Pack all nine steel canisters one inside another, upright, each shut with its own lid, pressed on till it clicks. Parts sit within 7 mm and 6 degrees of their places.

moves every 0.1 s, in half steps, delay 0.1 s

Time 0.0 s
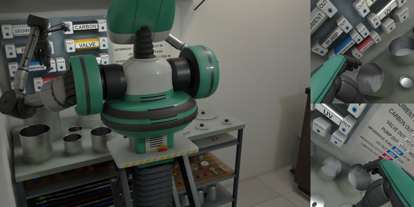C520 R477581643500600501465499594096t515488623i521606624m504606625r487607622l472604602e555578595 L380574583500600500535500406096t515512623i521394624m504394625r487393622l472396602e373592511

hold
Lt500501499i500498499
Lt500508497i500491496m500495498r500498499
Lt499515492i500484491m500490494r500492495l499495497
Lt501520487i500478485m500481487r500485490l499489492
Lt502518486m500481486r500482488l498482484
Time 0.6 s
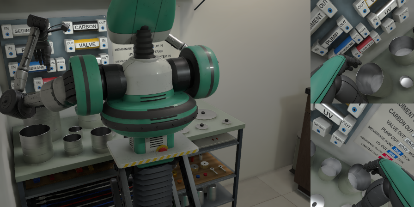C520 R477581643500600501465499594096t515488623i521606624m504606625r487607622l472604602e555578595 L380574583500600500535500406096t515519620i521389622m504390623r487391620l472395602e373592511

Lt499510491i500489489r500488491l499486487
Lt499506495m500493494r500492494
Lt499502497r500494495l499496495
Lt500499500i500501501m500501501r500498498l500499499
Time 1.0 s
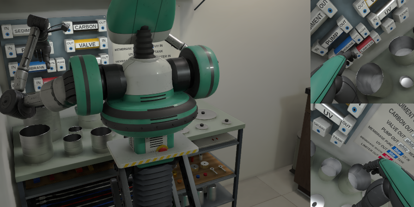C520 R477581643500600501465499594096t515488623i521606624m504606625r487607622l472604602e555578595 L380574583500600500535500406096t515536608i521371608m504371610r487374608l470378587e373592511

L508500510t500494505i500508506m500507506r500508506l502506507e499494504
L521502526t500488509i500513510m500512510r500512510l502511511e498484510
L538504548498498500500t500488509i500513509m500512509r500512509l502511510e498472518
L553506568t500490506i500511508m500513508r500512508l500511509e502458533
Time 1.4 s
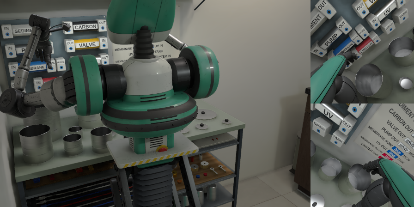C520 R477581643500600501465499594096t515488623i521606624m504606625r487607622l472604602e555578596 L382575585500600500535500406096t515531611i521377613m504376614r487378612l471383592e373591512

L564508583498498500500i500511507m500513507r500513507l500510507e508452543
L569512591497498497500t500497502i500510506m500512506r500512505l500510506e516450553
L571514591t500497502i500512505m500511503r500512503l501510506e528458562
L573518592499500498500t500495503i500512503m500511501r500511501e542476572
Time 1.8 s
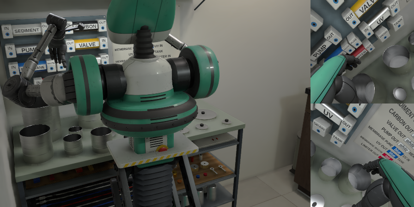C520 R477581643500600501465499594096t515488623i521606624m504606625r487607622l472604602e555578595 L395576601501600497536497407096t515521618i521391622m504392624r487393621l472396602e375581521

L573520592499502498500t500492504m500511500r500506500
L575526590496506499500t500492504i500506500m500506500r500504500
L571534579496514499500t500489504i500505500m500505501r500504500l500503501
L565544565494524499500t500490502
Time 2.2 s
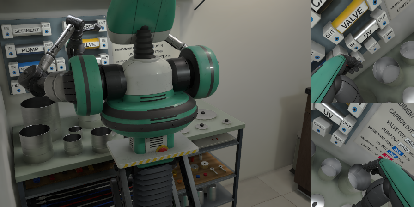C520 R477581643500600501465499594096t515488623i521606624m504606625r487607622l472604602e555578596 L410581620502600494534493406095t515514622i521403625m504405625r487403622l473403606e385577536

R500498498 L550554541493530496500t500491501
L536558515493534496500t500494500
L521558491490536498500
L510554476488538499500t500495501i500503501m500502500
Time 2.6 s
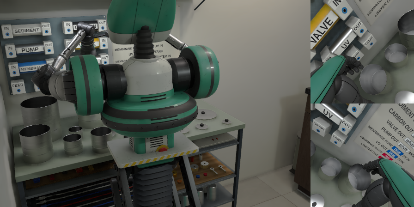C520 R478581643500600501465499594096t515488623i521606624m504606625r487607622l472604602e555578596 L421592629502599488515488402081t515502624i521407625m504407626r487406622l473405607e393579542

L503550470488536499500t500499500i500501500m500500499
L500546467485534501500t500499500i500499500
L498536473485526501500i500499500m500499500
L498524481485518501500i500499500
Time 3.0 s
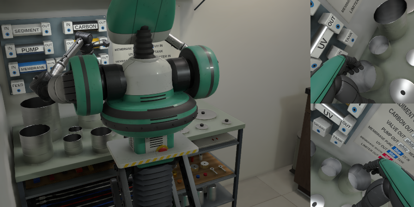C520 R477581643500600501465499594096t515488623i521606624m504606625r487607622l472604602e555578596 L422603623497598478489478403077t515500625i521408626m504408625r487406622l473405607e391585539

L498514489489510502500
hold
hold
hold
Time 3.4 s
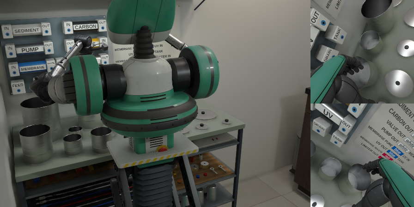C520 R478581643500600501465499594096t515488623i521606624m504606625r487607622l472604602e555578595 L421606620494596472481471406078t515500624i521407626m504407625r487406622l473405607e391586539

B502495501
B506483502
B511468504
B515457505
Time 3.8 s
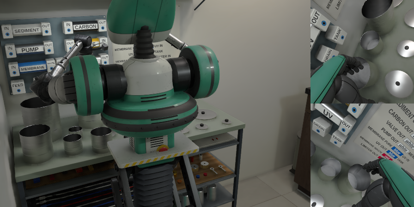C520 R479580644501600501464499593096t515488623i521606624m504606625r487607622l472604602e560578600 L423606622495596472481472406078t515500624i521407626m504407625r487406622l473405607e396586543

B516454506
B515460505
B510473503
B504488501
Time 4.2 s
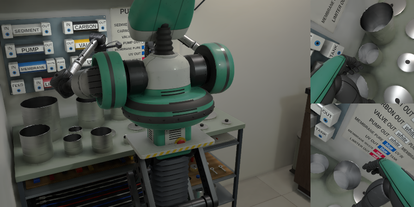C520 R495582660499600500463499593096t515488623i521606624m504606625r487607622l472604602e572578613 L439606636494596471483471406078t515500624i521407626m504407625r487406622l473405607e409585554

B503489502
B507478503
B512462505
B515454505
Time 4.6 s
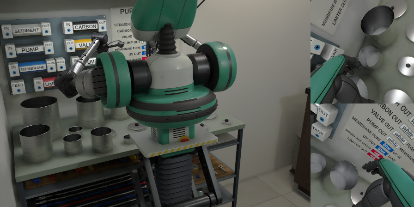C520 R494580659501600502462499593096t515488623i521606624m504606625r487607622l472604602e575578616 L438606636496596472483472405078t515500624i521407626m504407625r487406622l473405607e412585556

B515453505
B512462504
B507479503
B503491502
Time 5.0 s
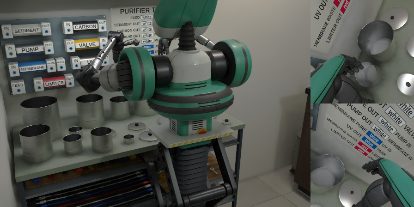C520 R512582676499600500461500592096t515488623i521606624m504606625r487607622l472604602e589578629 L457606651495595471485470406078t515500624i521407626m504407625r487406622l473405607e427586567

B504486502
B509471504
B513458506
B515453506
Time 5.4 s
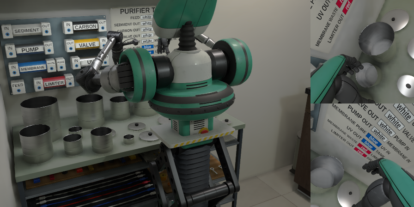C520 R511580675501600502460499592096t515488623i521606624m504606625r487607622l472604602e594578635 L456606651497596473485472405078t515500624i521407626m504407625r487406622l473405607e432585571

B513456505
B509469503
B504487502
hold
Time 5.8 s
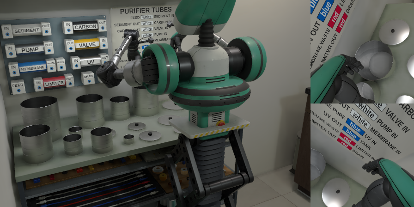C520 R529582693499600500459500591096t515488623i521606624m504606625r487607622l472604602e607578648 L474606666495595471487470405078t515500624i521407626m504407625r487406622l473405607e446585582

hold
hold
hold
hold
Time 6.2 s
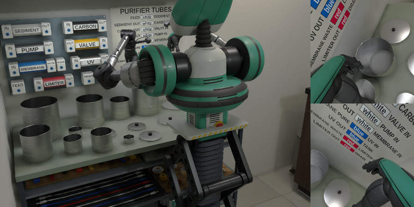C520 R524580689500600501459499591096t515488623i521606624m504606625r487607622l472604602e606578648 L470606663497596472487472405078t515500624i521407626m504407625r487406622l473405607e446585581

hold
hold
hold
hold
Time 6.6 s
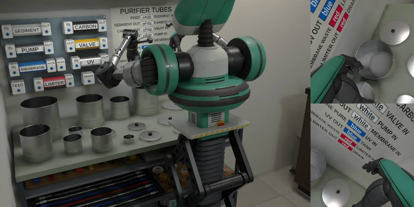C520 R526581691500600501459499591096t515488623i521606624m504606625r487607622l472604602e607578648 L472606665496596471487471405078t515500624i521407626m504407625r487406622l473405607e446585582

hold
L511506513496504501500
L523514524494508501500
L536522539491514502500
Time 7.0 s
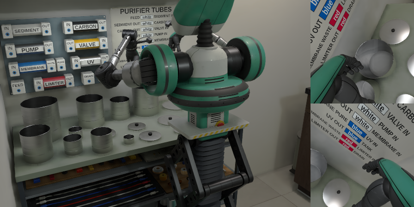C520 R526581690500600501459499591096t515488623i521606624m504606625r487607622l472604602e607578648 L472606665496595470486470406078t515500624i521407626m504407625r487406622l473405607e447585583

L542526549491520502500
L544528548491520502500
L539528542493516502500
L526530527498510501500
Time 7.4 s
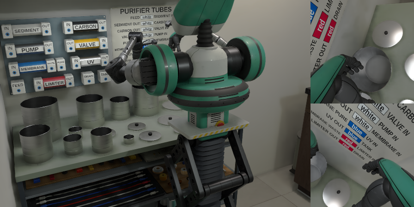C520 R526581690500600501459499591096t515488623i521606624m504606625r487607622l472604602e607578648 L480612674491593465475463410078t515500624i521407626m504407625r487406622l473405607e458582592

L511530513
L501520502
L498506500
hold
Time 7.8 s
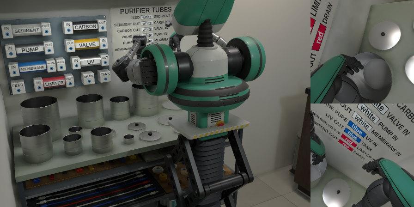C520 R526581690500600501459499591096t515488623i521606624m504606625r487607622l472604602e607578648 L483618678489593464471462412078t515500624i521407626m504407625r487406622l473405607e463582595

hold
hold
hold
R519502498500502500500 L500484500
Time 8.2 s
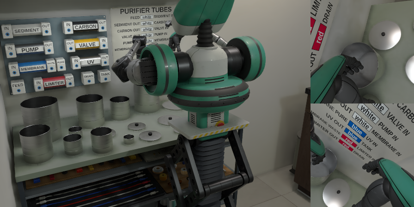C520 R526581690500600501459499591096t515488623i521606624m504606625r487607622l472604602e607578648 L483618678489593464471462412078t515500624i521407626m504407625r487406622l473405607e463582595

R540504495500504500500 L501464502
R563506493500508500500 L503440505500498502500
R580508493500510500500 L504424507500496502500
R588510492500510500500 L504414509500496500500
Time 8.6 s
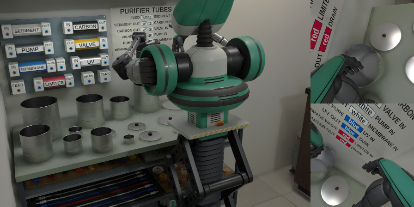C520 R533582690500600501462499592096t515488623i521606624m504606625r487607622l472604602e613579647 L483611679488593464472462412078t515500624i521407626m504407625r487406622l473405607e464578596

R590510493500510500500 L504418509500496500500
R588510492498510500500 L502434507
R588510492498510500500 L501454504500498500500
R588510492498510500500 L500476502
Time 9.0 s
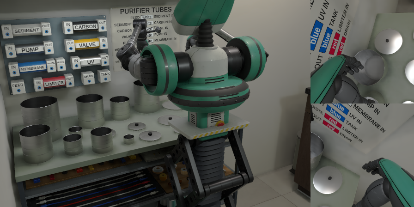C520 R552584688499600501469499595096t515488623i521606624m504606625r487607622l472604602e630580640 L484595681489592463474462411078t515500624i521407626m504407625r487406622l473405607e470567599

R588510492499510498500
R586510492500512498500
R586510492500512500500
R588510492498510500500
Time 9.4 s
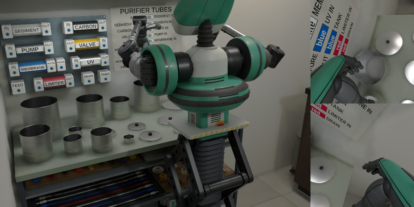C520 R571587687500600501476499597096t515488623i521606624m504606625r487607622l472604602e646577630 L484592681490592463475462411078t515500624i521407626m504407625r487406622l473405607e471565600

R588510492498510500500
R588510492500510500500
R588510492500510500500
R588510492500512500500
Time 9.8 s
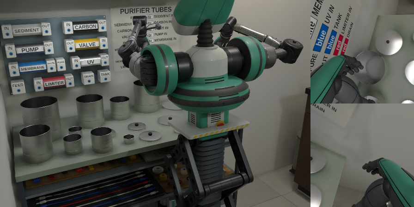C520 R590589685500600500484500599096t515488623i521606624m504606625r487607622l472604602e660567613 L484592681490592463475462411078t515500624i521407626m504407625r487406622l473405607e471565600

R589510491500512500500
R588510492500510500500
R588510492500510500500
R590510493500510500500
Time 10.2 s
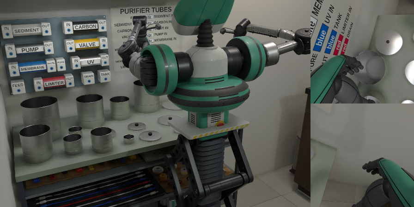C520 R611592684500600501492499600096t515488623i521606624m504606625r487607622l472604602e667551591 L484592681490592463475462411078t515500624i521407626m504407625r487406622l473405607e471565600

R590510493498512500500
R588510492498512500500
R586512492500510500500
R586510492500510500500
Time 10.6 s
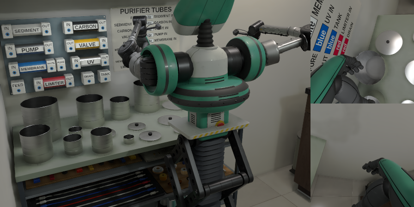C520 R628594682500600500500500600096t515488623i521606624m504606625r487607622l472604602e667547582 L484592681490592463475462411078t515500624i521407626m504407625r487406622l473405607e471565600

R584508493500510498500
R569508494500508498500
R550508496500506500500
R527504498
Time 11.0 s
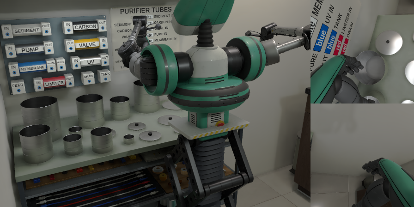C520 R645596681500600500506500600096t515488623i521606624m504606625r487607622l472604602e667545574 L484592681490592463475462411078t515500624i521407626m504407625r487406622l473405607e471565600

R508500500
R500498500
hold
hold
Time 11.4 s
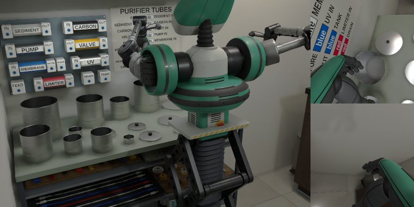C520 R649597681500600500508500600096t515488623i521606624m504606625r487607622l472604602e667545573 L484592681489592463475462411078t515500624i521407626m504407625r487406622l473405607e471565600

hold
R500504500 L500504500
R500516502e493500502 L500518500e501526504
R498534501e487504503 L498536501e502552509
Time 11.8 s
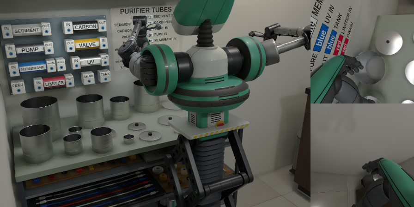C520 R649597681500600500508500600096t515488623i521606624m504606625r487607622l472604602e667545573 L484592681489592463475462411078t515500624i521407626m504407625r487406622l473405607e471565599

R498550501498500500500e483512502 L500554502498500500500e502570511
R498552501e483520502 L500554502e500572510
R500548500e485526501 L500550500e498570510
R500542500e488528499 L500542498e496564509
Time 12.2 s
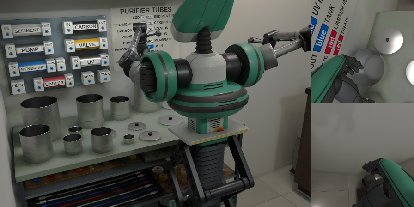C520 R648607681500600499508501600096t515488623i521606624m504606625r487607622l472604602e664547574 L484602681490592463475461411078t515500624i521407626m504407625r487406622l473405607e471578601

R500540498e488530499 L500538498e498560510
R500540498e488532499 L500538498e498560510
R500534498e486532497 L500532498e499558512
R500520498e487530493 L500518498e501546513
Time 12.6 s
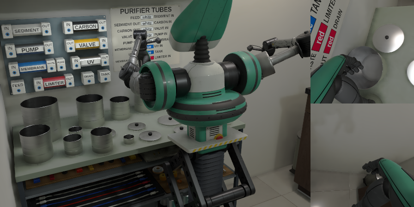C520 R648617681500600499508501600096t515488623i521606624m504606625r487607622l472604602e660555574 L484612681490592463475462411078t515500624i521407626m504407625r487406622l473405607e470595604

R500504498502500500500e493516494 L500502498e504524507
L500494498502500500500
hold
hold
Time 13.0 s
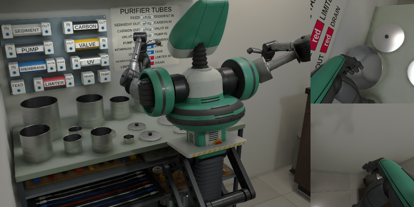C520 R648618681500600500508500600096t515488623i521606624m504606625r487607622l472604602e659557573 L484613681490593464475462411078t515500624i521407626m504407625r487406622l473405607e470598605

hold
L502506517498494500500
L503508530498488500500e513464505
L508506537500484500500e519454507
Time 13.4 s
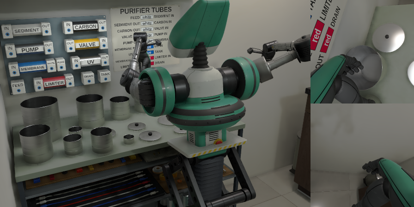C520 R648618681500600500508500600096t515488623i521606624m504606625r487607622l472604602e659557573 L484614682490592463476462411078t515500624i521407626m504407625r487406622l473405607e471597605

L508506537500482500500e527450507
L506516528500488500500e524472504
L500524516502494500500e504494501
L498520508
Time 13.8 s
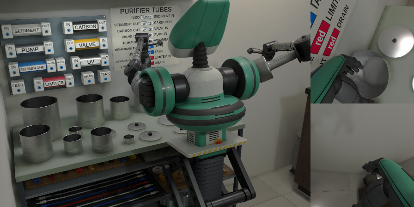C520 R649619681500600500508500600096t515488623i521606624m504606625r487607622l472604602e659557573 L486616689494592461486461409078t515500624i521407626m504407625r487406622l473405607e476588607

hold
hold
hold
hold
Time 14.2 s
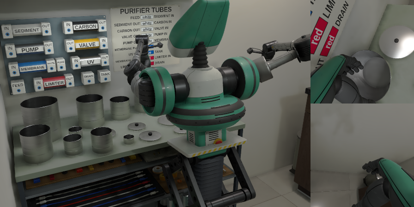C520 R648618681500600500508500600096t515488623i521606624m504606625r487607622l472604602e659557573 L485618690494592462487462409078t515500624i521407626m504407625r487406622l473405607e476588607

hold
L501514513509498498500
L503532523515498497500e480524497
L502560519511500498500e473530491
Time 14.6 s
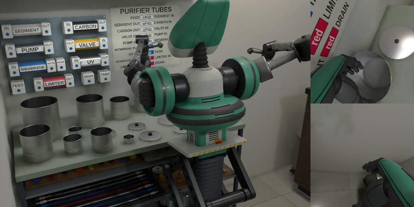C520 R649618681500600500508500600096t515488623i521606624m504606625r487607622l472604602e659557573 L486619691495593464487464408078t515500624i521407626m504407625r487406622l473405607e475590607

L500578508e477538492
L500580500
L500568500t500503500i500497500m500496500r500497500l500497499
L500548500t500509500i500491500m500491500r500491500l500493497
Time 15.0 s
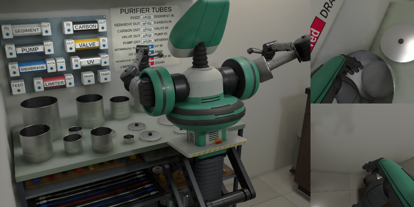C520 R648619681500600500508500600096t515488623i521606624m504606625r487607622l472604602e659557573 L486634693495595468487468406078t515500624i521407626m504407625r487406622l473405607e471597605

L500532498t500514498i500486498m500486499r500486499l499490495
L499516496498500500500t500516495i500484495m500483496r500483496l500491495
L498506491496500501500t500516492i500485492m500483492r500483492l500489492
L498500489494500501500t501517490i500483488m500483489r500484490l500487490
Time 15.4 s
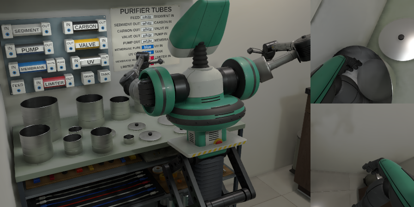C520 R648618681500600500508500600096t515488623i521606624m504606625r487607622l472604602e659557573 L486641693496595468487468406096t515513623i521393624m504393625r487393621l472396603e470602604

L498500491494500501500t500523485i500483488m500480486l498485487
L499500494496500501500t499528481m500479486r500493494
L499498494496500501500t501533477i500494494m499479485r500494495
L499498494t504539473m499479485r500494495l498494494
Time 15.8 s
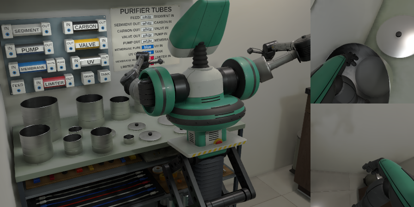C520 R648619681500600500508500600096t515488623i521606624m504606625r487607622l472604602e659557573 L486642691495593464487463408096t511506623i521375612m505385618r488377611l472383593e471601605

L499498496498500500500t507543469m499479485r500496497l498494493
Lt508547464m499477483l498494493
L500494498t509550462m499476482l498493492
L501482496t509551461m499475480r500497498l497493491
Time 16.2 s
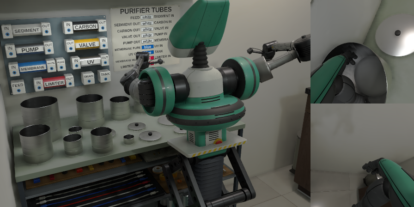C520 R648618681500600500508500600096t515488623i521606624m504606625r487607622l472604602e659557573 L486642690495592462487462408096t508504622i521373610m504382616r488374608l471381591e471601605

L501468494t512551461m499474479l497493491
L507462481t514552461l498494492
L512462468t516552461m499475480l497492490
L520466453t517553460l497492489
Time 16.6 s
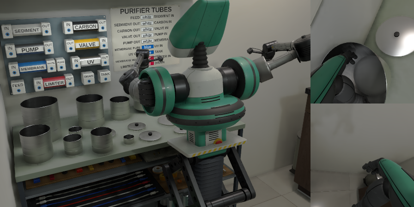C520 R648619681500600500508500600096t515488623i521606624m504606625r487607622l472604602e659557573 L487636688495592462487462408096t508502623i521373610m504380615r488372607l471380589e467601603

L523468446t518553459m499475480e457510481
L522474452m500476480r500499500l497492490e459494482
L517480465t517554459e470486489
L511488482t517554459e485488494
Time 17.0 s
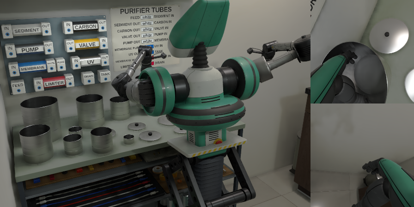C520 R648618681500600500508500600096t515488623i521606624m504606625r487607622l472604602e659557573 L490631679495593462487462408096t511501623i521373609m504378614r488372607l471380590e460602600

Lt517554458r499500500l496490487
Lt516554458l496490486
hold
L500498498500500502500l495489485
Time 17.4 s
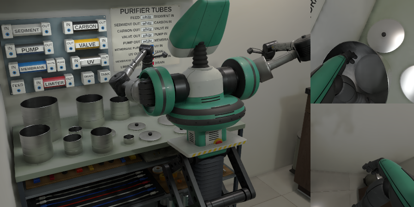C520 R648619681500600500508500600096t515488623i521606624m504606625r487607622l472604602e659557573 L492630677495592462487462409096t515501624i521373609m504378614r487372607l471380590e458601599

R500496498 L500494498
R500484498e500488498 L500482500r500501500e510500500
R500468498e503472497 L500464500l495488483e521492499
R502452499e505460497 L500448498502500499500m501478481l494488482e527480498
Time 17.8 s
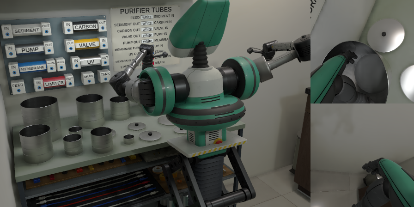C520 R648617681500600500508500600096t515488623i521606624m504606625r487607622l472604602e659556573 L492628676495592462487461409096t515500624i521373609m504377614r487372607l471380590e459601599

R503450497e506456499 L501446496l494487481e528472496
R501454496e506456499 L500454498l494487481e528468496
R498460500e506456501 L500460500e528468496
R498470501e505456505 L500472502l494487481e528472496
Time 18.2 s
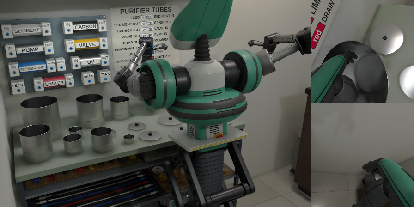C520 R649606680500600500508500600096t515488623i521606624m504606625r487607622l472604602e661545573 L492617676495592462487462408096t515500624i521373609m504376613r487372607l471380589e466594599

R500488502e502468507 Ll494487480e521488497
hold
Ll493487480
L500496500500500500500l493487479
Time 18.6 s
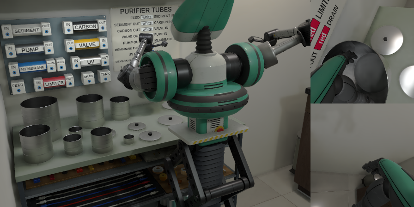C520 R649604680500600500508500600096t515488623i521606624m504606625r487607622l472604602e661541574 L492615676495592462487462409096t515499624i521373609m503375613r487372607l471379588e469592598

Lm502481482
hold
Lt515557457l493487479
hold
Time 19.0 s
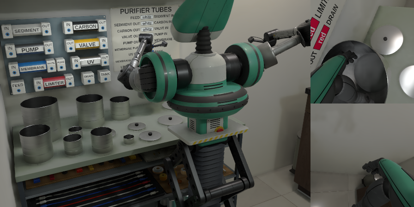C520 R648604681500600500508500600096t515488623i521606624m504606625r487607622l472604602e661541574 L491615676495592462487461409096t515498624i521373609m503375612r487372607l471379588e469592598

R500498500 Ll493487479
L494490499m503480483l493487478
L483476494500502500500e484482498
L465464481e460472488
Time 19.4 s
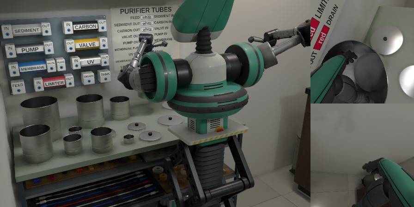C520 R648604681500600500508500600096t515488623i521606624m504606625r487607622l472604602e661541574 L491614676495592462487461409096t515498624i521373609m503375612r487372607l471378587e469592598

L444456466502500500500t516558457e434468474
L427456454502496500500e425476463
L417460443500494500500e426488455
L414466440500492500500e426484449
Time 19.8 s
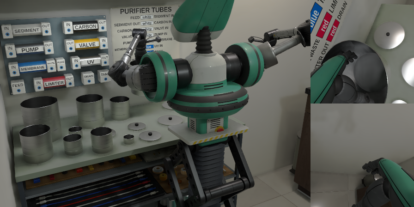C520 R649604681500600500508500600096t515488623i521606624m504606625r487607622l472604602e661541574 L481606670495592462487462408096t514498625i521373609m503373611r487372607l471378587e457587593

L412468440500490500500m504483483l492488478e424474439
L412470440500488500500t517558456e428468433
L409472441500486500500e438472434
L408474445500484500500t518558456e451482439
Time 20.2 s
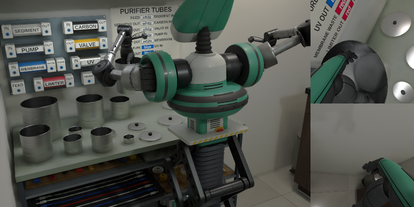C520 R648603681500600500508500600096t515488623i521606624m504606625r487607622l472604602e661541574 L462600658497592462494462408096t514497625i521373609m504374611r487372607l471378587e441582581

L405474448500484500500m503482484
L405476450500484500500
L405478452500482500500t518558456
L402478454500480500500m503482484l492488479
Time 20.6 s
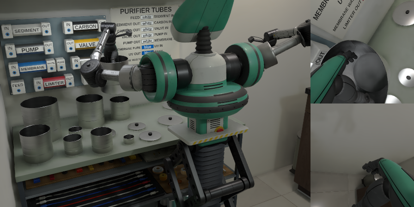C520 R648603681500600500508500600096t515488623i521606624m504606625r487607622l472604602e661541574 L442596646502592462505462408096t514497625i521373609m504373611r487372607l471378587e432580569

L402478456500478500500t519558456
L402478456500478500500
L401478458500476502500
L401478458500474502500
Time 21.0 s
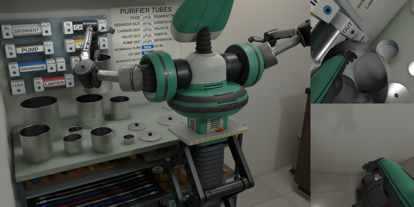C520 R648603681500600500508500600096t515488623i521606624m504606625r487607622l472604602e661541574 L421592637509592462519461410096t515497625i521373609m504373611r487372607l471378587e428578560

L401478458500472502500t518558455
L402480456502470500500e493478480
L402482454502468500500e494476480
L405484450500466502500e497476487
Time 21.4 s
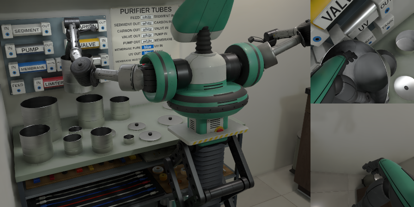C520 R648604681500600500508500600096t515488623i521606624m504606625r487607622l472604602e661541574 L400588628516592465537461416096t516497625i521373609m504373611r487372607l471378587e426574556

L413488450500464502500e498480491
L423492453500464502500e498480491
L429496452501464502500
L434498451501464502500
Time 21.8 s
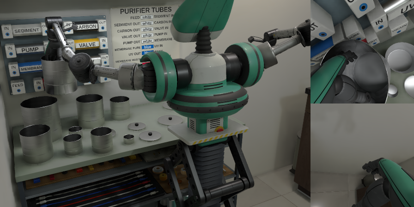C520 R648603681500600500508500600096t515488623i521606624m504606625r487607622l472604602e661541574 L382586618525592470558461428096t517497625i521373609m504373611r487372607l471378587e426569553

L438498450500464502500
L441500453500466502500
L444504458500468500500l491487478
L453508466500474500500
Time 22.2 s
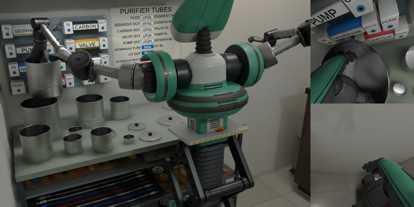C520 R648603681500600500508500600096t515488623i521606624m504606625r487607622l472604602e661541574 L368586607531592477575461446096t517497625i521373609m504373611r487372607l471378587e426567552

L468516478500482502500
L482516488500490502500
L493508496501496502500l491488479
Lm503483484
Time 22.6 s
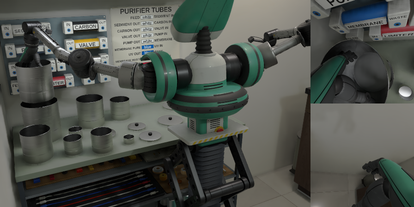C520 R648603681500600500508500600096t515488623i521606624m504606625r487607622l472604602e661541574 L360589602535592482582461458096t517497625i521373609m504373611r487372607l471379587e426565553

hold
Ll491487482
Ll492488484
L505504497499500498500l492488485
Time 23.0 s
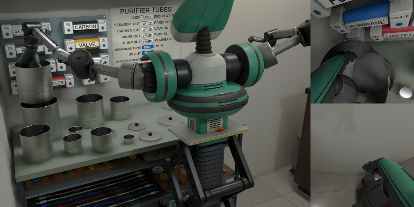C520 R648603681500600500508500600096t515488623i521606624m504606625r487607622l472604602e661541574 L360590602534592483582462458096t517497625i521373609m505373611r487372607l471379587e426566552

L510514492497500495500l492490486
L508516492497500495500l492491488
L505510495t517558456m502483484
L503510497499500498500l492492489
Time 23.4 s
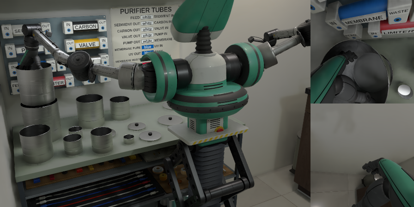C520 R648603681500600500508500600096t515488623i521606624m504606625r487607622l472604602e661541574 L362592601537591481581459458096t517497625i521373609m504373611r487372607l471379587e425568551

L502518499l492492490
L502530500l492492491
L500544500l492492491
L498562500l492494493
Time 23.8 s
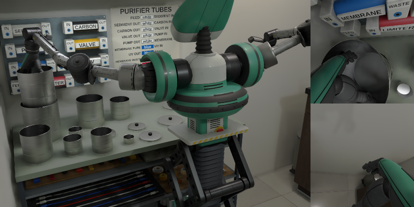C520 R648603681500600500508500600096t515488623i521606624m504606625r487607622l472604602e661541574 L362597601538590480580457459096t520497625i521373609m504374612r487372607l471380588e424570549

L500578500l492493491
L500594500
L500604500m501481483e497538468
L500602500l491493491
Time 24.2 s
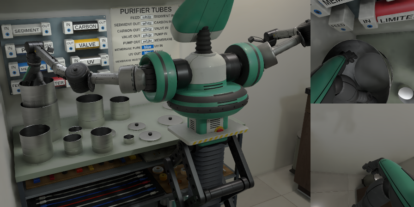C520 R648603681500600500508500600096t515488623i521606624m504606625r487607622l472604602e661541574 L362614601538590480580457459096t522498625i521373609m505375612r487372607l472380589e423579544

L500592500t512557456
L500576500l491493492
L500560500t511557456
L500540500l491494493
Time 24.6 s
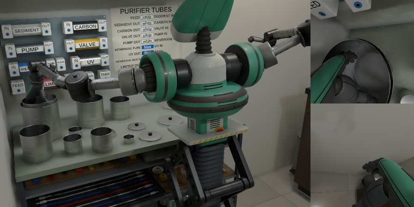C520 R648603681500600500508500600096t515488623i521606624m504606625r487607622l472604602e661541574 L362634601538590480580457459096t521498625i521373609m505375612r487372607l472381589e424586541

L500524500
L500510500m500480482
Ll491494493
Ll491494494
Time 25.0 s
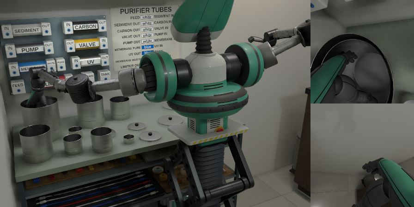C520 R649603681500600500508500600096t515488623i521606624m504606625r487607622l472604602e661541574 L362640601537591481581458459096t521498625i521373609m505375613r487372607l472381589e424588540

Ll491495494
Ll491495495
L499496498
L499490498
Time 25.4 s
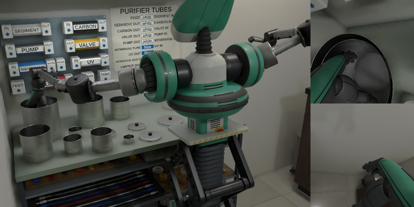C520 R649604681500600500508500600096t515488623i521606624m504606625r487607622l472604602e661541574 L362641601537591481581458459096t521498625i521373609m505375613r487372607l472380589e424588540

L496490499
L496494499m499480482l491494493
L498502500t510557456m498480482l491494492
L500504500t507553465m498485489r500500501l493498497
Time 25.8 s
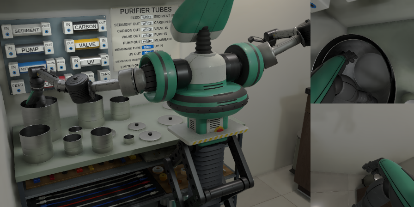C520 R648603681500600500508500600096t515488623i521606624m504606625r487607622l472604602e661541574 L361640600538590481580457459096t521498625i521373609m505375613r487372607l472380590e424588541

L498504501t498535486i500506505m499501503r500506505l498505505
L493502502t495526492i500511509m499510508r500511509l500510508
L490504506t494521494i500511509m499512508r500512509l501512509
L488504507t496515495i500512508m499512507r500512508l502511508
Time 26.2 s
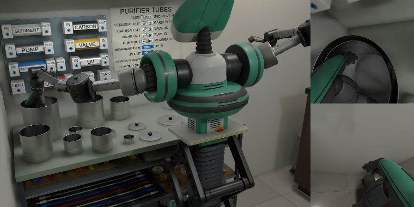C520 R649603681500600500508500600096t515488623i521606624m504606625r487607622l472604602e661541574 L360640601537591481581459458096t519504624i521378614m505381618r487377612l470386595e424588542

L488500507t499508498i500513508m499511504r500513507l501509506
L490500508t500501501i500513506m500511502r500513505l500509505
L493500504t500495502i500512504m500511500r500512502l500504502
Lt500491503i500510502m500505500r500511501l500504502
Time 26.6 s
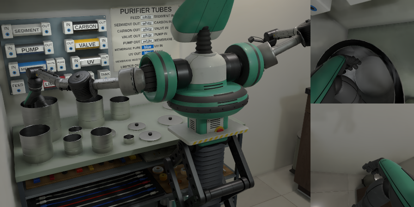C520 R648603681500600500508500600096t515488623i521606624m504606625r487607622l472604602e661541574 L358641602537591481581458459096t515516621i521393624m504398625r487393621l473401605e425587548

Lt500488502i500507501m500505500r500505500
Lt500492501i500505500m500504500r500505500
Lt500493501i500504500r500504500
Li500501500m500501500
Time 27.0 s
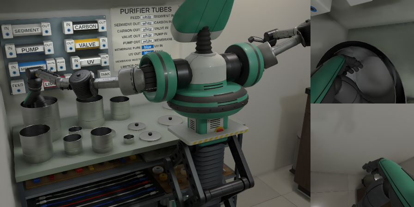C520 R648603681500600500508500600096t515488623i521606624m504606625r487607622l472604602e661541574 L357641603538591481581458459084t515504624i521404626m504405625r487403622l473405607e425586550

L500498500t500484501i500507501m500504500
L500492500t500498500i500501500m500501500
L500484500t500489500i500506500m500503500
L500468500t500506499i500497499m500498500
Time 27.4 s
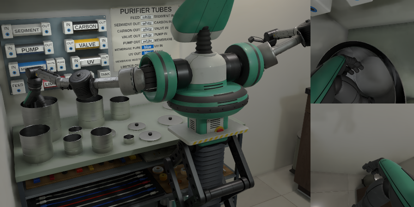C520 R648603681500600500508500600096t515488623i521606624m504606625r487607622l472604602e661541574 L357640603538591480581458459069t515494625i521410626m504409625r487406622l473405607e425586550

L500454500
L500430498
L500414498
L500434498t500502500i500499500m500498500r500499500l500499500
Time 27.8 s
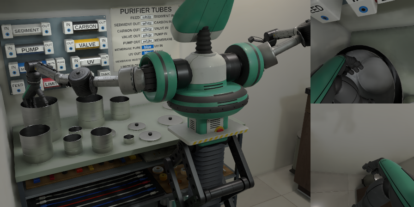C520 R648603681500600500508500600096t515488623i521606624m504606625r487607622l472604602e661541574 L357631603538591481581458459076t515498624i521407625m504407625r487406622l473405607e425583550

L502474500500500500500
Lm500499500
L500498500t500497500i500503500m500503500r500502500l500502501
L500468500t500494500i500506500m500505500r500508500l500505502
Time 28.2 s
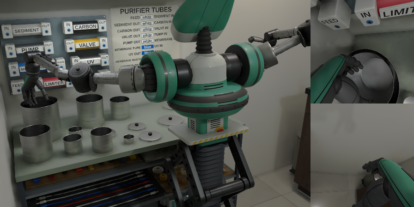C520 R649604681500600500508500600096t515488623i521606624m504606625r487607622l472604602e661541574 L358622603537591481581458459080t515500624i521406625m504406625r487406622l473406607e425579550

L506436501m500505500r500505500
L528436511t500495500i500506500m500505500r500505500l500505501
L553456521t500495500i500505500m500505500r500504500l499504500
L574480534t500499500i500501500m500501500e491512461
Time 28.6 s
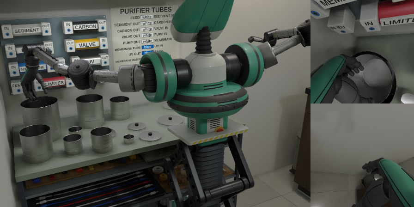C520 R648603681500600500508500600096t515488623i521606624m504606625r487607622l472604602e661541574 L360612604537591481581458459068t515495624i521412625m504411625r487411622l473411609e424576550

L589490548500502500500t500491500i500504500m500502500e495516468
L597498560t500499500i500501500m500502500e499516487
L597502567t500494500i500504500
L596512571500502500500t500502500i500499500
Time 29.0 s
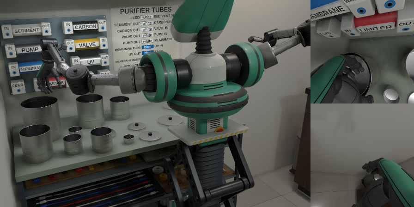C520 R648603680500600500508500600096t515488623i521606624m504606625r487607622l472604602e661541574 L380610615536591481581459458058t515489624i521417625m504415625r487415622l472414609e423580544

L592516572
L588524571500502500500
L586528568
L583528567500502498500
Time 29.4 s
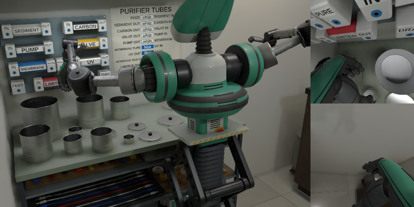C520 R649603681500600500508500600096t515488623i521606624m504606625r487607622l472604602e661541574 L397613628535591480581459457059t515490624i521416625m504415625r487415622l472414609e425583549

L575528563
L552530548
L528534527e507508514
L510524511
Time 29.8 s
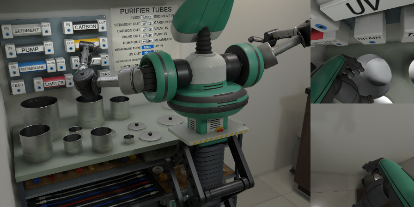C520 R649604681500600500508500600096t515488623i521606624m504606625r487607622l472604602e661541574 L412619641536591480580459456060t515490624i521416625m504415625r487415622l472414609e428587558

hold
hold
hold
L494514501501500504500
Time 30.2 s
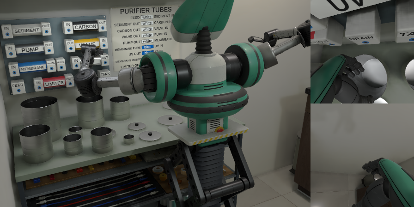C520 R648603681500600500508500600096t515488623i521606624m504606625r487607622l472604602e661541574 L414622642536591480580459456060t515490624i521416625m504415625r487415622l472414609e428587558

L487532501502500507500
L489558502
L494576501
L498580500
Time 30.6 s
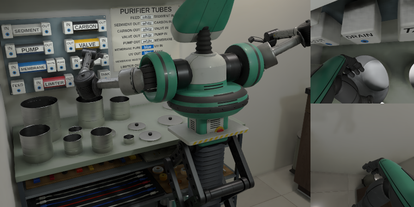C520 R649603681500600500508500600096t515488623i521606624m504606625r487607622l472604602e661541574 L412629643533592481581462455060t515490624i521416625m504415625r487415622l472414609e428590557

L500568500t500503500i500497500m500498500r500497500l500497500
L500548500t500509500i500492500m500492500r500492500l500493499
L500532500t500514500i500487500m500487500r500487500l500489497
L502514499t500517499i500485500m500483500r500485500l500488495
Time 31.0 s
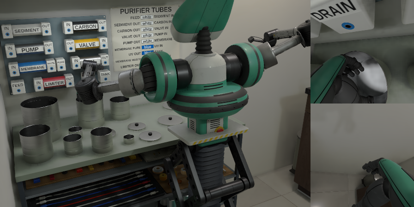C520 R648603681500600500508500600096t515488623i521606624m504606625r487607622l472604602e661541574 L412643643534592481581461456065t515493624i521413625m504413625r487412622l472410609e429595556

L507506498t500517497i500483497m500480498r500482498l500486493
L507500496499500498500t500519493i500483493m500475492r500484496l500485490
L507500496t500525490i500486493m500476491r500488495l500488492
L505502497499500498500t500529488m499477490r500491495
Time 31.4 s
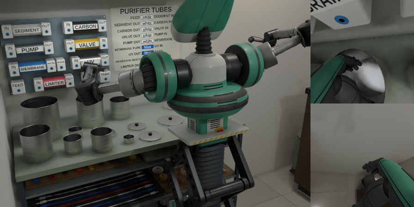C520 R648603681500600500508500600096t515488623i521606624m504606625r487607622l472604602e661541574 L413645642534592481581461456091t514501625i521393623m505397626r487392620l472395602e429596556

L505502497t501535485m499478489l499494496
Lt503539483m498477486r500495497l499496496
L503502497t504543480m498477485l499496496
L503502497500500500500t504547477m498475484r500496498l499495496
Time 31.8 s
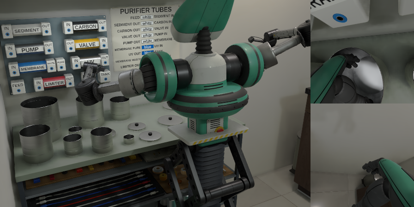C520 R649603681500600500508500600096t515488623i521606624m504606625r487607622l472604602e661541574 L414645642536591480580459456094t510496626i521384618m505391623r487384616l472388597e429596556

L500498498t510550475m497473484r500497498l499498498
L499482498t510552474m497473483
L497458495t513551475l499498498
L491426487502498500500t512552474l500498498
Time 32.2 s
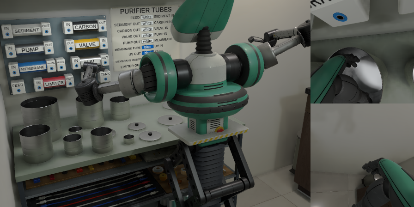C520 R648604681500600500508500600096t515488623i521606624m504606625r487607622l472604602e661541574 L414644641536591480580459456091t510493627i521384618m505389622r487382615l472387596e429596555

L485406478t512552474m497474484e486460488
L479392476500496502500t511552474
L472388479t513552474r501500500l499498498
L467390484500498500500
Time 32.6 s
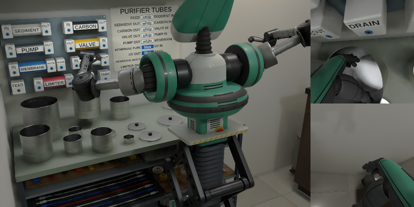C520 R648603681500600500508500600096t515488623i521606624m504606625r487607622l472604602e661541574 L411626638536591481581459458091t513492626i521384618m504388621r487382614l473388596e427589553

L461392484500498500500t506553474m497475484
L455396483500496500500t504552475
L446402477500496500500t497551474m496475484r499499500
L435416464500494500500t497552475r499500500
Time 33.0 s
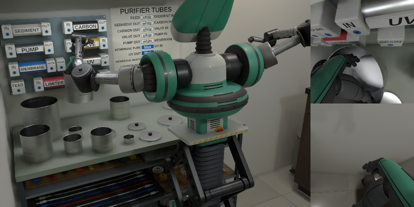C520 R648603681500600500508500600096t515488623i521606624m504606625r487607622l472604602e661541574 L402604634537591482582459460091t513492626i521384618m504387621r488382615l472388597e426580556

L425436451500494500500t499551474
L419462435500490500500t499552474m497475485
L415484424500488502500t504552474m499476485
L414498420500488502500
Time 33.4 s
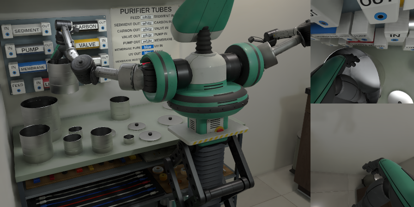C520 R649604681500600500508500600096t515488623i521606624m504606625r487607622l472604602e661541574 L387590625538591484584459464092t502491625i521384618m501386620r487382615l472388597e426572556

L416502420500486502500t507553474m501478485
L418504429500486500500t508553474m501478485
L421506442500488502500m502478485
L441516461500492502500t512553475
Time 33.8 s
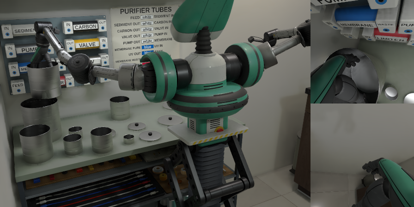C520 R648603681500600500508500600096t515488623i521606624m504606625r487607622l472604602e661541574 L369591608540591488587459472092t501492625i521384618m502385620r487382615l472388597e425570551

L462522478500494502500t514551476m502478485
L481516491t513551477
Lt507551475m501477485
Lt504552474m500477485
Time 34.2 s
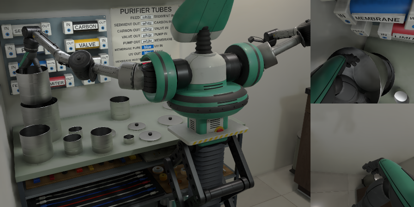C520 R648603681500600500508500600096t515488623i521606624m504606625r487607622l472604602e661541574 L359595602540591490588459477092t507492626i521384618m505386620r487382615l472388597e426567553

Lt505552474m499477485
Lt505552474
Lt508552474m498477485
Lt511553474
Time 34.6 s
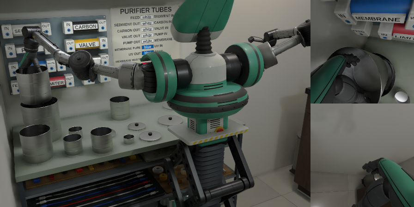C520 R648603681500600500508500600096t515488623i521606624m504606625r487607622l472604602e661541574 L360594602540591489588459477092t506492626i521384618m506386620r487382615l472388597e426567553

L505502503498500501500t511553474m497477485
L511508505t513553474
L511508505498500501500t512553474
L505504503t511553474
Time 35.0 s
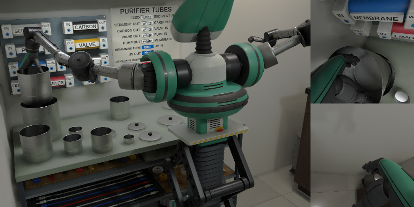C520 R648603681500600500508500600096t515488623i521606624m504606625r487607622l472604602e661541574 L361596603539591488588459477092t513491626i521384618m505386620r487382615l472388597e425569552

L501508502t512554473m496478485e498498491
L502518500t512554473e495506486
L502532499t512554473
L502546500t510554472m496477485
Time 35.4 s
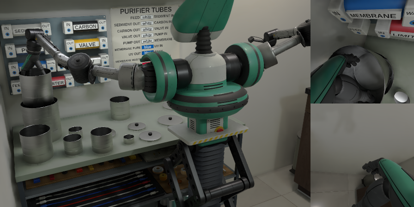C520 R648603681500600500508500600096t515488623i521606624m504606625r487607622l472604602e661541574 L361599603539591488588459477090t518490628i521384618m505386620r488383615l472388596e424572549

L500564500t512553472r500499500
L499584504t508553473m496477485
L500610508t507553473
L498622510t508553473m499477485l498495496
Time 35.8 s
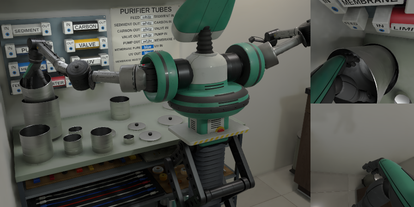C520 R649603680499600500508500600096t515488623i521606624m504606625r487607622l472604602e661541574 L362611602538592489589461477092t514492627i521384618m502386620r488382615l473389597e424578545

L499640504493500496500m500475485
L487496501500500500500t511529489i500532507m500512501r500539506l498528511
Lt514516493m500516502r500543505l497526511
L487476495506500501500t508513493i500529505m500520502r500534503l499530510
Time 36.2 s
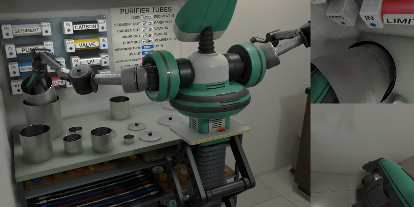C520 R649604681499600500508500600096t515488623i521606624m504606625r487607622l472604602e661541574 L361614606537592490589461476085t519497626i521399623m503395622r487401621l472400604e424579546

Lt501504496m500512500r500508500l500509503
Lt500500499m500510501r500496501l501501501
Lt495512499i500467493m501474495r500460494l500467486
Lt493519497
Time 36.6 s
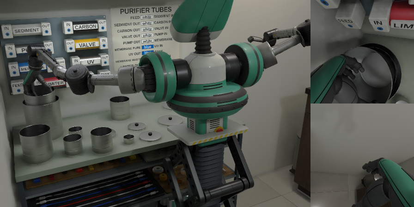C520 R649603680500600500508500600096t515488623i521606624m504606625r487607622l472604602e661541574 L361615604537592490589461476074t523504620i521417625m503412624r488419622l472416609e424579545

L496502501t493516497m501475495
Lt495508497
hold
hold
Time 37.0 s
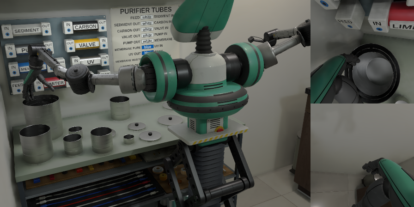C520 R648603681500600500508500600096t515488623i521606624m504606625r487607622l472604602e661541574 L360615604538592490589461476096t516521618i521384618m504384619r488383615l472386595e424579545

hold
hold
hold
hold
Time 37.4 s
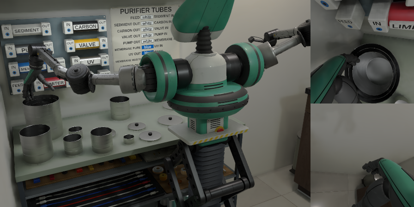C520 R649603681500600500508500600096t515488623i521606624m504606625r487607622l472604602e661541574 L361615604537592490589461476096t515522617i521384618m504384619r488383615l472386595e424579545

hold
hold
hold
hold
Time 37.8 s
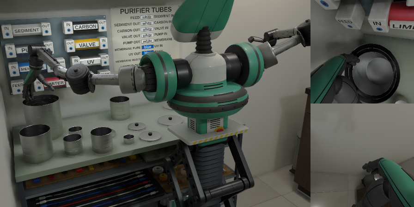C520 R648603681500600500508500600096t515488623i521606624m504606625r487607622l472604602e661541574 L360615604537592490589461476096t515522617i521384618m504384619r488383615l472386595e424579545

hold
hold
hold
hold
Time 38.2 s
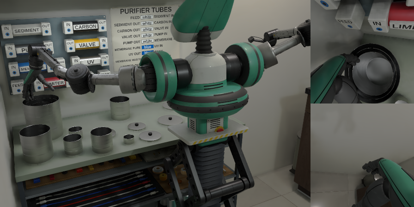C520 R648603681500600500508500600096t515488623i521606624m504606625r487607622l472604602e661541574 L360615604537592490589461476096t515522617i521384618m504384619r488383615l472386595e424579545

hold
hold
hold
hold
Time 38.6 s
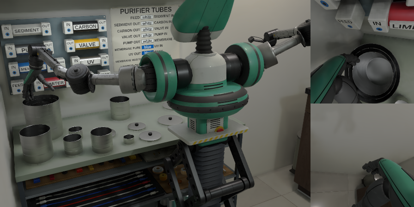C520 R648603681500600500508500600096t515488623i521606624m504606625r487607622l472604602e661541574 L360615604537592490589461476096t515522617i521384618m504384619r488383615l472386595e424579545

hold
hold
hold
hold
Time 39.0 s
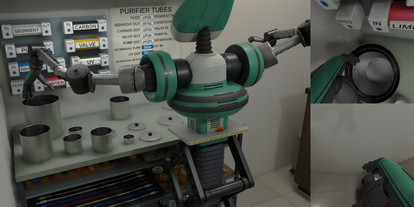C520 R648603681500600500508500600096t515488623i521606624m504606625r487607622l472604602e661541574 L360615604537592490589461476096t515522617i521384618m504384619r488383615l472386595e424579545

hold
hold
hold
hold
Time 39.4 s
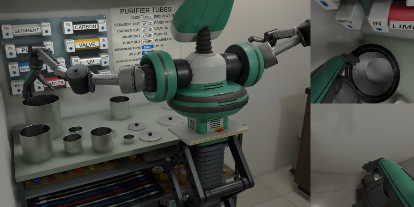C520 R648603681500600500508500600096t515488623i521606624m504606625r487607622l472604602e661541574 L360615604537592490589461476096t515522617i521384618m504384619r488383615l472386595e424579545

hold
hold
hold
hold
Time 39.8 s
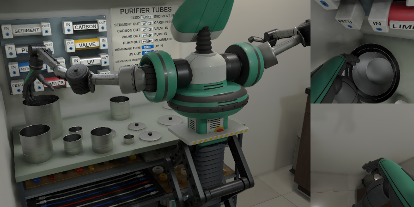C520 R648603681500600500508500600096t515488623i521606624m504606625r487607622l472604602e661541574 L360615604537592490589461476096t515522617i521384618m504384619r488383615l472386595e424579545

hold
hold
hold
hold
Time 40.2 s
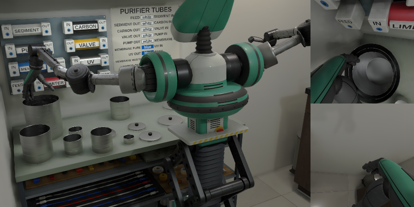C520 R648603681500600500508500600096t515488623i521606624m504606625r487607622l472604602e661541574 L360615604537592490589461476096t515522617i521384618m504384619r488383615l472386595e424579545

hold
hold
hold
hold
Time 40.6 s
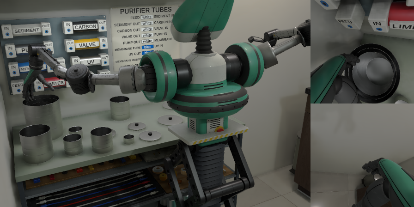C520 R648603681500600500508500600096t515488623i521606624m504606625r487607622l472604602e661541574 L360615604537592490589461476096t515522617i521384618m504384619r488383615l472386595e424579545

hold
hold
hold
hold
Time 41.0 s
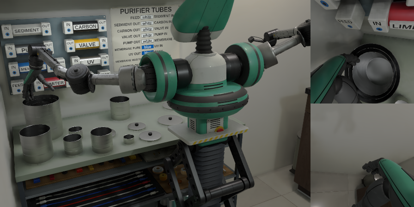C520 R648603681500600500508500600096t515488623i521606624m504606625r487607622l472604602e661541574 L360615604537592490589461476096t515522617i521384618m504384619r488383615l472386595e424579545

hold
hold
Lt500501500i500502501m500500501l500501501
Lt500495504i500507505m500506504r500506504l500506505
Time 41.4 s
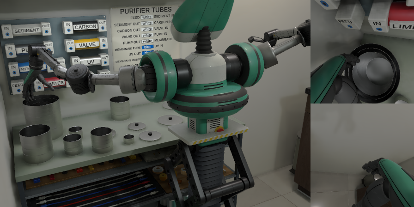C520 R648603681500600500508500600096t515488623i521606624m504606625r487607622l472604602e661541574 L360615604537592490589461476096t515522617i521384618m504384619r488383615l472386595e424579545

Lt500489506i500512506m500512506r500511507l500511508
Li500514506m500513505r500512506l500510507
Lt500491504i500516504m500512503r500512503l500510506
Lt500491503i500511501m500510501r500512501l500509505
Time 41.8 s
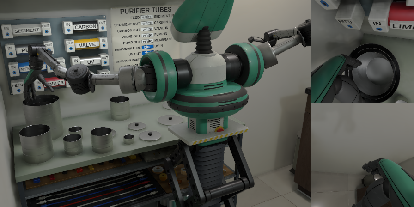C520 R648603681500600500508500600096t515488623i521606624m504606625r487607622l472604602e661541574 L360615604537592490589461476096t515513622i521400626m504395625r488394621l472396603e424579545

Lt500492502i501505499m500512501r500512500l500509504
Lt500492501m500512500r500512500l500508504
Lt500491500i500504499m500512500r500511500l500509503
Lt500490499i500508499m500504499r500505500l500507502
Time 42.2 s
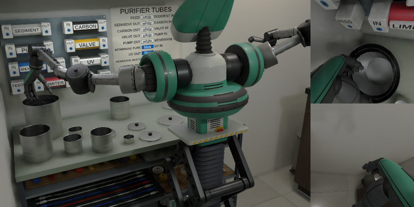C520 R648603681500600500508500600096t515488623i521606624m504606625r487607622l472604602e661541574 L360615604537592490589461476079t515503625i521408626m504409626r488409622l472407608e424579545

Lt500490500i500503500m500505500r500505500
Lt500497500i500503500l500502500
Lt500496500i500502500
Lt501492500i500506500m500501500
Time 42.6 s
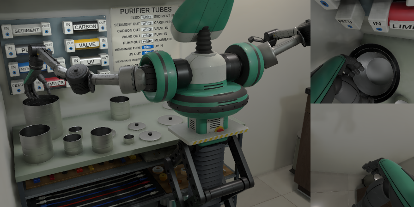C520 R648603681500600500508500600096t515488623i521606624m504606625r487607622l472604602e661541574 L360615604537592490589461476064t515493625i521413626m504415625r488414622l472413609e424579545

Lt500501500i500499500
Lt500499500i500501500
L500500502i500499500
L499506514
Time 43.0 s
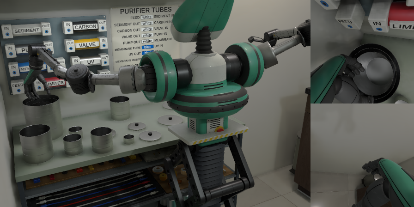C520 R648603681500600500508500600096t515488623i521606624m504606625r487607622l472604602e661541574 L360615604537592490589461476060t515491625i521416626m504416625r488415622l472413609e424579545

L496512532
L495512530
hold
L500500502
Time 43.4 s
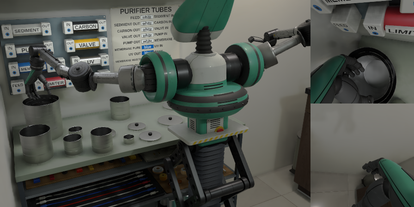C520 R648603681500600500508500600096t515488623i521606624m504606625r487607622l472604602e661541574 L360617609538592490589461476059t515490625i521416626m504416625r488415622l472413609e425578551

hold
hold
hold
L500514500
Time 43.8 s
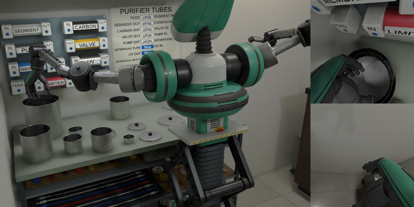C520 R648603680500600500508500600096t515488623i521606624m504606625r487607622l472604602e661541574 L360617609537592490589461476059t515490625i521416626m504416625r488415622l472413609e425578552

L500532498501500502500
L500564498
L500586500
L498590500
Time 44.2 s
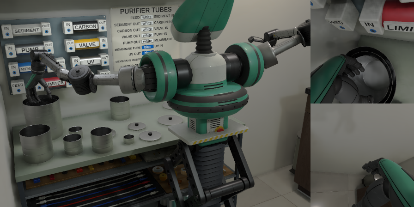C520 R649604681500600500508500600096t515488623i521606624m504606625r487607622l472604602e661541574 L360624609536593491589462476059t515490625i521416626m504416625r488415622l472413609e425582549

L500576500t500503500i500497500m500497500r500497500l500497500e501522496
L500556500t500509500i500491500m500491500r500492500l500492498
L500536500t500514500i500486500m500486500r500487500l500489496
L504518499t500517499i500483499m500483500r500487500l500488495
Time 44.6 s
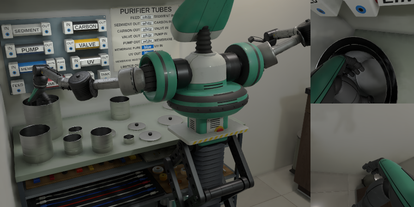C520 R648603681500600500508500600096t515488623i521606624m504606625r487607622l472604602e661541574 L360640609537593491589462476065t515493625i521413626m504413625r488412622l472410609e425587548

L506504499499500498500t500518496i500483496m500482498r500483498l500488494
L507500498t500520492i500483493m500486496r500483496l500486492
L507500498t500526489i500487493m499481492r500486495
L507500498500500498500t500530487m499481491r500490495
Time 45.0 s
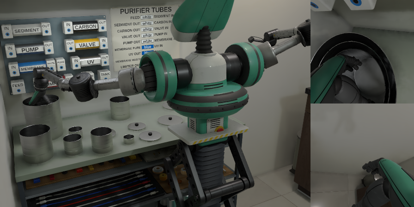C520 R648603681500600500508500600096t515488623i521606624m504606625r487607622l472604602e661541574 L361643609538592490589461476091t514501625i521392623m505398626r488392620l472394601e425588548

L505498497t502534485m499479490r500494496l500496497
Lt504539482m499479489r500493496l499496497
L502500499498500500500t507544479m498477488r499493496l499496497
Lt506541481m498480491r499494497
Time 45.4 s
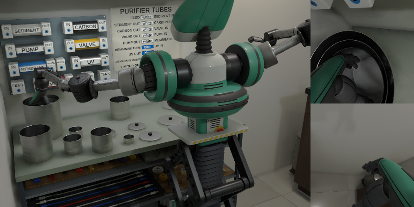C520 R648603681500600500508500600096t515488623i521606624m504606625r487607622l472604602e661541574 L362643608539592490589460476093t511497626i521384618m505394623r488386617l473388597e425589547

L502498499500500500500t505531489m499486495r499497498
L500494500t505528491m499489496r499499499
L500490502t505527491m499491496
L496492507
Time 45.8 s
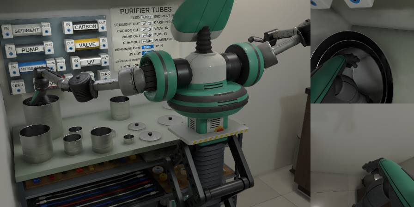C520 R648603681500600500508500600096t515488623i521606624m504606625r487607622l472604602e661541574 L362642608540591490588459477094t512496626i521384618m505391623r488384616l472387596e425588547

L496498507r500498499
L499504506
L499504504
hold
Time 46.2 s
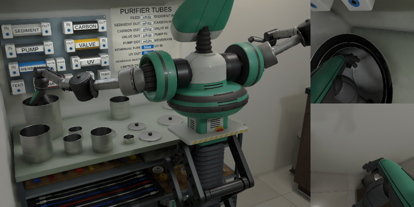C520 R648603681500600500508500600096t515488623i521606624m504606625r487607622l472604602e661541574 L362642610539591490588459476095t512497624i521384618m504391622r488384616l472387596e426588549

hold
hold
L498500500t503501502i500505502m500500501r500508505l500508506
L496500501t504487503i499511504m500504501
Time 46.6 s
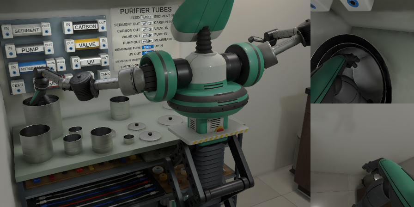C520 R648603681500600500508500600096t515488623i521606624m504606625r487607622l472604602e661541574 L361642610539591490588459476095t512497624i521384618m504391622r488384616l472387596e426588550

L493500502t504471502i499518506m500508502
L493500502t503467499i499517505m500508501
L494502501t502475497i500513504m500508502r500501501
L496502501t502480491i500517505m500513501r500506501l500504502
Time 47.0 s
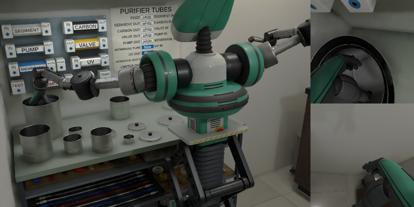C520 R649603681500600500508500600096t515488623i521606624m504606625r487607622l472604602e661541574 L360642610539591490588459476060t516474627i520400624m504399624r488392621l472395602e426588552

L496500501t499520499i501507502m500519501r499523502l500516507
Lt498529501i501509500m500512500r500520501l499514506
L500498500l500512505
Lr500506499l500506502
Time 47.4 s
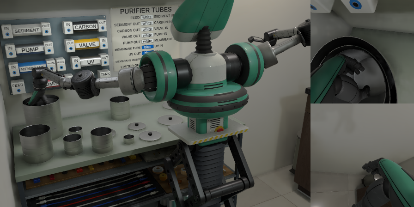C520 R648603681500600500508500600096t515488623i521606624m504606625r487607622l472604602e661541574 L360643610539591490588460477047t516477624i521413627m504416626r487410623l472407607e426587553

Li500500499r500503499
L500498500
L500492500
L500484500
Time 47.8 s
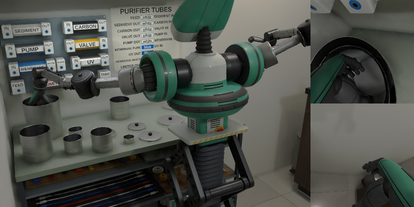C520 R648603681500600500508500600096t515488623i521606624m504606625r487607622l472604602e661541574 L360643610539591490588460476060t515490625i521416625m504416625r488415621l472413609e426587553

L500472500
L500460498
L500438498
L500422498
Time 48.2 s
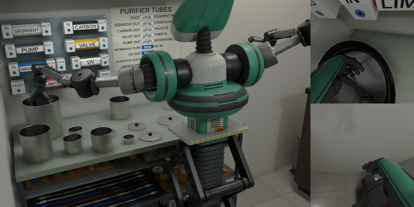C520 R648603681500600500508500600096t515488623i521606624m504606625r487607622l472604602e661541574 L360636610539592490588460477060t515490625i521416625m504416625r488415621l472413609e426584552

L502442500
L502476500
hold
Lt500499500i500502500m500502500r500502500l500502500
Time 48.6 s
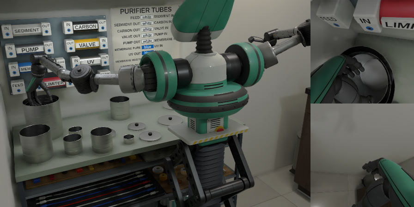C520 R649603681500600500508500600096t515488623i521606624m504606625r487607622l472604602e661541574 L360626610539592490589460476060t515490625i521416625m504416625r488415621l472413609e426581553

Lt500497500m500501500r500503500l500504500
Lt501486499i500508500m500504500r500503500
Lt500497500i500503500
Lt501491499i500506500m500504500
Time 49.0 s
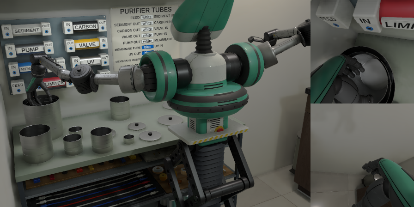C520 R648603681500600500508500600096t515488623i521606624m504606625r487607622l472604602e661541574 L360626610539591490588460476054t515487625i521418625m504417625r488418621l472417609e426581553

Lt500505500i500498500m500501500
L500496500t499500500i500502500m500502500r500502500l500502500
L500464500t500499500r500504500l500504500
L500428498t500492500i500505500m500502500r500504500
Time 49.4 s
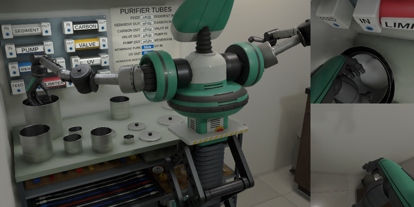C520 R648603681500600500508500600096t515488623i521606624m504606625r487607622l472604602e661541574 L360626610539591490588460476048t515484624i521421625m505420625r488419621l472417609e426581553

L504426484500496500500t500499500i500501500m499501500
L510448467500490500500t500502500m499502500
L514472442500480500500
L516488417499472498500m500501500
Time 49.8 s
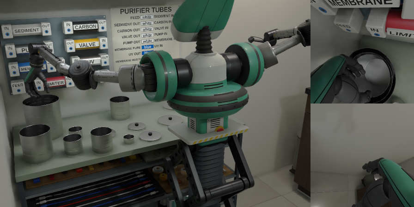C520 R649604681500600500508500600096t515488623i521606624m504606625r487607622l472604602e661541574 L361613607539592491589460479042t515481624i521424625m504422625r488422621l472421609e425577550

L517496403499468498500e490504389
L518500399500466498500
L518510399500464498500
L515518403500464498500
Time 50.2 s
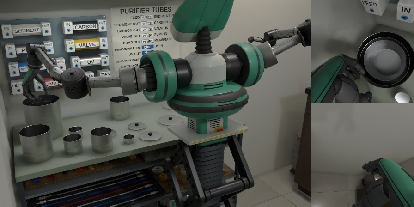C520 R648603681500600500508500600096t515488623i521606624m504606625r487607622l472604602e661541574 L364611589540592500592460500045t515483624i521423625m504423625r488423621l472421609e423579527

L514528407499464498500
L514538407499464498500
L515544411500466498500
L513544421500468498500
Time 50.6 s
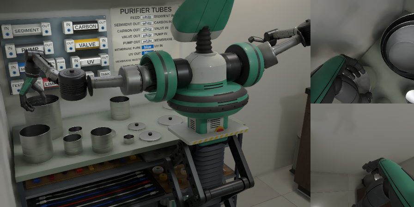C520 R648603681500600500508500600096t515488623i521606624m504606625r487607622l472604602e661541574 L367617569539591510588459524045t515483624i521423625m504423625r488423621l472421609e427572506

L509542445500478498500
L505538470500488500500
L502526490
hold
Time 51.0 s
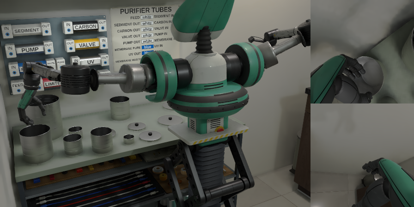C520 R649603680500600500508500600096t515488623i521606624m504606625r487607622l472604602e661541574 L370626557538591518583459538045t515483624i521423625m504423625r488423621l472421609e432566496

hold
hold
hold
hold
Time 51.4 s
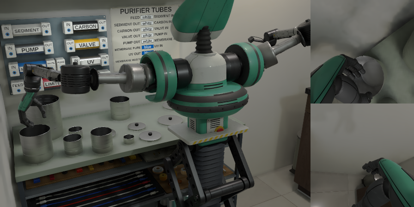C520 R648603681500600500508500600096t515488623i521606624m504606625r487607622l472604602e661541574 L370627557537591518583459538045t515483624i521423625m504423625r488423621l472421609e432565496

L495514495500500502500
L494532492497500503500
L495554495
L499572498
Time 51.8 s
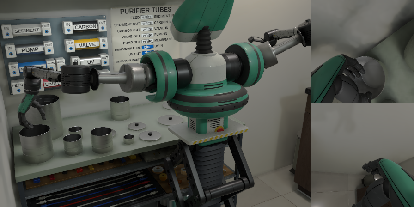C520 R649603681500600500508500600096t515488623i521606624m504606625r487607622l472604602e661541574 L369630556536592517583460539045t515483624i521423625m504423625r488423621l472421609e432565496

L498572500
L500562500t500503500i500497500m500497500r500497500l500497500
L500544500t500509500i500492500m500491500r500492500l500491500
L500528500t500514500i500486500m500486500r500487500l500490500
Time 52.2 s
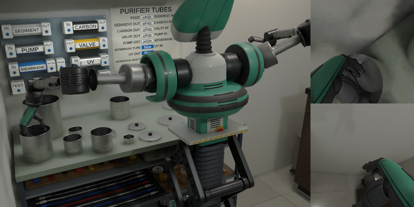C520 R648603681500600500508500600096t515488623i521606624m504606625r487607622l472604602e661541574 L369645556536592516583460539045t515483624i521423625m504423625r488422621l472420609e431568498

L502514500t500517500i500483500m500483500l500484496
L504504501t500518500i500482500m500483500r500481500l500486494
L504502501500500498500t501525497i500483498m500481499r500476498l500486493
L503502503t502531494m500478497r500475496
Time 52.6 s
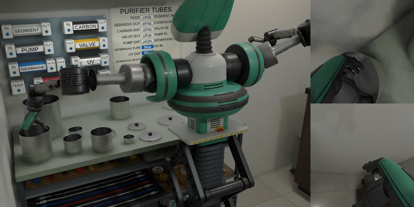C520 R649603681500600500508500600096t515488623i521606624m504606625r487607622l472604602e661541574 L369649556536592516583460539068t514490625i521404626m504409626r488409622l472403606e430568499

L501502502500500498500t503537490m500477495r499479494l499493496
L502502500t504542489m500478494r499485494l499496498
L502502499500500498500t506545488m499479493r498488495l499496498
Lt507549485m499480492
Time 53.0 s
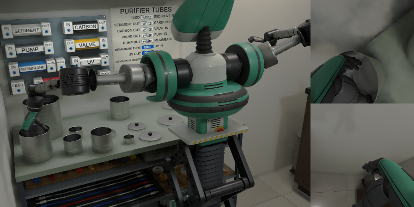C520 R649604681500600500508500600096t515488623i521606624m504606625r487607622l472604602e661541574 L369648556537591517583459539076t511487626i521393624m505398627r489389621l473397603e430569499

Lt510552483m498481491
L500500500t511555481m498480491
L502484500500502500500t512558479m498479490r497494496
L501462502500504500500t513559478m498477490r497495497
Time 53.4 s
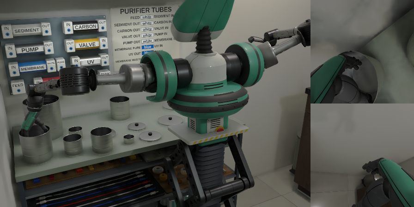C520 R649604681500600500508500600096t515488623i521606624m504606625r487607622l472604602e661541574 L370648556538591518582458539076t511486627i521393624m505398627r488386620l472394601e430568499

L503430505500508500500t513559478m498477489r497496497
L506410510500514500500t515560478m498476489r498497498
L507396514500520502500r498498498e507494489
L508392516500524500500t514560478m498475488r498498498e503500495
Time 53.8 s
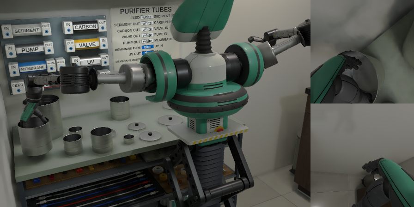C520 R648603681500600500508500600096t515488623i521606624m504606625r487607622l472604602e661541574 L370636557539591515584458534075t513485627i521393624m504397626r488388620l472394601e432566497

L507390520500524500500t515561477m498474487r498498498e497506503
L507392524500526500500t515561477r498498498
L508394535500528500500t513561477
L508400543500528500500t514561477r497496498
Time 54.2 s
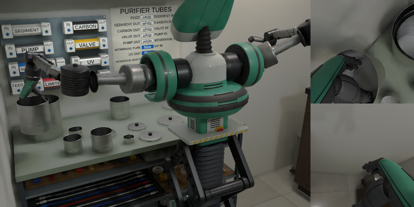C520 R648603681500600500508500600096t515488623i521606624m504606625r487607622l472604602e661540574 L372610562541591507590459516073t517483627i521393624m504397626r488392621l472394601e430568499

L503414563500530498500
L499432580500530498500t514562476r497495498
L501458599500528500500
L503476608500526500500
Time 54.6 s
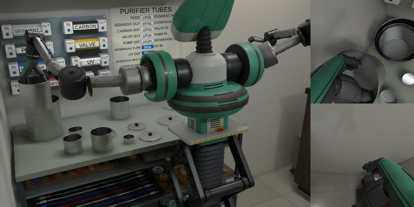C520 R649603680500600500508500600096t515488623i521606624m504606625r487607622l472604602e661540574 L373595574542591500591458498073t519482627i521393624m504396625r488392620l472394601e425574513

L512488606500522500500t511563476
L518490595500516502500t509563476
L520492573500510502500t508563476m498475488r497495499
L519494550500506500500t507563477
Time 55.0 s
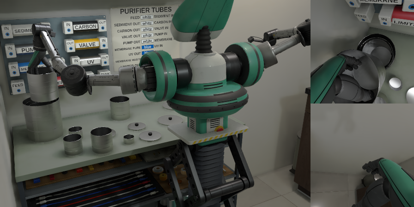C520 R648603681500600500508500600096t515488623i521606624m504606625r487607622l472604602e661540574 L374591595541591493589458484073t519482627i521393624m504395625r488392620l472394601e422577535

L511496523t506563477
L502498507t505562477m498475488r497497499
Lt505562477r497498499
Lt505562477m498475488r498499499
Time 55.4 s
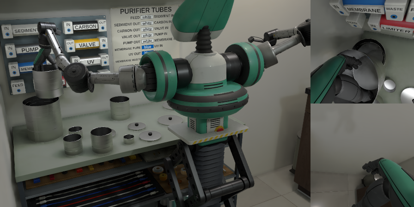C520 R648603681500600500508500600096t515488623i521606624m504606625r487607622l472604602e661540574 L377591602541591491589458482073t517482627i521393624m504395625r487389620l472394601e423577541

Lr499500500
Lt506562477r499500500 B500502500
Lt506562477 B500510500
Lr500501500 B500523500
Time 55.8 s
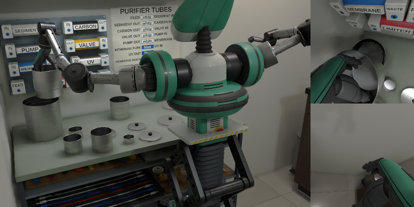C520 R648604681500600500508500600096t515488623i521606624m504606625r487607622l472604602e661540574 L377591602541591491589458482074t515483627i521393624m504394626r486389620l472394601e423577541

Lr501501500 B500535501
Lt506561477r501501500 B500541501
Lm497476488r501501500 B500539501
Lt505561477r501501500 B500531500
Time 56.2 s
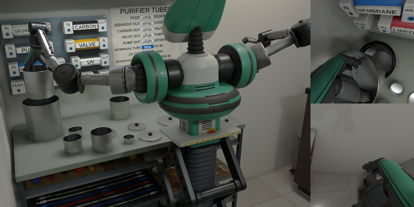C520 R637604676500600500507500600096t515488623i521606624m504606625r487607622l472604602e650541569 L365591596541591492589458482074t515483627i521393624m505394626r486391620l472394601e411577536

Lm497477488 B500517500
hold
Lm496477488
Lt507561477
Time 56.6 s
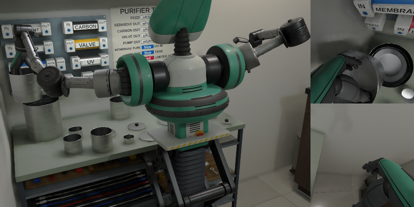C520 R627603671500600500507500600096t515488623i521606624m504606625r487607622l472604602e641540565 L356592592542590492589457482074t513483627i521393624m505395625r487392620l472394601e403577532

hold
Lm497475488
hold
hold
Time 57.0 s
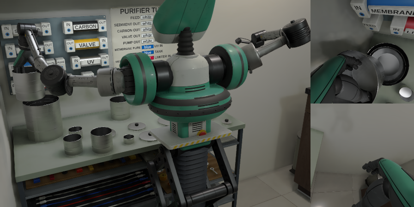C520 R629603672500600500507500600096t515488623i521606624m504606625r487607622l472604602e642540565 L357591593541591492589458482073t513483627i521393624m504396625r487392620l472394601e404577532

hold
Lt508562477
hold
hold
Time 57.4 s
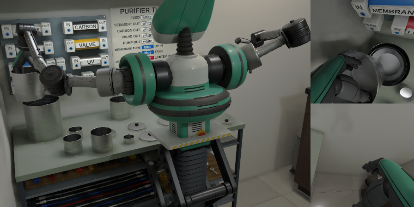C520 R629604672500600500507500600096t515488623i521606624m504606625r487607622l472604602e642540565 L358591593541591492589458482074t514483627i521393624m504395625r487392620l472394601e403577532

hold
L492506515500506500500
L488510534500512500500
L487514554500520500500
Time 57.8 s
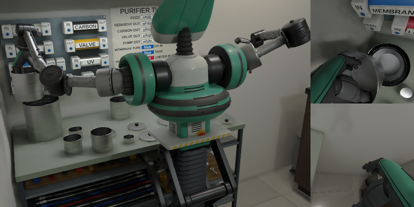C520 R628603672500600500507500600096t515488623i521606624m504606625r487607622l472604602e642540565 L356591594541591491589458481074t514483627i521393624m504395625r487392620l472394601e404577533

L493516564500524502500t509562477
L512510554501522502500
L528504538501516502500
L529510517502510500500m498475488
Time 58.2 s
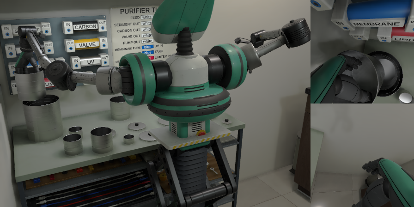C520 R629604672500600500507500600096t515488623i521606624m504606625r487607622l472604602e642540565 L356595605539591485585458467074t514483627i521393624m504395625r487392620l472394601e406575544

L521518507
L508514500
L502506500
hold
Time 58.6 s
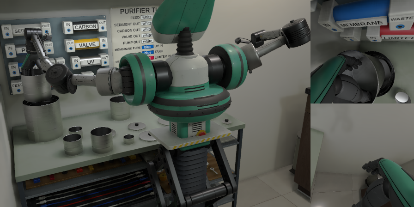C520 R629603672500600500507500600096t515488623i521606624m504606625r487607622l472604602e642540565 L360598608539591484583458463074t514483627i521393624m504395626r487392620l472394601e406578543

hold
hold
L500496500m497476488
L502498500
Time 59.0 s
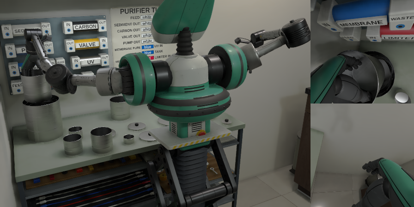C520 R629603672500600500507500600096t515488623i521606624m504606625r487607622l472604602e642540565 L360598608539591484583458463074t514483627i521393624m504395626r487392620l472394601e406578543

L507502504498500500500
L513506507496500499500
L511506507496500499500
L505504503
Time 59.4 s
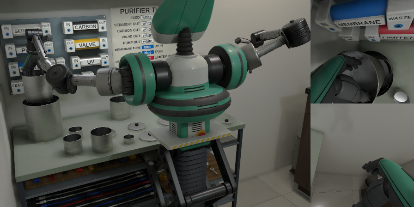C520 R629603672500600500507500600096t515488623i521606624m504606625r487607622l472604602e642540565 L361599608539590483583457464074t514483627i521393624m504395626r487392620l472394601e406578543

L502510500m496476488
L502520499
L500534498
L498548500
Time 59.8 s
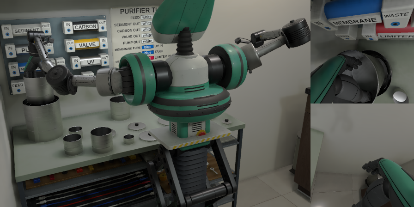C520 R629603672500600500507500600096t515488623i521606624m504606625r487607622l472604602e642540565 L362602609539590482583457464074t514483627i521393624m504395625r487392620l472394601e406580543

L500564502m497475488
L500578502
L500594500
L500602500e501532478
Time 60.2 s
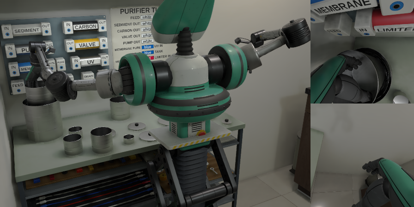C520 R629603672500600500507500600096t515488623i521606624m504606625r487607622l472604602e642540565 L362615609540590482583456464074t514483627i521393624m504395626r487392620l472394601e406586540

L500598500e500526482
L500586500500500502500t509562477
L500572500
L500554502m498476488
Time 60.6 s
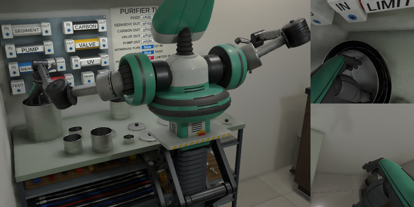C520 R629603672500600500507500600096t515488623i521606624m504606625r487607622l472604602e642541565 L362638609539590481583456464074t514483627i521393624m504395626r487392620l472394601e406594536

L500536502
L500520500500500500500
L500508500
Lm497476488
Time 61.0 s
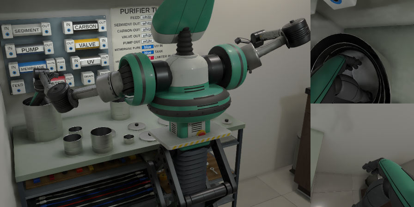C520 R629603672500600500507500600096t515488623i521606624m504606625r487607622l472604602e642541565 L362645609539590481583456464074t514483627i521393624m504395626r487392620l472394601e407595536

hold
hold
Lm497476488
hold
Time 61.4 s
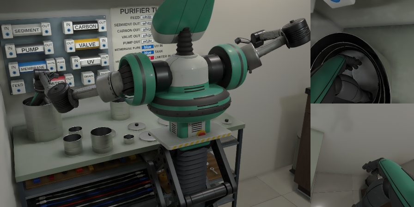C520 R629603672500600500507500600096t515488623i521606624m504606625r487607622l472604602e642541565 L362645609539590481583456464074t514483627i521393624m504395626r487392620l472394601e407595536

Lt504533494i500503502m499494497r500503501l500504502
L498498500t501518497i500509502m499506499r500508501l500508504
L496498499t501512497i500511502m500510500r500511501l500509505
L496498501i500512501m500510500r500512500l500504502
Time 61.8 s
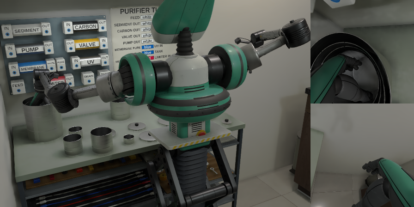C520 R629603672500600500507500600096t515488623i521606624m504606625r487607622l472604602e642541565 L362645609539590481583456464071t515484628i521396625m504400626r487395621l472398603e407595536

L496498501t500505498m500511499r500512500
L496498501t500500499m500512500r500511500l501504502
L496500501t500498500i500504499m500512500r500511500l500507503
Lt500497500i500508499m500505500r500512500l500512502
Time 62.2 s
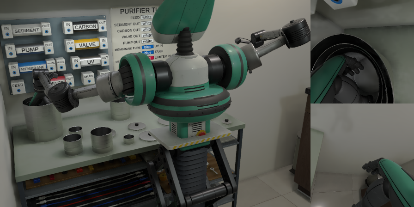C520 R629603672500600500507500600096t515488623i521606624m504606625r487607622l472604602e642541565 L361645609539590481583457464063t515489624i521409626m504414625r488411622l473405607e407595537

L498500500t500497500i500509499m500505500r500505500
Lt500497500i500510500m500503500r500505500l500510500
Lt500497500i500505500r500502500l500503500
Lt500497500i500505500l500503500
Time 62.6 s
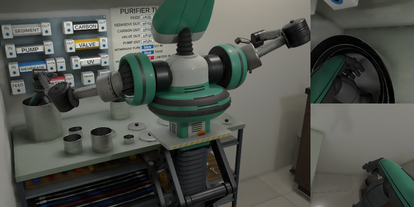C520 R629603672500600500507500600096t515488623i521606624m504606625r487607622l472604602e642541565 L360645610539590481583457464051t515486624i521418625m504422625r488421622l473418609e407595538

Lt500493499i500503499m500503499
L500496500t500499500i500502500m499500500l499500500
L500488500l499500500
L500476500m500499500
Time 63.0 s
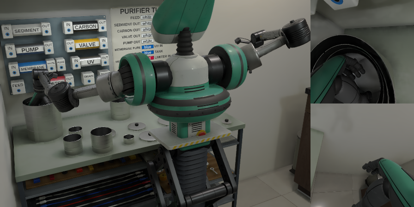C520 R629603672500600500507500600096t515488623i521606624m504606625r487607622l472604602e642541565 L360645610539590481583456464042t515481624i521423625m504424625r488423622l473421609e407595538

L500466498
L500450498
L500428500502500500500
L500412500
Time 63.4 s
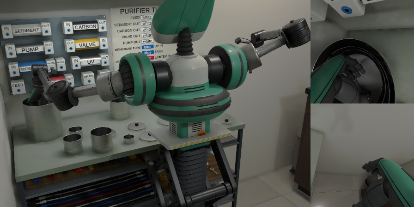C520 R629603672500600500507500600096t515488623i521606624m504606625r487607622l472604602e642541565 L360636609539590481583457464044t515483624i521423625m504423625r488423622l472421609e406592538

L502408499500500498500
L504414501
L510432502
L517450506
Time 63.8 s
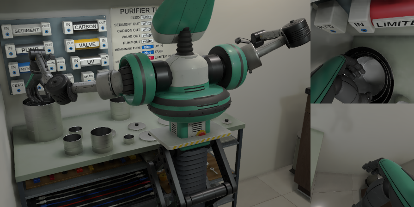C520 R629603672500600500507500600096t515488623i521606624m504606625r487607622l472604602e642541565 L361619610539590482583457464044t515483624i521423625m504423625r488423622l472421609e406587540

L523464508500498500500
L521474507
L512488503
hold
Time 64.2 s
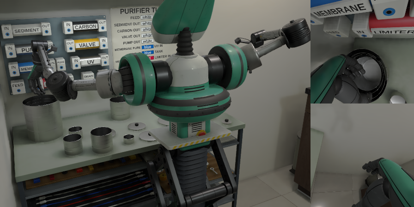C520 R629603672500600500507500600096t515488623i521606624m504606625r487607622l472604602e642541565 L365611611540590483583457465044t515483624i521423625m504423625r488423622l472421609e406585541

hold
hold
Lt500503501i500496501m500498501
Lt500511502i501488502m500492502r500511496l501505500
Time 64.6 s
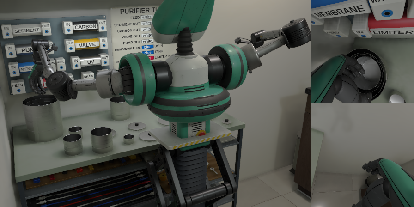C520 R629603672500600500507500600096t515488623i521606624m504606625r487607622l472604602e642541565 L365611611540590483583457465045t515483624i521423625m504423625r488423622l472421609e406585541

Lt500521500i502478500m501481501r501528480l504522493
Lt500525498i502477498m502475500r502537456l507539473
Lt500519497i502486498m502478498r502525451l505533458
Li501491498r501509465l503517458
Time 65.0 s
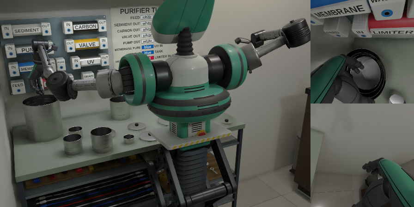C520 R629603672500600500507500600096t515488623i521606624m504606625r487607622l472604602e642541565 L365611611540590483583457465082t515501625i523403626m505406627r489451602l476444602e406585541

Ll501503478
Lr500499496
Ll500500498
L506498501502502500500t500493501i500503501m500504500l500500497
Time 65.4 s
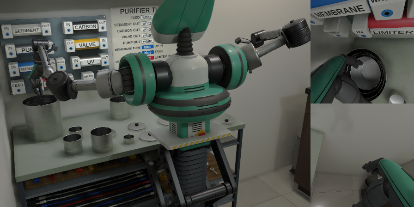C520 R629603672500600500507500600096t515488623i521606624m504606625r487607622l472604602e642541565 L365611611540590483583457465096t515512623i524394624m506394625r490460567l479461563e406585541

L521498505501506502500t500487501i500509501m500510500
L541500510501510502500t500485501i500511501m500513500
L568502516503514505500t500487500i500512500m500513500e497512477
L589506522504520507500t500488500i500511500m500513501e496510474
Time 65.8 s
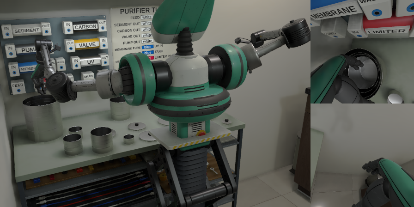C520 R629603672500600500507500600096t515488623i521606624m504606625r487607622l472604602e642541565 L369611612538591482582458461083t515500624i524403626m506402625r490459567l479461560e406586539

L604512523502522507500t500486500i500512500m500513500e499514479
L607518524503522505500t500483500i500512500m500512500e502522490
L607524524503522503500i500512500m500512500e505526497
L608528522503522503500i500512500m500512500e506522501
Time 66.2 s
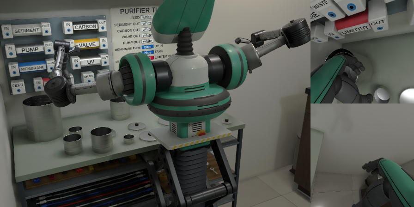C520 R629604672500600500507500600096t515488623i521606624m504606625r487607622l472604602e642540565 L390613617530593479577463448052t515484624i524417625m506418625r490459567l479461560e405589535

L608530520503522503500t500499500i500510500m500505500
L606530519503522503500t500499500i500505500m500505500
L606532519503522503500t501498500r500500499
L604532519503520503500t501488497i499505498m500507498r500500497l500499498
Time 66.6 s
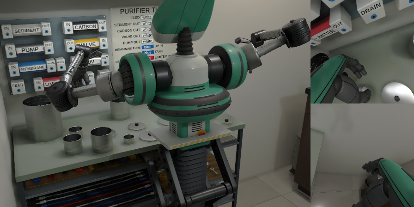C520 R629603672500600500507500600096t515488623i521606624m504606625r487607622l472604602e642540565 L412620621524594477569467435034t515477624i524429625m506428625r490459567l479461560e407594536

L605534517503520503500t500497500i500503500m500502500r500500499l500500499
L605534517505520503500t500502500i500501500m500499500r500500501
L605536517505520503500i501498501l501500501
L605536517505520503500m500499500r500500501e522524538
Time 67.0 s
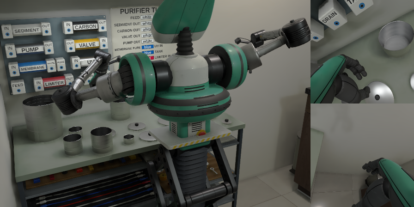C520 R629603672500600500507500600096t515488623i521606624m504606625r487607622l472604602e642540565 L435627625517596477559471425025t515472624i523432625m506432625r490460565l478461559e410600542

L601532516505518503500e522522538
L591528514506516501500
L570524509506514501500
L548518505504510501500
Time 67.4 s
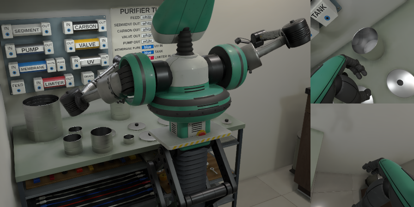C520 R629604672500600500507500600096t515488623i521606624m504606625r487607622l472604602e642541565 L456634628512597479549476416031t515476624i524431625m506430625r490460566l479461560e415605550

L524508504502504500500
hold
hold
hold
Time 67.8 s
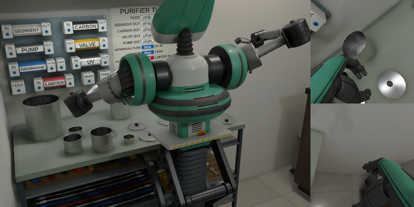C520 R629603672500600500507500600096t515488623i521606624m504606625r487607622l472604602e642541565 L462636629510597480546478414031t515476624i524431625m506431625r490460566l479461560e417607553

hold
hold
B497496500
B491489500
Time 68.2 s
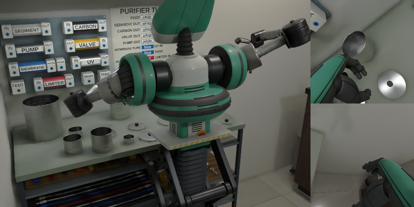C520 R629603672500600500507500600096t515488623i521606624m504606625r487607622l472604602e642541565 L462636629511597480546477414031t515476624i524431625m506431625r490460566l479461560e417607552

B485481501
B480475501
B476470501
B473467501
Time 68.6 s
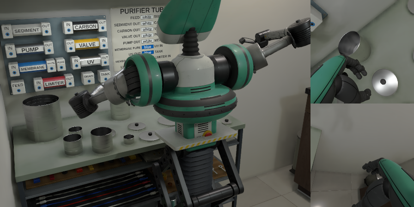C520 R636603670500600500507500600096t515488623i521606624m504606625r487607622l472604602e650541563 L470636627511597480546477414031t515476624i524431625m506431625r490460566l479461560e426607550

B473466501
B474467501
B476470501
B478474501
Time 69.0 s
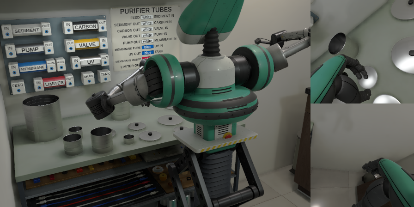C520 R657603665500600500507500600096t515488623i521606624m504606625r487607622l472604602e672541558 L490636621511597480546478414031t515476624i524431625m506431625r490460566l479461560e447607544

B483479501
B489486500
L496502501 B495493500
hold
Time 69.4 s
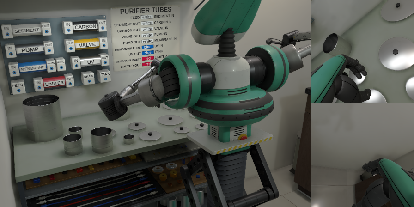C520 R666604663499600500507500600096t515488623i521606624m504606625r487607622l472604602e679541556 L500636618510598480546478414031t515476624i524431625m506431625r490460566l479461560e455607542

hold
hold
hold
hold
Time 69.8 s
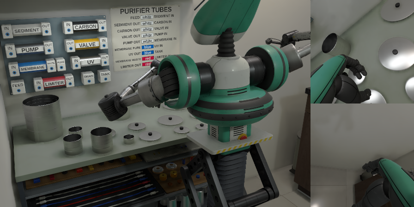C520 R665603663500600500507500600096t515488623i521606624m504606625r487607622l472604602e680541556 L499636619511597480546477414031t515476624i524431625m506431625r490460566l479461560e455607542

hold
hold
hold
L517502504502504500500
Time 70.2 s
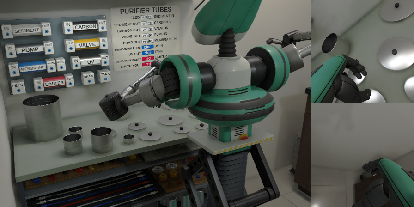C520 R666604663500600500507500600096t515488623i521606624m504606625r487607622l472604602e680541556 L500636619511597480546477414031t515476624i524431625m506431625r490460566l479461560e455607542

L542506506504508501500
L569512511505514503500
L586518517507518504500
L600520520507520504500
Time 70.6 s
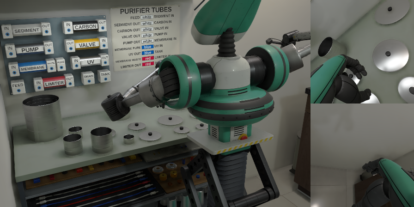C520 R666603663500600500507500600096t515488623i521606624m504606625r487607622l472604602e680541556 L508638620509598482541480411031t515476624i524431625m506431625r490460566l479461560e458609546

L606520519508520502500
L608520520506522501500e553512552
L608522520506522501500e556508550
L606522519506522501500e559508545
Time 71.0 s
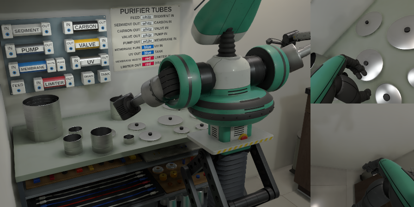C520 R666603663500600500507500600096t515488623i521606624m504606625r487607622l472604602e680541556 L530642624504599485528485405031t515476624i524431625m506431625r490460566l479461560e469613556

L607522518506522499500e562508542
L608522520506522499500
L606522519506522499500
L606520519506522499500
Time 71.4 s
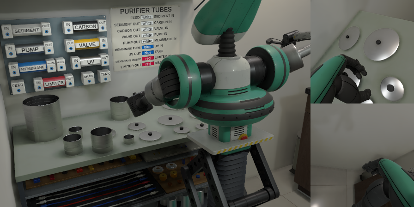C520 R666604663500600500507500600096t515488623i521606624m504606625r487607622l472604602e680541556 L556648629501599489510489401031t515476624i524431625m506431625r490460566l479461560e487615568

L609522518506522499500e571496531
L609522518508522500500e564472540
L606520519509520498500e560454543
L600522520509520498500e562466531
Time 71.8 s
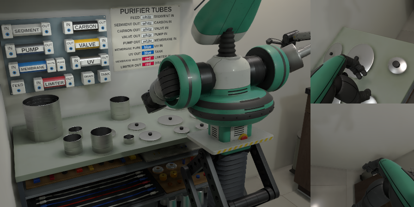C520 R666603663500600500507500600096t515488623i521606624m504606625r487607622l472604602e680541556 L576652633499600493496493400031t515476624i524431625m506431625r490460566l479461560e498612574

L590524518509518498500e564488515
L565528512507514498500
L535528506505508497500e531518493
L514520503
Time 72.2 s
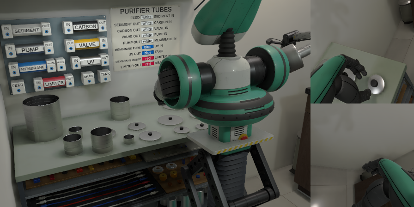C520 R666604663500600500507500600096t515488623i521606624m504606625r487607622l472604602e680541556 L594657636499600499483499402031t515476624i524431625m506431625r490460566l479461560e511608578

hold
hold
L498500500
hold
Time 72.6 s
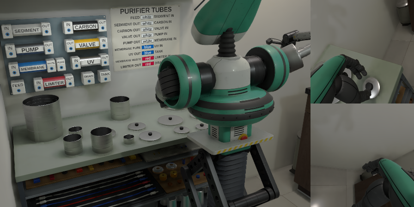C520 R666603663500600500507500600096t515488623i521606624m504606625r487607622l472604602e680541556 L596659637500600500481500402031t515476624i524431625m506431625r490460566l479461560e513610577

L492506498
L488512497
L490520498
L496522499t500498500i500503500m500502500
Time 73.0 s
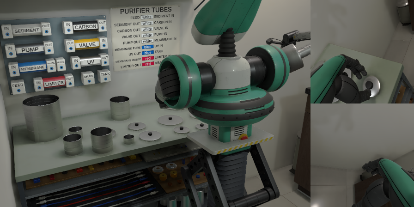C520 R666603663500600500507500600096t515488623i521606624m504606625r487607622l472604602e680541556 L595661637500600500481500402031t515476624i524431625m506431625r490460566l479461560e512611577

L500522500t500492500i500505500m500508500
L500518500t500490500i500505500m500509500
Lt500496500i500505500m500504500
Lt500502500i500505500m500504500
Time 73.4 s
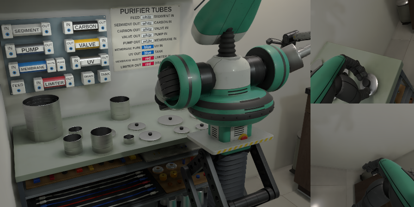C520 R666603663500600500507500600096t515488623i521606624m504606625r487607622l472604602e680541556 L595665637500600500481500402020t515471624i524435625m506437625r490460566l479461560e512613576

Lt500499500i499501500m500501500
Lt501490497i499505498m500505498r500500498l500500498
Lt502481494i498508497m500508496r500500497
Lt502478493i499510497m500509496l501500497
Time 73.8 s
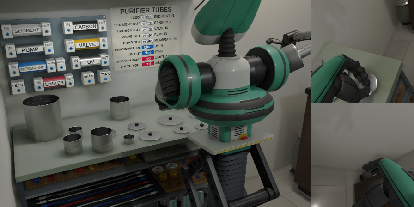C520 R666603663500600500507500600096t515488623i521606624m504606625r487607622l472604602e680541556 L595665636500600500481500402016t515470624i524438625m506440625r490460566l479461559e512613576

L498500500t502482494r500500497
L498494500i498510497m499505498r500500497l501499497
L492482498i498512496m499506498
L483466494t502490497i498509497m500503499r500500497l500500498
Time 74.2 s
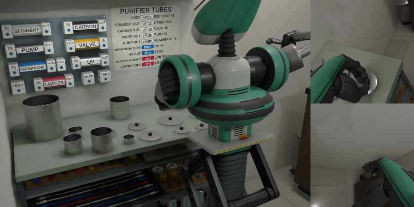C520 R666603663500600500507500600096t515488623i521606624m504606625r487607622l472604602e680541556 L595665636500600500481500402010t515465623i524438625m506443623r490460562l479461556e511613576

L457460483500502500500l500500498
L430460473500504500500r500499497l500500498
L411466466500504500500t501488496l500499498e405490483
L404472462498504500500t501486495i498510497m500503499r500499497l500499498
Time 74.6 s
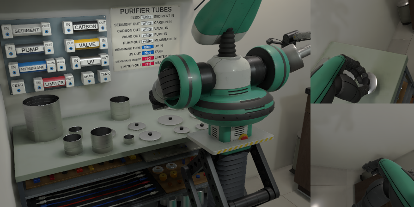C520 R666604663500600500507500600096t515488623i521606624m504606625r487607622l472604602e680541556 L586657633500600500480501402010t515466623i524438625m506444623r490460559l479460553e501612575

L400478462498506500500t502484494i498511496m499504498r500499498
L398480461498506501500t502483494i498512496m499505498l500499499
L398484461500506502500r500499499e404484448
L398488461t502483494i498513496m500505498r499499499e405480440
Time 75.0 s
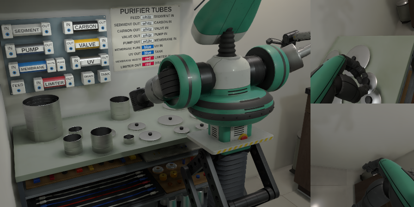C520 R666603663500600500507500600096t515488623i521606624m504606625r487607622l472604602e680541556 L566652625500600500477500403009t515465623i524438625m506444623r490458557l478459551e480610567

L396490461498504500500e410478429
L397492459498506500500e414476420
L397496459498506501500e422472413
L398498461498506501500e430468407
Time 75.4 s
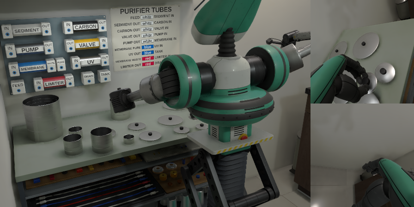C520 R666604663500600500507500600096t515488623i521606624m504606625r487607622l472604602e680541556 L541650616500600500473500404009t515465623i524438625m506445623r489458556l478458551e457604548

L398496461e438464401
L399498459500504500500t502485495m500503499e447460397
L401500460500506500500t502489497i498511497m500502500
L400500462500506500500
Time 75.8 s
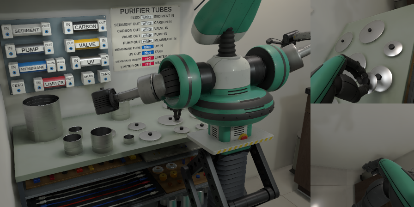C520 R666604663500600500507500600096t515488623i521606624m504606625r487607622l472604602e680541556 L522650609500600500470500405009t515465623i524438625m506445623r489458556l478458551e447598532

L398500461498504500500
L398500461498504500500t502487496
L398502461498506500500
L398502461500506500500
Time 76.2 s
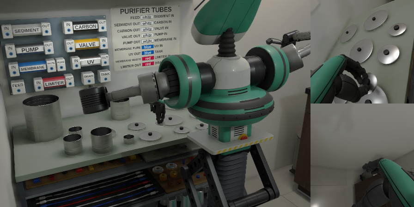C520 R666603663500600500507500600096t515488623i521606624m504606625r487607622l472604602e680541556 L498650599500600500466500406009t515466624i524438626m506445624r489458556l478458551e442586505

L398502461500504500500
L400502462500504500500
L406504463498506500500
L415508467
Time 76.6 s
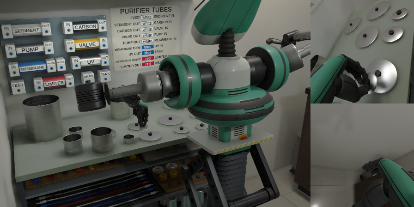C520 R666603663500600500507500600096t515488623i521606624m504606625r487607622l472604602e680541556 L479650592500600500463501407009t515466624i524438626m506445624r489458556l478458551e444580492

L438516477500504500500
L462522487
L485518494500502502500
L497506497
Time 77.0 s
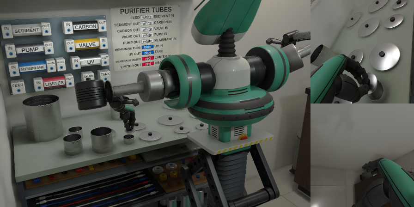C520 R666603663500600500507500600096t515488623i521606624m504606625r487607622l472604602e680541556 L465653587501600500461501408009t515466624i524438626m506445624r489458556l478458551e446576487

hold
hold
hold
hold
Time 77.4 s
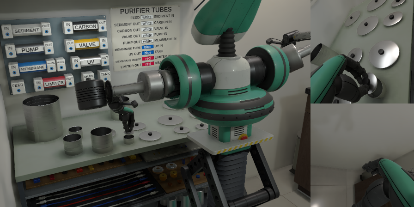C520 R666603663500600500507500600096t515488623i521606624m504606625r487607622l472604602e680541556 L465654587500600500461500408009t515466624i524438626m506445624r489458556l478458551e446576487

L499508494500500498500t502485495i498513495m500503498
L497516487501500496500t502484495m500504498
L497514487t502483494i498514495m500505498
L499506494
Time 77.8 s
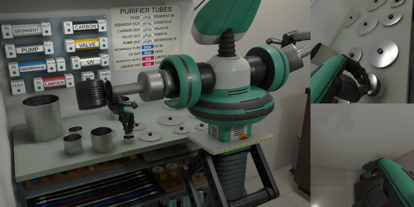C520 R666603663500600500507500600096t515488623i521606624m504606625r487607622l472604602e680541556 L464656585501600500461501408009t514466624i524439625m505445624r489458556l478458551e446576486

L500508498t503483494
L500512498
L500516500
L500516500
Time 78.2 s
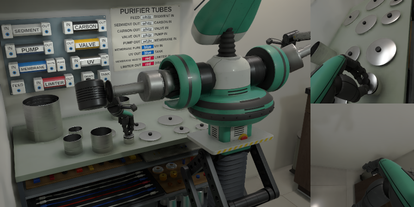C520 R666603663500600500507500600096t515488623i521606624m504606625r487607622l472604602e680541556 L464658584501600500461501408008t514466624i524439625m506445624r489458556l478458551e446576486

L500518500
L498526500t504480493i497515495
L498534500t504476491i497512496m500507496
L498540500t504474489i497514495m500509495
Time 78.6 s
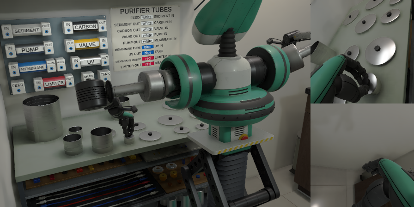C520 R666603663500600500507500600096t515488623i521606624m504606625r487607622l472604602e680540556 L464659584501600501461502408008t514466624i524440625m506446624r489458556l478458551e446577487

L498542500m500508496
Lt504474490
hold
hold
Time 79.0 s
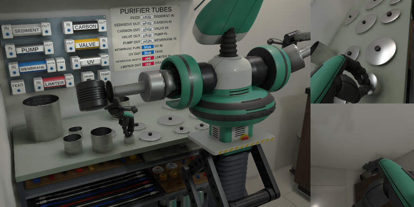C520 R667604662499600500507500600096t515488623i521606624m504606625r487607622l472604602e680541556 L465659585501600501461502408008t514466624i524440625m506447623r489458556l478458551e446577487

L497518497
L499496498
L498484500
L500478500m499509495
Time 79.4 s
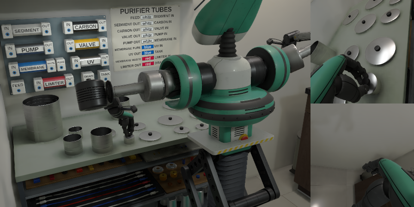C520 R666604663500600500507500600096t515488623i521606624m504606625r487607622l472604602e680541556 L464659584502600500461501408007t514465624i525439625m506446624r489458556l478458551e446577487

L502482499502500500500t503483494i497512496m499506497r500499499
hold
Lm500505497
hold
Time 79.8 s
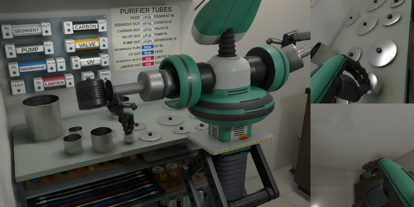C520 R666603663500600500507500600096t515488623i521606624m504606625r487607622l472604602e680541556 L464656584501600501461501408007t514465624i524438626m505446624r490457556l478458551e446576485

hold
hold
L498498500
L489488510500498500500
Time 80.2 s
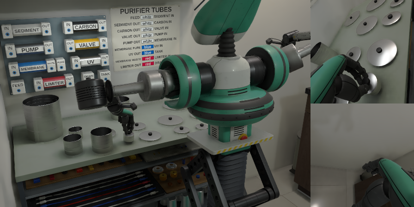C520 R666603663500600500507500600096t515488623i521606624m504606625r487607622l472604602e680541556 L464656585502600501461501408007t514465624i524438626m505446623r490457556l478458551e447576485

L474476521
L453464534500496500500
L433456539500494500500
L416456540500494500500t502483494m500504498
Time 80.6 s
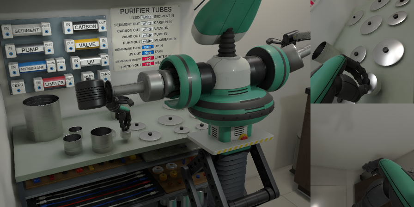C520 R666603663500600500507500600096t515488623i521606624m504606625r487607622l472604602e680541556 L459652588501600501462501407007t514465624i524438626m505446623r490457556l478458551e446576487

L404462532500494502500
L397468527500494502500t502482494m500505498
L392476519500494500500t502480492i498515495m500506497
L391480515500494500500t503477491i497516494m500507496
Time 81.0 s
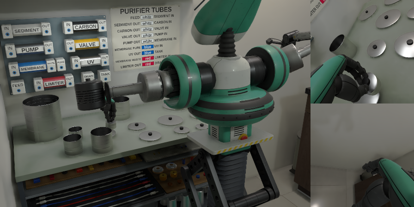C520 R666603663500600500507500600096t515488623i521606624m504606625r487607622l472604602e680541556 L439644596501600500467501406007t514465624i524438626m505446624r490457556l478458551e444579493

L390482511500494502500t503476490m500508496e490506543
L390484511500494502500t504475490i496517494m500509495
L390484511500492502500
L399492509
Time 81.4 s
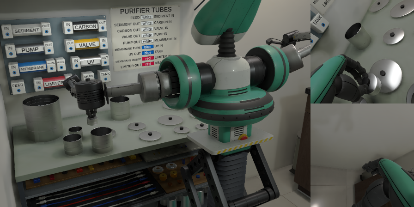C520 R666603663500600500507500600096t515488623i521606624m504606625r487607622l472604602e680541556 L413639599501600500471500404007t514464624i524438626m505446624r490457556l478458551e442581505

L412498508500494502500
L437510505
L465520502
L485518501
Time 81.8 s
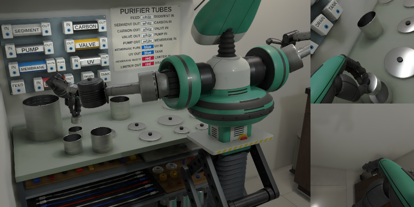C520 R666603663500600500507500600096t515488623i521606624m504606625r487607622l472604602e680541556 L398639600501600500474500403007t514464624i524438626m505446624r490457556l478458551e442584515

Lt502483494i497515495m500506497
Lt502484495i497514495
hold
Lt503483494
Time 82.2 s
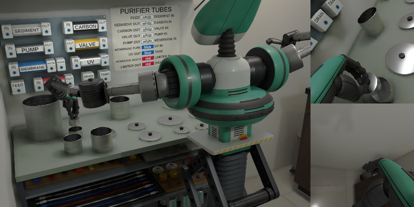C520 R666603663500600500507500600096t515488623i521606624m504606625r487607622l472604602e680541556 L396642600500600500474500403007t514464624i524438626m505446624r490457556l478458551e442585517

hold
L499502498
L500512490501500494500
L502520482501500488500
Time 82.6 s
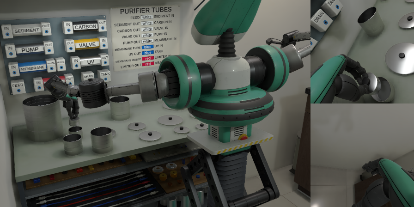C520 R666603663500600500507500600096t515488623i521606624m504606625r487607622l472604602e680541556 L396642600500600500474500403007t514465624i524438626m505446624r490457556l478458551e442585517

L502518484500500490500
L500512492501500494500
L500516498
L500522500
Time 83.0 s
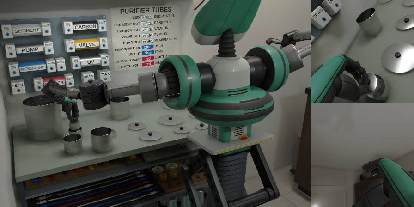C520 R666603663500600500507500600096t515488623i521606624m504606625r487607622l472604602e680541556 L396646597507600501475502403007t514465624i524438626m505446624r490457556l478458551e442586517

L500532500
L500538498t502483494m500505498
L500540498
L498538500
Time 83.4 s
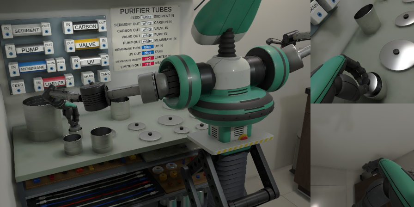C520 R666603663500600500507500600096t515488623i521606624m504606625r487607622l472604602e680541556 L396652597507600501475502403007t514465624i524438626m505446624r490457556l478458551e443589518

L498528500
L500516500t501487495i498511496m500504498
L502508500t500496499i499504499m500501499
Lt500501500i500499500m500499500
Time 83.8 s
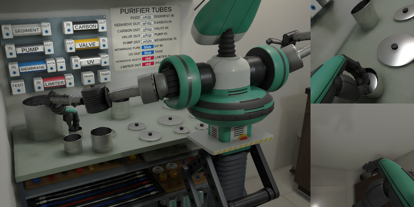C520 R666603663500600500507500600096t515488623i521606624m504606625r487607622l472604602e680541556 L396658597507600501475502403007t514465624i524438626m505446624r490457556l478458551e443591520

L500504498t500501500i500498500m500498500
Lt500502500i500498500m500498500
Lt500502500i500498500m500497500
Lt500505500i500496500m500495501
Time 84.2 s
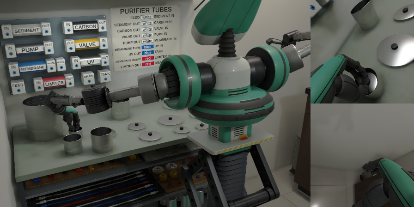C520 R666603663500600500507500600096t515488623i521606624m504606625r487607622l472604602e680541556 L396658597507600501475503403011t514466624i524435626m505445624r490457556l478458551e443592520

Lt500505500m500494501
Lt500506500i500499500m500494501
Lt500505501m500494502
L500500500t500508501m500489502r500502502l500501502
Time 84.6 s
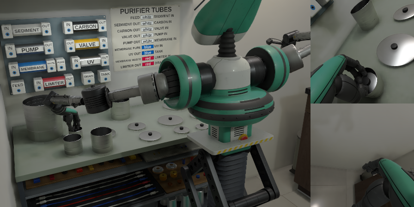C520 R666603663500600500507500600096t515488623i521606624m504606625r487607622l472604602e680541556 L396659597507600501475503403015t514468623i524432626m505444623r490457556l478458551e443592520

L500492500t501508501i500501499m500487502r500501504l501502503
L500482500t501510501i500499499m501484502r500502507l501502505
L502472500t501511501i500497500m501485502l500501503
L512464501500498500500i500497500m501490501r500501503l500500502e496476472
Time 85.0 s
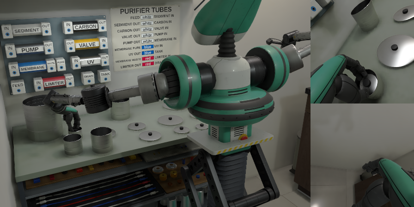C520 R666603663500600500507500600096t515488623i521606624m504606625r487607622l472604602e680541556 L396657597507600501475503403026t515474624i524434625m506432625r490459559l478460554e443591519

L540468505500494502500t500501500m501500500r500500502l500500502
L568478510498490501500t500496500m500506500r500500502
L593492514498486501500
L607498516500484500500t500497500m500504500r500500502l501500502
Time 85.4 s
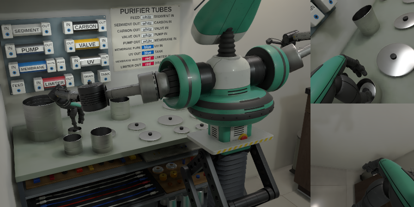C520 R666603663500600500507500600096t515488623i521606624m504606625r487607622l472604602e680541556 L404651598506600500478501402036t515480625i524431625m507426626r490459563l478461557e442586510

L613504517500482500500t500498500
L613504517500482500500
L613504519498484500500r500501501l500500501
L611504518498484500500
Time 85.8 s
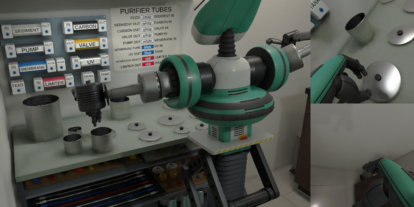C520 R666603663500600500507500600096t515488623i521606624m504606625r487607622l472604602e680541556 L430651602504600501492501400031t515476625i524431625m507430626r490459565l479461559e443582499

L611504518500482502500
L611504518500482502500
L611502518500482500500
L611504518500482500500e496512534
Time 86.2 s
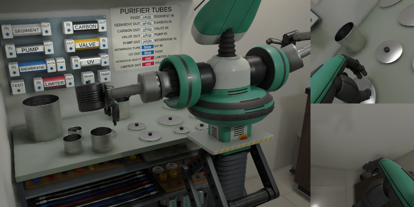C520 R666603663500600500507500600096t515488623i521606624m504606625r487607622l472604602e680541556 L451652606503600500503500400031t515476625i524431625m507430626r490460566l478461559e443583499

L609504518500482500500
L608502520500482502500
L611504518500482502500
L610504520500482500500
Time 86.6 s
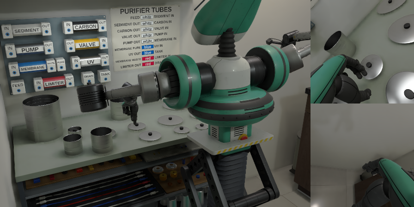C520 R666603663500600500507500600096t515488623i521606624m504606625r487607622l472604602e680541556 L474653609503600500515500401031t515476625i524431625m507430626r490460566l478461559e442587508

L609504518500484500500
L609504518500484502500e525542594
L611504518500484502500e535544601
L610504520500484500500e547546604
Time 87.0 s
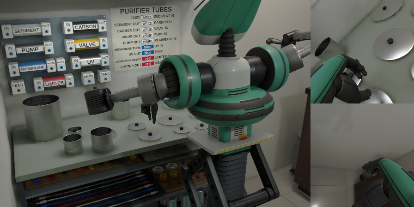C520 R666603663500600500507500600096t515488623i521606624m504606625r487607622l472604602e680541556 L498654613502600500527500404031t515476625i524431625m507430626r490460566l478461559e445596526

L611506518500484500500e560546603
L611504518500484502500e570542601
L611504518500484502500e582538596
L611504518500484500500e592536588
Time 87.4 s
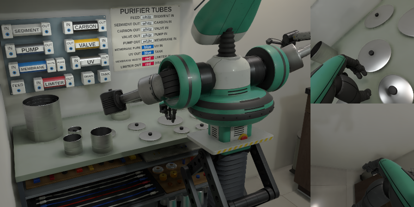C520 R666603663500600500507500600096t515488623i521606624m504606625r487607622l472604602e680540556 L521654617501600500539500408031t515476625i524431625m507430626r490460566l478461559e457605547

L611504517500482500500e600530582
L611504517500484500500
L605504515500484500500
L593508514500486502500
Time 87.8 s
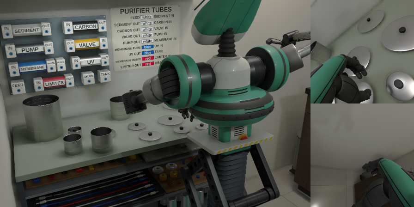C520 R666604663500600500507500600096t515488623i521606624m504606625r487607622l472604602e680541556 L547656621501600500551500414031t515476625i524431625m507430626r490460566l478461559e484613567

L566518508500490502500
L538522503500494500500
L514514501
hold
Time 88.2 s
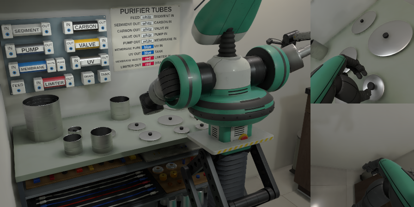C520 R666604663500600500507500600096t515488623i521606624m504606625r487607622l472604602e680541556 L559659623500600500557500418031t515476625i524431625m507430626r490460566l478461559e494615571

hold
hold
L495506497
L491512494
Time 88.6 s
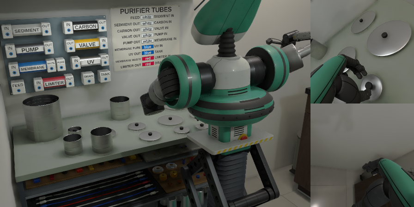C520 R666603663500600500507500600096t515488623i521606624m504606625r487607622l472604602e680541556 L560659623500600500557500418031t515476625i524431625m507430626r490460566l478461559e494616571

L493520496e491500496
L496522499t500496500i500503500m500504500
L498520500t500494500i500505500m500506500
L500518500i500505500m500506500
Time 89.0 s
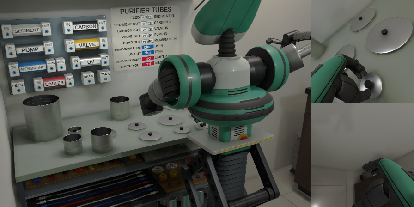C520 R666603663500600500507500600096t515488623i521606624m504606625r487607622l472604602e680541556 L558664622500600500557500418028t515474625i524432625m507432626r490460566l478461559e493617569

Lt500495500i500506500m500506500
Lt500495500i500506500m500505500
L498504500t500499500i499501500m500501500
Lt501492497i499503499m499503498r500499499l501500499
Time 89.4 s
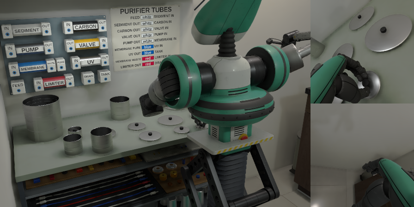C520 R666603663500600500507500600096t515488623i521606624m504606625r487607622l472604602e680540556 L559665622500600500557500418017t515471625i524438626m507438626r490460566l478461559e493617569

Lt502485495i499505498m499506497r500500497l501500497
Lt502480493i499508497m499508496
L498498501i499509497r500500497
L498492501t503482493i498511496m500506497r500500497l501500498
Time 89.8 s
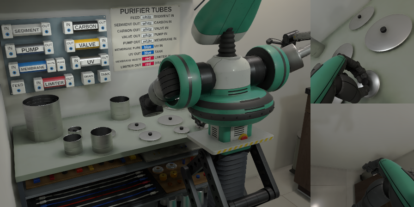C520 R666603663500600500507500600096t515488623i521606624m504606625r487607622l472604602e680541556 L559665622500600500557500418011t514466623i524439625m506443624r490460563l479461557e493617569

L493478502t503482494l501500498
L483464504t503483494m500506498r500500497l500500498
L456456510500496500500i498512496r500500497l500500498
L429456514500494500500
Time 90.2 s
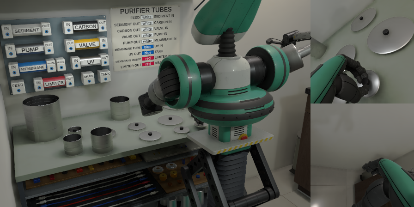C520 R666604663500600500507500600096t515488623i521606624m504606625r487607622l472604602e680541556 L557661623500600500557500418010t514465623i524439625m506443623r490460561l479461555e492616569

L406462514500492500500r500499497l500499498e432476482
L397470510500488500500e428476472
L392480503500484500500e431482463
L390486496500482500500r500499499l500499499e434486457
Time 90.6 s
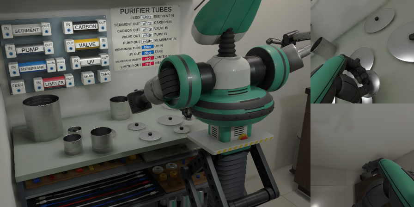C520 R666603663500600500507500600096t515488623i521606624m504606625r487607622l472604602e680541556 L539653626500600500562500422009t514465623i525439625m506443624r490460558l478460553e479611566

L389492490500478500500e438488452
L390492486500476500500e444488450
L391494482500474502500t504483494r500499499l500499499e449488449
L391496482500472502500e453486449
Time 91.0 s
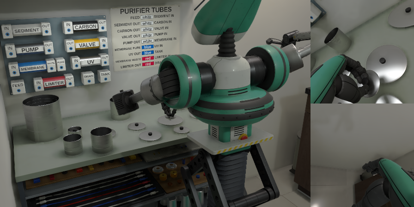C520 R666603663500600500507500600096t515488623i521606624m504606625r487607622l472604602e680540556 L516651624501600500573500432009t514465623i525439625m506444624r490459557l478459552e465609555

L392494480500470500500
L392494478500470500500i497513495r499499499
L393496476500468502500
L393494476500468502500
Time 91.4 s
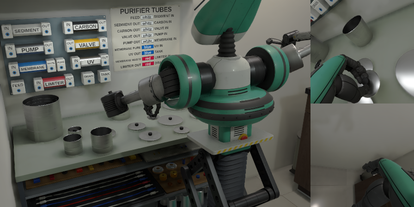C520 R666603663500600500507500600096t515488623i521606624m504606625r487607622l472604602e680541556 L492650620501600501586500449009t515465623i525439625m506444623r490458556l478458551e455606544

L393492476500466500500e472478454
L393494474500466500500e473476457
L393494474500466500500e479478460
L394494472500464500500e484482463
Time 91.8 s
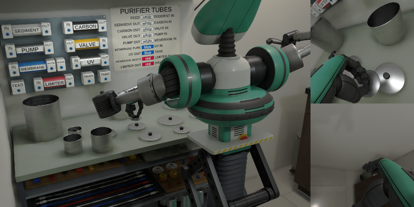C520 R666603663500600500507500600096t515488623i521606624m504606625r487607622l472604602e680541556 L469649615500600501596500472009t515466623i525439625m506444623r490457556l478458551e449602533

L394492472500464500500e487482468
L394492472500464500500e488484472
L394492472500464502500e491486479
L394492472500464502500e493488486
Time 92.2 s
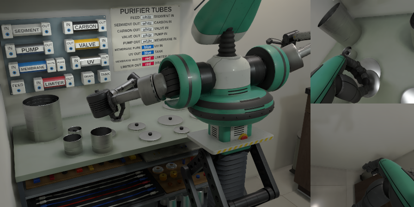C520 R666603663500600500507500600096t515488623i521606624m504606625r487607622l472604602e680540556 L446648609501600501600499498009t515466623i525439625m506444623r490457556l478458551e446598526

L394492472500464500500e494488490
L394492472500464500500e495488495
L394492472500462500500
L394494472500462502500
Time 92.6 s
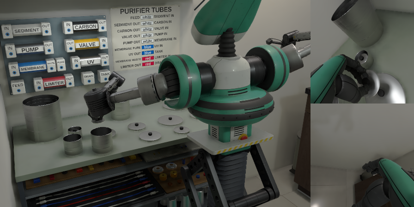C520 R666603663500600500507500600096t515488623i521606624m504606625r487607622l472604602e680541556 L424646603501600500597499524009t515466623i525439625m506444623r490457556l478458551e445595523

L399500474500464502500
L409504476500468502500
L434512484500478500500
L459520490500486500500
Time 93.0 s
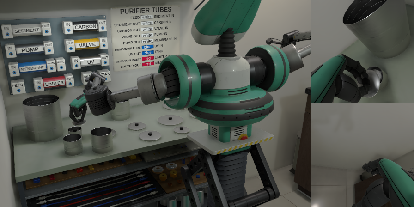C520 R666603663500600500507500600096t515488623i521606624m504606625r487607622l472604602e680541556 L402646597501600500587500549009t515466623i525439625m506444623r490457556l478458551e445595527

L483516496
hold
hold
L502500500
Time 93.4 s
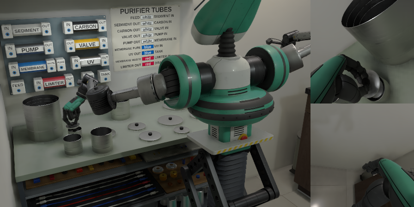C520 R666603663500600500507500600096t515488623i521606624m504606625r487607622l472604602e680541556 L396649596501600500584499554009t515466623i525439625m506444623r490457556l478458551e446596529

L502502500500500502500t504481493i496515494m500506497
L505510505501500504500t504479492i496516494m500507497
L510516509501500504500t504477491i496517493m500508496
L509514506
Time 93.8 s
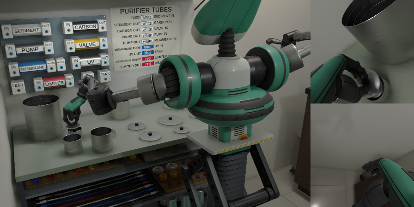C520 R666603663500600500507500600096t515488623i521606624m504606625r487607622l472604602e680541556 L397650596499600500584501554009t516466623i523439625m506444623r490457556l478458551e446596529

L505508503m500507497
L502508500t502484495i499514495m500502499r500499500
L500512500t501484495
L500514500
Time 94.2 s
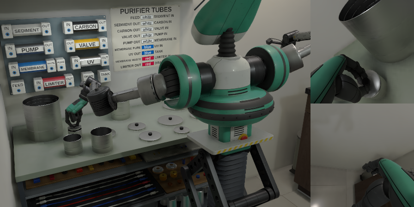C520 R666603663500600500507500600096t515488623i521606624m504606625r487607622l472604602e680541556 L398653597498600500584501554009t517466624i523439625m506446623r490457556l478458551e447597529

L500514500
L500518500
L500528498t502483494i497514495m500504498
L500536498t502480493i497516494m500505497
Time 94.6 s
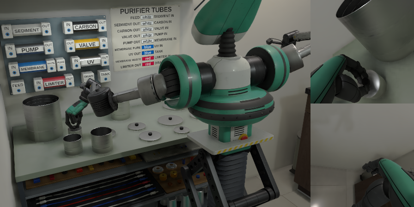C520 R666603663500600500507500600096t515488623i521606624m504606625r487607622l472604602e680541556 L398654597498600501584501554009t515466624i524439625m506444623r490457556l478458551e447598530

L498542500498500500500t502476491i497513496m499507497
L498544500t503475490i497514495m499508496
hold
L491508504499500498500m500508496
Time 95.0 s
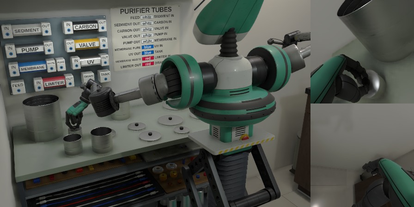C520 R667604662499600500507500600096t515488623i521606624m504606625r487607622l472604602e680541556 L398655598496600503584502555009t515465624i524438625m506445623r490457556l478458551e447599530

hold
L493508502500500500500
hold
hold
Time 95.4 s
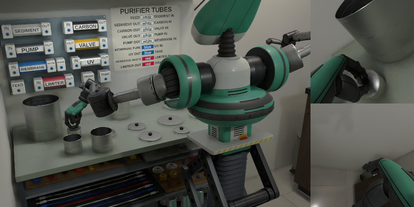C520 R666603663500600500507500600096t515488623i521606624m504606625r487607622l472604602e680541556 L397655598497600503584501555008t515465623i524438625m506445623r490457556l478458551e447598530

L500506500
L500504500
L498502500
hold
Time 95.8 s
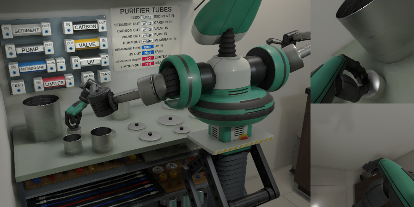C520 R666603663500600500507500600096t515488623i521606624m504606625r487607622l472604602e680541556 L397655598497600503584501555008t515464623i524438625m506445623r490457556l478458551e447598530

L503502497
L508500492
L506490491
L501474494t503477491
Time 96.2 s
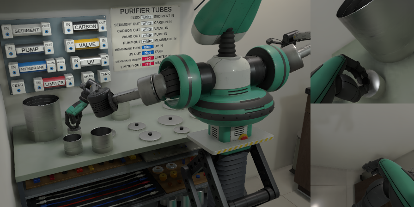C520 R666603663500600500507500600096t515488623i521606624m504606625r487607622l472604602e680541556 L398655597497600502584501555008t515464623i524438625m506445623r490457556l478458551e447598529

L497450489499502498500t502484495i498512497m500505498
L493432478499504498500
L490420467498506500500t502484494
L488416454498508500500t502482493i498513496m499507497
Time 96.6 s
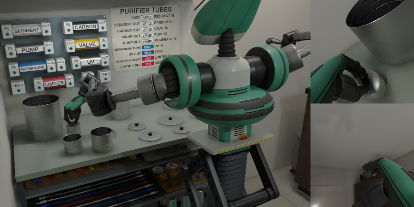C520 R666603663500600500507500600096t515488623i521606624m504606625r487607622l472604602e680541556 L397646595498600502584501554009t515465624i524437626m506444624r490457556l478458551e445595525

L494426441499506498500t503479492i497515495m499508496
L502446431499504498500t503477490i497516494m499509495
L513468419499500498500
L520484410499496498500t504475490i497518494m500509496
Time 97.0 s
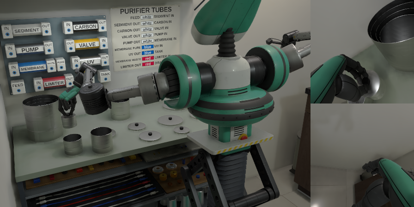C520 R666603663500600500507500600096t515488623i521606624m504606625r487607622l472604602e680541556 L396631583498600501587501550008t515464624i524438626m505445624r490457556l478458551e442589513

L525494413499494498500t504476490
L524500426499494498500
L519512447499494498500t504477491i494523492m500504499
L511522470
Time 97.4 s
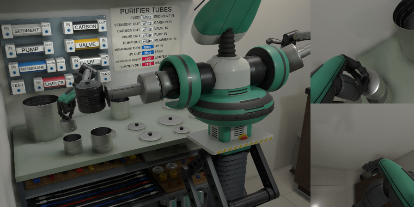C520 R666603663500600500507500600096t515488623i521606624m504606625r487607622l472604602e680541556 L401629565499600500585500552003t514461623i527436627m505451621r490457556l478458551e443580495

L503520488499498498500
Lt505478490i495524490m500502499
L500502500
hold
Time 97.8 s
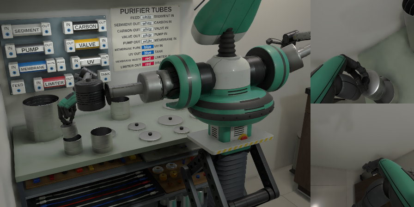C520 R666603663500600500507500600096t515488623i521606624m504606625r487607622l472604602e680541556 L402632561501600500584500554002t514461623i526436627m505451622r490457556l478458551e444578492

hold
Lt506477490i494523491m501501500
hold
L509506506502500509500
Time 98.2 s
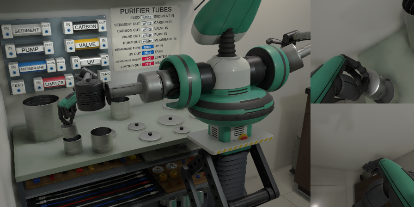C520 R666603663500600500507500600096t515488623i521606624m504606625r487607622l472604602e680541556 L402632561501600500584500554002t514461623i527437627m506451622r490457556l478458551e444578492

L518516512505500522500
L518516512506500520500
L511508507503500511500
L504512501501500504500t506477490i493524490
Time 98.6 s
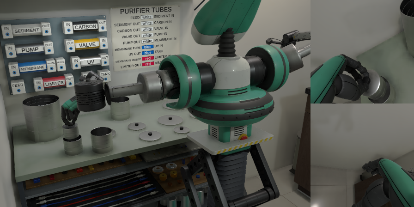C520 R666603663500600500507500600096t515488623i521606624m504606625r487607622l472604602e680541556 L404635563490599502584507554002t515461623i527437627m506451622r490457556l478458551e444579492

L502522500
L500530500
L500532502i491525490m500501500
L500542502
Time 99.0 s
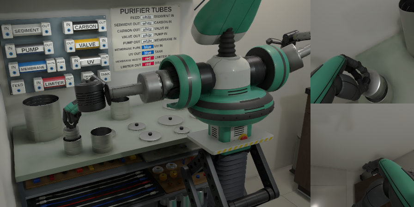C520 R666603663500600500507500600096t515488623i521606624m504606625r487607622l472604602e680541556 L405639563488599503584508554002t515461623i529438627m506451622r490457556l478458551e444580492

L500552500t506476489i494524490m500499500
L500548500t501476489i503523492m501491504
L500538500t499476489i503525491m501491505
L502526500i497527489m500496502
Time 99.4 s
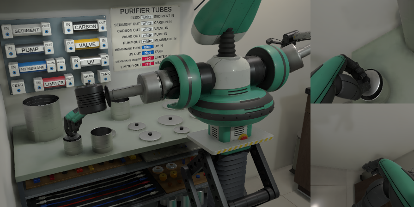C520 R666603663500600500507500600096t515488623i521606624m504606625r487607622l472604602e680541556 L405649564488599503584508554003t519462624i523434627m506453621r490457556l478458551e444583494

L502516500t501481492i497524492m500499501
L500508502t502492498i497510498
L500504502t503501500i498498500m500501499
R500500500 Lt503501500i499498500m500500499
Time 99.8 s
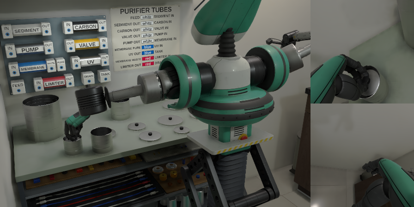C520 R666603663500600500507500600096t515488623i521606624m504606625r487607622l472604602e680541556 L405653564488599503584508554004t515461624i526435628m506450623r490457556l478458551e444584495

L500502498t502502500i499498500m500498500
Lt501502500i499498500m500497500
Lt501505500i499496499m500493501
Lt499508500i498499498m501489502r500501502l500500503
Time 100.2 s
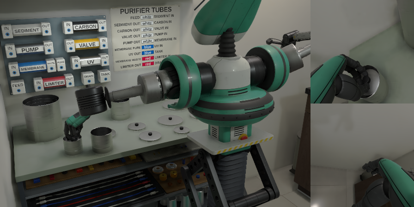C520 R666604663500600500507500600096t515488623i521606624m504606625r487607622l472604602e680541556 L405653564488599503584508554008t517463623i524431628m506449622r490457556l478458551e444584495

Lt498509501i499503499m501490503r500502506l500501504
Lt497509501i500505499m500493502r500502504l501503506
L500494502t497510501i500503499m500495501r500502506l501502503
L502484500t497511501i500501499m500496500r500501505l500500502
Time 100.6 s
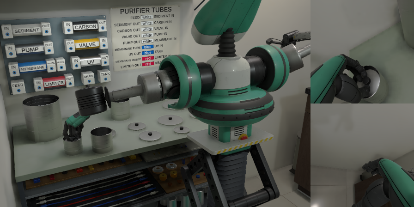C520 R666603663500600500507500600096t515488623i521606624m504606625r487607622l472604602e680541556 L405653564488599503584508554018t516468623i523433626m506438625r490459560l478459555e444584495

L501470502t499509501i500496500m500493501r500501505l500500502
L505460503498502500500t500502500r500500502
L520452513498512500500t501498500m500496500r500500501
L537448525498522500500l501500501
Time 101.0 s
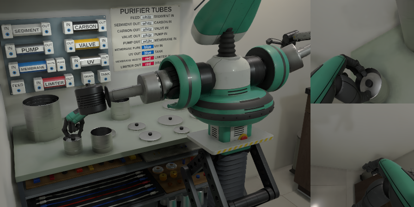C520 R666603663500600500507500600096t515488623i521606624m504606625r487607622l472604602e680541556 L405648564489599502584508554033t514479625i524431626m506432625r490460565l478460558e444583494

L554454534498530500500
L562466540498534500500
L568478541498536500500l500501501
L574488543496536499500
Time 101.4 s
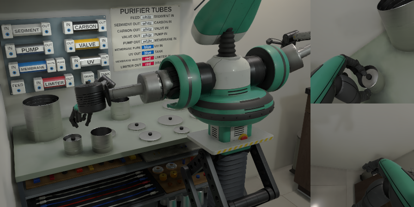C520 R666603663500600500507500600096t515488623i521606624m504606625r487607622l472604602e680541556 L416639571489599503593509536031t515476624i524430626m506430625r490460566l479460559e444581493

L578496542496536499500e496508517
L580502542498536500500
L583506541499536498500
L587514540497536497500
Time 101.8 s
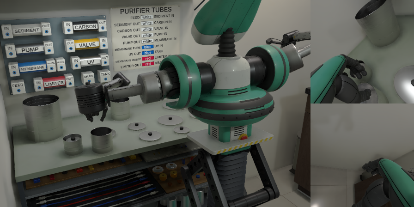C520 R666603663500600500507500600096t515488623i521606624m504606625r487607622l472604602e680540556 L432637580490599504599510510031t515476624i524430626m506430625r490460566l478461559e443583497

L591518542498536500500
L594520543498536500500
L595522541499536498500
L597524540497534497500
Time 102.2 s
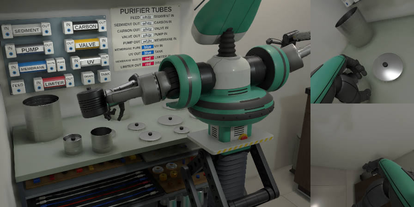C520 R666603663500600500507500600096t515488623i521606624m504606625r487607622l472604602e680540556 L452640589492600504598509483031t515476624i524430626m506430625r490460566l478461559e443590505

L598528538497532497500e511542558
L598528538499530498500e514540561
L598526538499530498500
L598526538498528500500
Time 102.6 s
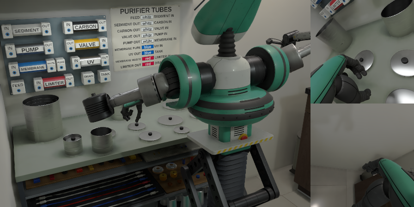C520 R666603663500600500507500600096t515488623i521606624m504606625r487607622l472604602e680540556 L472646597494600504591507460031t515476624i524430626m506430625r490460566l478461559e445599517

L598524536496524499500
L601524535497522497500e536538571
L601522533499520498500e541532570
L602518531499518498500e547532569
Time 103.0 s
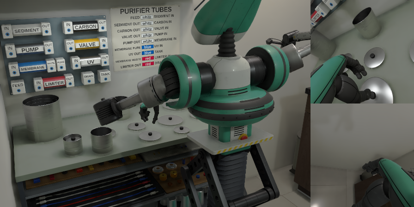C520 R666603663500600500507500600096t515488623i521606624m504606625r487607622l472604602e680540556 L494651605496600502582505443031t515476624i524430626m506430625r490460566l478461559e452609532

L602514529499516498500e555532571
L603512527499512498500e561530570
L601510524497508495500e567528563
L594510519e567522555
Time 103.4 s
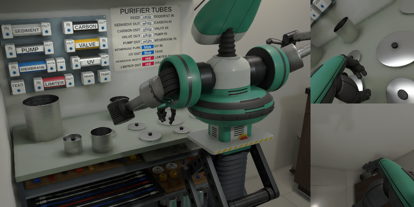C520 R666604663500600500507500600096t515488623i521606624m504606625r487607622l472604602e680541556 L516655611497600501575503434031t515476624i524430626m506430625r490460566l478461559e464616547

L569516513499502498500
L543522508499502498500
L520518503
hold
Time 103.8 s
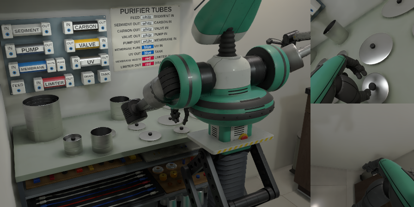C520 R666604663500600500507500600096t515488623i521606624m504606625r487607622l472604602e680540556 L531658614499600499574500433031t515476624i524430626m506430625r490460566l478461559e475620556

hold
hold
L496518499
L494536499t500497500i500504500m500502500
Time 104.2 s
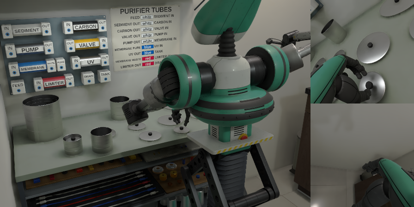C520 R666603663500600500507500600096t515488623i521606624m504606625r487607622l472604602e680540556 L532659614500600500574500432031t515476624i524430626m506430625r490460566l478461559e476620556

L496534499t500492500i500506500m500508500
L498520500t500495500i500506499m500510500
L500510500t500496500i500506499m500504500
Lt501500500i500503500m500501500
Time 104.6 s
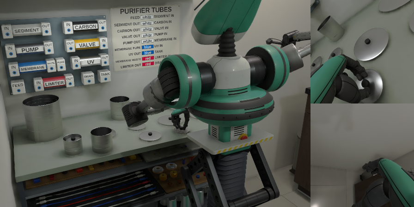C520 R666603663500600500507500600096t515488623i521606624m504606625r487607622l472604602e680540556 L531665614500600500574500432021t515471624i524435626m506436625r490460566l478461559e476622554

Lt501493498i500503499m500501499r500500499l501500499
Lt502485495i499506498m500506497r500500497l501499497
Lt503480493i499508497m499509496
Lt502482494r500500497
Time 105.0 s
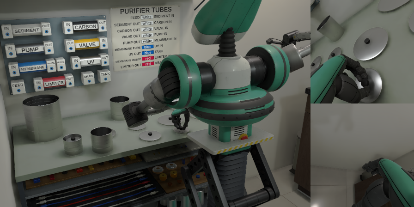C520 R666604663500600500507500600096t515488623i521606624m504606625r487607622l472604602e680540556 L532665614500600499574499432014t515468623i524439624m506439624r490460565l479461558e476622554

L498500501i499508498r500500497l501500498
L496494501m500506498l500500498
L488480499i498509497m500507498r500500497l500500498
L476468498t502483495i498510497r500500497l500500498
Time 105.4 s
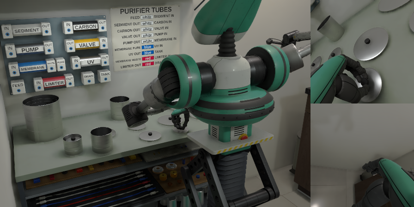C520 R666604663500600500507500600096t515488623i521606624m504606625r487607622l472604602e680540556 L531665614500600499574500432011t515466623i524439625m506440624r490460561l479460555e475621554

L446462495500498500500e457476483
L416464492500496500500i498511496m500508496r500499497l500499498e439468465
L398468488500492500500e432468449
L391470484500490500500e436466441
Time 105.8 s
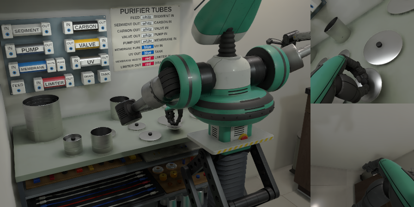C520 R666604663500600500507500600096t515488623i521606624m504606625r487607622l472604602e680541556 L520658613500600500575500433011t515466624i524440625m506441624r490460558l479460553e467617550

L389470482500486500500m500507497r500499499l500499499e441466436
L392468478500482500500e449464438
L395466475500478502500e455462440
L395464473500476502500t501482493r500498499
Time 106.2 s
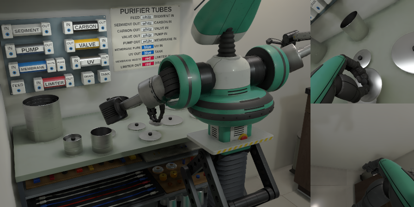C520 R666604663500600500507500600096t515488623i521606624m504606625r487607622l472604602e680541556 L494651608500600500582500443011t515466624i524440625m506441624r490459557l478458551e452608533

L396462471500472500500
L396464469498470500500
L395466466498468500500
L395466464500466500500
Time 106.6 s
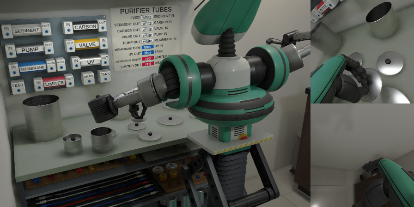C520 R666603663500600500507500600096t515488623i521606624m504606625r487607622l472604602e680541556 L475644603500600500591499458010t515466623i524440625m506441624r490457556l478458551e447602524

L396468463500464502500e482456448
L398472461500464502500
L398476461500462500500
L401480460500462500500
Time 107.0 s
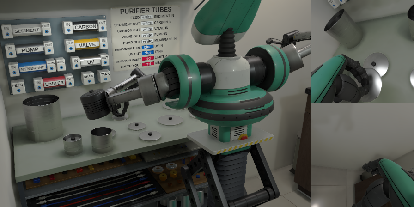C520 R666603663500600500507500600096t515488623i521606624m504606625r487607622l472604602e680541556 L453638595500600500599500483010t515466623i524440625m506441624r490457556l478458551e444593512

L405484459500462502500
L411490458500462502500
L419494460500462500500
L424498459500462500500
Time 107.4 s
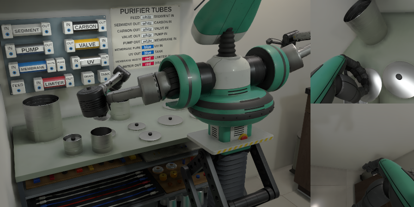C520 R666604663500600500507500600096t515488623i521606624m504606625r487607622l472604602e680541556 L430634585500600500599500515010t515466623i524440625m506441624r490457556l478458551e443588504

L429502460500462500500
L437504462500462502500
L447508465500462502500
L453510464500460500500
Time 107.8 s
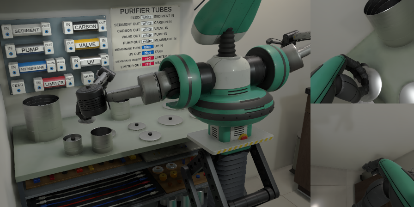C520 R666603663500600500507500600096t515488623i521606624m504606625r487607622l472604602e680541556 L417635578501600500592499538010t515466623i524440625m506441624r490457556l478458551e443587502

L461510466500460500500
L466510469500462500500
L474510471500462500500
L480510473498462500500
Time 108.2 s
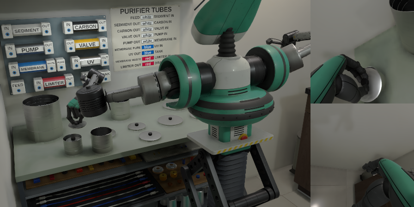C520 R666603663500600500507500600096t515488623i521606624m504606625r487607622l472604602e680541556 L408637571501600500578499563010t515466623i524440625m506441624r490457556l478458551e443587503

L486510474498462501500e500502510
L490510475500462502500e498492508
L493512476500464500500e497486505
L495516478500466500500e497486505
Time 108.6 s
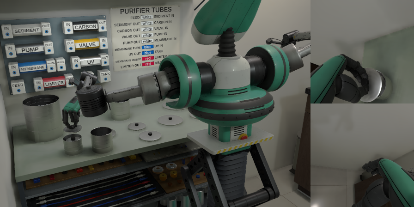C520 R666603663500600500507500600096t515488623i521606624m504606625r487607622l472604602e680540556 L405639565500600500557500582010t515466623i524440625m506441624r490457556l478458551e443588505

L496520483500474500500
L498522489500482500500
L499516494
Lt501483494i498511496r499500500
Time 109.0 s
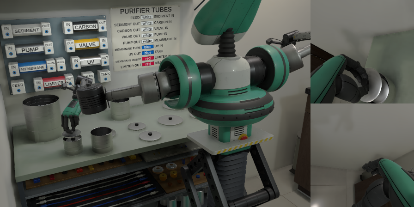C520 R666603663500600500507500600096t515488623i521606624m504606625r487607622l472604602e680541556 L404644561500600500539500592010t515466623i524440625m506441624r490457556l478458551e442587506

hold
hold
L500508510498500501500t502479492i497513495m500509496
L500514518495500503500t502478492i497514495m500510496
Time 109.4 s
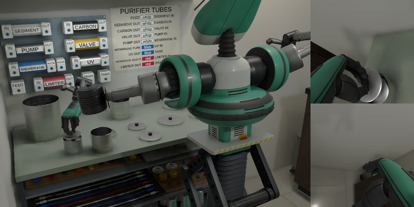C520 R666603663500600500507500600096t515488623i521606624m504606625r487607622l472604602e680541556 L404644561500600500539500592010t514466623i524440625m506441624r490457556l478458551e442587506

L500512516t502477491i497515494m500511495
L500508508
L500508502
L500512500
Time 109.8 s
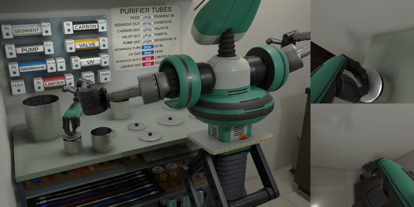C520 R666604663500600500507500600096t515488623i521606624m504606625r487607622l472604602e680541556 L404647564499600498539502592010t514466624i524441625m506441624r490457556l478458551e442589510

L500514500
L500516500
L500518500
L500524500
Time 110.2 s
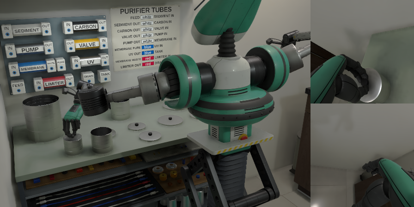C520 R666603663500600500507500600096t515488623i521606624m504606625r487607622l472604602e680541556 L404649564499600498539502592010t514466623i524441625m506441624r490457556l478458551e443590510

L500532500
L498538500498500500500t504476490i498512496
L498538500
hold
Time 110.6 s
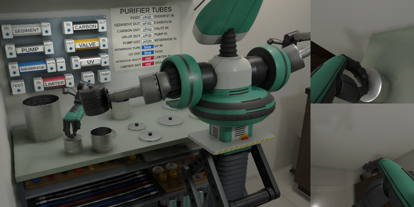C520 R667604663499600500507500600096t515488623i521606624m504606625r487607622l472604602e680541556 L404650564498600499538502592010t514465623i524440625m506441624r490457556l478458551e443590510

hold
hold
L498518500
L498500500
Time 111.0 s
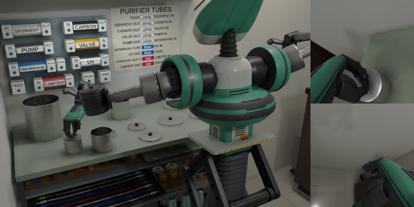C520 R667604663499600500507500600096t515488623i521606624m504606625r487607622l472604602e680541556 L404650564497600499538502592010t514465623i525440625m506441624r490457556l478458551e443590510

L496484499499504498500
L496470499500508500500
L497458497500516500500
L497458495500524500500
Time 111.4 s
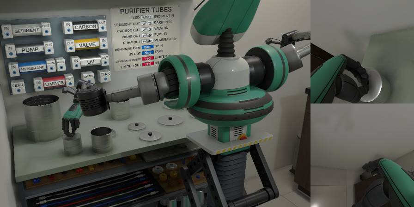C520 R665603663500600500507500600096t515488623i521606624m504606625r487607622l472604602e680541556 L403647564499600498541502591010t515465623i525440625m506441624r490457556l478458551e442589509

L495462495500530500500
L493468494500532500500
L495466495500534500500
L499462496500536500500
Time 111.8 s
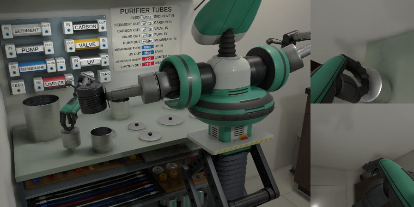C520 R666603663500600500507500600096t515488623i521606624m504606625r487607622l472604602e680541556 L402639563498600498559502581010t515465623i525440625m506441624r490457556l478458551e442585503

L507456498500536500500
L513452497500534498500
L521448499500534498500
L531448501500536498500
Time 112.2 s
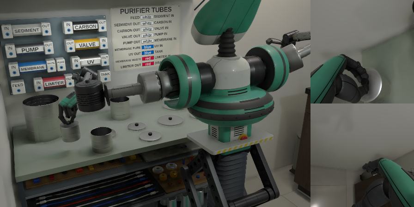C520 R666603663500600500507500600096t515488623i521606624m504606625r487607622l472604602e680541556 L403631563498600499578502563010t515465623i525440625m506441624r490457556l478458551e443580496

L544450504500536500500
L560456506500534500500
L580468511500534498500
L591480516500532498500
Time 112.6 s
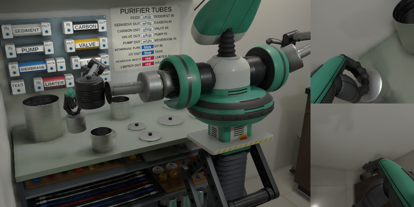C520 R666603663500600500507500600096t515488623i521606624m504606625r487607622l472604602e680541556 L412621563498600499591502541010t515465623i525440625m506441624r490457556l478458551e445574489

L590492518499528498500
L578502517499522498500
L552516513501514496500
L529524507500506498500
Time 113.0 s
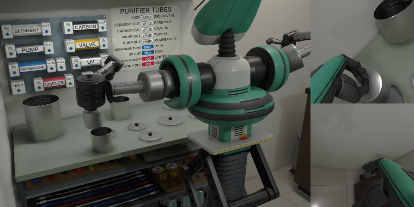C520 R666604663500600500507500600096t515488623i521606624m504606625r487607622l472604602e680541556 L430618567499600499598501521010t515465623i525440625m506441624r490457556l478458551e446573487

L512518501
hold
L500500500500500498500
hold
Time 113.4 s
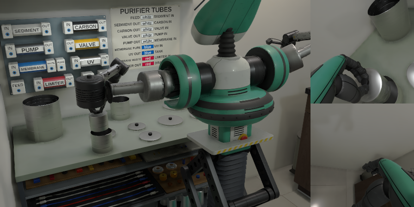C520 R666603663500600500507500600096t515488623i521606624m504606625r487607622l472604602e680541556 L434622567500600499598500518010t515465623i525440625m506441624r490457556l478458551e446574488

hold
hold
hold
L507508506501500504500
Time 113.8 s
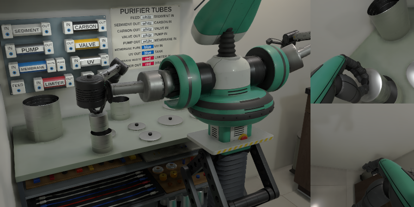C520 R666603663500600500507500600096t515488623i521606624m504606625r487607622l472604602e680541556 L434622568501600500598499518010t515465623i525440625m506441624r490457556l478458551e446574488

L512516509502500509500
L511514507
L505508503501500504500
L504512501
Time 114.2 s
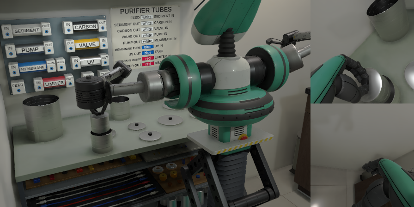C520 R666604663500600500507500600096t515488623i521606624m504606625r487607622l472604602e680541556 L436625569497600500598503518010t515465623i525440625m506441624r490457556l478458551e445575489

L502522500
L500534500
L498544500
L498558500
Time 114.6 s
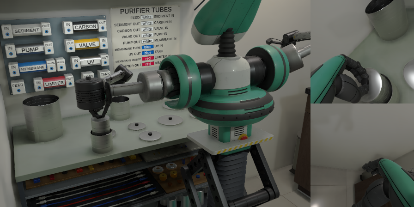C520 R666603663500600500507500600096t515488623i521606624m504606625r487607622l472604602e680541556 L436630569496600501598504518010t515465623i525440625m506441624r490457556l478458551e445576490

L500568500t502477491
L500562498
L500550498
L500532498
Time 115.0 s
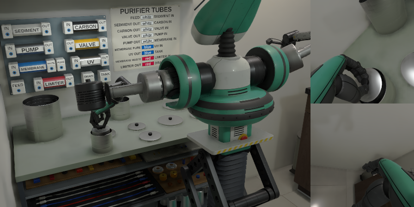C520 R666603663500600500507500600096t515488623i521606624m504606625r487607622l472604602e680541556 L436643569496600500598504518010t515465623i525440625m506441624r490457556l478458551e445579491

L502518500t502482494i497510497m499509497
L502508500t501494498i499503499m500503499
L500504500t500501500i500499500m500499500
Lt500501500
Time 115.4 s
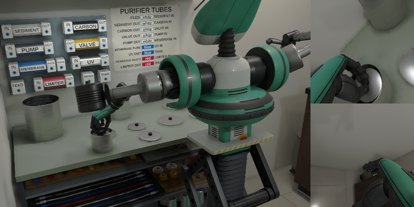C520 R666603663500600500507500600096t515488623i521606624m504606625r487607622l472604602e680541556 L436648569496600501598504518011t514466624i524440626m506440625r490457556l478458551e444580492

Lt500502500i500498500m500498500
Lm500498500
Li500498500
L500500500t500503500i500498500m500497500
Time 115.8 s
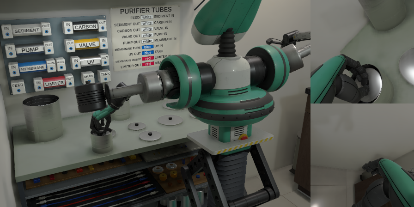C520 R666604663500600500507500600096t515488623i521606624m504606625r487607622l472604602e680541556 L436648569496600501598504518015t515467623i525437626m506438625r490457556l478458551e444580492

L500492500t500504500m500499500
L500482500t500505500i500497500m500498500
L501470502t500506501i500495500m500495500r500501502l501501504
L502464507500502500500i499495500r500502506l500501503
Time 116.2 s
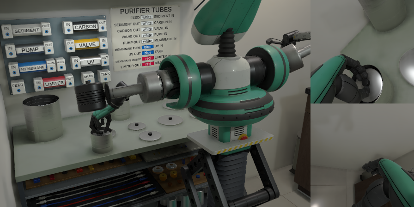C520 R666604663500600500507500600096t515488623i521606624m504606625r487607622l472604602e680541556 L436647569496600501598504518020t514471623i525435626m506436625r490457556l478458551e444580492

L507468522500506500500r500501504l501502506
L512478542498510500500r501503504
L521494567499514498500t501501500m500499500r501502504l500500503e489530555
L529510585500518498500l500500502
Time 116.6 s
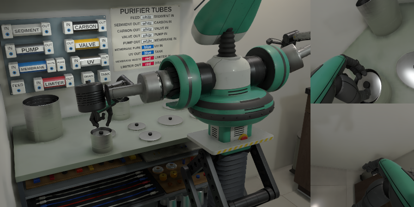C520 R666603663500600500507500600096t515488623i521606624m504606625r487607622l472604602e680541556 L438640573496600500599504514029t514475624i524431626m506431625r490459561l478461557e444581495

L533520594500520500500r500500502
L539530594498518500500r499499502l501501502
L544534591500516498500
L546536589500514498500
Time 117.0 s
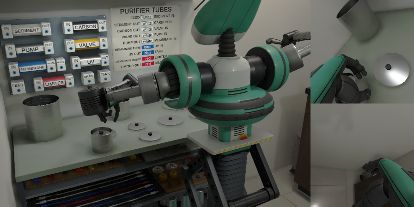C520 R666604663500600500507500600096t515488623i521606624m504606625r487607622l472604602e680540556 L444644592497600500600503501030t515476624i524430626m506430625r490461564l478461559e443591512

L549536586500512498500
L554532585e526530587
L560528582
L565522579
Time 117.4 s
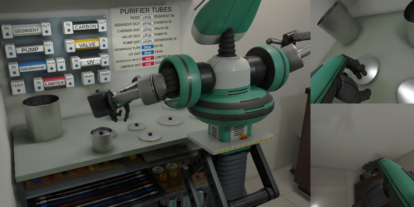C520 R666603663500600500507500600096t515488623i521606624m504606625r487607622l472604602e680540556 L455652611499600499600501493030t515476624i524430626m506430625r490460566l479461560e448599530

L566518567500496498500
L561512556500492498500
L544518537500492498500
L526524521
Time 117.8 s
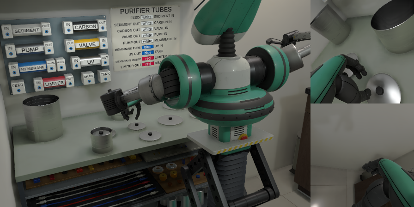C520 R666604663500600500507500600096t515488623i521606624m504606625r487607622l472604602e680541556 L469656626499600499600500496030t515476624i524430626m506430625r490460566l479461560e457605548

L509518506
hold
hold
hold
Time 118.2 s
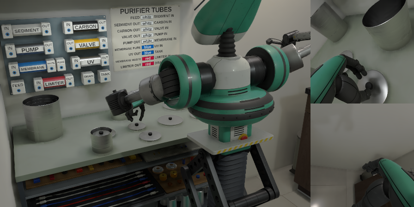C520 R666604663500600500507500600096t515488623i521606624m504606625r487607622l472604602e680541556 L472659628500600499600500498030t515476624i524430626m506430625r490460566l479461560e460607551

L500518498
L499536496t500498500i500503500m500502500e503506497
L499536496t500492500i500506500m500508500
L499522498t500491500m500510500
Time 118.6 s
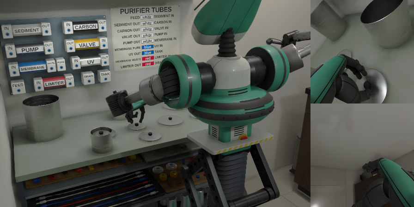C520 R666604663500600500507500600096t515488623i521606624m504606625r487607622l472604602e680540556 L472663628500600499600500498030t515475624i524431626m506431625r490460566l479461560e461608551

Lt500496500i500506500m500504500
Lt500501500i500503500m500501500
Lt501494498i499504499m500501499r500500499l500500499
Lt501486495i499506497m500506497r500500497l500500497
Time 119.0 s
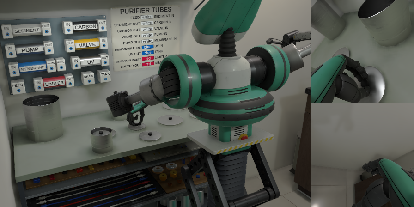C520 R666604663500600500507500600096t515488623i521606624m504606625r487607622l472604602e680540556 L472665628500600500600500497017t515470624i524438626m506438625r490460566l479461560e461608550

L498504500t502479493i498509496m500509496l501500497
Lt502482494r500500497
L498498500m500508497r500500497l501499497
L498492500
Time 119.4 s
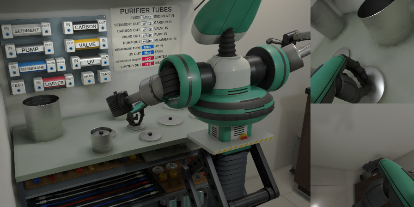C520 R666604663500600500507500600096t515488623i521606624m504606625r487607622l472604602e680540556 L472666628500600500600500497011t516466623i523440624m506439624r490460562l479461557e461608550

L493478496i499508498r500500497
L486462490m499509497r500499497l500500498
L462452477500504500500
L440448461500506500500t501484494r500499498l500500498
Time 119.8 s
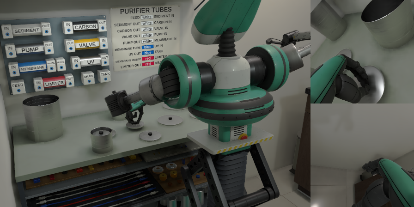C520 R666604663500600500507500600096t515488623i521606624m504606625r487607622l472604602e680540556 L470660626500600500600500497011t516466623i523440625m506439624r490460559l479460554e457606547

L426446447500504500500e448464434
L424446439e452460427
L425444435500498500500m500508496r500499499l500499499e459460424
L430442432498494500500e467460424
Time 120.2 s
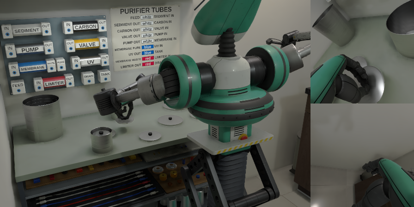C520 R666604663500600500507500600096t515488623i521606624m504606625r487607622l472604602e680541556 L456651617500600500600500495011t516466623i523440625m506440625r490459558l479460553e449600536

L435446427498490500500e473462426
L439450421500486500500r500499499l500499499
L445462413500478500500
L453472406498472500500
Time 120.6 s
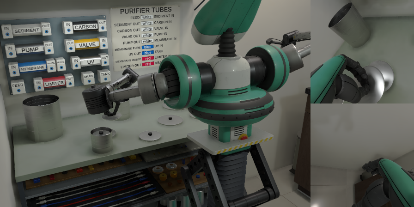C520 R666604663500600500507500600096t515488623i521606624m504606625r487607622l472604602e680541556 L441638599500600500600500503011t516466623i523440625m506440624r490458556l478459551e443590515

L467486408498466500500
L479494415498464500500
L489500425500462500500
L498502434500462500500
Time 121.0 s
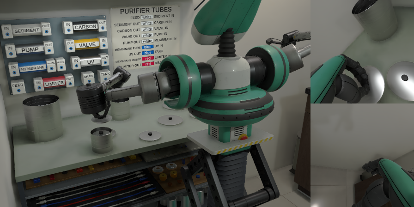C520 R666603663500600500507500600096t515488623i521606624m504606625r487607622l472604602e680541556 L434635582500600500597500524011t516466623i523440625m506440624r490458556l478458551e442585504

L504506441498464500500
L504508450498466500500
L505516464498474500500t500484495r499499500
L503522478498484500500
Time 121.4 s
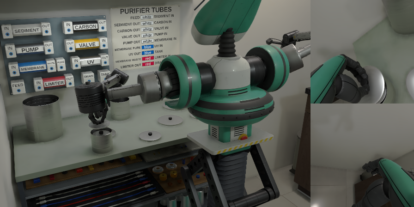C520 R666603663500600500507500600096t515488623i521606624m504606625r487607622l472604602e680541556 L434636569500600500587500549011t516466623i523440625m506440624r490458556l478458551e443582498

L502516490500492500500
L501506496
hold
L500498500498500500500
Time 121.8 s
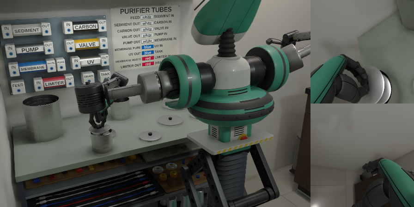C520 R666604663500600500507500600096t515488623i521606624m504606625r487607622l472604602e680541556 L435640566500600500583500556011t515466624i523441625m506440624r490457556l478458551e443582497

hold
hold
L502506511500500502500t501481493i499508497m500510495
L506512520t501479492i499509497m499511495
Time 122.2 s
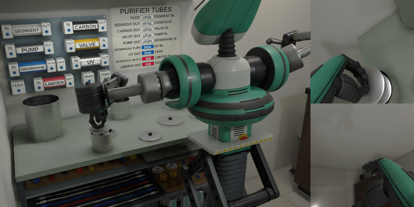C520 R666604663500600500507500600096t515488623i521606624m504606625r487607622l472604602e680541556 L435639566501600499583500556011t515466624i523441625m506440624r490457556l478458551e443583497

L506512518498500501500t501477491i498512496m499513494
L502506509
L501508504
L500512500t502477491
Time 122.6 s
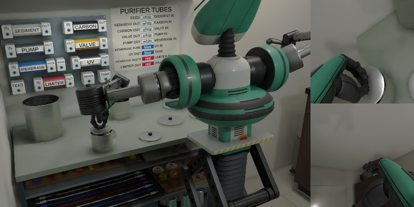C520 R666604663500600500507500600096t515488623i521606624m504606625r487607622l472604602e680541556 L436642569499600498583502556010t515466624i523441625m505440624r490457556l478458551e443586501

L500514500
L500514500
L500518500
L500524500
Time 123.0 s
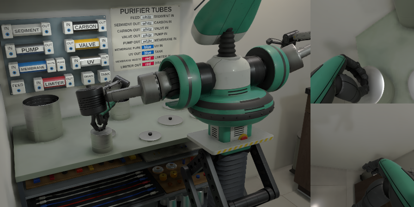C520 R666603663500600500507500600096t515488623i521606624m504606625r487607622l472604602e680541556 L436644570499600498583502556010t515466624i523441625m505440624r490457556l478458551e443586502

L498530500
L498536500t503476491m500512495
L498536500
hold
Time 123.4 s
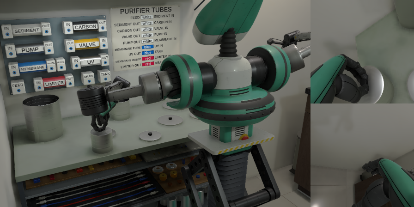C520 R667604663499600500507500600096t515488623i521606624m504606625r487607622l472604602e680541556 L436645570498600500583502556010t514465623i523441625m505439624r490457556l478458551e443587501

hold
L498518500
L498500500
L495482503498506500500
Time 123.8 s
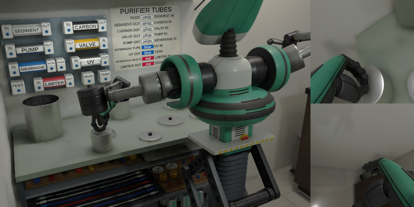C520 R667604663499600500507500600096t515488623i521606624m504606625r487607622l472604602e680541556 L436645570499600499583501556010t515465623i523441625m505439625r490457556l478458551e443586501

L492468508500510500500
L488458516500518502500
L486458525500526502500
L481460537500534500500
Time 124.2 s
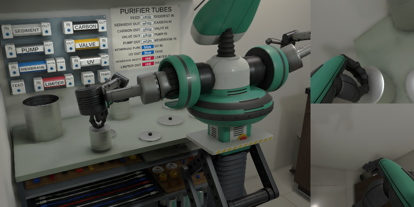C520 R666603663500600500507500600096t515488623i521606624m504606625r487607622l472604602e680541556 L434640571499600499587501549010t515465624i523441625m505439625r490457556l478458551e443585501

L479466546500536500500e497488505
L481468555500536500500
L484464566500538500500
L492460583500536498500
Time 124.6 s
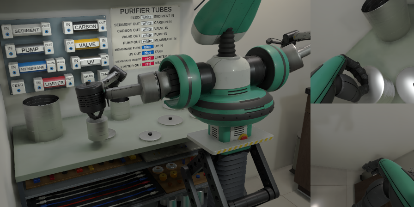C520 R666603663500600500507500600096t515488623i521606624m504606625r487607622l472604602e680540556 L430633581499600499597501526010t515465624i523441625m505439625r490457556l478458551e442584503

L498456594502534500500
L507454600502530500500
L511454601502526500500
L515454600500522500500
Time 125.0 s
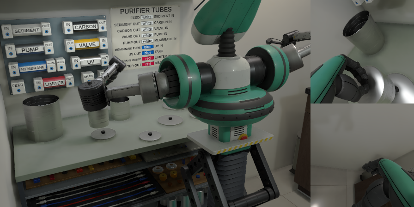C520 R666603663500600500507500600096t515488623i521606624m504606625r487607622l472604602e680540556 L429624600499600499600501501010t515465624i523441625m505439625r490457556l478458551e442586516

L519454599502520500500
L523456600502518500500e520486587
L525458601502516500500
L527462603502516500500
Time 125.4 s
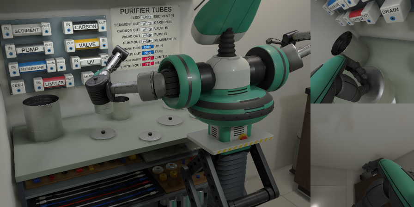C520 R666603663500600500507500600096t515488623i521606624m504606625r487607622l472604602e680541556 L433615621500600499599500486010t515465624i523441625m505439625r490457556l478458551e445586535

L529468604502514500500
L529474604502514500500
L529482604502514500500
L529492600502512500500
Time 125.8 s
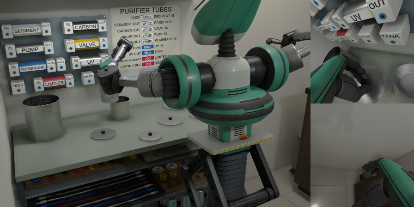C520 R666603663500600500507500600096t515488623i521606624m504606625r487607622l472604602e680541556 L438609643500600499597500475010t515465624i523441625m505439625r490457556l478458551e454582555

L527500591502510500500
L519512564502508500500
L510520537502504500500
L503518515
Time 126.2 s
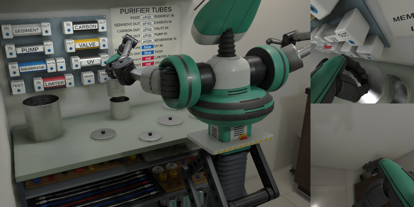C520 R666604663500600500507500600096t515488623i521606624m504606625r487607622l472604602e680541556 L443609662500600499594500467010t515465624i523441625m505439625r490457556l478458551e468578570

hold
hold
hold
hold
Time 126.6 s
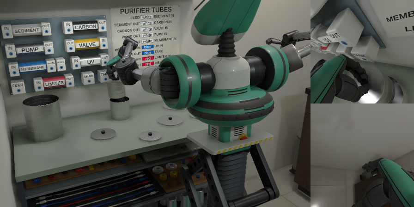C520 R666603663500600500507500600096t515488623i521606624m504606625r487607622l472604602e680541556 L444612664500600499594500467010t515465624i523441625m505439625r490457556l478458551e470579571

hold
hold
Lt501477490
L504500499
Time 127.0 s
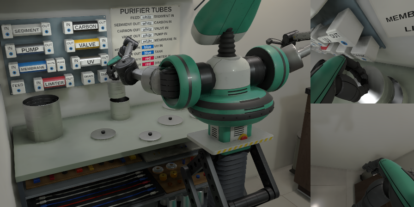C520 R666604663500600500507500600096t515488623i521606624m504606625r487607622l472604602e680541556 L444612664500600499594500467010t515465624i523441625m505439625r490457556l478458551e470579571

L516508502
L520512503
L516508504
L508508502
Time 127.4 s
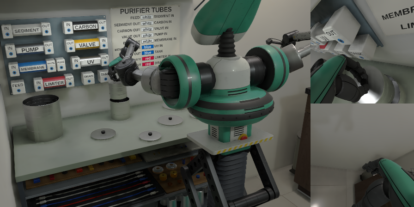C520 R666604663500600500507500600096t515488623i521606624m504606625r487607622l472604602e680541556 L446614664500600499594500467010t515465624i523441625m505439625r490457556l478458551e470580571

L502518499e497504495
L500530498e496510493
L500536498e497516495
L502546499e499522496
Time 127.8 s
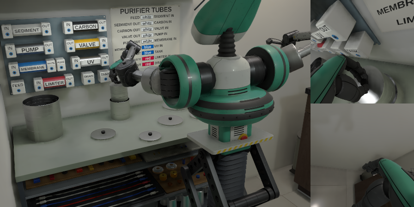C520 R666603663500600500507500600096t515488623i521606624m504606625r487607622l472604602e680541556 L447619664500600499594500467010t515465624i523441625m505439625r490457556l478458551e470582571

L500554498501500502500e498526493
L500564498e499530494
L501566496e499530494
L503560497500500502500e503528497
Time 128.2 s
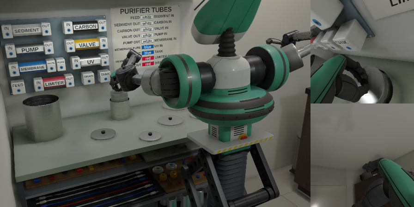C520 R666603663500600500507500600096t515488623i521606624m504606625r487607622l472604602e680540556 L447630664499600500594501467010t515465624i523441625m505439625r490457556l478458551e470587570

L500548498e503520497
L502534499
L502520499502500500500
L500510500t501487496i499506498m501508497
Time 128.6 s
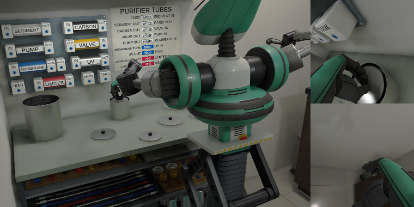C520 R666604663500600500507500600096t515488623i521606624m504606625r487607622l472604602e680541556 L448641664498600499594502467010t515465624i523441625m505439625r490457556l478458551e470592569

L500506500t500499500i500501500m500501500
L500502498t500501500i500499500m500499500
Lt500501500i500498500m499498500
Lt500501499i500498499m500498499
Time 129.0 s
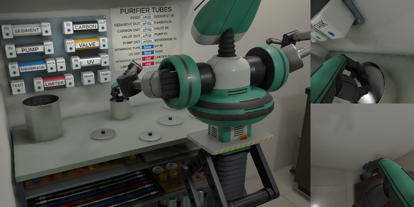C520 R666603663500600500507500600096t515488623i521606624m504606625r487607622l472604602e680541556 L448643664498600500594502467013t515466624i524439626m505438626r490457556l478458551e470592569

hold
Lt500501500m500499500
L500500500t500501500
Lt500502500i500498500m500499500
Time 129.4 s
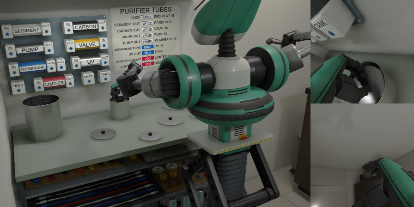C520 R666604663500600500507500600096t515488623i521606624m504606625r487607622l472604602e680541556 L448643664498600500594502467016t515468624i524437625m505436625r490457556l478458551e470593569

L500492500t500502500
L500482500t500503500i500497501m500498500r500500501l500500501
L500468498t500506500i500495500m500495500r500502503l501502503
L504460493i500495500m501496500r500501503l501503504
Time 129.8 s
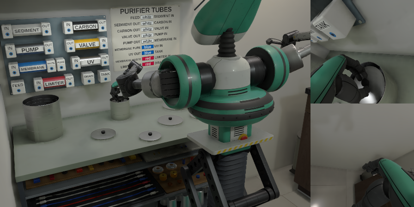C520 R666604663500600500507500600096t515488623i521606624m504606625r487607622l472604602e680541556 L448642664498600500594502467020t515470624i524435625m505435625r490457556l478458551e470592569

L514462475t500505501m501497500r500502506l501502505
L528474453500502500500l500501504
L542490430498502500500r500500504l500500503
L552504414498502500500r500500502e450516436
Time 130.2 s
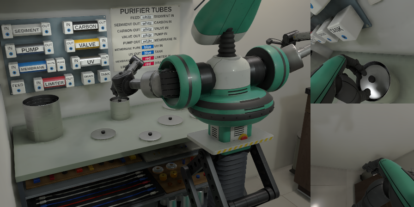C520 R666604663500600500507500600096t515488623i521606624m504606625r487607622l472604602e680541556 L451635659498600501594503466030t514476624i524430625m506431625r490459562l478461557e465591564

L558516405499502498500r500500502l501500502
L558528403499504498500r500500502
L557538407r500500502
L557546409496504499500
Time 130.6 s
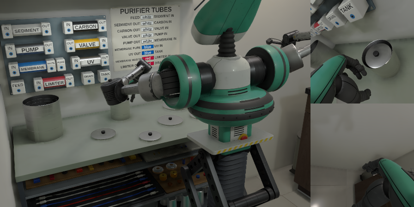C520 R666603663500600500507500600096t515488623i521606624m504606625r487607622l472604602e680541556 L462637640498600501593502464031t514476625i524430625m506431625r490459565l479461559e455596551

L557550411r500501501e482520448
L555550410
L557546411499500498500
L560544412499496498500
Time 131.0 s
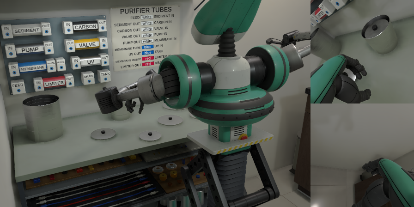C520 R666603663500600500507500600096t515488623i521606624m504606625r487607622l472604602e680540556 L474647621498600500593502463031t514476625i524430625m506431625r490460566l479461559e451601539

L564538415499492498500
L562532422499490498500e507524487
L547532443498490500500e508520494
L529532466498492500500
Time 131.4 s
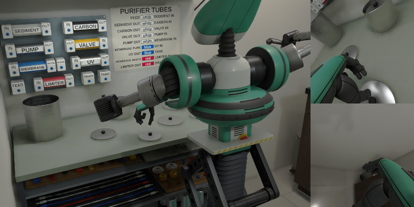C520 R666604663500600500507500600096t515488623i521606624m504606625r487607622l472604602e680541556 L487655603500600500594500467031t514476625i524430625m506431625r490460566l479461559e451606533

L514522485
L505510495
hold
hold
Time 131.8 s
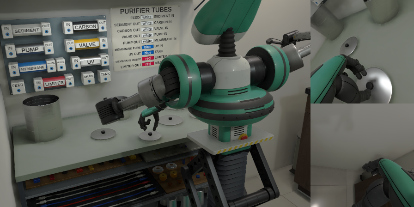C520 R666604663500600500507500600096t515488623i521606624m504606625r487607622l472604602e680540556 L491659599500600500595500470031t514476625i524430625m506431625r490460566l479461559e453609533

L499522498
L497540495t501496500i500501501m500502500
L497538495t501494500i500507501m500505500
L498522500i500510500
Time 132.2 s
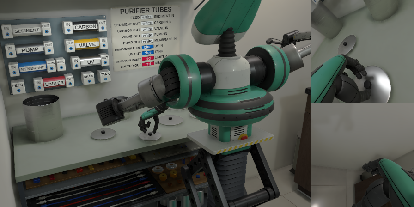C520 R666604663500600500507500600096t515488623i521606624m504606625r487607622l472604602e680540556 L491664598500600499595500470028t515475625i524431625m506432625r490460566l479461559e453611532

L500510500t500495500i500506500m500505500
Lt501494499i500505499m500505500
Lt501495500i500502500m500505500
Lt501498500i500501500m501500500
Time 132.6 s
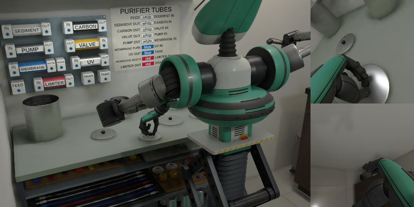C520 R666604663500600500507500600096t515488623i521606624m504606625r487607622l472604602e680540556 L491665598500600500595499470019t514471625i524438626m506437625r490460566l479461559e453611531

Lt502490498i499505499m500503499r500500498l500500499
Lt502481494i498509497m500507497r500500497l501500497
L496508499t503476492i498511496m499510496
L496504499r500500497
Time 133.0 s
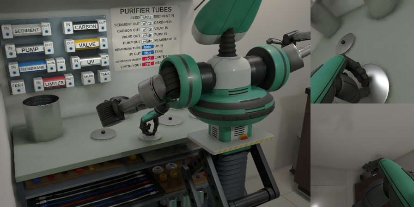C520 R666604663500600500507500600096t515488623i521606624m504606625r487607622l472604602e680540556 L491665598501600500595499470013t514469624i523441625m506441625r490460565l479461558e453611531

Li498510497r500500497l501499497
Li498511496
L498502500r500500497
Lr500499497l500500498
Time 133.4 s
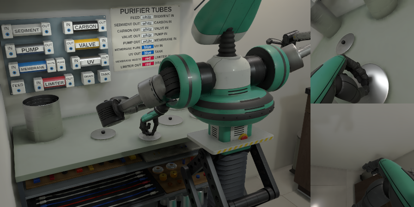C520 R666604663500600500507500600096t515488623i521606624m504606625r487607622l472604602e680540556 L491665598500600500595499470011t514468624i523442625m506442624r490460561l479460555e453611531

hold
B506498500
Lr500499498l500499498 B515496501
B525493501
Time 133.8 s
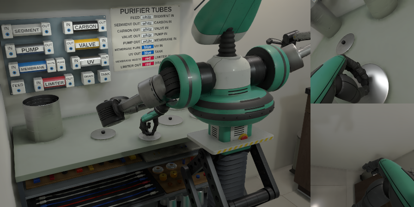C520 R666603663500600500507500600096t515488623i521606624m504606625r487607622l472604602e680540557 L491665598500600500595500470011t514467624i523442625m506442624r490459559l479460553e453611532

B533492501
Lr500499499l500499499 B537490501
B537490501
B533491501
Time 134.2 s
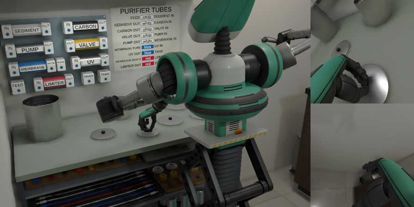C520 R663604679500600500506500600096t515488623i521606624m504606625r487607622l472604602e677540575 L487665613500600499596500471010t512467624i523443625m506441624r490458557l478459551e450611549

Lm500508496r499499499 B526494501
B516496501
hold
hold
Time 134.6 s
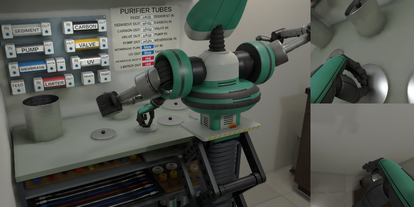C520 R661604690500600500506500600096t515488623i521606624m504606625r487607622l472604602e675540582 L485665623500600499596500471010t512467624i523443625m506441624r490457556l478459551e449611556

Lt507480493
hold
hold
hold
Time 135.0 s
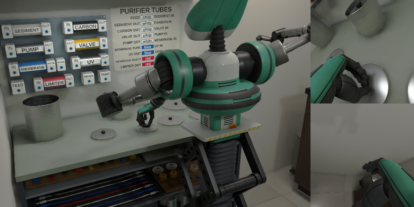C520 R661603688500600500506500600096t515488623i521606624m504606625r487607622l472604602e675540582 L486665622500600500596500471010t513467624i524442625m506441624r490457556l478459551e449611556

hold
hold
L488486505500504500500
L477468511500508500500
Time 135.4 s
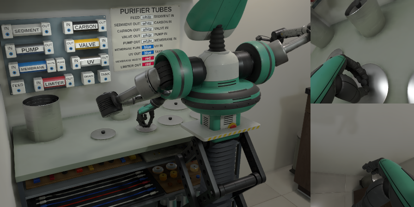C520 R661603689500600500506500600096t515488623i521606624m504606625r487607622l472604602e675540582 L486665623500600499596500471010t514467624i524442625m506441624r490457556l478459551e449611556

L462444520500512500500
L453428524500514500500
L450414529500512500500
L449408531500508500500t502480493i498512496m500507497
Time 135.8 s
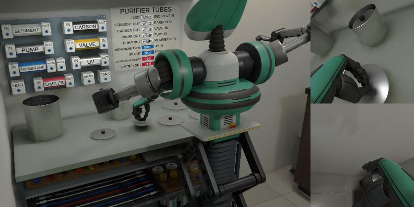C520 R661604689500600500506500600096t515488623i521606624m504606625r487607622l472604602e675540582 L478655626500600499593500463010t516467624i524442625m506442624r490457556l478459551e445605553

L448408537502506500500e485454504
L446416545e489458512
L443432558500498500500
L438450569500494500500
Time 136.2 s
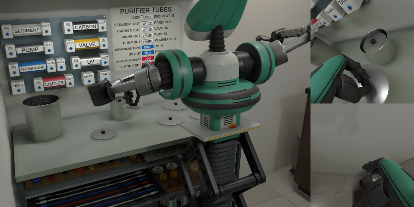C520 R661603689500600500506500600096t515488623i521606624m504606625r487607622l472604602e675540582 L466634636500600500591500459010t515467624i524442625m506442624r490457556l478459551e442595555

L436472579500490500500
L435490583502488500500
L437506582502488500500
L443514575502488500500e521494550
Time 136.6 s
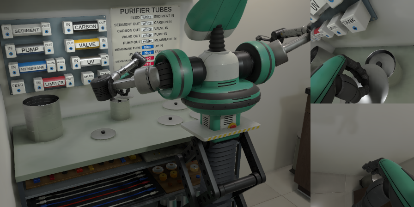C520 R661604689500600500506500600096t515488623i521606624m504606625r487607622l472604602e675540582 L454629650501600499594499465010t515467624i524442625m506442624r490457556l478459551e444594564

L461524552
L478528530501496502500
L491522510501498502500
L498508501
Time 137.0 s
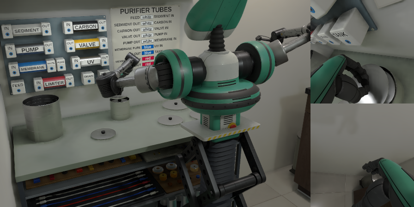C520 R661604689500600500506500600096t515488623i521606624m504606625r487607622l472604602e675540582 L445634662501600499595499470010t515467624i524442625m506442624r490457556l478459551e448593572

hold
hold
L509506504501500502500t502478492i497514494m500509496
L517512508t503476491
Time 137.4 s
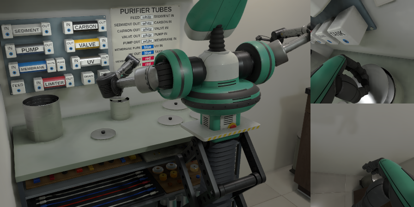C520 R661603689500600500506500600096t515488623i521606624m504606625r487607622l472604602e675540582 L445635663500600500596500471010t515467624i524442625m506442624r490457556l478459551e448594572

L515510508i497515494m500510496
L507504504
L502506500i496514494
L500512500m499510495
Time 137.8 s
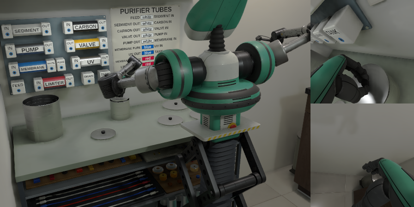C520 R661604689500600500506500600096t515488623i521606624m504606625r487607622l472604602e675540582 L447637664499600500596501471010t514467624i525443625m507442625r490457556l478459551e449595573

L500516500
L500518500
L500522500
L500532498
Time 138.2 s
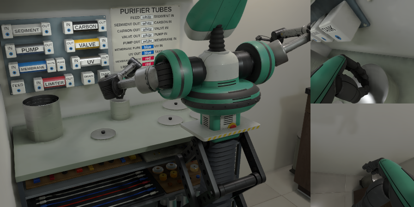C520 R661603689500600500506500600096t515488623i521606624m504606625r487607622l472604602e675540582 L447639664499600501596501471010t514467624i523443625m507442624r490457556l478459551e449596573

L500542498
L500548500t504475490i498512495
L498548500
hold
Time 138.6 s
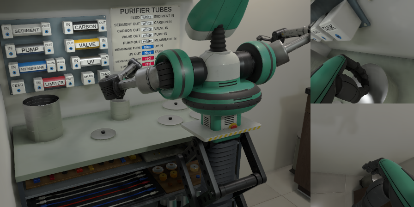C520 R661603688499600500506500600096t515488623i521606624m504606625r487607622l472604602e675540582 L447640664499600503596502471010t514466623i524441625m507441624r490457556l478459551e450597573

hold
hold
L498526500
L498504500
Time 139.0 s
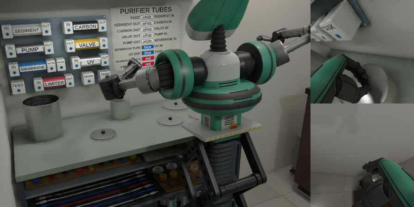C520 R661604688499600500506500600096t515488623i521606624m504606625r487607622l472604602e675540583 L447640664499600503596502471010t514466623i524441625m507441624r490457556l478459551e450597573

L494484499
L487464493
L470438478e481470483
L455422466e474462471
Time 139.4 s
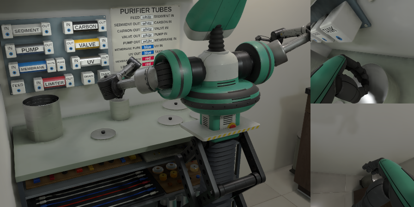C520 R660604690500600500506500600096t515488623i521606624m504606625r487607622l472604602e675541582 L446637664499600500596501471010t514466623i524441625m507441625r490457556l478459551e449596572

L439414456500498500500e472462462
L431418454e473466457
L427422454500498500500e476468455
L427426454500498500500e481470460
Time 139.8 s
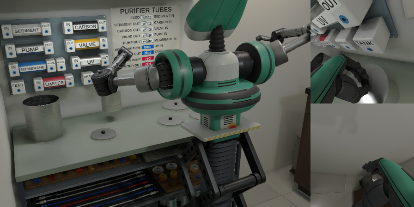C520 R661603689500600500506500600096t515488623i521606624m504606625r487607622l472604602e675540582 L434621655499600500596501471010t514466623i524441625m507441625r490457556l478459551e443588565

L427426452e483470459
L427424452500498500500e487470462
L427428452e489472469
L425428451500498500500e491474469
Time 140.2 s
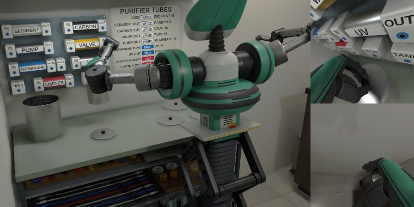C520 R660603689500600500506500600096t515488623i521606624m504606625r487607622l472604602e675540582 L418606646499600500596501473010t514466623i524441625m507441625r490457556l478459551e439582556

L423432451500498500500e492474471
L421434450500498500500
L418442449500498500500
L416448447500498500500
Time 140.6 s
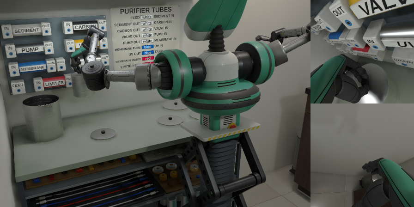C520 R660604689500600500506500600096t515488623i521606624m504606625r487607622l472604602e675541582 L401592635500600500597500474010t514466623i524441625m507441625r490457556l478459551e438577550

L413458444
L409472443500498502500
L407484443
L407496443500498500500
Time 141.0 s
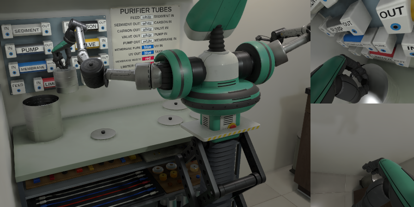C520 R660603689500600500506500600096t515488623i521606624m504606625r487607622l472604602e675541582 L382584624500600500597500475010t514466623i524441625m507441625r490457556l478459551e437574547

L406506445
L412514448502498500500
L430524458e500492500
L453532472500498502500
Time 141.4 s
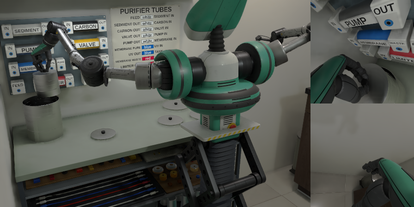C520 R660603689500600500506500600096t515488623i521606624m504606625r487607622l472604602e675541582 L362586612501600500597499476010t514466623i524441625m507441625r490457556l478459551e437572548

L477538486
L495538497
L502520500
L504504501
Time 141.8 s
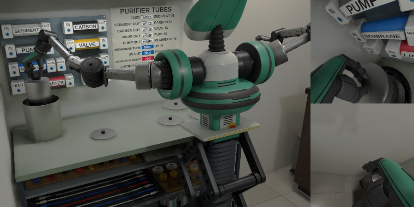C520 R660603689500600500506500600096t515488623i521606624m504606625r487607622l472604602e675540582 L355595608500600500597500477010t514466623i524441625m507441625r490457556l478459551e437573546

hold
hold
hold
hold
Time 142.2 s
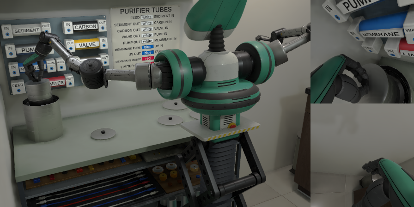C520 R660603689500600500506500600096t515488623i521606624m504606625r487607622l472604602e675540582 L355596608500600500597500477010t514466623i524441625m507441625r490457556l478459551e437574546

L502494499
L502492499
hold
hold
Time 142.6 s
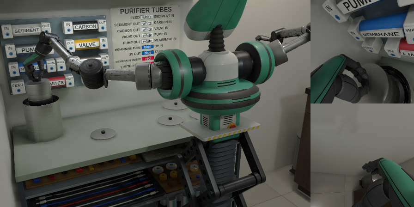C520 R660603689500600500506500600096t515488623i521606624m504606625r487607622l472604602e675540582 L355596608500600500597500477010t514466623i524441625m507441625r490457556l478459551e437574545

hold
hold
hold
L501502502
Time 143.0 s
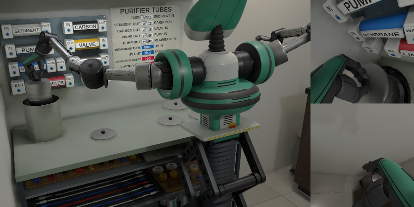C520 R660603689500600500506500600096t515488623i521606624m504606625r487607622l472604602e675540582 L355595608500600500597500477010t514466623i524441625m507441625r490457556l478459551e437574546

L499510506
L499510506
L501504502
L502510500
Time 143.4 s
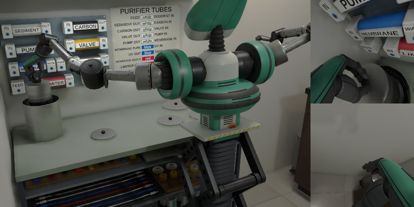C520 R660603689500600500506500600096t515488623i521606624m504606625r487607622l472604602e675540582 L355598609500600500597500477010t514466623i524441625m507441625r490457556l478459551e437575546

L502522499
L502528499
L500530498
L502536500
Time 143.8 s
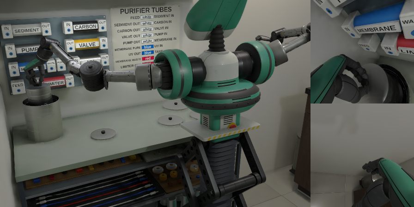C520 R660603689500600500506500600096t515488623i521606624m504606625r487607622l472604602e675540582 L355603609500600500597500477010t514466623i524441625m507441625r490457556l478459551e437577545

L504544501501500502500
L504558499
L505572497501500502500
L505578497501500502500
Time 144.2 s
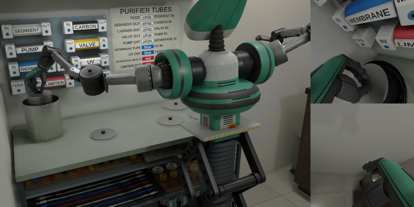C520 R660603689500600500506500600096t515488623i521606624m504606625r487607622l472604602e675540582 L355613609499600500597501477010t514466623i524441625m507441625r490457556l478459551e437580541

L505576497501500504500
L504562499
L504546501501500502500
L504528501
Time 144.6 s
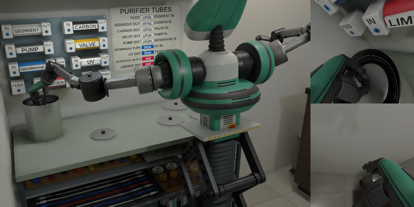C520 R660603689500600500506500600096t515488623i521606624m504606625r487607622l472604602e675540582 L356631609497600501597503477010t515466623i524441625m507441625r490457556l478459551e438586537

L502518499t502481494i498510497m499509496
L502508499t501494498i499503499m500503499
Lt500501500i500499500m500499500
Lt500501500i500499500m500499500
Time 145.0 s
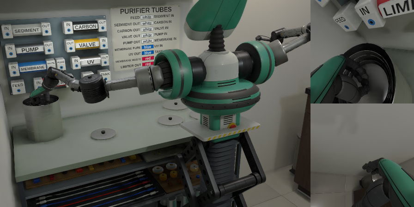C520 R660603689500600500506500600096t515488623i521606624m504606625r487607622l472604602e675540582 L356635609496600502597504477011t514466624i524441626m506440625r490457556l478459551e438587537

L500500500t500502500i500498500m500498500
Lt500502500m500498500
hold
Li500499500
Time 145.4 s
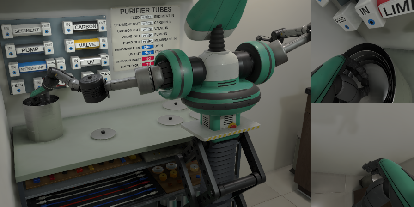C520 R661604689500600500506500600096t515488623i521606624m504606625r487607622l472604602e675540582 L356635609496600502597504477016t514469624i524438626m507438625r490457556l478459551e438587537

hold
Le498492500
L500502500
hold
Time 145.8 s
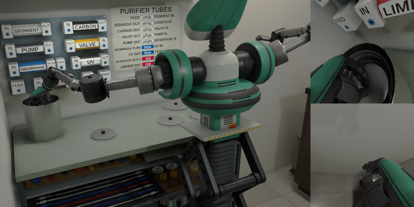C520 R661604689500600500506500600096t515488623i521606624m504606625r487607622l472604602e675540582 L356635609496600502597504477017t514469624i524437626m507437625r490457556l478459551e438586537

hold
L498494500t500502500i500498500m500499500
L498482500
L500466500i500498500m500498500r500501502l500501501
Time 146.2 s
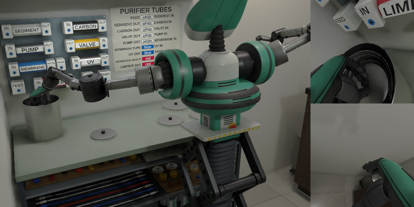C520 R661604689500600500506500600096t515488623i521606624m504606625r487607622l472604602e675540582 L356635609496600501597504477018t514470624i524437626m507437625r490457556l478459551e438586537

L502452499t501502500i499497500m500497500r501503503l501502505
L502432499t501505501i499495500m500495500r500502506l500501504
L504422499r500501504l501502504
L520430501500496500500m500497500l500501505
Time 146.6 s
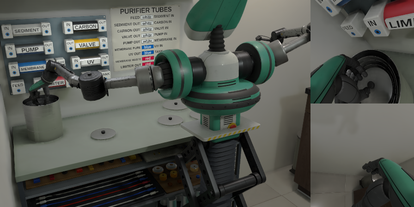C520 R661603689500600500506500600096t515488623i521606624m504606625r487607622l472604602e675540582 L356625609496600502597504477024t515473624i524433626m507433625r490460559l478460554e437583537

L543446500498490500500r500500502
L572468499498484500500r500500502l500499503
L597484499500480498500r500500502l501500501
L610500498500476498500r500500502l501500501
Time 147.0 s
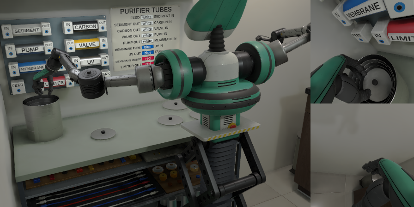C520 R661604689500600500506500600096t515488623i521606624m504606625r487607622l472604602e675540582 L365614609496600501599504483030t515476625i524431626m507431625r490460563l478461559e437580533

L613512499499474498500r500500502
L610532498499474496500r500500502
L603548498499472496500
L596564496499472496500
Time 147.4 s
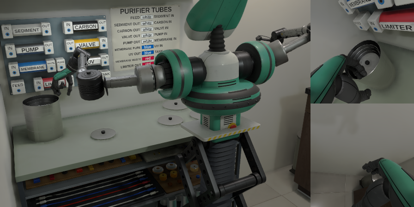C520 R661604689500600500506500600096t515488623i521606624m504606625r487607622l472604602e675540582 L388616608496600501600504501031t515476625i524431626m507431625r490460565l479461560e438580526

L589574497499474496500
L585580496499474498500e499514512
L581584497499474498500
L579584498499472498500
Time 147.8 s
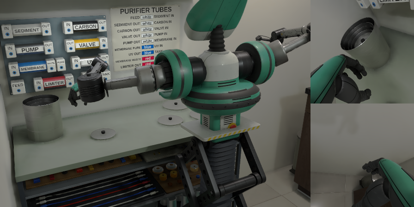C520 R661604689500600500506500600096t515488623i521606624m504606625r487607622l472604602e675540582 L407630607498600500598502521031t515476625i524431626m507431625r490460566l479461560e438582527

L577588498499472496500
L571584497500474498500
L563580497500478498500
L546566499500484498500
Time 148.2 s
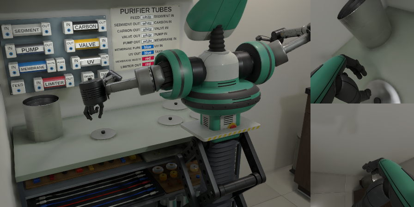C520 R661604689500600500506500600096t515488623i521606624m504606625r487607622l472604602e675541582 L424648607499600500592501540031t515476625i524431626m507431625r490460566l479461560e438589533

L525548500
L508526500500496500500
hold
hold
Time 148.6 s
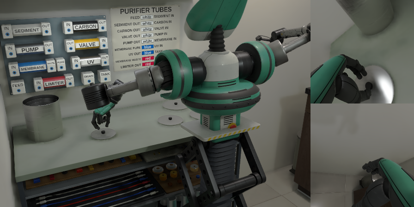C520 R661604689500600500506500600096t515488623i521606624m504606625r487607622l472604602e675541582 L430659607499600500588500547031t515476625i524431626m507431625r490460566l479461560e440595536

L500498500
hold
hold
L499518496
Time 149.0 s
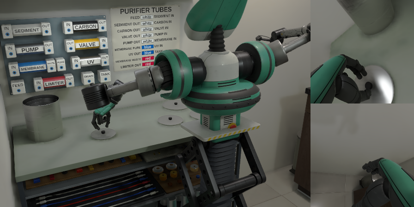C520 R661603689500600500506500600096t515488623i521606624m504606625r487607622l472604602e675541582 L430659607499600500588500547031t515476625i524431626m507431625r490460566l479461560e440595536

L500536492t500496500i500504500m500503500
L499536494t500494500i500506500m500505500
L500524498t500494500i500506500
L500510500t500494500i500506500m500505500
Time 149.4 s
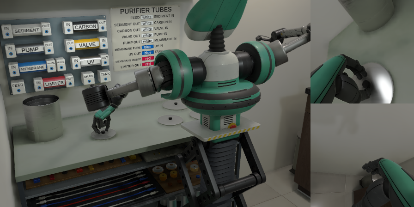C520 R661603689500600500506500600096t515488623i521606624m504606625r487607622l472604602e675541582 L430665605500600500588500547023t515472625i524435626m507434625r490460566l479461560e440597536

Lt501500500i500505500m500505500
Lt500499500i500501500m499500500
Lt501493498i500502499m500501499l500500499
Lt501486496i499505498m500503498r500500497l500500498
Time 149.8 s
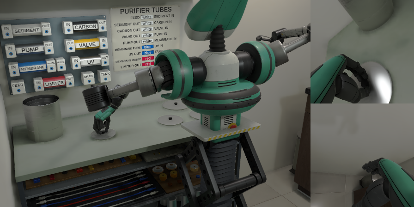C520 R661604689500600500506500600096t515488623i521606624m504606625r487607622l472604602e675541582 L430665606500600501588500547017t515471625i524440626m506438625r490460566l479461560e440597536

Lt501485496i499506498m500505498l501500497
L500500498t502483494i499508497m499507497r500500497
L499494498t502482494i499509497m499507497r500500497l501499497
L496478499500502500500t502482493i498511496m500509496r500500497
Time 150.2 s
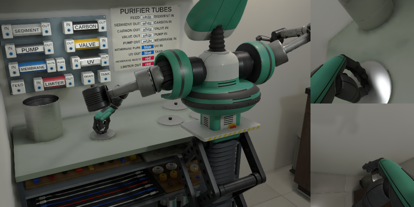C520 R661604689500600500506500600096t515488623i521606624m504606625r487607622l472604602e675541582 L430665605500600500588500547012t515466624i524440625m506439624r490460563l479461557e440597536

L494460501500504500500t502482494m500509497l500500498
L482436500500508500500r500500497l500500498
L467418500500514500500l500500498
L457408500498518500500
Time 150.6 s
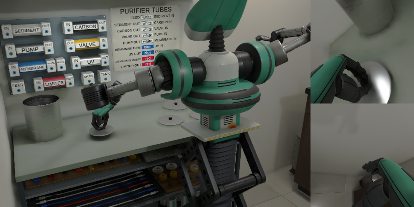C520 R661604689500600500506500600096t515488623i521606624m504606625r487607622l472604602e675541582 L428658605500600500590500544011t515466624i524441625m506439624r490460560l479461555e439593534

L451404500500520500500r500499498l500499498
L446404501500522498500
L444406501500522500500
L442408500500522500500r500499499l500499499
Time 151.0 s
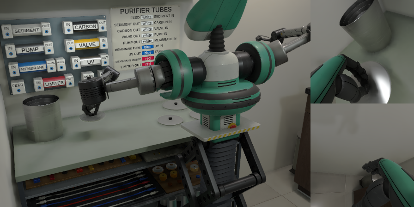C520 R661603689500600500506500600096t515488623i521606624m504606625r487607622l472604602e675541582 L418638606500600500595500531011t515466624i523441625m506439625r490459557l478460552e438585528

L438410501500522500500
L432416502500522500500
L423424502500524500500m500509496r499498499e499478496
L411440501500524500500
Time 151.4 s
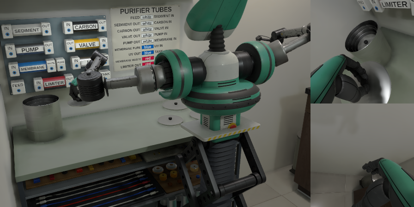C520 R661604689500600500506500600096t515488623i521606624m504606625r487607622l472604602e675540582 L403617606501600500599499513011t515466624i523441625m506439625r490459556l478459551e438579525

L403456503502524500500
L396480504501524502500
L392496505501524502500
L390508504500522502500
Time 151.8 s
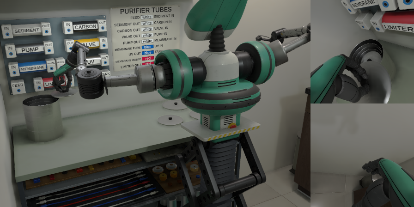C520 R661604689500600500506500600096t515488623i521606624m504606625r487607622l472604602e675540582 L384609607501600500600499497011t515466624i523441625m506439625r490457556l478459551e438578527

L394516505500520502500
L406526506501518502500
L420532506501516502500
L450544502501510502500
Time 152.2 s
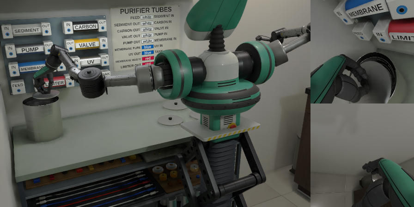C520 R661604689500600500506500600096t515488623i521606624m504606625r487607622l472604602e675540582 L360613608501600500598499481011t515466624i523441625m506439625r490457556l478459551e437581539

L477554503
L494556501
L500548500
L502528500
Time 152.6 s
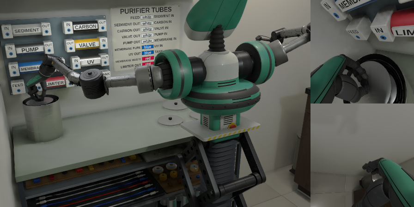C520 R661603689500600500506500600096t515488623i521606624m504606625r487607622l472604602e675540582 L355622608500600500598500478011t515466624i523441625m506439625r490457556l478459551e437583540

L500510500500500500500
hold
hold
hold
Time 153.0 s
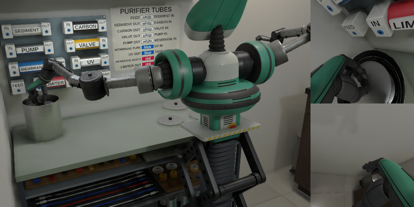C520 R661603689500600500506500600096t515488623i521606624m504606625r487607622l472604602e675540582 L355626608500600500598500478011t515466624i523441625m506439625r490457556l478459551e437584540

hold
L505502503499500504500t502478492i498512496m499511495
L511506507499500506500t502477491i498512495
L509512504m499512494
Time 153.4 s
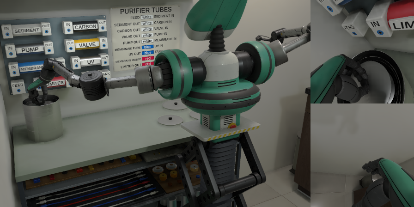C520 R661603689500600500506500600096t515488623i521606624m504606625r487607622l472604602e675540582 L356626608499600500598501478011t515466624i524441625m506439625r490457556l478459551e437584539

L503516503i498512495
L500516502
L500516500
L500516500
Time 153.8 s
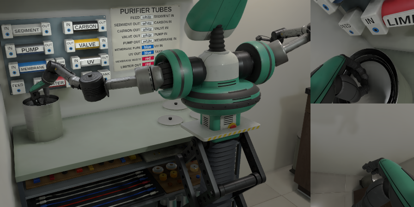C520 R661603689500600500506500600096t515488623i521606624m504606625r487607622l472604602e675540582 L357629609498600500597502478010t515465624i524442625m505440624r490457556l478459551e438585539

L500516500e500498498
L500520500
L500530500
L500538500
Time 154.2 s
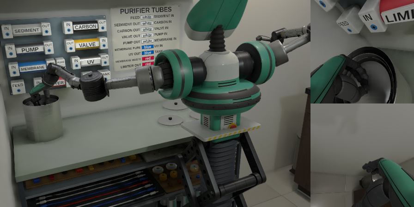C520 R661604689500600500506500600096t515488623i521606624m504606625r487607622l472604602e675540582 L357631609497600500597503478009t515465623i524442625m505439624r490457556l478459551e438585538

L498544500t503477491i497511496m501511496
hold
L496544501
hold
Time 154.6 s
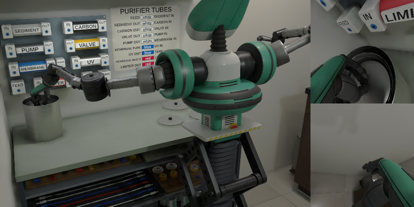C520 R662604689499600500506500600096t515488623i521606624m504606625r487607622l472604602e675540582 L357632609497600501597503478009t515463623i524441625m506438625r490457556l478459551e438586538

hold
L496524501t502484494i498510497m500510496
L496506501t502488496i498508498m500508497
L496500501t501491497i498506498m500506498
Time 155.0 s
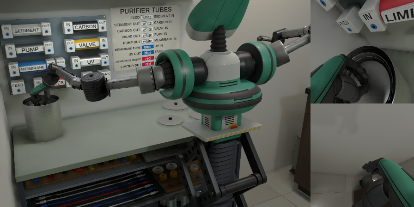C520 R662604689499600500506500600096t515488623i521606624m504606625r487607622l472604602e675541582 L357632609497600501597503478010t515464623i524440625m506438625r490457556l478459551e438586538

L498496500t501492498i499504499m500504499
L500494500t501493498i499502499m500502499
L500492500t501493498
L500492500t501494498i499502499m500502499
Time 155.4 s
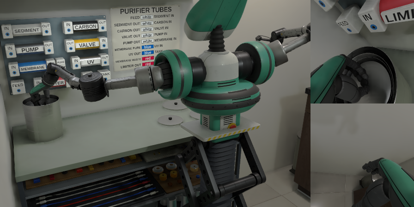C520 R661603689500600500506500600096t515488623i521606624m504606625r487607622l472604602e675541582 L357631609498600499597502478012t515466624i524441625m506438625r490457556l478459551e437585538

hold
Lt501495498r500500501
Li500502500m500502500l501500501
Lt500496499i500501500m500501500
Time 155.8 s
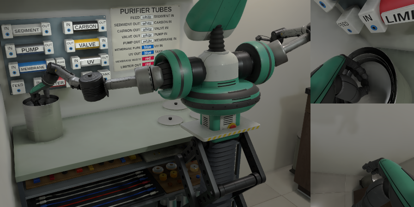C520 R660603689500600500506500600096t515488623i521606624m504606625r487607622l472604602e675541582 L357631609498600500597502478012t515466624i524440625m506438625r490457556l478459551e437585538

L500490498t500499500i500501500l500500501
L500482500t500501500i500500499m500500499r500500499l500500499
L500468500t500502500i500499499m500498499
L502458500t500508501i500492500m500493500r500501502l500501502
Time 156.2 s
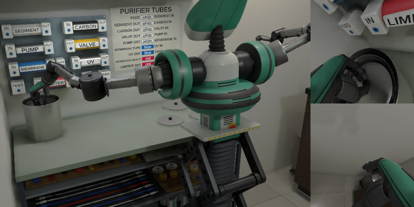C520 R661603689500600500506500600096t515488623i521606624m504606625r487607622l472604602e675541582 L357628609497600500597502478011t515466623i524441625m506438625r490457557l478459552e437584538

L508446502500502500500t500509501i500490501m500493501r500502505l501501504
L517444504r500501504l500501503
L543454508500506500500r500501506l501501505
L572470515500510500500t500502500r500501505
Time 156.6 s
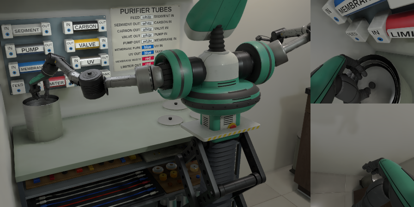C520 R661603689500600500506500600096t515488623i521606624m504606625r487607622l472604602e675541582 L358618610497600500597503477027t515474624i524432625m506431625r490459560l478460555e437582538

L597486523500514500500l501501504
L609496526500516498500r500500502
L613508527499516498500r500500501
L613514527499516498500
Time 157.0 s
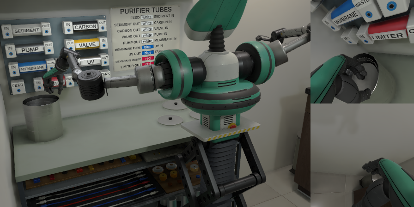C520 R661603689500600500506500600096t515488623i521606624m504606625r487607622l472604602e675541582 L377614614497600501595503468030t515476624i524431626m506431626r490460565l479461559e438581529

L612520529499516498500e503490480
L610524529499516498500
L611526527500516498500
L609532526500516498500
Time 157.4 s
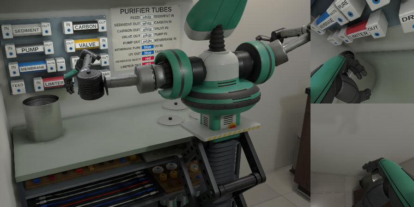C520 R661603689500600500506500600096t515488623i521606624m504606625r487607622l472604602e675540582 L400617620497600500590503457030t515476624i524431626m506431626r490460566l479461559e438579525

L607532526500516498500
L609534526499516498500
L607534526499516498500
L606534528500518498500
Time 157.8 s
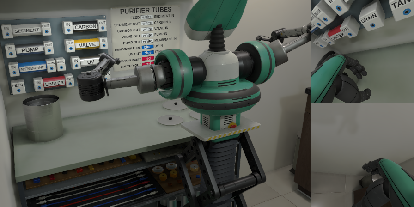C520 R661604689500600500506500600096t515488623i521606624m504606625r487607622l472604602e675540582 L423624625498600500585502447030t515476624i524431626m506431626r490460566l479461559e438581526

L607536526500516498500
L607536526500516498500
L605536525498516500500e502526552
L605536525498516500500e505530557
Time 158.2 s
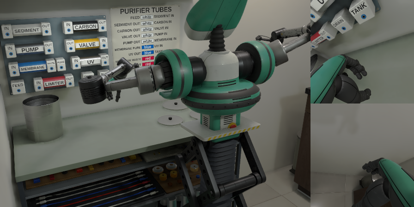C520 R661603689500600500506500600096t515488623i521606624m504606625r487607622l472604602e675540582 L446631631499600501578501438030t515476624i524431626m506431626r490460566l479461559e438587533

L607534526500516500500
L607536526500516498500
L605536525500516498500
L605538525500516500500
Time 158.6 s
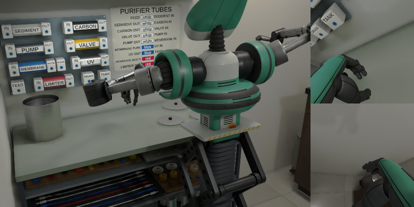C520 R661604689500600500506500600096t515488623i521606624m504606625r487607622l472604602e675540582 L469639636499600501570501429030t515476624i524431626m506431626r490460566l479461559e440595546

L605536525500516500500e530538571
L607536526500516500500e535534570
L607534526500516498500e541536568
L605534525500516498500e548536567
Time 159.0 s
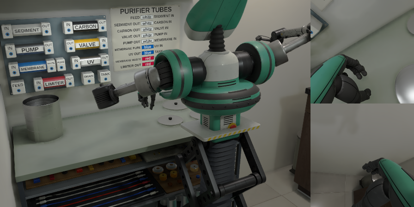C520 R661603689500600500506500600096t515488623i521606624m504606625r487607622l472604602e675540582 L492647641499600500561501421030t515476624i524431626m506431626r490460566l479461559e446603561

L599536524498516500500e551534562
L591536522500514500500e551530553
L568536516500510498500e539522534
L541536508500506498500
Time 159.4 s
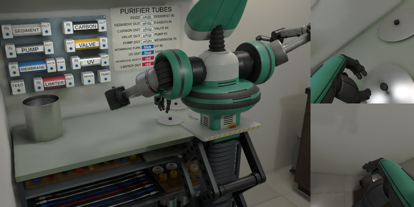C520 R661603689500600500506500600096t515488623i521606624m504606625r487607622l472604602e675540582 L513654646499600500552500415030t515476624i524431626m506431626r490460566l479461559e457610574

L516520504
hold
L500500500
hold
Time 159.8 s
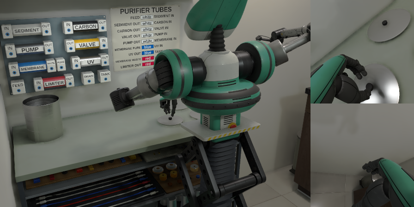C520 R661604689500600500506500600096t515488623i521606624m504606625r487607622l472604602e675540582 L519659648500600500550500413030t515476624i524431626m506431626r490460566l479461559e460613576

L500502500
L499518498
L498536493t500497500i500503500m500503500
L497536495t500495500i500506500m500506500
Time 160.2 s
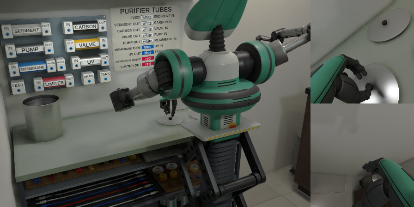C520 R661604689500600500506500600096t515488623i521606624m504606625r487607622l472604602e675540582 L519661647500600500550500413030t515476624i524431626m506431626r490460566l479461559e461613576

L499522498
L500510500t500496500i500506500m500506500
L498508500i500502499m500502499
Lt501490497i499505498m500504497r500500498l500500499
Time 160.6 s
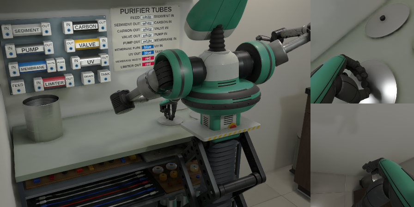C520 R661603689500600500506500600096t515488623i521606624m504606625r487607622l472604602e675540582 L519665647500600500550500413021t514472624i524437626m506436626r490460566l479461559e461615574

Lt502482494i499507497m500507496r500500497l501500497
Lt503479493i499508498m500507497
Li499507498m500507498r500500497
L498502500i499507498m499507498r500500497l501499497
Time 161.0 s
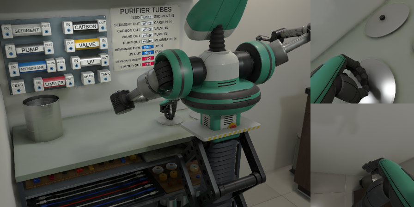C520 R661604689500600500506500600096t515488623i521606624m504606625r487607622l472604602e675540582 L519665647501600500550500413012t515467623i524441624m506440623r490460563l479461557e461615574

L496496499t502483495i498508498m499508498
L490482498m499508497r500500497
L479464495i498509497r500499497l500500498
L453452489t501482494i499510496m500510496l500500498e462468478
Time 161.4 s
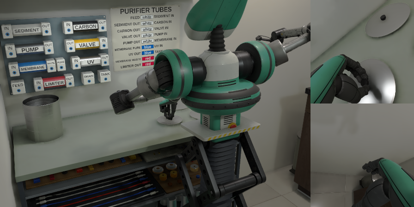C520 R661604689500600500506500600096t515488623i521606624m504606625r487607622l472604602e675540582 L518664647500600500550500413011t515466623i523440625m506440624r490460560l479460554e460615574

L426446482
L407446477r500499498l500499499
L401450474
L399452474
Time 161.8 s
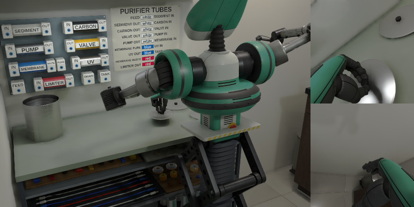C520 R661604689500600500506500600096t515488623i521606624m504606625r487607622l472604602e675540582 L504654643500600500550500413011t515467623i524442624m506441624r490459558l479460552e450607565

L397454475i498509497r499499499l500499499e455446421
L397454475e463442421
L399452476e472444421
L399452476500498500500
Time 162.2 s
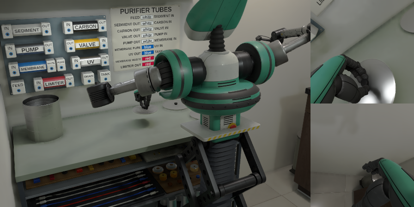C520 R661604689500600500506500600096t515488623i521606624m504606625r487607622l472604602e675541582 L482644638500600500550500413011t515467624i524442625m506441625r490458556l478459551e441596548

L397452473
L397452473
L397454475
L399454476
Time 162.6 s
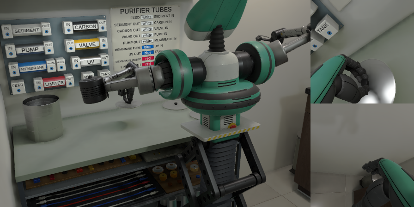C520 R661603689500600500506500600096t515488623i521606624m504606625r487607622l472604602e675541582 L460634633500600500551500414011t515467624i524442625m506441625r490458556l478458551e438586532

L397454475
L397456475
L397458475
L397460473
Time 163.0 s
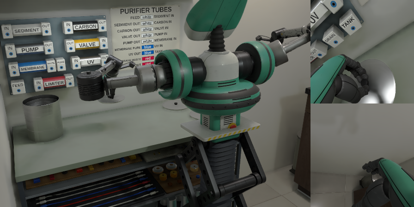C520 R661603689500600500506500600096t515488623i521606624m504606625r487607622l472604602e675541582 L435623627500600500551500414011t515467624i524442625m506441625r490458556l478458551e439578519

L395460475
L393462474
L393466474
L394470472
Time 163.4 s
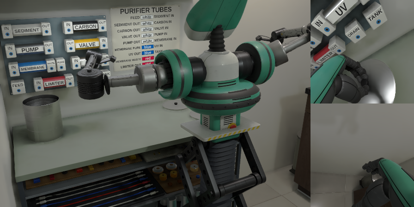C520 R661603689500600500506500600096t515488623i521606624m504606625r487607622l472604602e675541582 L416616622500600500551500414011t515467624i524442625m506441625r490458556l478458551e440576517

L393474474500498500500
L391482474
L389488473
L389496473e491506539
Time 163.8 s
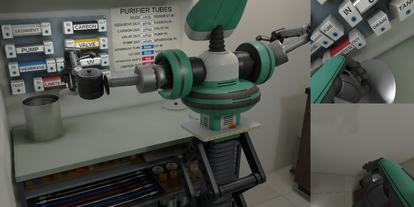C520 R661603689500600500506500600096t515488623i521606624m504606625r487607622l472604602e675541582 L392611617501600500551500414011t515467624i524442625m506441625r490458556l478458551e439576520

L389502473
L389508473
L396518477
L418528482
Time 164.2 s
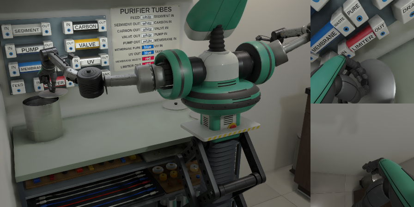C520 R661603689500600500506500600096t515488623i521606624m504606625r487607622l472604602e675540582 L369611611501600500552500414011t515467624i524442625m506441625r490458556l478458551e437578530

L445536489
L471542493
L490540498
L499526498
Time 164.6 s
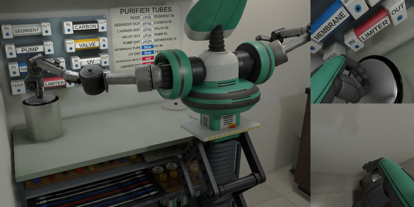C520 R660604689500600500506500600096t515488623i521606624m504606625r487607622l472604602e675540582 L356619608501600500552500414011t515467624i524442625m506441625r490458556l478458551e437580543

L500508500
hold
hold
hold
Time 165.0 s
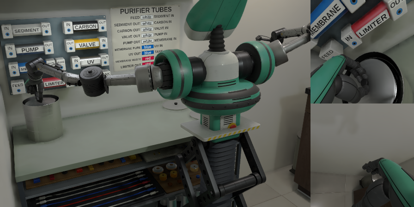C520 R661603689500600500506500600096t515488623i521606624m504606625r487607622l472604602e675540582 L356622608500600500552500414011t515467624i524442625m506441625r490458556l478458551e437581542

L504502501501500502500t502480493i498511496m500512494r500499499
L508506502504500507500t503478492i497512496
L506512501t503477491i497513495m499513493
L502514499t503476491m499513494
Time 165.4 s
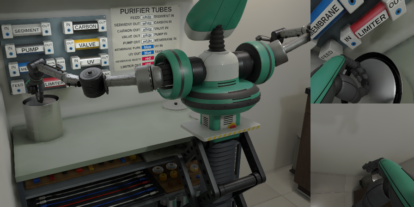C520 R661604689500600500506500600096t515488623i521606624m504606625r487607622l472604602e675540582 L356623608497600501552502414011t515467624i524442625m507441624r490457556l478458551e437582539

L500512502
L499508504
L499506504
L500508500
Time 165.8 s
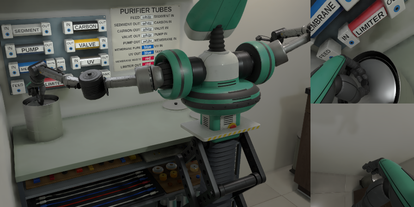C520 R661604689500600500506500600096t515488623i521606624m504606625r487607622l472604602e675540582 L356626609497600502552503414011t515467624i523442625m507441624r490457556l478458551e437583538

L500510500
L500514500
L500518500
L500526500
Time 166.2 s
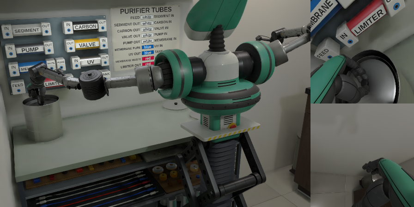C520 R661603689500600500506500600096t515488623i521606624m504606625r487607622l472604602e675540582 L356627609496600502552504415011t515467624i523442625m507441625r490457556l478458551e437584538

L500536500
L498542500t503475490i498512495m499512494
L498542500
hold
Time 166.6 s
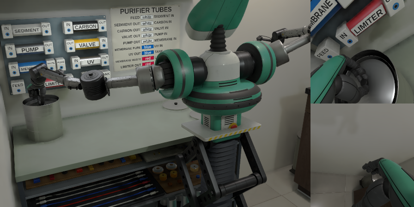C520 R662604689499600500506500600096t515488623i521606624m504606625r487607622l472604602e675540582 L357628608496600503552505415010t514466623i523441625m507440625r490457556l478458551e437584539

hold
L496522501t503480493i498511496m499512495
L496504501t503485495i499509497m499510496
L498498501t502488497i499507498m499508498
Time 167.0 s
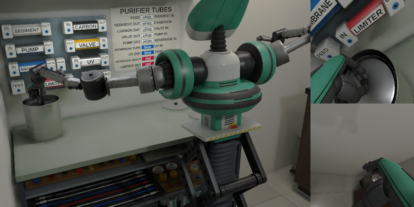C520 R661604689500600500506500600096t515488623i521606624m504606625r487607622l472604602e675541582 L357628608496600502552504415011t514466623i523441625m506439625r490457556l478458551e437584539

L500496502t501490497i499505498m500506498
L500492500t501491498i499504499m500504499
L500490500t501492498i499503499m500503499
Lt500493498m500503499
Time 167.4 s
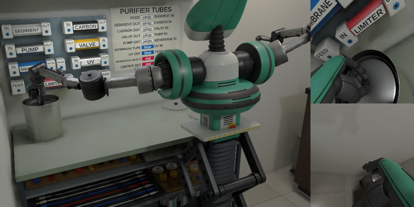C520 R661603689500600500506500600096t515488623i521606624m504606625r487607622l472604602e675541582 L356627608497600502552503414012t515467624i524441625m506440625r490457556l478458551e437584539

Lt500493498i499503499
Lt500494498m500502499r500500501l500500501
Li500502499
L500494500t500495499i500502500
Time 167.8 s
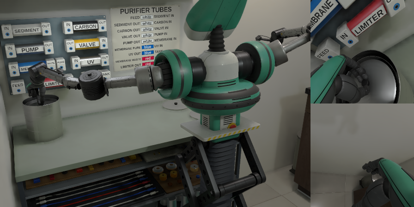C520 R660603689500600500506500600096t515488623i521606624m504606625r487607622l472604602e675540582 L356627609497600502552503414012t515468624i524441625m506440625r490457556l478458551e437583538

L500488500t500498500i500501500m500501500
L502482500t500501500i500499500m500499500r500500499l500500499
L502472500t500503500i500498500m500497500
L504464499t500509500i500492500m500492500r500502503l500500501
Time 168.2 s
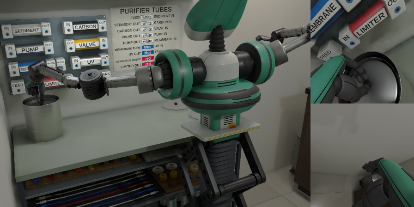C520 R661603689500600500506500600096t515488623i521606624m504606625r487607622l472604602e675540582 L356624609496600502552504415010t515466624i524441625m506441625r490457557l478458551e437583539

L519460505t500508500i500490500m500491500r500501504l501502505
L541464510r500501504l501501504e499486463
L570476519498502500500r500501506l501502505e503484443
L592488526l501501504
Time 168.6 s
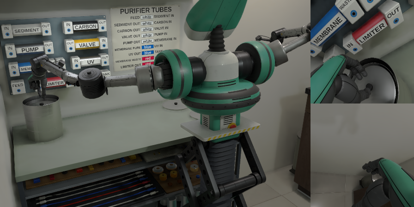C520 R661603689500600500506500600096t515488623i521606624m504606625r487607622l472604602e675540582 L360616610496600502552504414028t515475624i524432625m506432625r490459560l478460555e437580535

L606500530499504498500r500501505
L610508531r500500502
L610512531500502498500r500500502l500500501
L608514530500502498500r500500501l500500501
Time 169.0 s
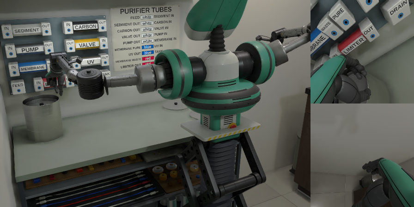C520 R661604689500600500506500600096t515488623i521606624m504606625r487607622l472604602e675540582 L385616617497600501550503413030t515476624i524430625m506431625r490460565l479461559e439577521

L608516530500504498500
L608520530
L606520530
L606522530499502498500
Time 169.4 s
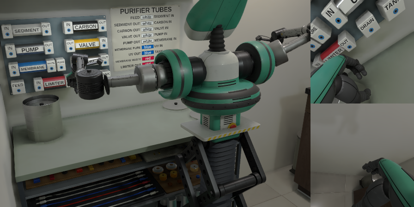C520 R661603689500600500506500600096t515488623i521606624m504606625r487607622l472604602e675540582 L405619622497600502548503412030t515476624i524430625m506431625r490460566l479461559e440576518

L606522532499504498500
L606522532
L606524530500502500500
L606524530500502500500
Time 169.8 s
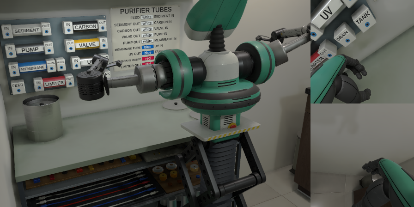C520 R661603689500600500506500600096t515488623i521606624m504606625r487607622l472604602e675540582 L427623629498600501547502412030t515476624i524430625m506431625r490460566l479461559e439579521

L606524530e494522544
L606524530500504500500
L606524530500504500500
L606526530
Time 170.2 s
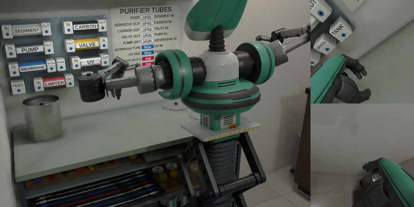C520 R661604689500600500506500600096t515488623i521606624m504606625r487607622l472604602e675540582 L450629635498600501545502411030t515476624i524430625m506431625r490460566l479461559e438584530

L606524530499502498500
L606524530
L606524530500502500500e519536583
L606526530500504500500e525534584
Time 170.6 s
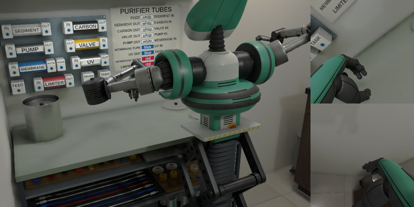C520 R661603689500600500506500600096t515488623i521606624m504606625r487607622l472604602e675540582 L476635642499600501544501410030t515476624i524430625m506431625r490460566l479461559e440594550

L606524530e533536586
L606526530e541538586
L606524530500502500500
L606524530500504500500
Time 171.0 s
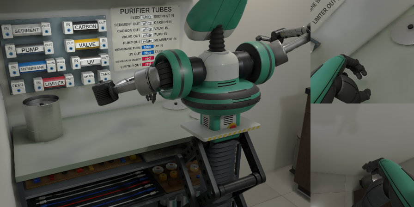C520 R661604689500600500506500600096t515488623i521606624m504606625r487607622l472604602e675540582 L496639647499600501542501409030t515476624i524430625m506431625r490460566l479461559e446600563

L606524530
L606524530500502498500e567524574
L606524530e571518571
L606522530500502500500
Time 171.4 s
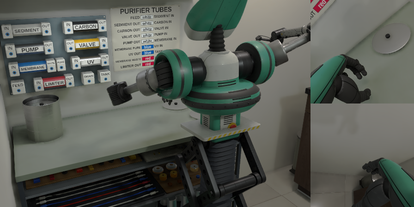C520 R661604689500600500506500600096t515488623i521606624m504606625r487607622l472604602e675540582 L518645653499600500541501409030t515476624i524430625m506431625r490460566l479461559e459607580

L606522530500504500500
L606524528
L606522528e588508546
L606522528500502498500e591502540
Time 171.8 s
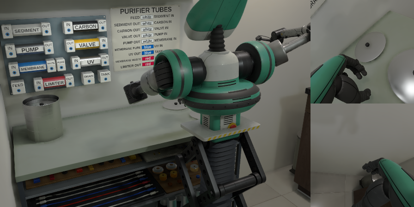C520 R661604689500600500506500600096t515488623i521606624m504606625r487607622l472604602e675540582 L544650660499600500539500408030t515476624i524430625m506431625r490460566l479461559e482610596

L602524529500504498500e585488539
L591528524e578482533
L566530518e559490520
L540528512
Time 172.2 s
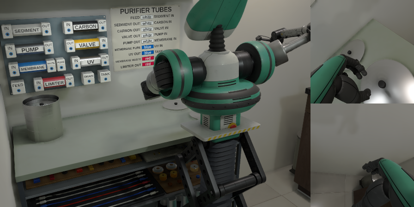C520 R661604689500600500506500600096t515488623i521606624m504606625r487607622l472604602e675540582 L563655665499600499537500407030t515476624i524430625m506431625r490460566l479461559e496608602

L517518506
hold
hold
L498500500
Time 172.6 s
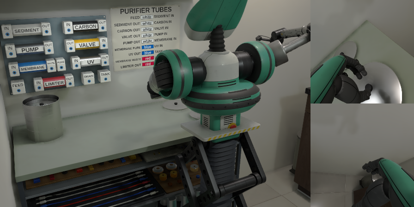C520 R661604689500600500506500600096t515488623i521606624m504606625r487607622l472604602e675541582 L568659667500600500537500407030t515476624i524430625m506431625r490460566l479461559e502609603

L498502500
L495510495
L492518492
L494522492
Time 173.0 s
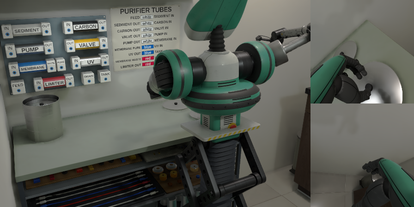C520 R661604689500600500506500600096t515488623i521606624m504606625r487607622l472604602e675541582 L568660667500600500537500407030t515476624i524430625m506431625r490460566l479461559e501609602

L499522498t500498500i500502500m500503500
L500522500t500493500i500508500m500505500
L500518500t500491500i500510500m500505500
Lt500497500i500505500m500505500
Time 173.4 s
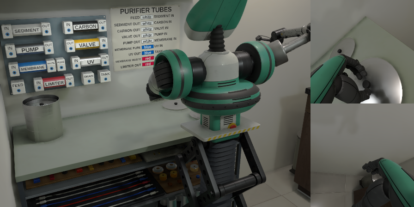C520 R661603689500600500506500600096t515488623i521606624m504606625r487607622l472604602e675541582 L567665666500600500537500407026t515474624i524433625m506433625r490460566l479461559e501611601

Lt501502500i500504500m500505500
Lt501497499m500501499
Lt502489497i499505498m500503498r500500498l500500498
Lt502480494i498508497m500506496r500500497l501500497
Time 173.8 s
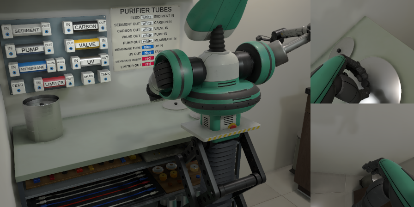C520 R661603689500600500506500600096t515488623i521606624m504606625r487607622l472604602e675541582 L567665666500600500537500407018t514472624i524440625m506439625r490460566l479461559e501611601

Lt503478494i498508497m499507497
L498502501i498509497r500500497l501499497
L496496501m500505499r500500497
L490482500t502483494i498511496m500506498l500500498
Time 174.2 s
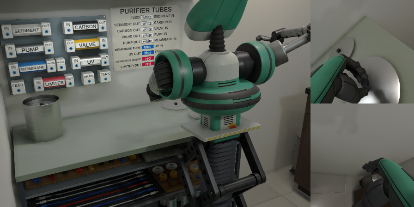C520 R661603689500600500506500600096t515488623i521606624m504606625r487607622l472604602e675541582 L567665666500600500537500407011t515467623i523440625m505441623r490460563l479460556e501611601

L479466495r500500497l500500498
L452458486l500500498
L427454478e425484488
L407456476500498500500r500499497l500499498e411480478
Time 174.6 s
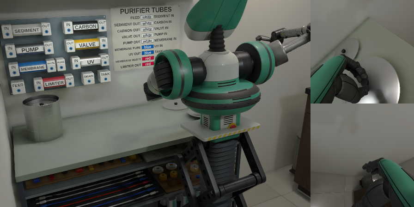C520 R661604689500600500506500600096t515488623i521606624m504606625r487607622l472604602e675541582 L562660664500600500537500407011t514466623i523440625m506441624r490460560l479460554e495610600

L399460474500496500500e409482470
L398462471e408484461
L398464471e412484454
L396464471498498501500i499512496m500507497r499499499l500499499e416480449
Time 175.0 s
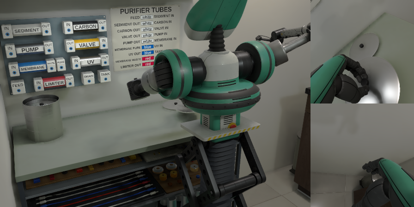C520 R661604689500600500506500600096t515488623i521606624m504606625r487607622l472604602e675540582 L539650658500600501539500408011t514466623i523440625m506441624r490459557l478459552e471606592

L396464471e421478444
L398464471500496500500e425476437
L397464473r500498499e430472432
L395466473e435470427
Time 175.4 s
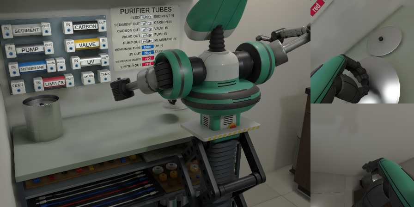C520 R661603689500600500506500600096t515488623i521606624m504606625r487607622l472604602e675540582 L517643652500600501541500409011t514467623i525441625m506441624r490458556l478458551e455601578

L396466471498498500500e441470422
L398466471498496500500e449468422
L398466471e456466419
L398466471500498502500e462466417
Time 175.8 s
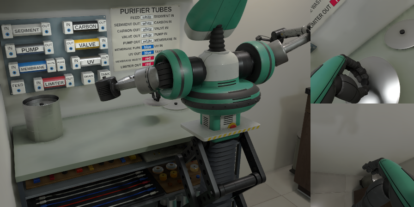C520 R661604689500600500506500600096t515488623i521606624m504606625r487607622l472604602e675540582 L498637647500600500542500409011t514467623i525441625m506441624r490457556l478458551e446596565

L398466471e469464414
L398466471500498500500
L398468471500496500500
L398468471
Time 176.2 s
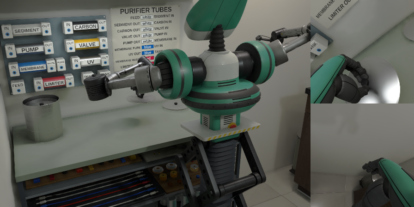C520 R661603689500600500506500600096t515488623i521606624m504606625r487607622l472604602e675540582 L476630641500600500543500410011t514467623i525441625m506441624r490457556l478458551e439588547

L395468473500498500500
L395468473500498500500
L396470471500496500500t504484494i497511496
L396470471
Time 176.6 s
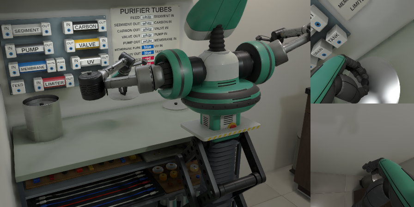C520 R661604689500600500506500600096t515488623i521606624m504606625r487607622l472604602e675540582 L451622635500600500545500411011t514467623i524441625m506441624r490457556l478458551e438581529

L398472471500498500500
L396472471500498500500
L396474471500496500500
L396474471
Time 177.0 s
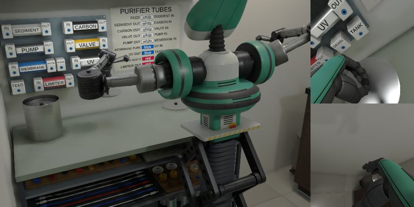C520 R661604689500600500506500600096t515488623i521606624m504606625r487607622l472604602e675540582 L429617628500600500547500412011t515467623i524441625m506441624r490457556l478458551e439577521

L396478471
L394480472500498500500
L394484472500496500500
L394488470
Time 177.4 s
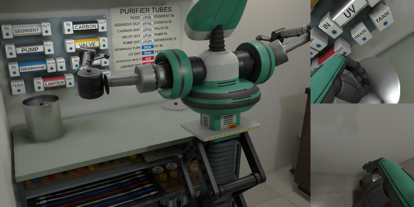C520 R661603689500600500506500600096t515488623i521606624m504606625r487607622l472604602e675540582 L409613623500600500548500412011t515467623i524441625m506441624r490457556l478458551e439576519

L394490470500498502500
L394492470500498502500
L394498472e494504534
L392502472500498500500e493500546
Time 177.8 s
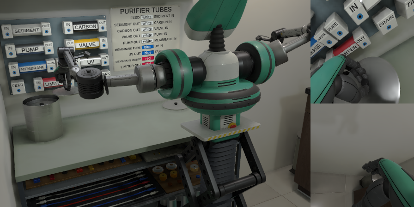C520 R661603689500600500506500600096t515488623i521606624m504606625r487607622l472604602e675540582 L386611617500600500550500413011t515467623i524441625m506441624r490457556l478458551e438577523

L394506472501496502500
L401514474
L413522477500498502500
L442530484
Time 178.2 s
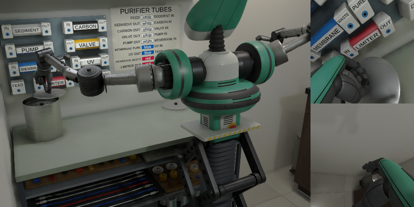C520 R661603689500600500506500600096t515488623i521606624m504606625r487607622l472604602e675540582 L364612611500600501551500414011t515467623i524441625m506441624r490457556l478458551e437578535

L469530492
L488518497
L498506500
L500500500
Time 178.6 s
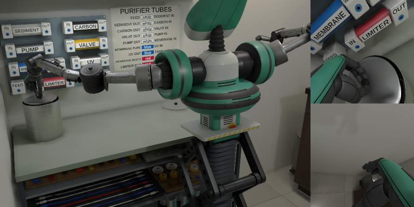C520 R661603689500600500506500600096t515488623i521606624m504606625r487607622l472604602e675540582 L355618609500600500552500414011t515467623i524441625m506441624r490457556l478458551e437578544

hold
hold
hold
hold
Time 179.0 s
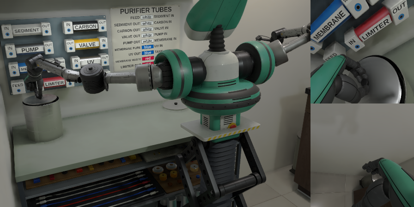C520 R661603689500600500506500600096t515488623i521606624m504606625r487607622l472604602e675540582 L355618609500600500552500414011t515467623i524441625m506441624r490457556l478458551e437578544

L502502499504500501500t503480493i497514494m500508496
L507506498507500504500t503479492
L507512498t503477492i497516494m499510496
L503514497504500501500
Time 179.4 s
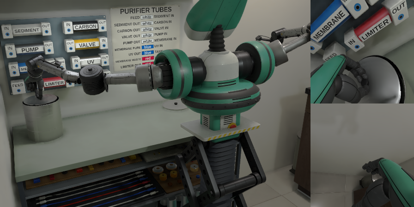C520 R661604689500600500506500600096t515488623i521606624m504606625r487607622l472604602e675540582 L356619609498600502552503414011t515467623i523441625m506441623r490457556l478458551e437580540

L502512499
L503508497
L503506497
L500506498
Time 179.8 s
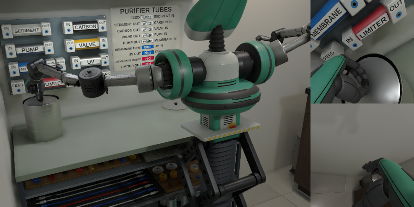C520 R661604689500600500506500600096t515488623i521606624m504606625r487607622l472604602e675540582 L356622608498600504552504415010t514467624i523442625m505442624r490457556l478458551e437581537

L500510500
L500514500
L500518500
L500528500
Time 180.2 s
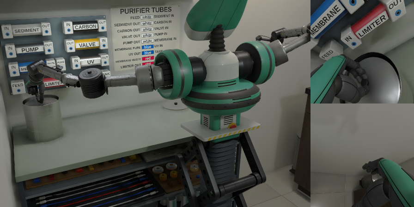C520 R661603689500600500506500600096t515488623i521606624m504606625r487607622l472604602e675540582 L357623608498600504552505415010t514467624i523441625m505442624r490457556l478458551e437581537

L498536500
L498542501t504476491i499513495
L496544501
hold
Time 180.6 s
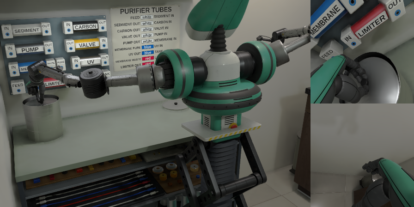C520 R662604689499600500506500600096t515488623i521606624m504606625r487607622l472604602e675540582 L357623608497600505552506415010t513466623i523441625m505441624r490457556l478458551e437582537

hold
L495542503
hold
L495540503t504480493i497511496m501509496
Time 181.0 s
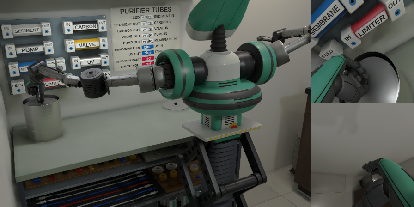C520 R662604689499600500506500600096t515488623i521606624m504606625r487607622l472604602e675540583 L357624607497600505552506415009t514465623i525441625m505440624r490457556l478458551e437582537

L495522503t503485495i497509497m501507497
L495504503t503489497i497507498m501505498
L497498503t502491498i498506498m500504499
L498496501500500500500t502492498i499505498m500503499
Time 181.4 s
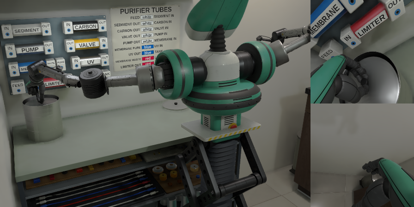C520 R661604689500600500506500600096t515488623i521606624m504606625r487607622l472604602e675540582 L357623608498600504552504415010t514466623i524441626m506440624r490457556l478458551e437582538

L500494500t501492498i499504499m500501500
L500492502t501493498i499503499
L500492502t501494498m500501500
Lm500501500r500500501l500500501
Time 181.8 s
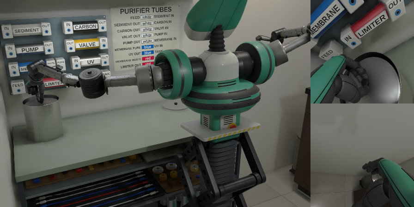C520 R661603689500600500506500600096t515488623i521606624m504606625r487607622l472604602e675540582 L357623608498600503552504415012t514468624i524441626m506440625r490457556l478458551e437581538

L500494500t501494498i499503499r500501501
Li499502499m500500499
Lt500495499
L500492500t500499500i500501500m500499500
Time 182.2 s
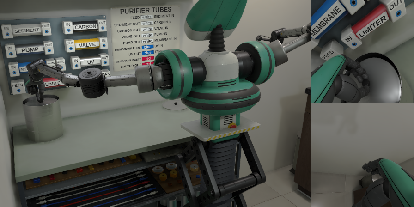C520 R661603689500600500506500600096t515488623i521606624m504606625r487607622l472604602e675540582 L357622608498600504552504415012t514468624i524441626m506440625r490458557l478458552e437581538

L500484500t500501500i500499500r500499499
L507476504t500503500i501498500m500498501
L518470511t500508500i500491500m500493500r500501502l501502502
L543472525500502500500t500509500i500490500m500491500r500503504l500501503
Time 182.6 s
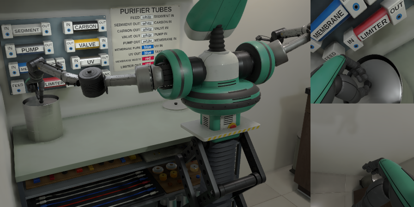C520 R661603689500600500506500600096t515488623i521606624m504606625r487607622l472604602e675540582 L357618608498600504552504415014t514468624i524440625m506439625r490457556l478458552e437580536

L569480539498504500500t501506500r500502506l501502505
L587492550498504500500t501503501r500501503l500500504
L594502554498504500500r500500502
L596510556500504498500r500500502l500500502
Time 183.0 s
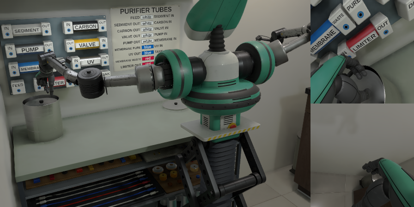C520 R661603689500600500506500600096t515488623i521606624m504606625r487607622l472604602e675540582 L370615616498600503550504414030t515476624i524431625m506431625r490459562l478460556e437580531

L596514556500504498500e500496490
L596518556499504498500r500500502
L596518556498506500500r500500502l501500501
L596522556500506500500r500500502
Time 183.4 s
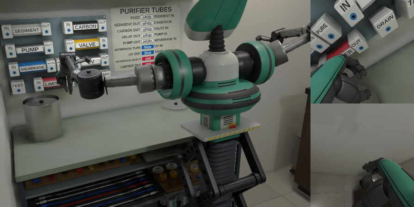C520 R661604689500600500506500600096t515488623i521606624m504606625r487607622l472604602e675541582 L390617627499600503548503412031t515476625i524431625m506430625r490460563l478460558e438579528

L596524554500504500500r500500502
L596524554500504498500l500501501
L594524555500504498500
L594524555500504500500
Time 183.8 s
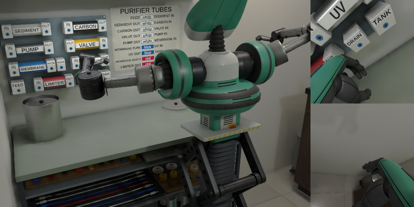C520 R661603689500600500506500600096t515488623i521606624m504606625r487607622l472604602e675540582 L413623641499600503544503410031t515476625i524431625m506430625r490460566l479461559e437583534

L594526554498504500500
L594526554498504500500e504514552
L594526554500504500500
L594524555500504500500
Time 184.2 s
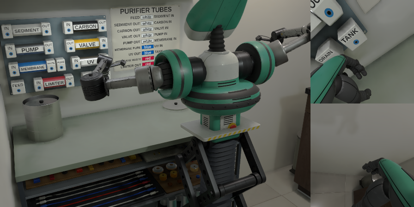C520 R661603689500600500506500600096t515488623i521606624m504606625r487607622l472604602e675540582 L431628651499600502542502409031t515476625i524431625m506430625r490460566l478461560e438586542

L594528554500504500500
L594528554500504500500
L594528554500504500500
L594526555500504500500e526518570
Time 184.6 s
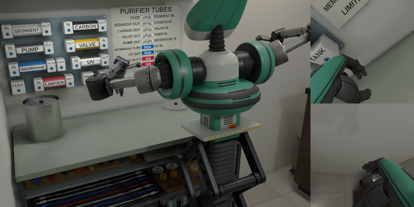C520 R661604689500600500506500600096t515488623i521606624m504606625r487607622l472604602e675540582 L451633662499600502539502408031t515476625i524431625m506430625r490460566l478461560e441591555

L594526554500504500500e532514572
L594526554500504500500e538518571
L596526554500504500500e545518570
L594528554500504500500
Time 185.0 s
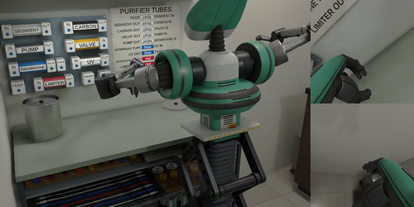C520 R661603689500600500506500600096t515488623i521606624m504606625r487607622l472604602e675540582 L471639674499600501536501407031t515476625i524431625m506430625r490460566l478461560e448595571

L594524555500506500500
L594526554
L594526554500504500500
L594526554502504499500e570506560
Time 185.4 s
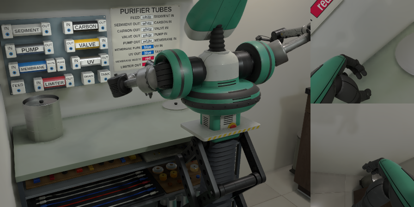C520 R661604689500600500506500600096t515488623i521606624m504606625r487607622l472604602e675540582 L494646687499600500533500406031t515476625i524431625m506430625r490460566l478461560e464599589

L594526554502504499500e577502558
L594524554500504500500e585500556
L594526554500504500500e596500552
L590528553500504500500e600496545
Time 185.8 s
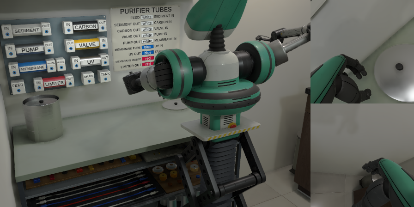C520 R661603689500600500506500600096t515488623i521606624m504606625r487607622l472604602e675540582 L512651697500600500531500405031t515476625i524431625m506430625r490460566l478461560e477599598

L581530546500504500500e597484540
L560530533e578486525
L534526521
L512518509
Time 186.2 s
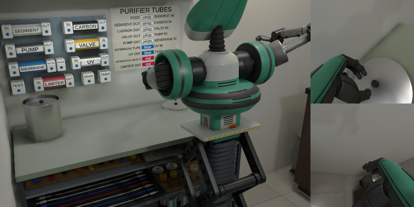C520 R661604689500600500506500600096t515488623i521606624m504606625r487607622l472604602e675540582 L529657706500600499528499404031t515476625i524431625m506430625r490460566l478461560e497597607

L501508502
hold
hold
L499518498
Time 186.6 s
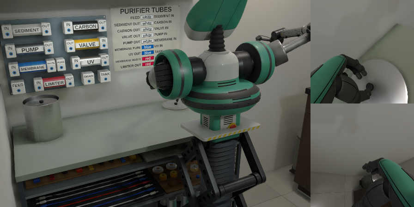C520 R661603689500600500506500600096t515488623i521606624m504606625r487607622l472604602e675540582 L530659707500600500528500404031t515476625i524431625m506430625r490460566l478461560e501597607

L498534493t500496499i500502500m500502500
L497534495t500494499i500508500m500508500
L498520500t500495500i500510500m500510500
L500508500t500497500i500505500m500504500
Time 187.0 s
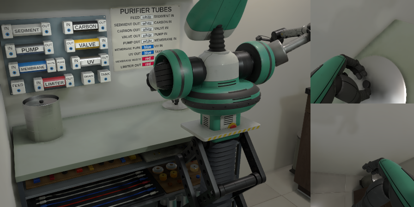C520 R661604689500600500506500600096t515488623i521606624m504606625r487607622l472604602e675540582 L530665707500600500528500404026t515473624i524433625m506433625r490460566l478461560e501600606

L500504498t500501500i500502500m500501500
Lt501493498i499503499m500501499r500500499l501500499
Lt502486496i499506498m500506498r500500497l501500497
Lt502480493i499509496m500508496
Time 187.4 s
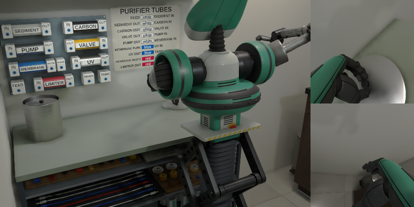C520 R661603689500600500506500600096t515488623i521606624m504606625r487607622l472604602e675540582 L530665707500600500528500404018t515471624i523438625m506439625r490460565l479461559e502600606

Lt502481494i499508497r500500497
L498500500i499509497m499508497r500500497l501499497
L496492499
L491478494r500500497
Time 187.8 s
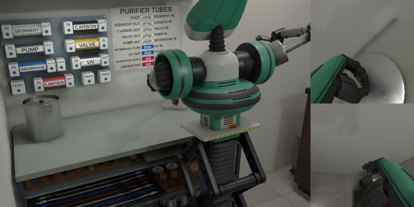C520 R661604689500600500506500600096t515488623i521606624m504606625r487607622l472604602e675540582 L530665706500600500528500404012t515467623i524440624m506441624r490460562l479461556e502600606

L480464487t502483494i498510497r500500497l500500498
L455456473500498500500
L432454459500494500500t502482494m500508497r500499497l500500498e401490474
L416456447500492500500e392488462
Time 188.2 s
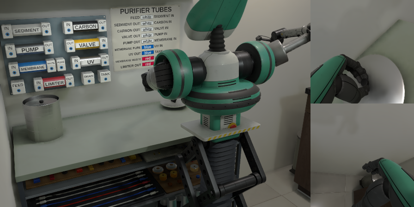C520 R661604689500600500506500600096t515488623i521606624m504606625r487607622l472604602e675540582 L526659704500600500529500404011t515467623i524441625m505442624r490460559l479460553e492599605

L409458443500492500500e396490452
L407460441498494500500r499499499l500499499e404490446
L407462441498494500500e413488442
L407462443498492500500e422484440
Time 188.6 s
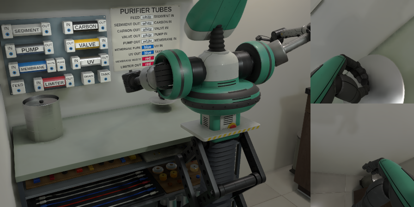C520 R661604689500600500506500600096t515488623i521606624m504606625r487607622l472604602e675540582 L507651692500600501534501406011t515467623i524441625m505442624r490459557l479460552e470597595

L407462443498492500500t501483494r500498499l500499499e429482438
L407462441498494500500e434482433
L405460442500494500500e439480430
L407460443500492500500e445478429
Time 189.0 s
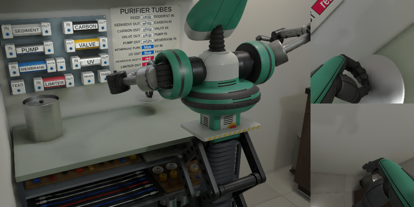C520 R661604689500600500506500600096t515488623i521606624m504606625r487607622l472604602e675540582 L488643680500600500539500408011t515467623i524441625m505442624r490457556l478459551e455594582

L407462443498492500500e453478429
L407462443498494500500e460478429
L407462443498494500500e464476428
L409464443500492500500e470478429
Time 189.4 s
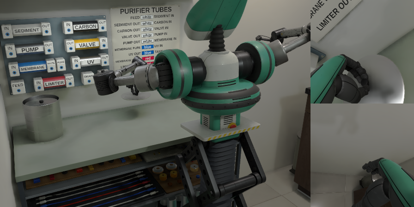C520 R661603689500600500506500600096t515488623i521606624m504606625r487607622l472604602e675540582 L468635668500600500543500410011t515467623i524441625m505442624r490457556l478458551e444589566

L408462445500492500500e476480428
L406462445500494500500e481476432
L406464445498494500500
L406464446498492500500
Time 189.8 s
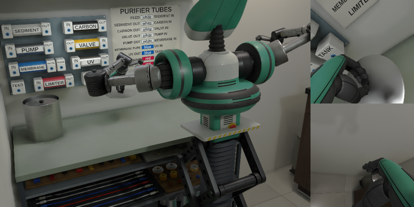C520 R661603689500600500506500600096t515488623i521606624m504606625r487607622l472604602e675540582 L448627656500600501548500412011t515467623i524441625m505442624r490457556l478458551e439585551

L406464446500492500500
L404466446500492500500
L404466446500492500500
L404468448500494500500
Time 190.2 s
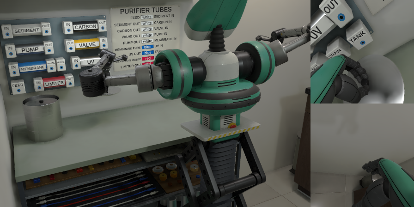C520 R661604689500600500506500600096t515488623i521606624m504606625r487607622l472604602e675540582 L428620645500600500553500415011t515467623i524441625m505442624r490457556l478458551e437581538

L403470450500494500500
L401472449498492501500
L401474451500492502500
L401478451500492500500
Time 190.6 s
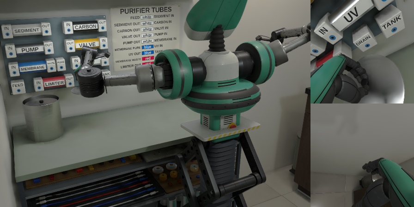C520 R661603689500600500506500600096t515488623i521606624m504606625r487607622l472604602e675540582 L404613632500600500558500418011t515467623i524441625m505442624r490457556l478458551e437578530

L399484451500492500500
L399488451500492500500e500490498
L398490453500492500500i498511496m500509496
L396494452500492502500
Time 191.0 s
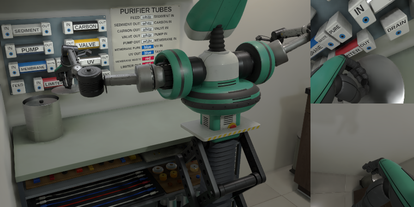C520 R661603689500600500506500600096t515488623i521606624m504606625r487607622l472604602e675540582 L385610623501600500562500421011t515467623i524441625m505442624r490457556l478458551e437577530

L398502453500494502500
L401506458502494500500
L410512462500494500500
L435520472500494502500
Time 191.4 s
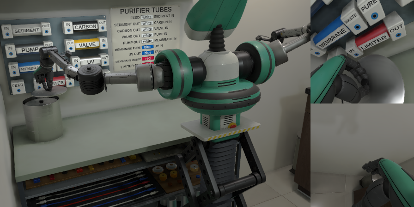C520 R661603689500600500506500600096t515488623i521606624m504606625r487607622l472604602e675540582 L363610613501600500566500424010t515467623i524441625m506442624r490457556l478458551e437577536

L461524484
L481516493
hold
hold
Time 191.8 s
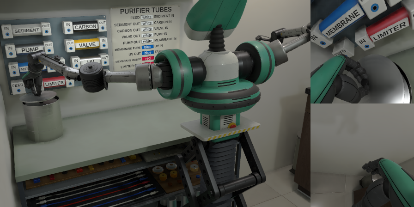C520 R660603689500600500506500600096t515488623i521606624m504606625r487607622l472604602e675540582 L353615609500600500567500426010t515467623i524441625m506442624r490457556l478458551e437577543

hold
L509506498501500504500t501481493i497512495m500510495
L519514496504500507500t502479493i497513495
L519512496t502477492i497515495m500512495
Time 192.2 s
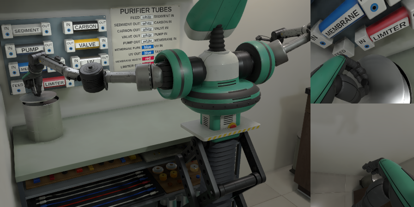C520 R661604689500600500506500600096t515488623i521606624m504606625r487607622l472604602e675540582 L354615609499600500567501426010t515467623i524441625m506442624r490457556l478458551e437578541

L511504498501500502500
L504506501
L501512502500500500500m499511494
L500514500
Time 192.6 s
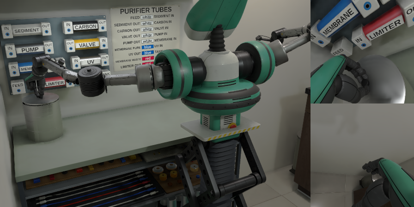C520 R661603689500600500506500600096t515488623i521606624m504606625r487607622l472604602e675540582 L356617609496600502567504426010t515468624i523442625m507443625r490457556l478458551e437579535

L500514498
L500518498
L500526498
L500536500
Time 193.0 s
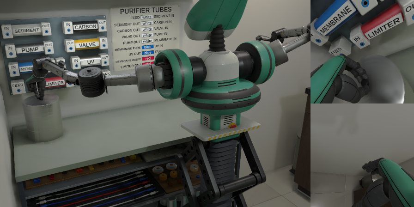C520 R661604689500600500506500600096t515488623i521606624m504606625r487607622l472604602e675540582 L356619609496600503568505426010t514467624i524441626m506442625r490457556l478458551e437580535

L498542500
Lt503477491i498513495m499512495
L498542501
hold
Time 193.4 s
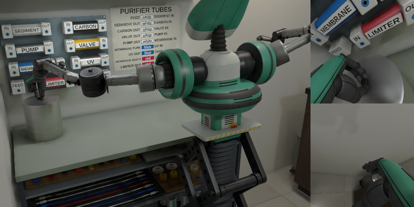C520 R662604689499600500506500600096t515488623i521606624m504606625r487607622l472604602e675540583 L357619608495600504568506427010t514465623i524440626m506440625r490457556l478458551e437580535

hold
L496522501t503481493i497512495m501511495
L496504501t503486495i498510496m501509496
L498498501t502489497i498508497m501507497
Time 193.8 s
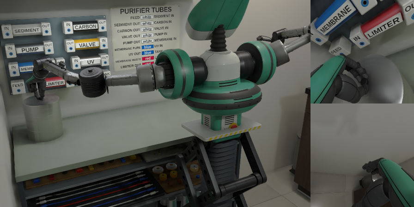C520 R661604689500600500506500600096t515488623i521606624m504606625r487607622l472604602e675540582 L357619609496600503568505426010t514465623i524440625m506440625r490457556l478458551e437580535

L500494500t501491497i499506498m500505498
L500492500t501492498i499504499m500503499
L500490500t501493498
Li499503499m500502499
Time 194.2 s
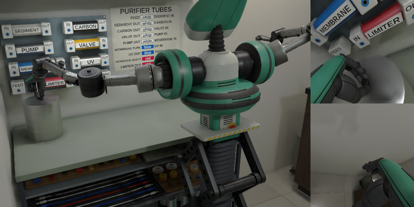C520 R660603689500600500506500600096t515488623i521606624m504606625r487607622l472604602e675540582 L356619609496600502567504426011t515467624i524440625m506441625r490457556l478458551e437580535

Lt500494498
Lm500502499r500500501l500500501
Li499503499
L502494500t500496499i499502500m500501500
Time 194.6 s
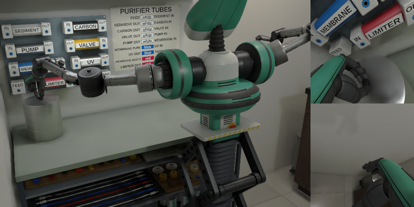C520 R661603689500600500506500600096t515488623i521606624m504606625r487607622l472604602e675540582 L356618609496600502567504426012t515468624i524440625m506441625r490457556l478458551e437579535

L502490500t500499500i500501500
L502482499t500501500i500499500m500499500r500500499l500500499
L502470499t500504501i501497500m500497500
L507458496t500507501i500492500m500493500r500501502l500500501
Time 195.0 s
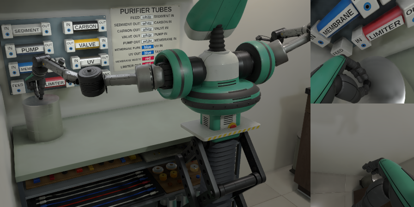C520 R661603689500600500506500600096t515488623i521606624m504606625r487607622l472604602e675540582 L356616609496600502567504426010t515466623i524441626m506441625r490457557l478458551e437579535

L524446487t500512501i500488500m500488500r500502504l501503503
L542436479500500498500t500516500i500485500m500484500r500502507l501501504
L560444471t500518500i500483500m500482500l501503504
L572460466t501519500i500482500m500482500l501500505
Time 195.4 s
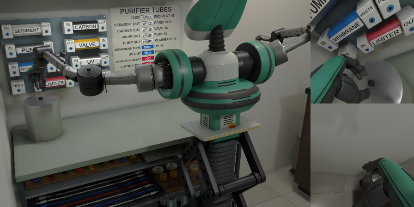C520 R661603689500600500506500600096t515488623i521606624m504606625r487607622l472604602e675540582 L363603606496600503567504426039t514480624i524426626m506427625r490459561l478460554e438575526

L579476462t501519500i500482500m500482500r500500502
L579486463500500498500t500519500i499484500m500482500r500500502
L567494469t500518498i500483499m500482500r500500502l500500502
L551498477m500487500e518492453
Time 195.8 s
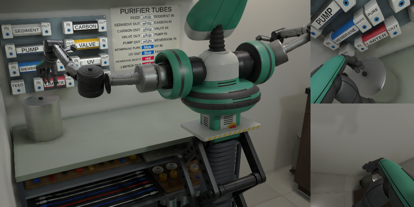C520 R661603689500600500506500600096t515488623i521606624m504606625r487607622l472604602e675540582 L377599599496600503568505426079t515501625i524407626m506407625r490459564l479461558e441572512

L528502488i500493499
Lr500501501
Lm500499500
hold
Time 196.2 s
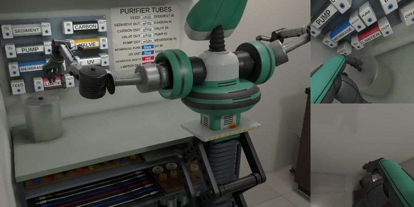C520 R661604689500600500506500600096t515488623i521606624m504606625r487607622l472604602e675540582 L384598596497600503567504426096t515512623i524395625m506394625r490459566l479461560e444571506

hold
hold
hold
hold
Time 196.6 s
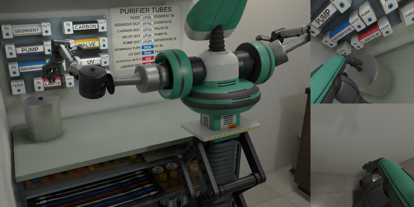C520 R661603689500600500506500600096t515488623i521606624m504606625r487607622l472604602e675540582 L384598596497600503567504426096t515512623i524395624m506394625r490460566l479461560e444571506

hold
hold
hold
hold
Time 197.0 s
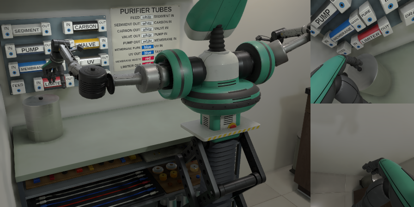C520 R661603689500600500506500600096t515488623i521606624m504606625r487607622l472604602e675540582 L384599596497600503567504426096t515512623i524395624m506394625r490460566l479461560e444571506

hold
hold
hold
hold
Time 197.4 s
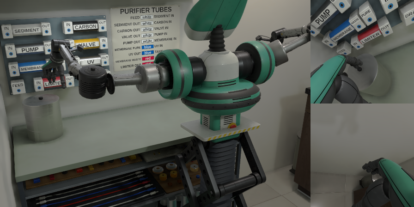C520 R661603689500600500506500600096t515488623i521606624m504606625r487607622l472604602e675540582 L384599596497600503567504426096t515512623i524395624m506394625r490460566l479461560e444571506

hold
hold
hold
hold
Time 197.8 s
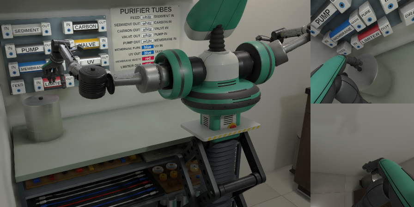C520 R661603689500600500506500600096t515488623i521606624m504606625r487607622l472604602e675540582 L384599596497600503567504426096t515512623i524395624m506394625r490460566l479461560e444571506

done
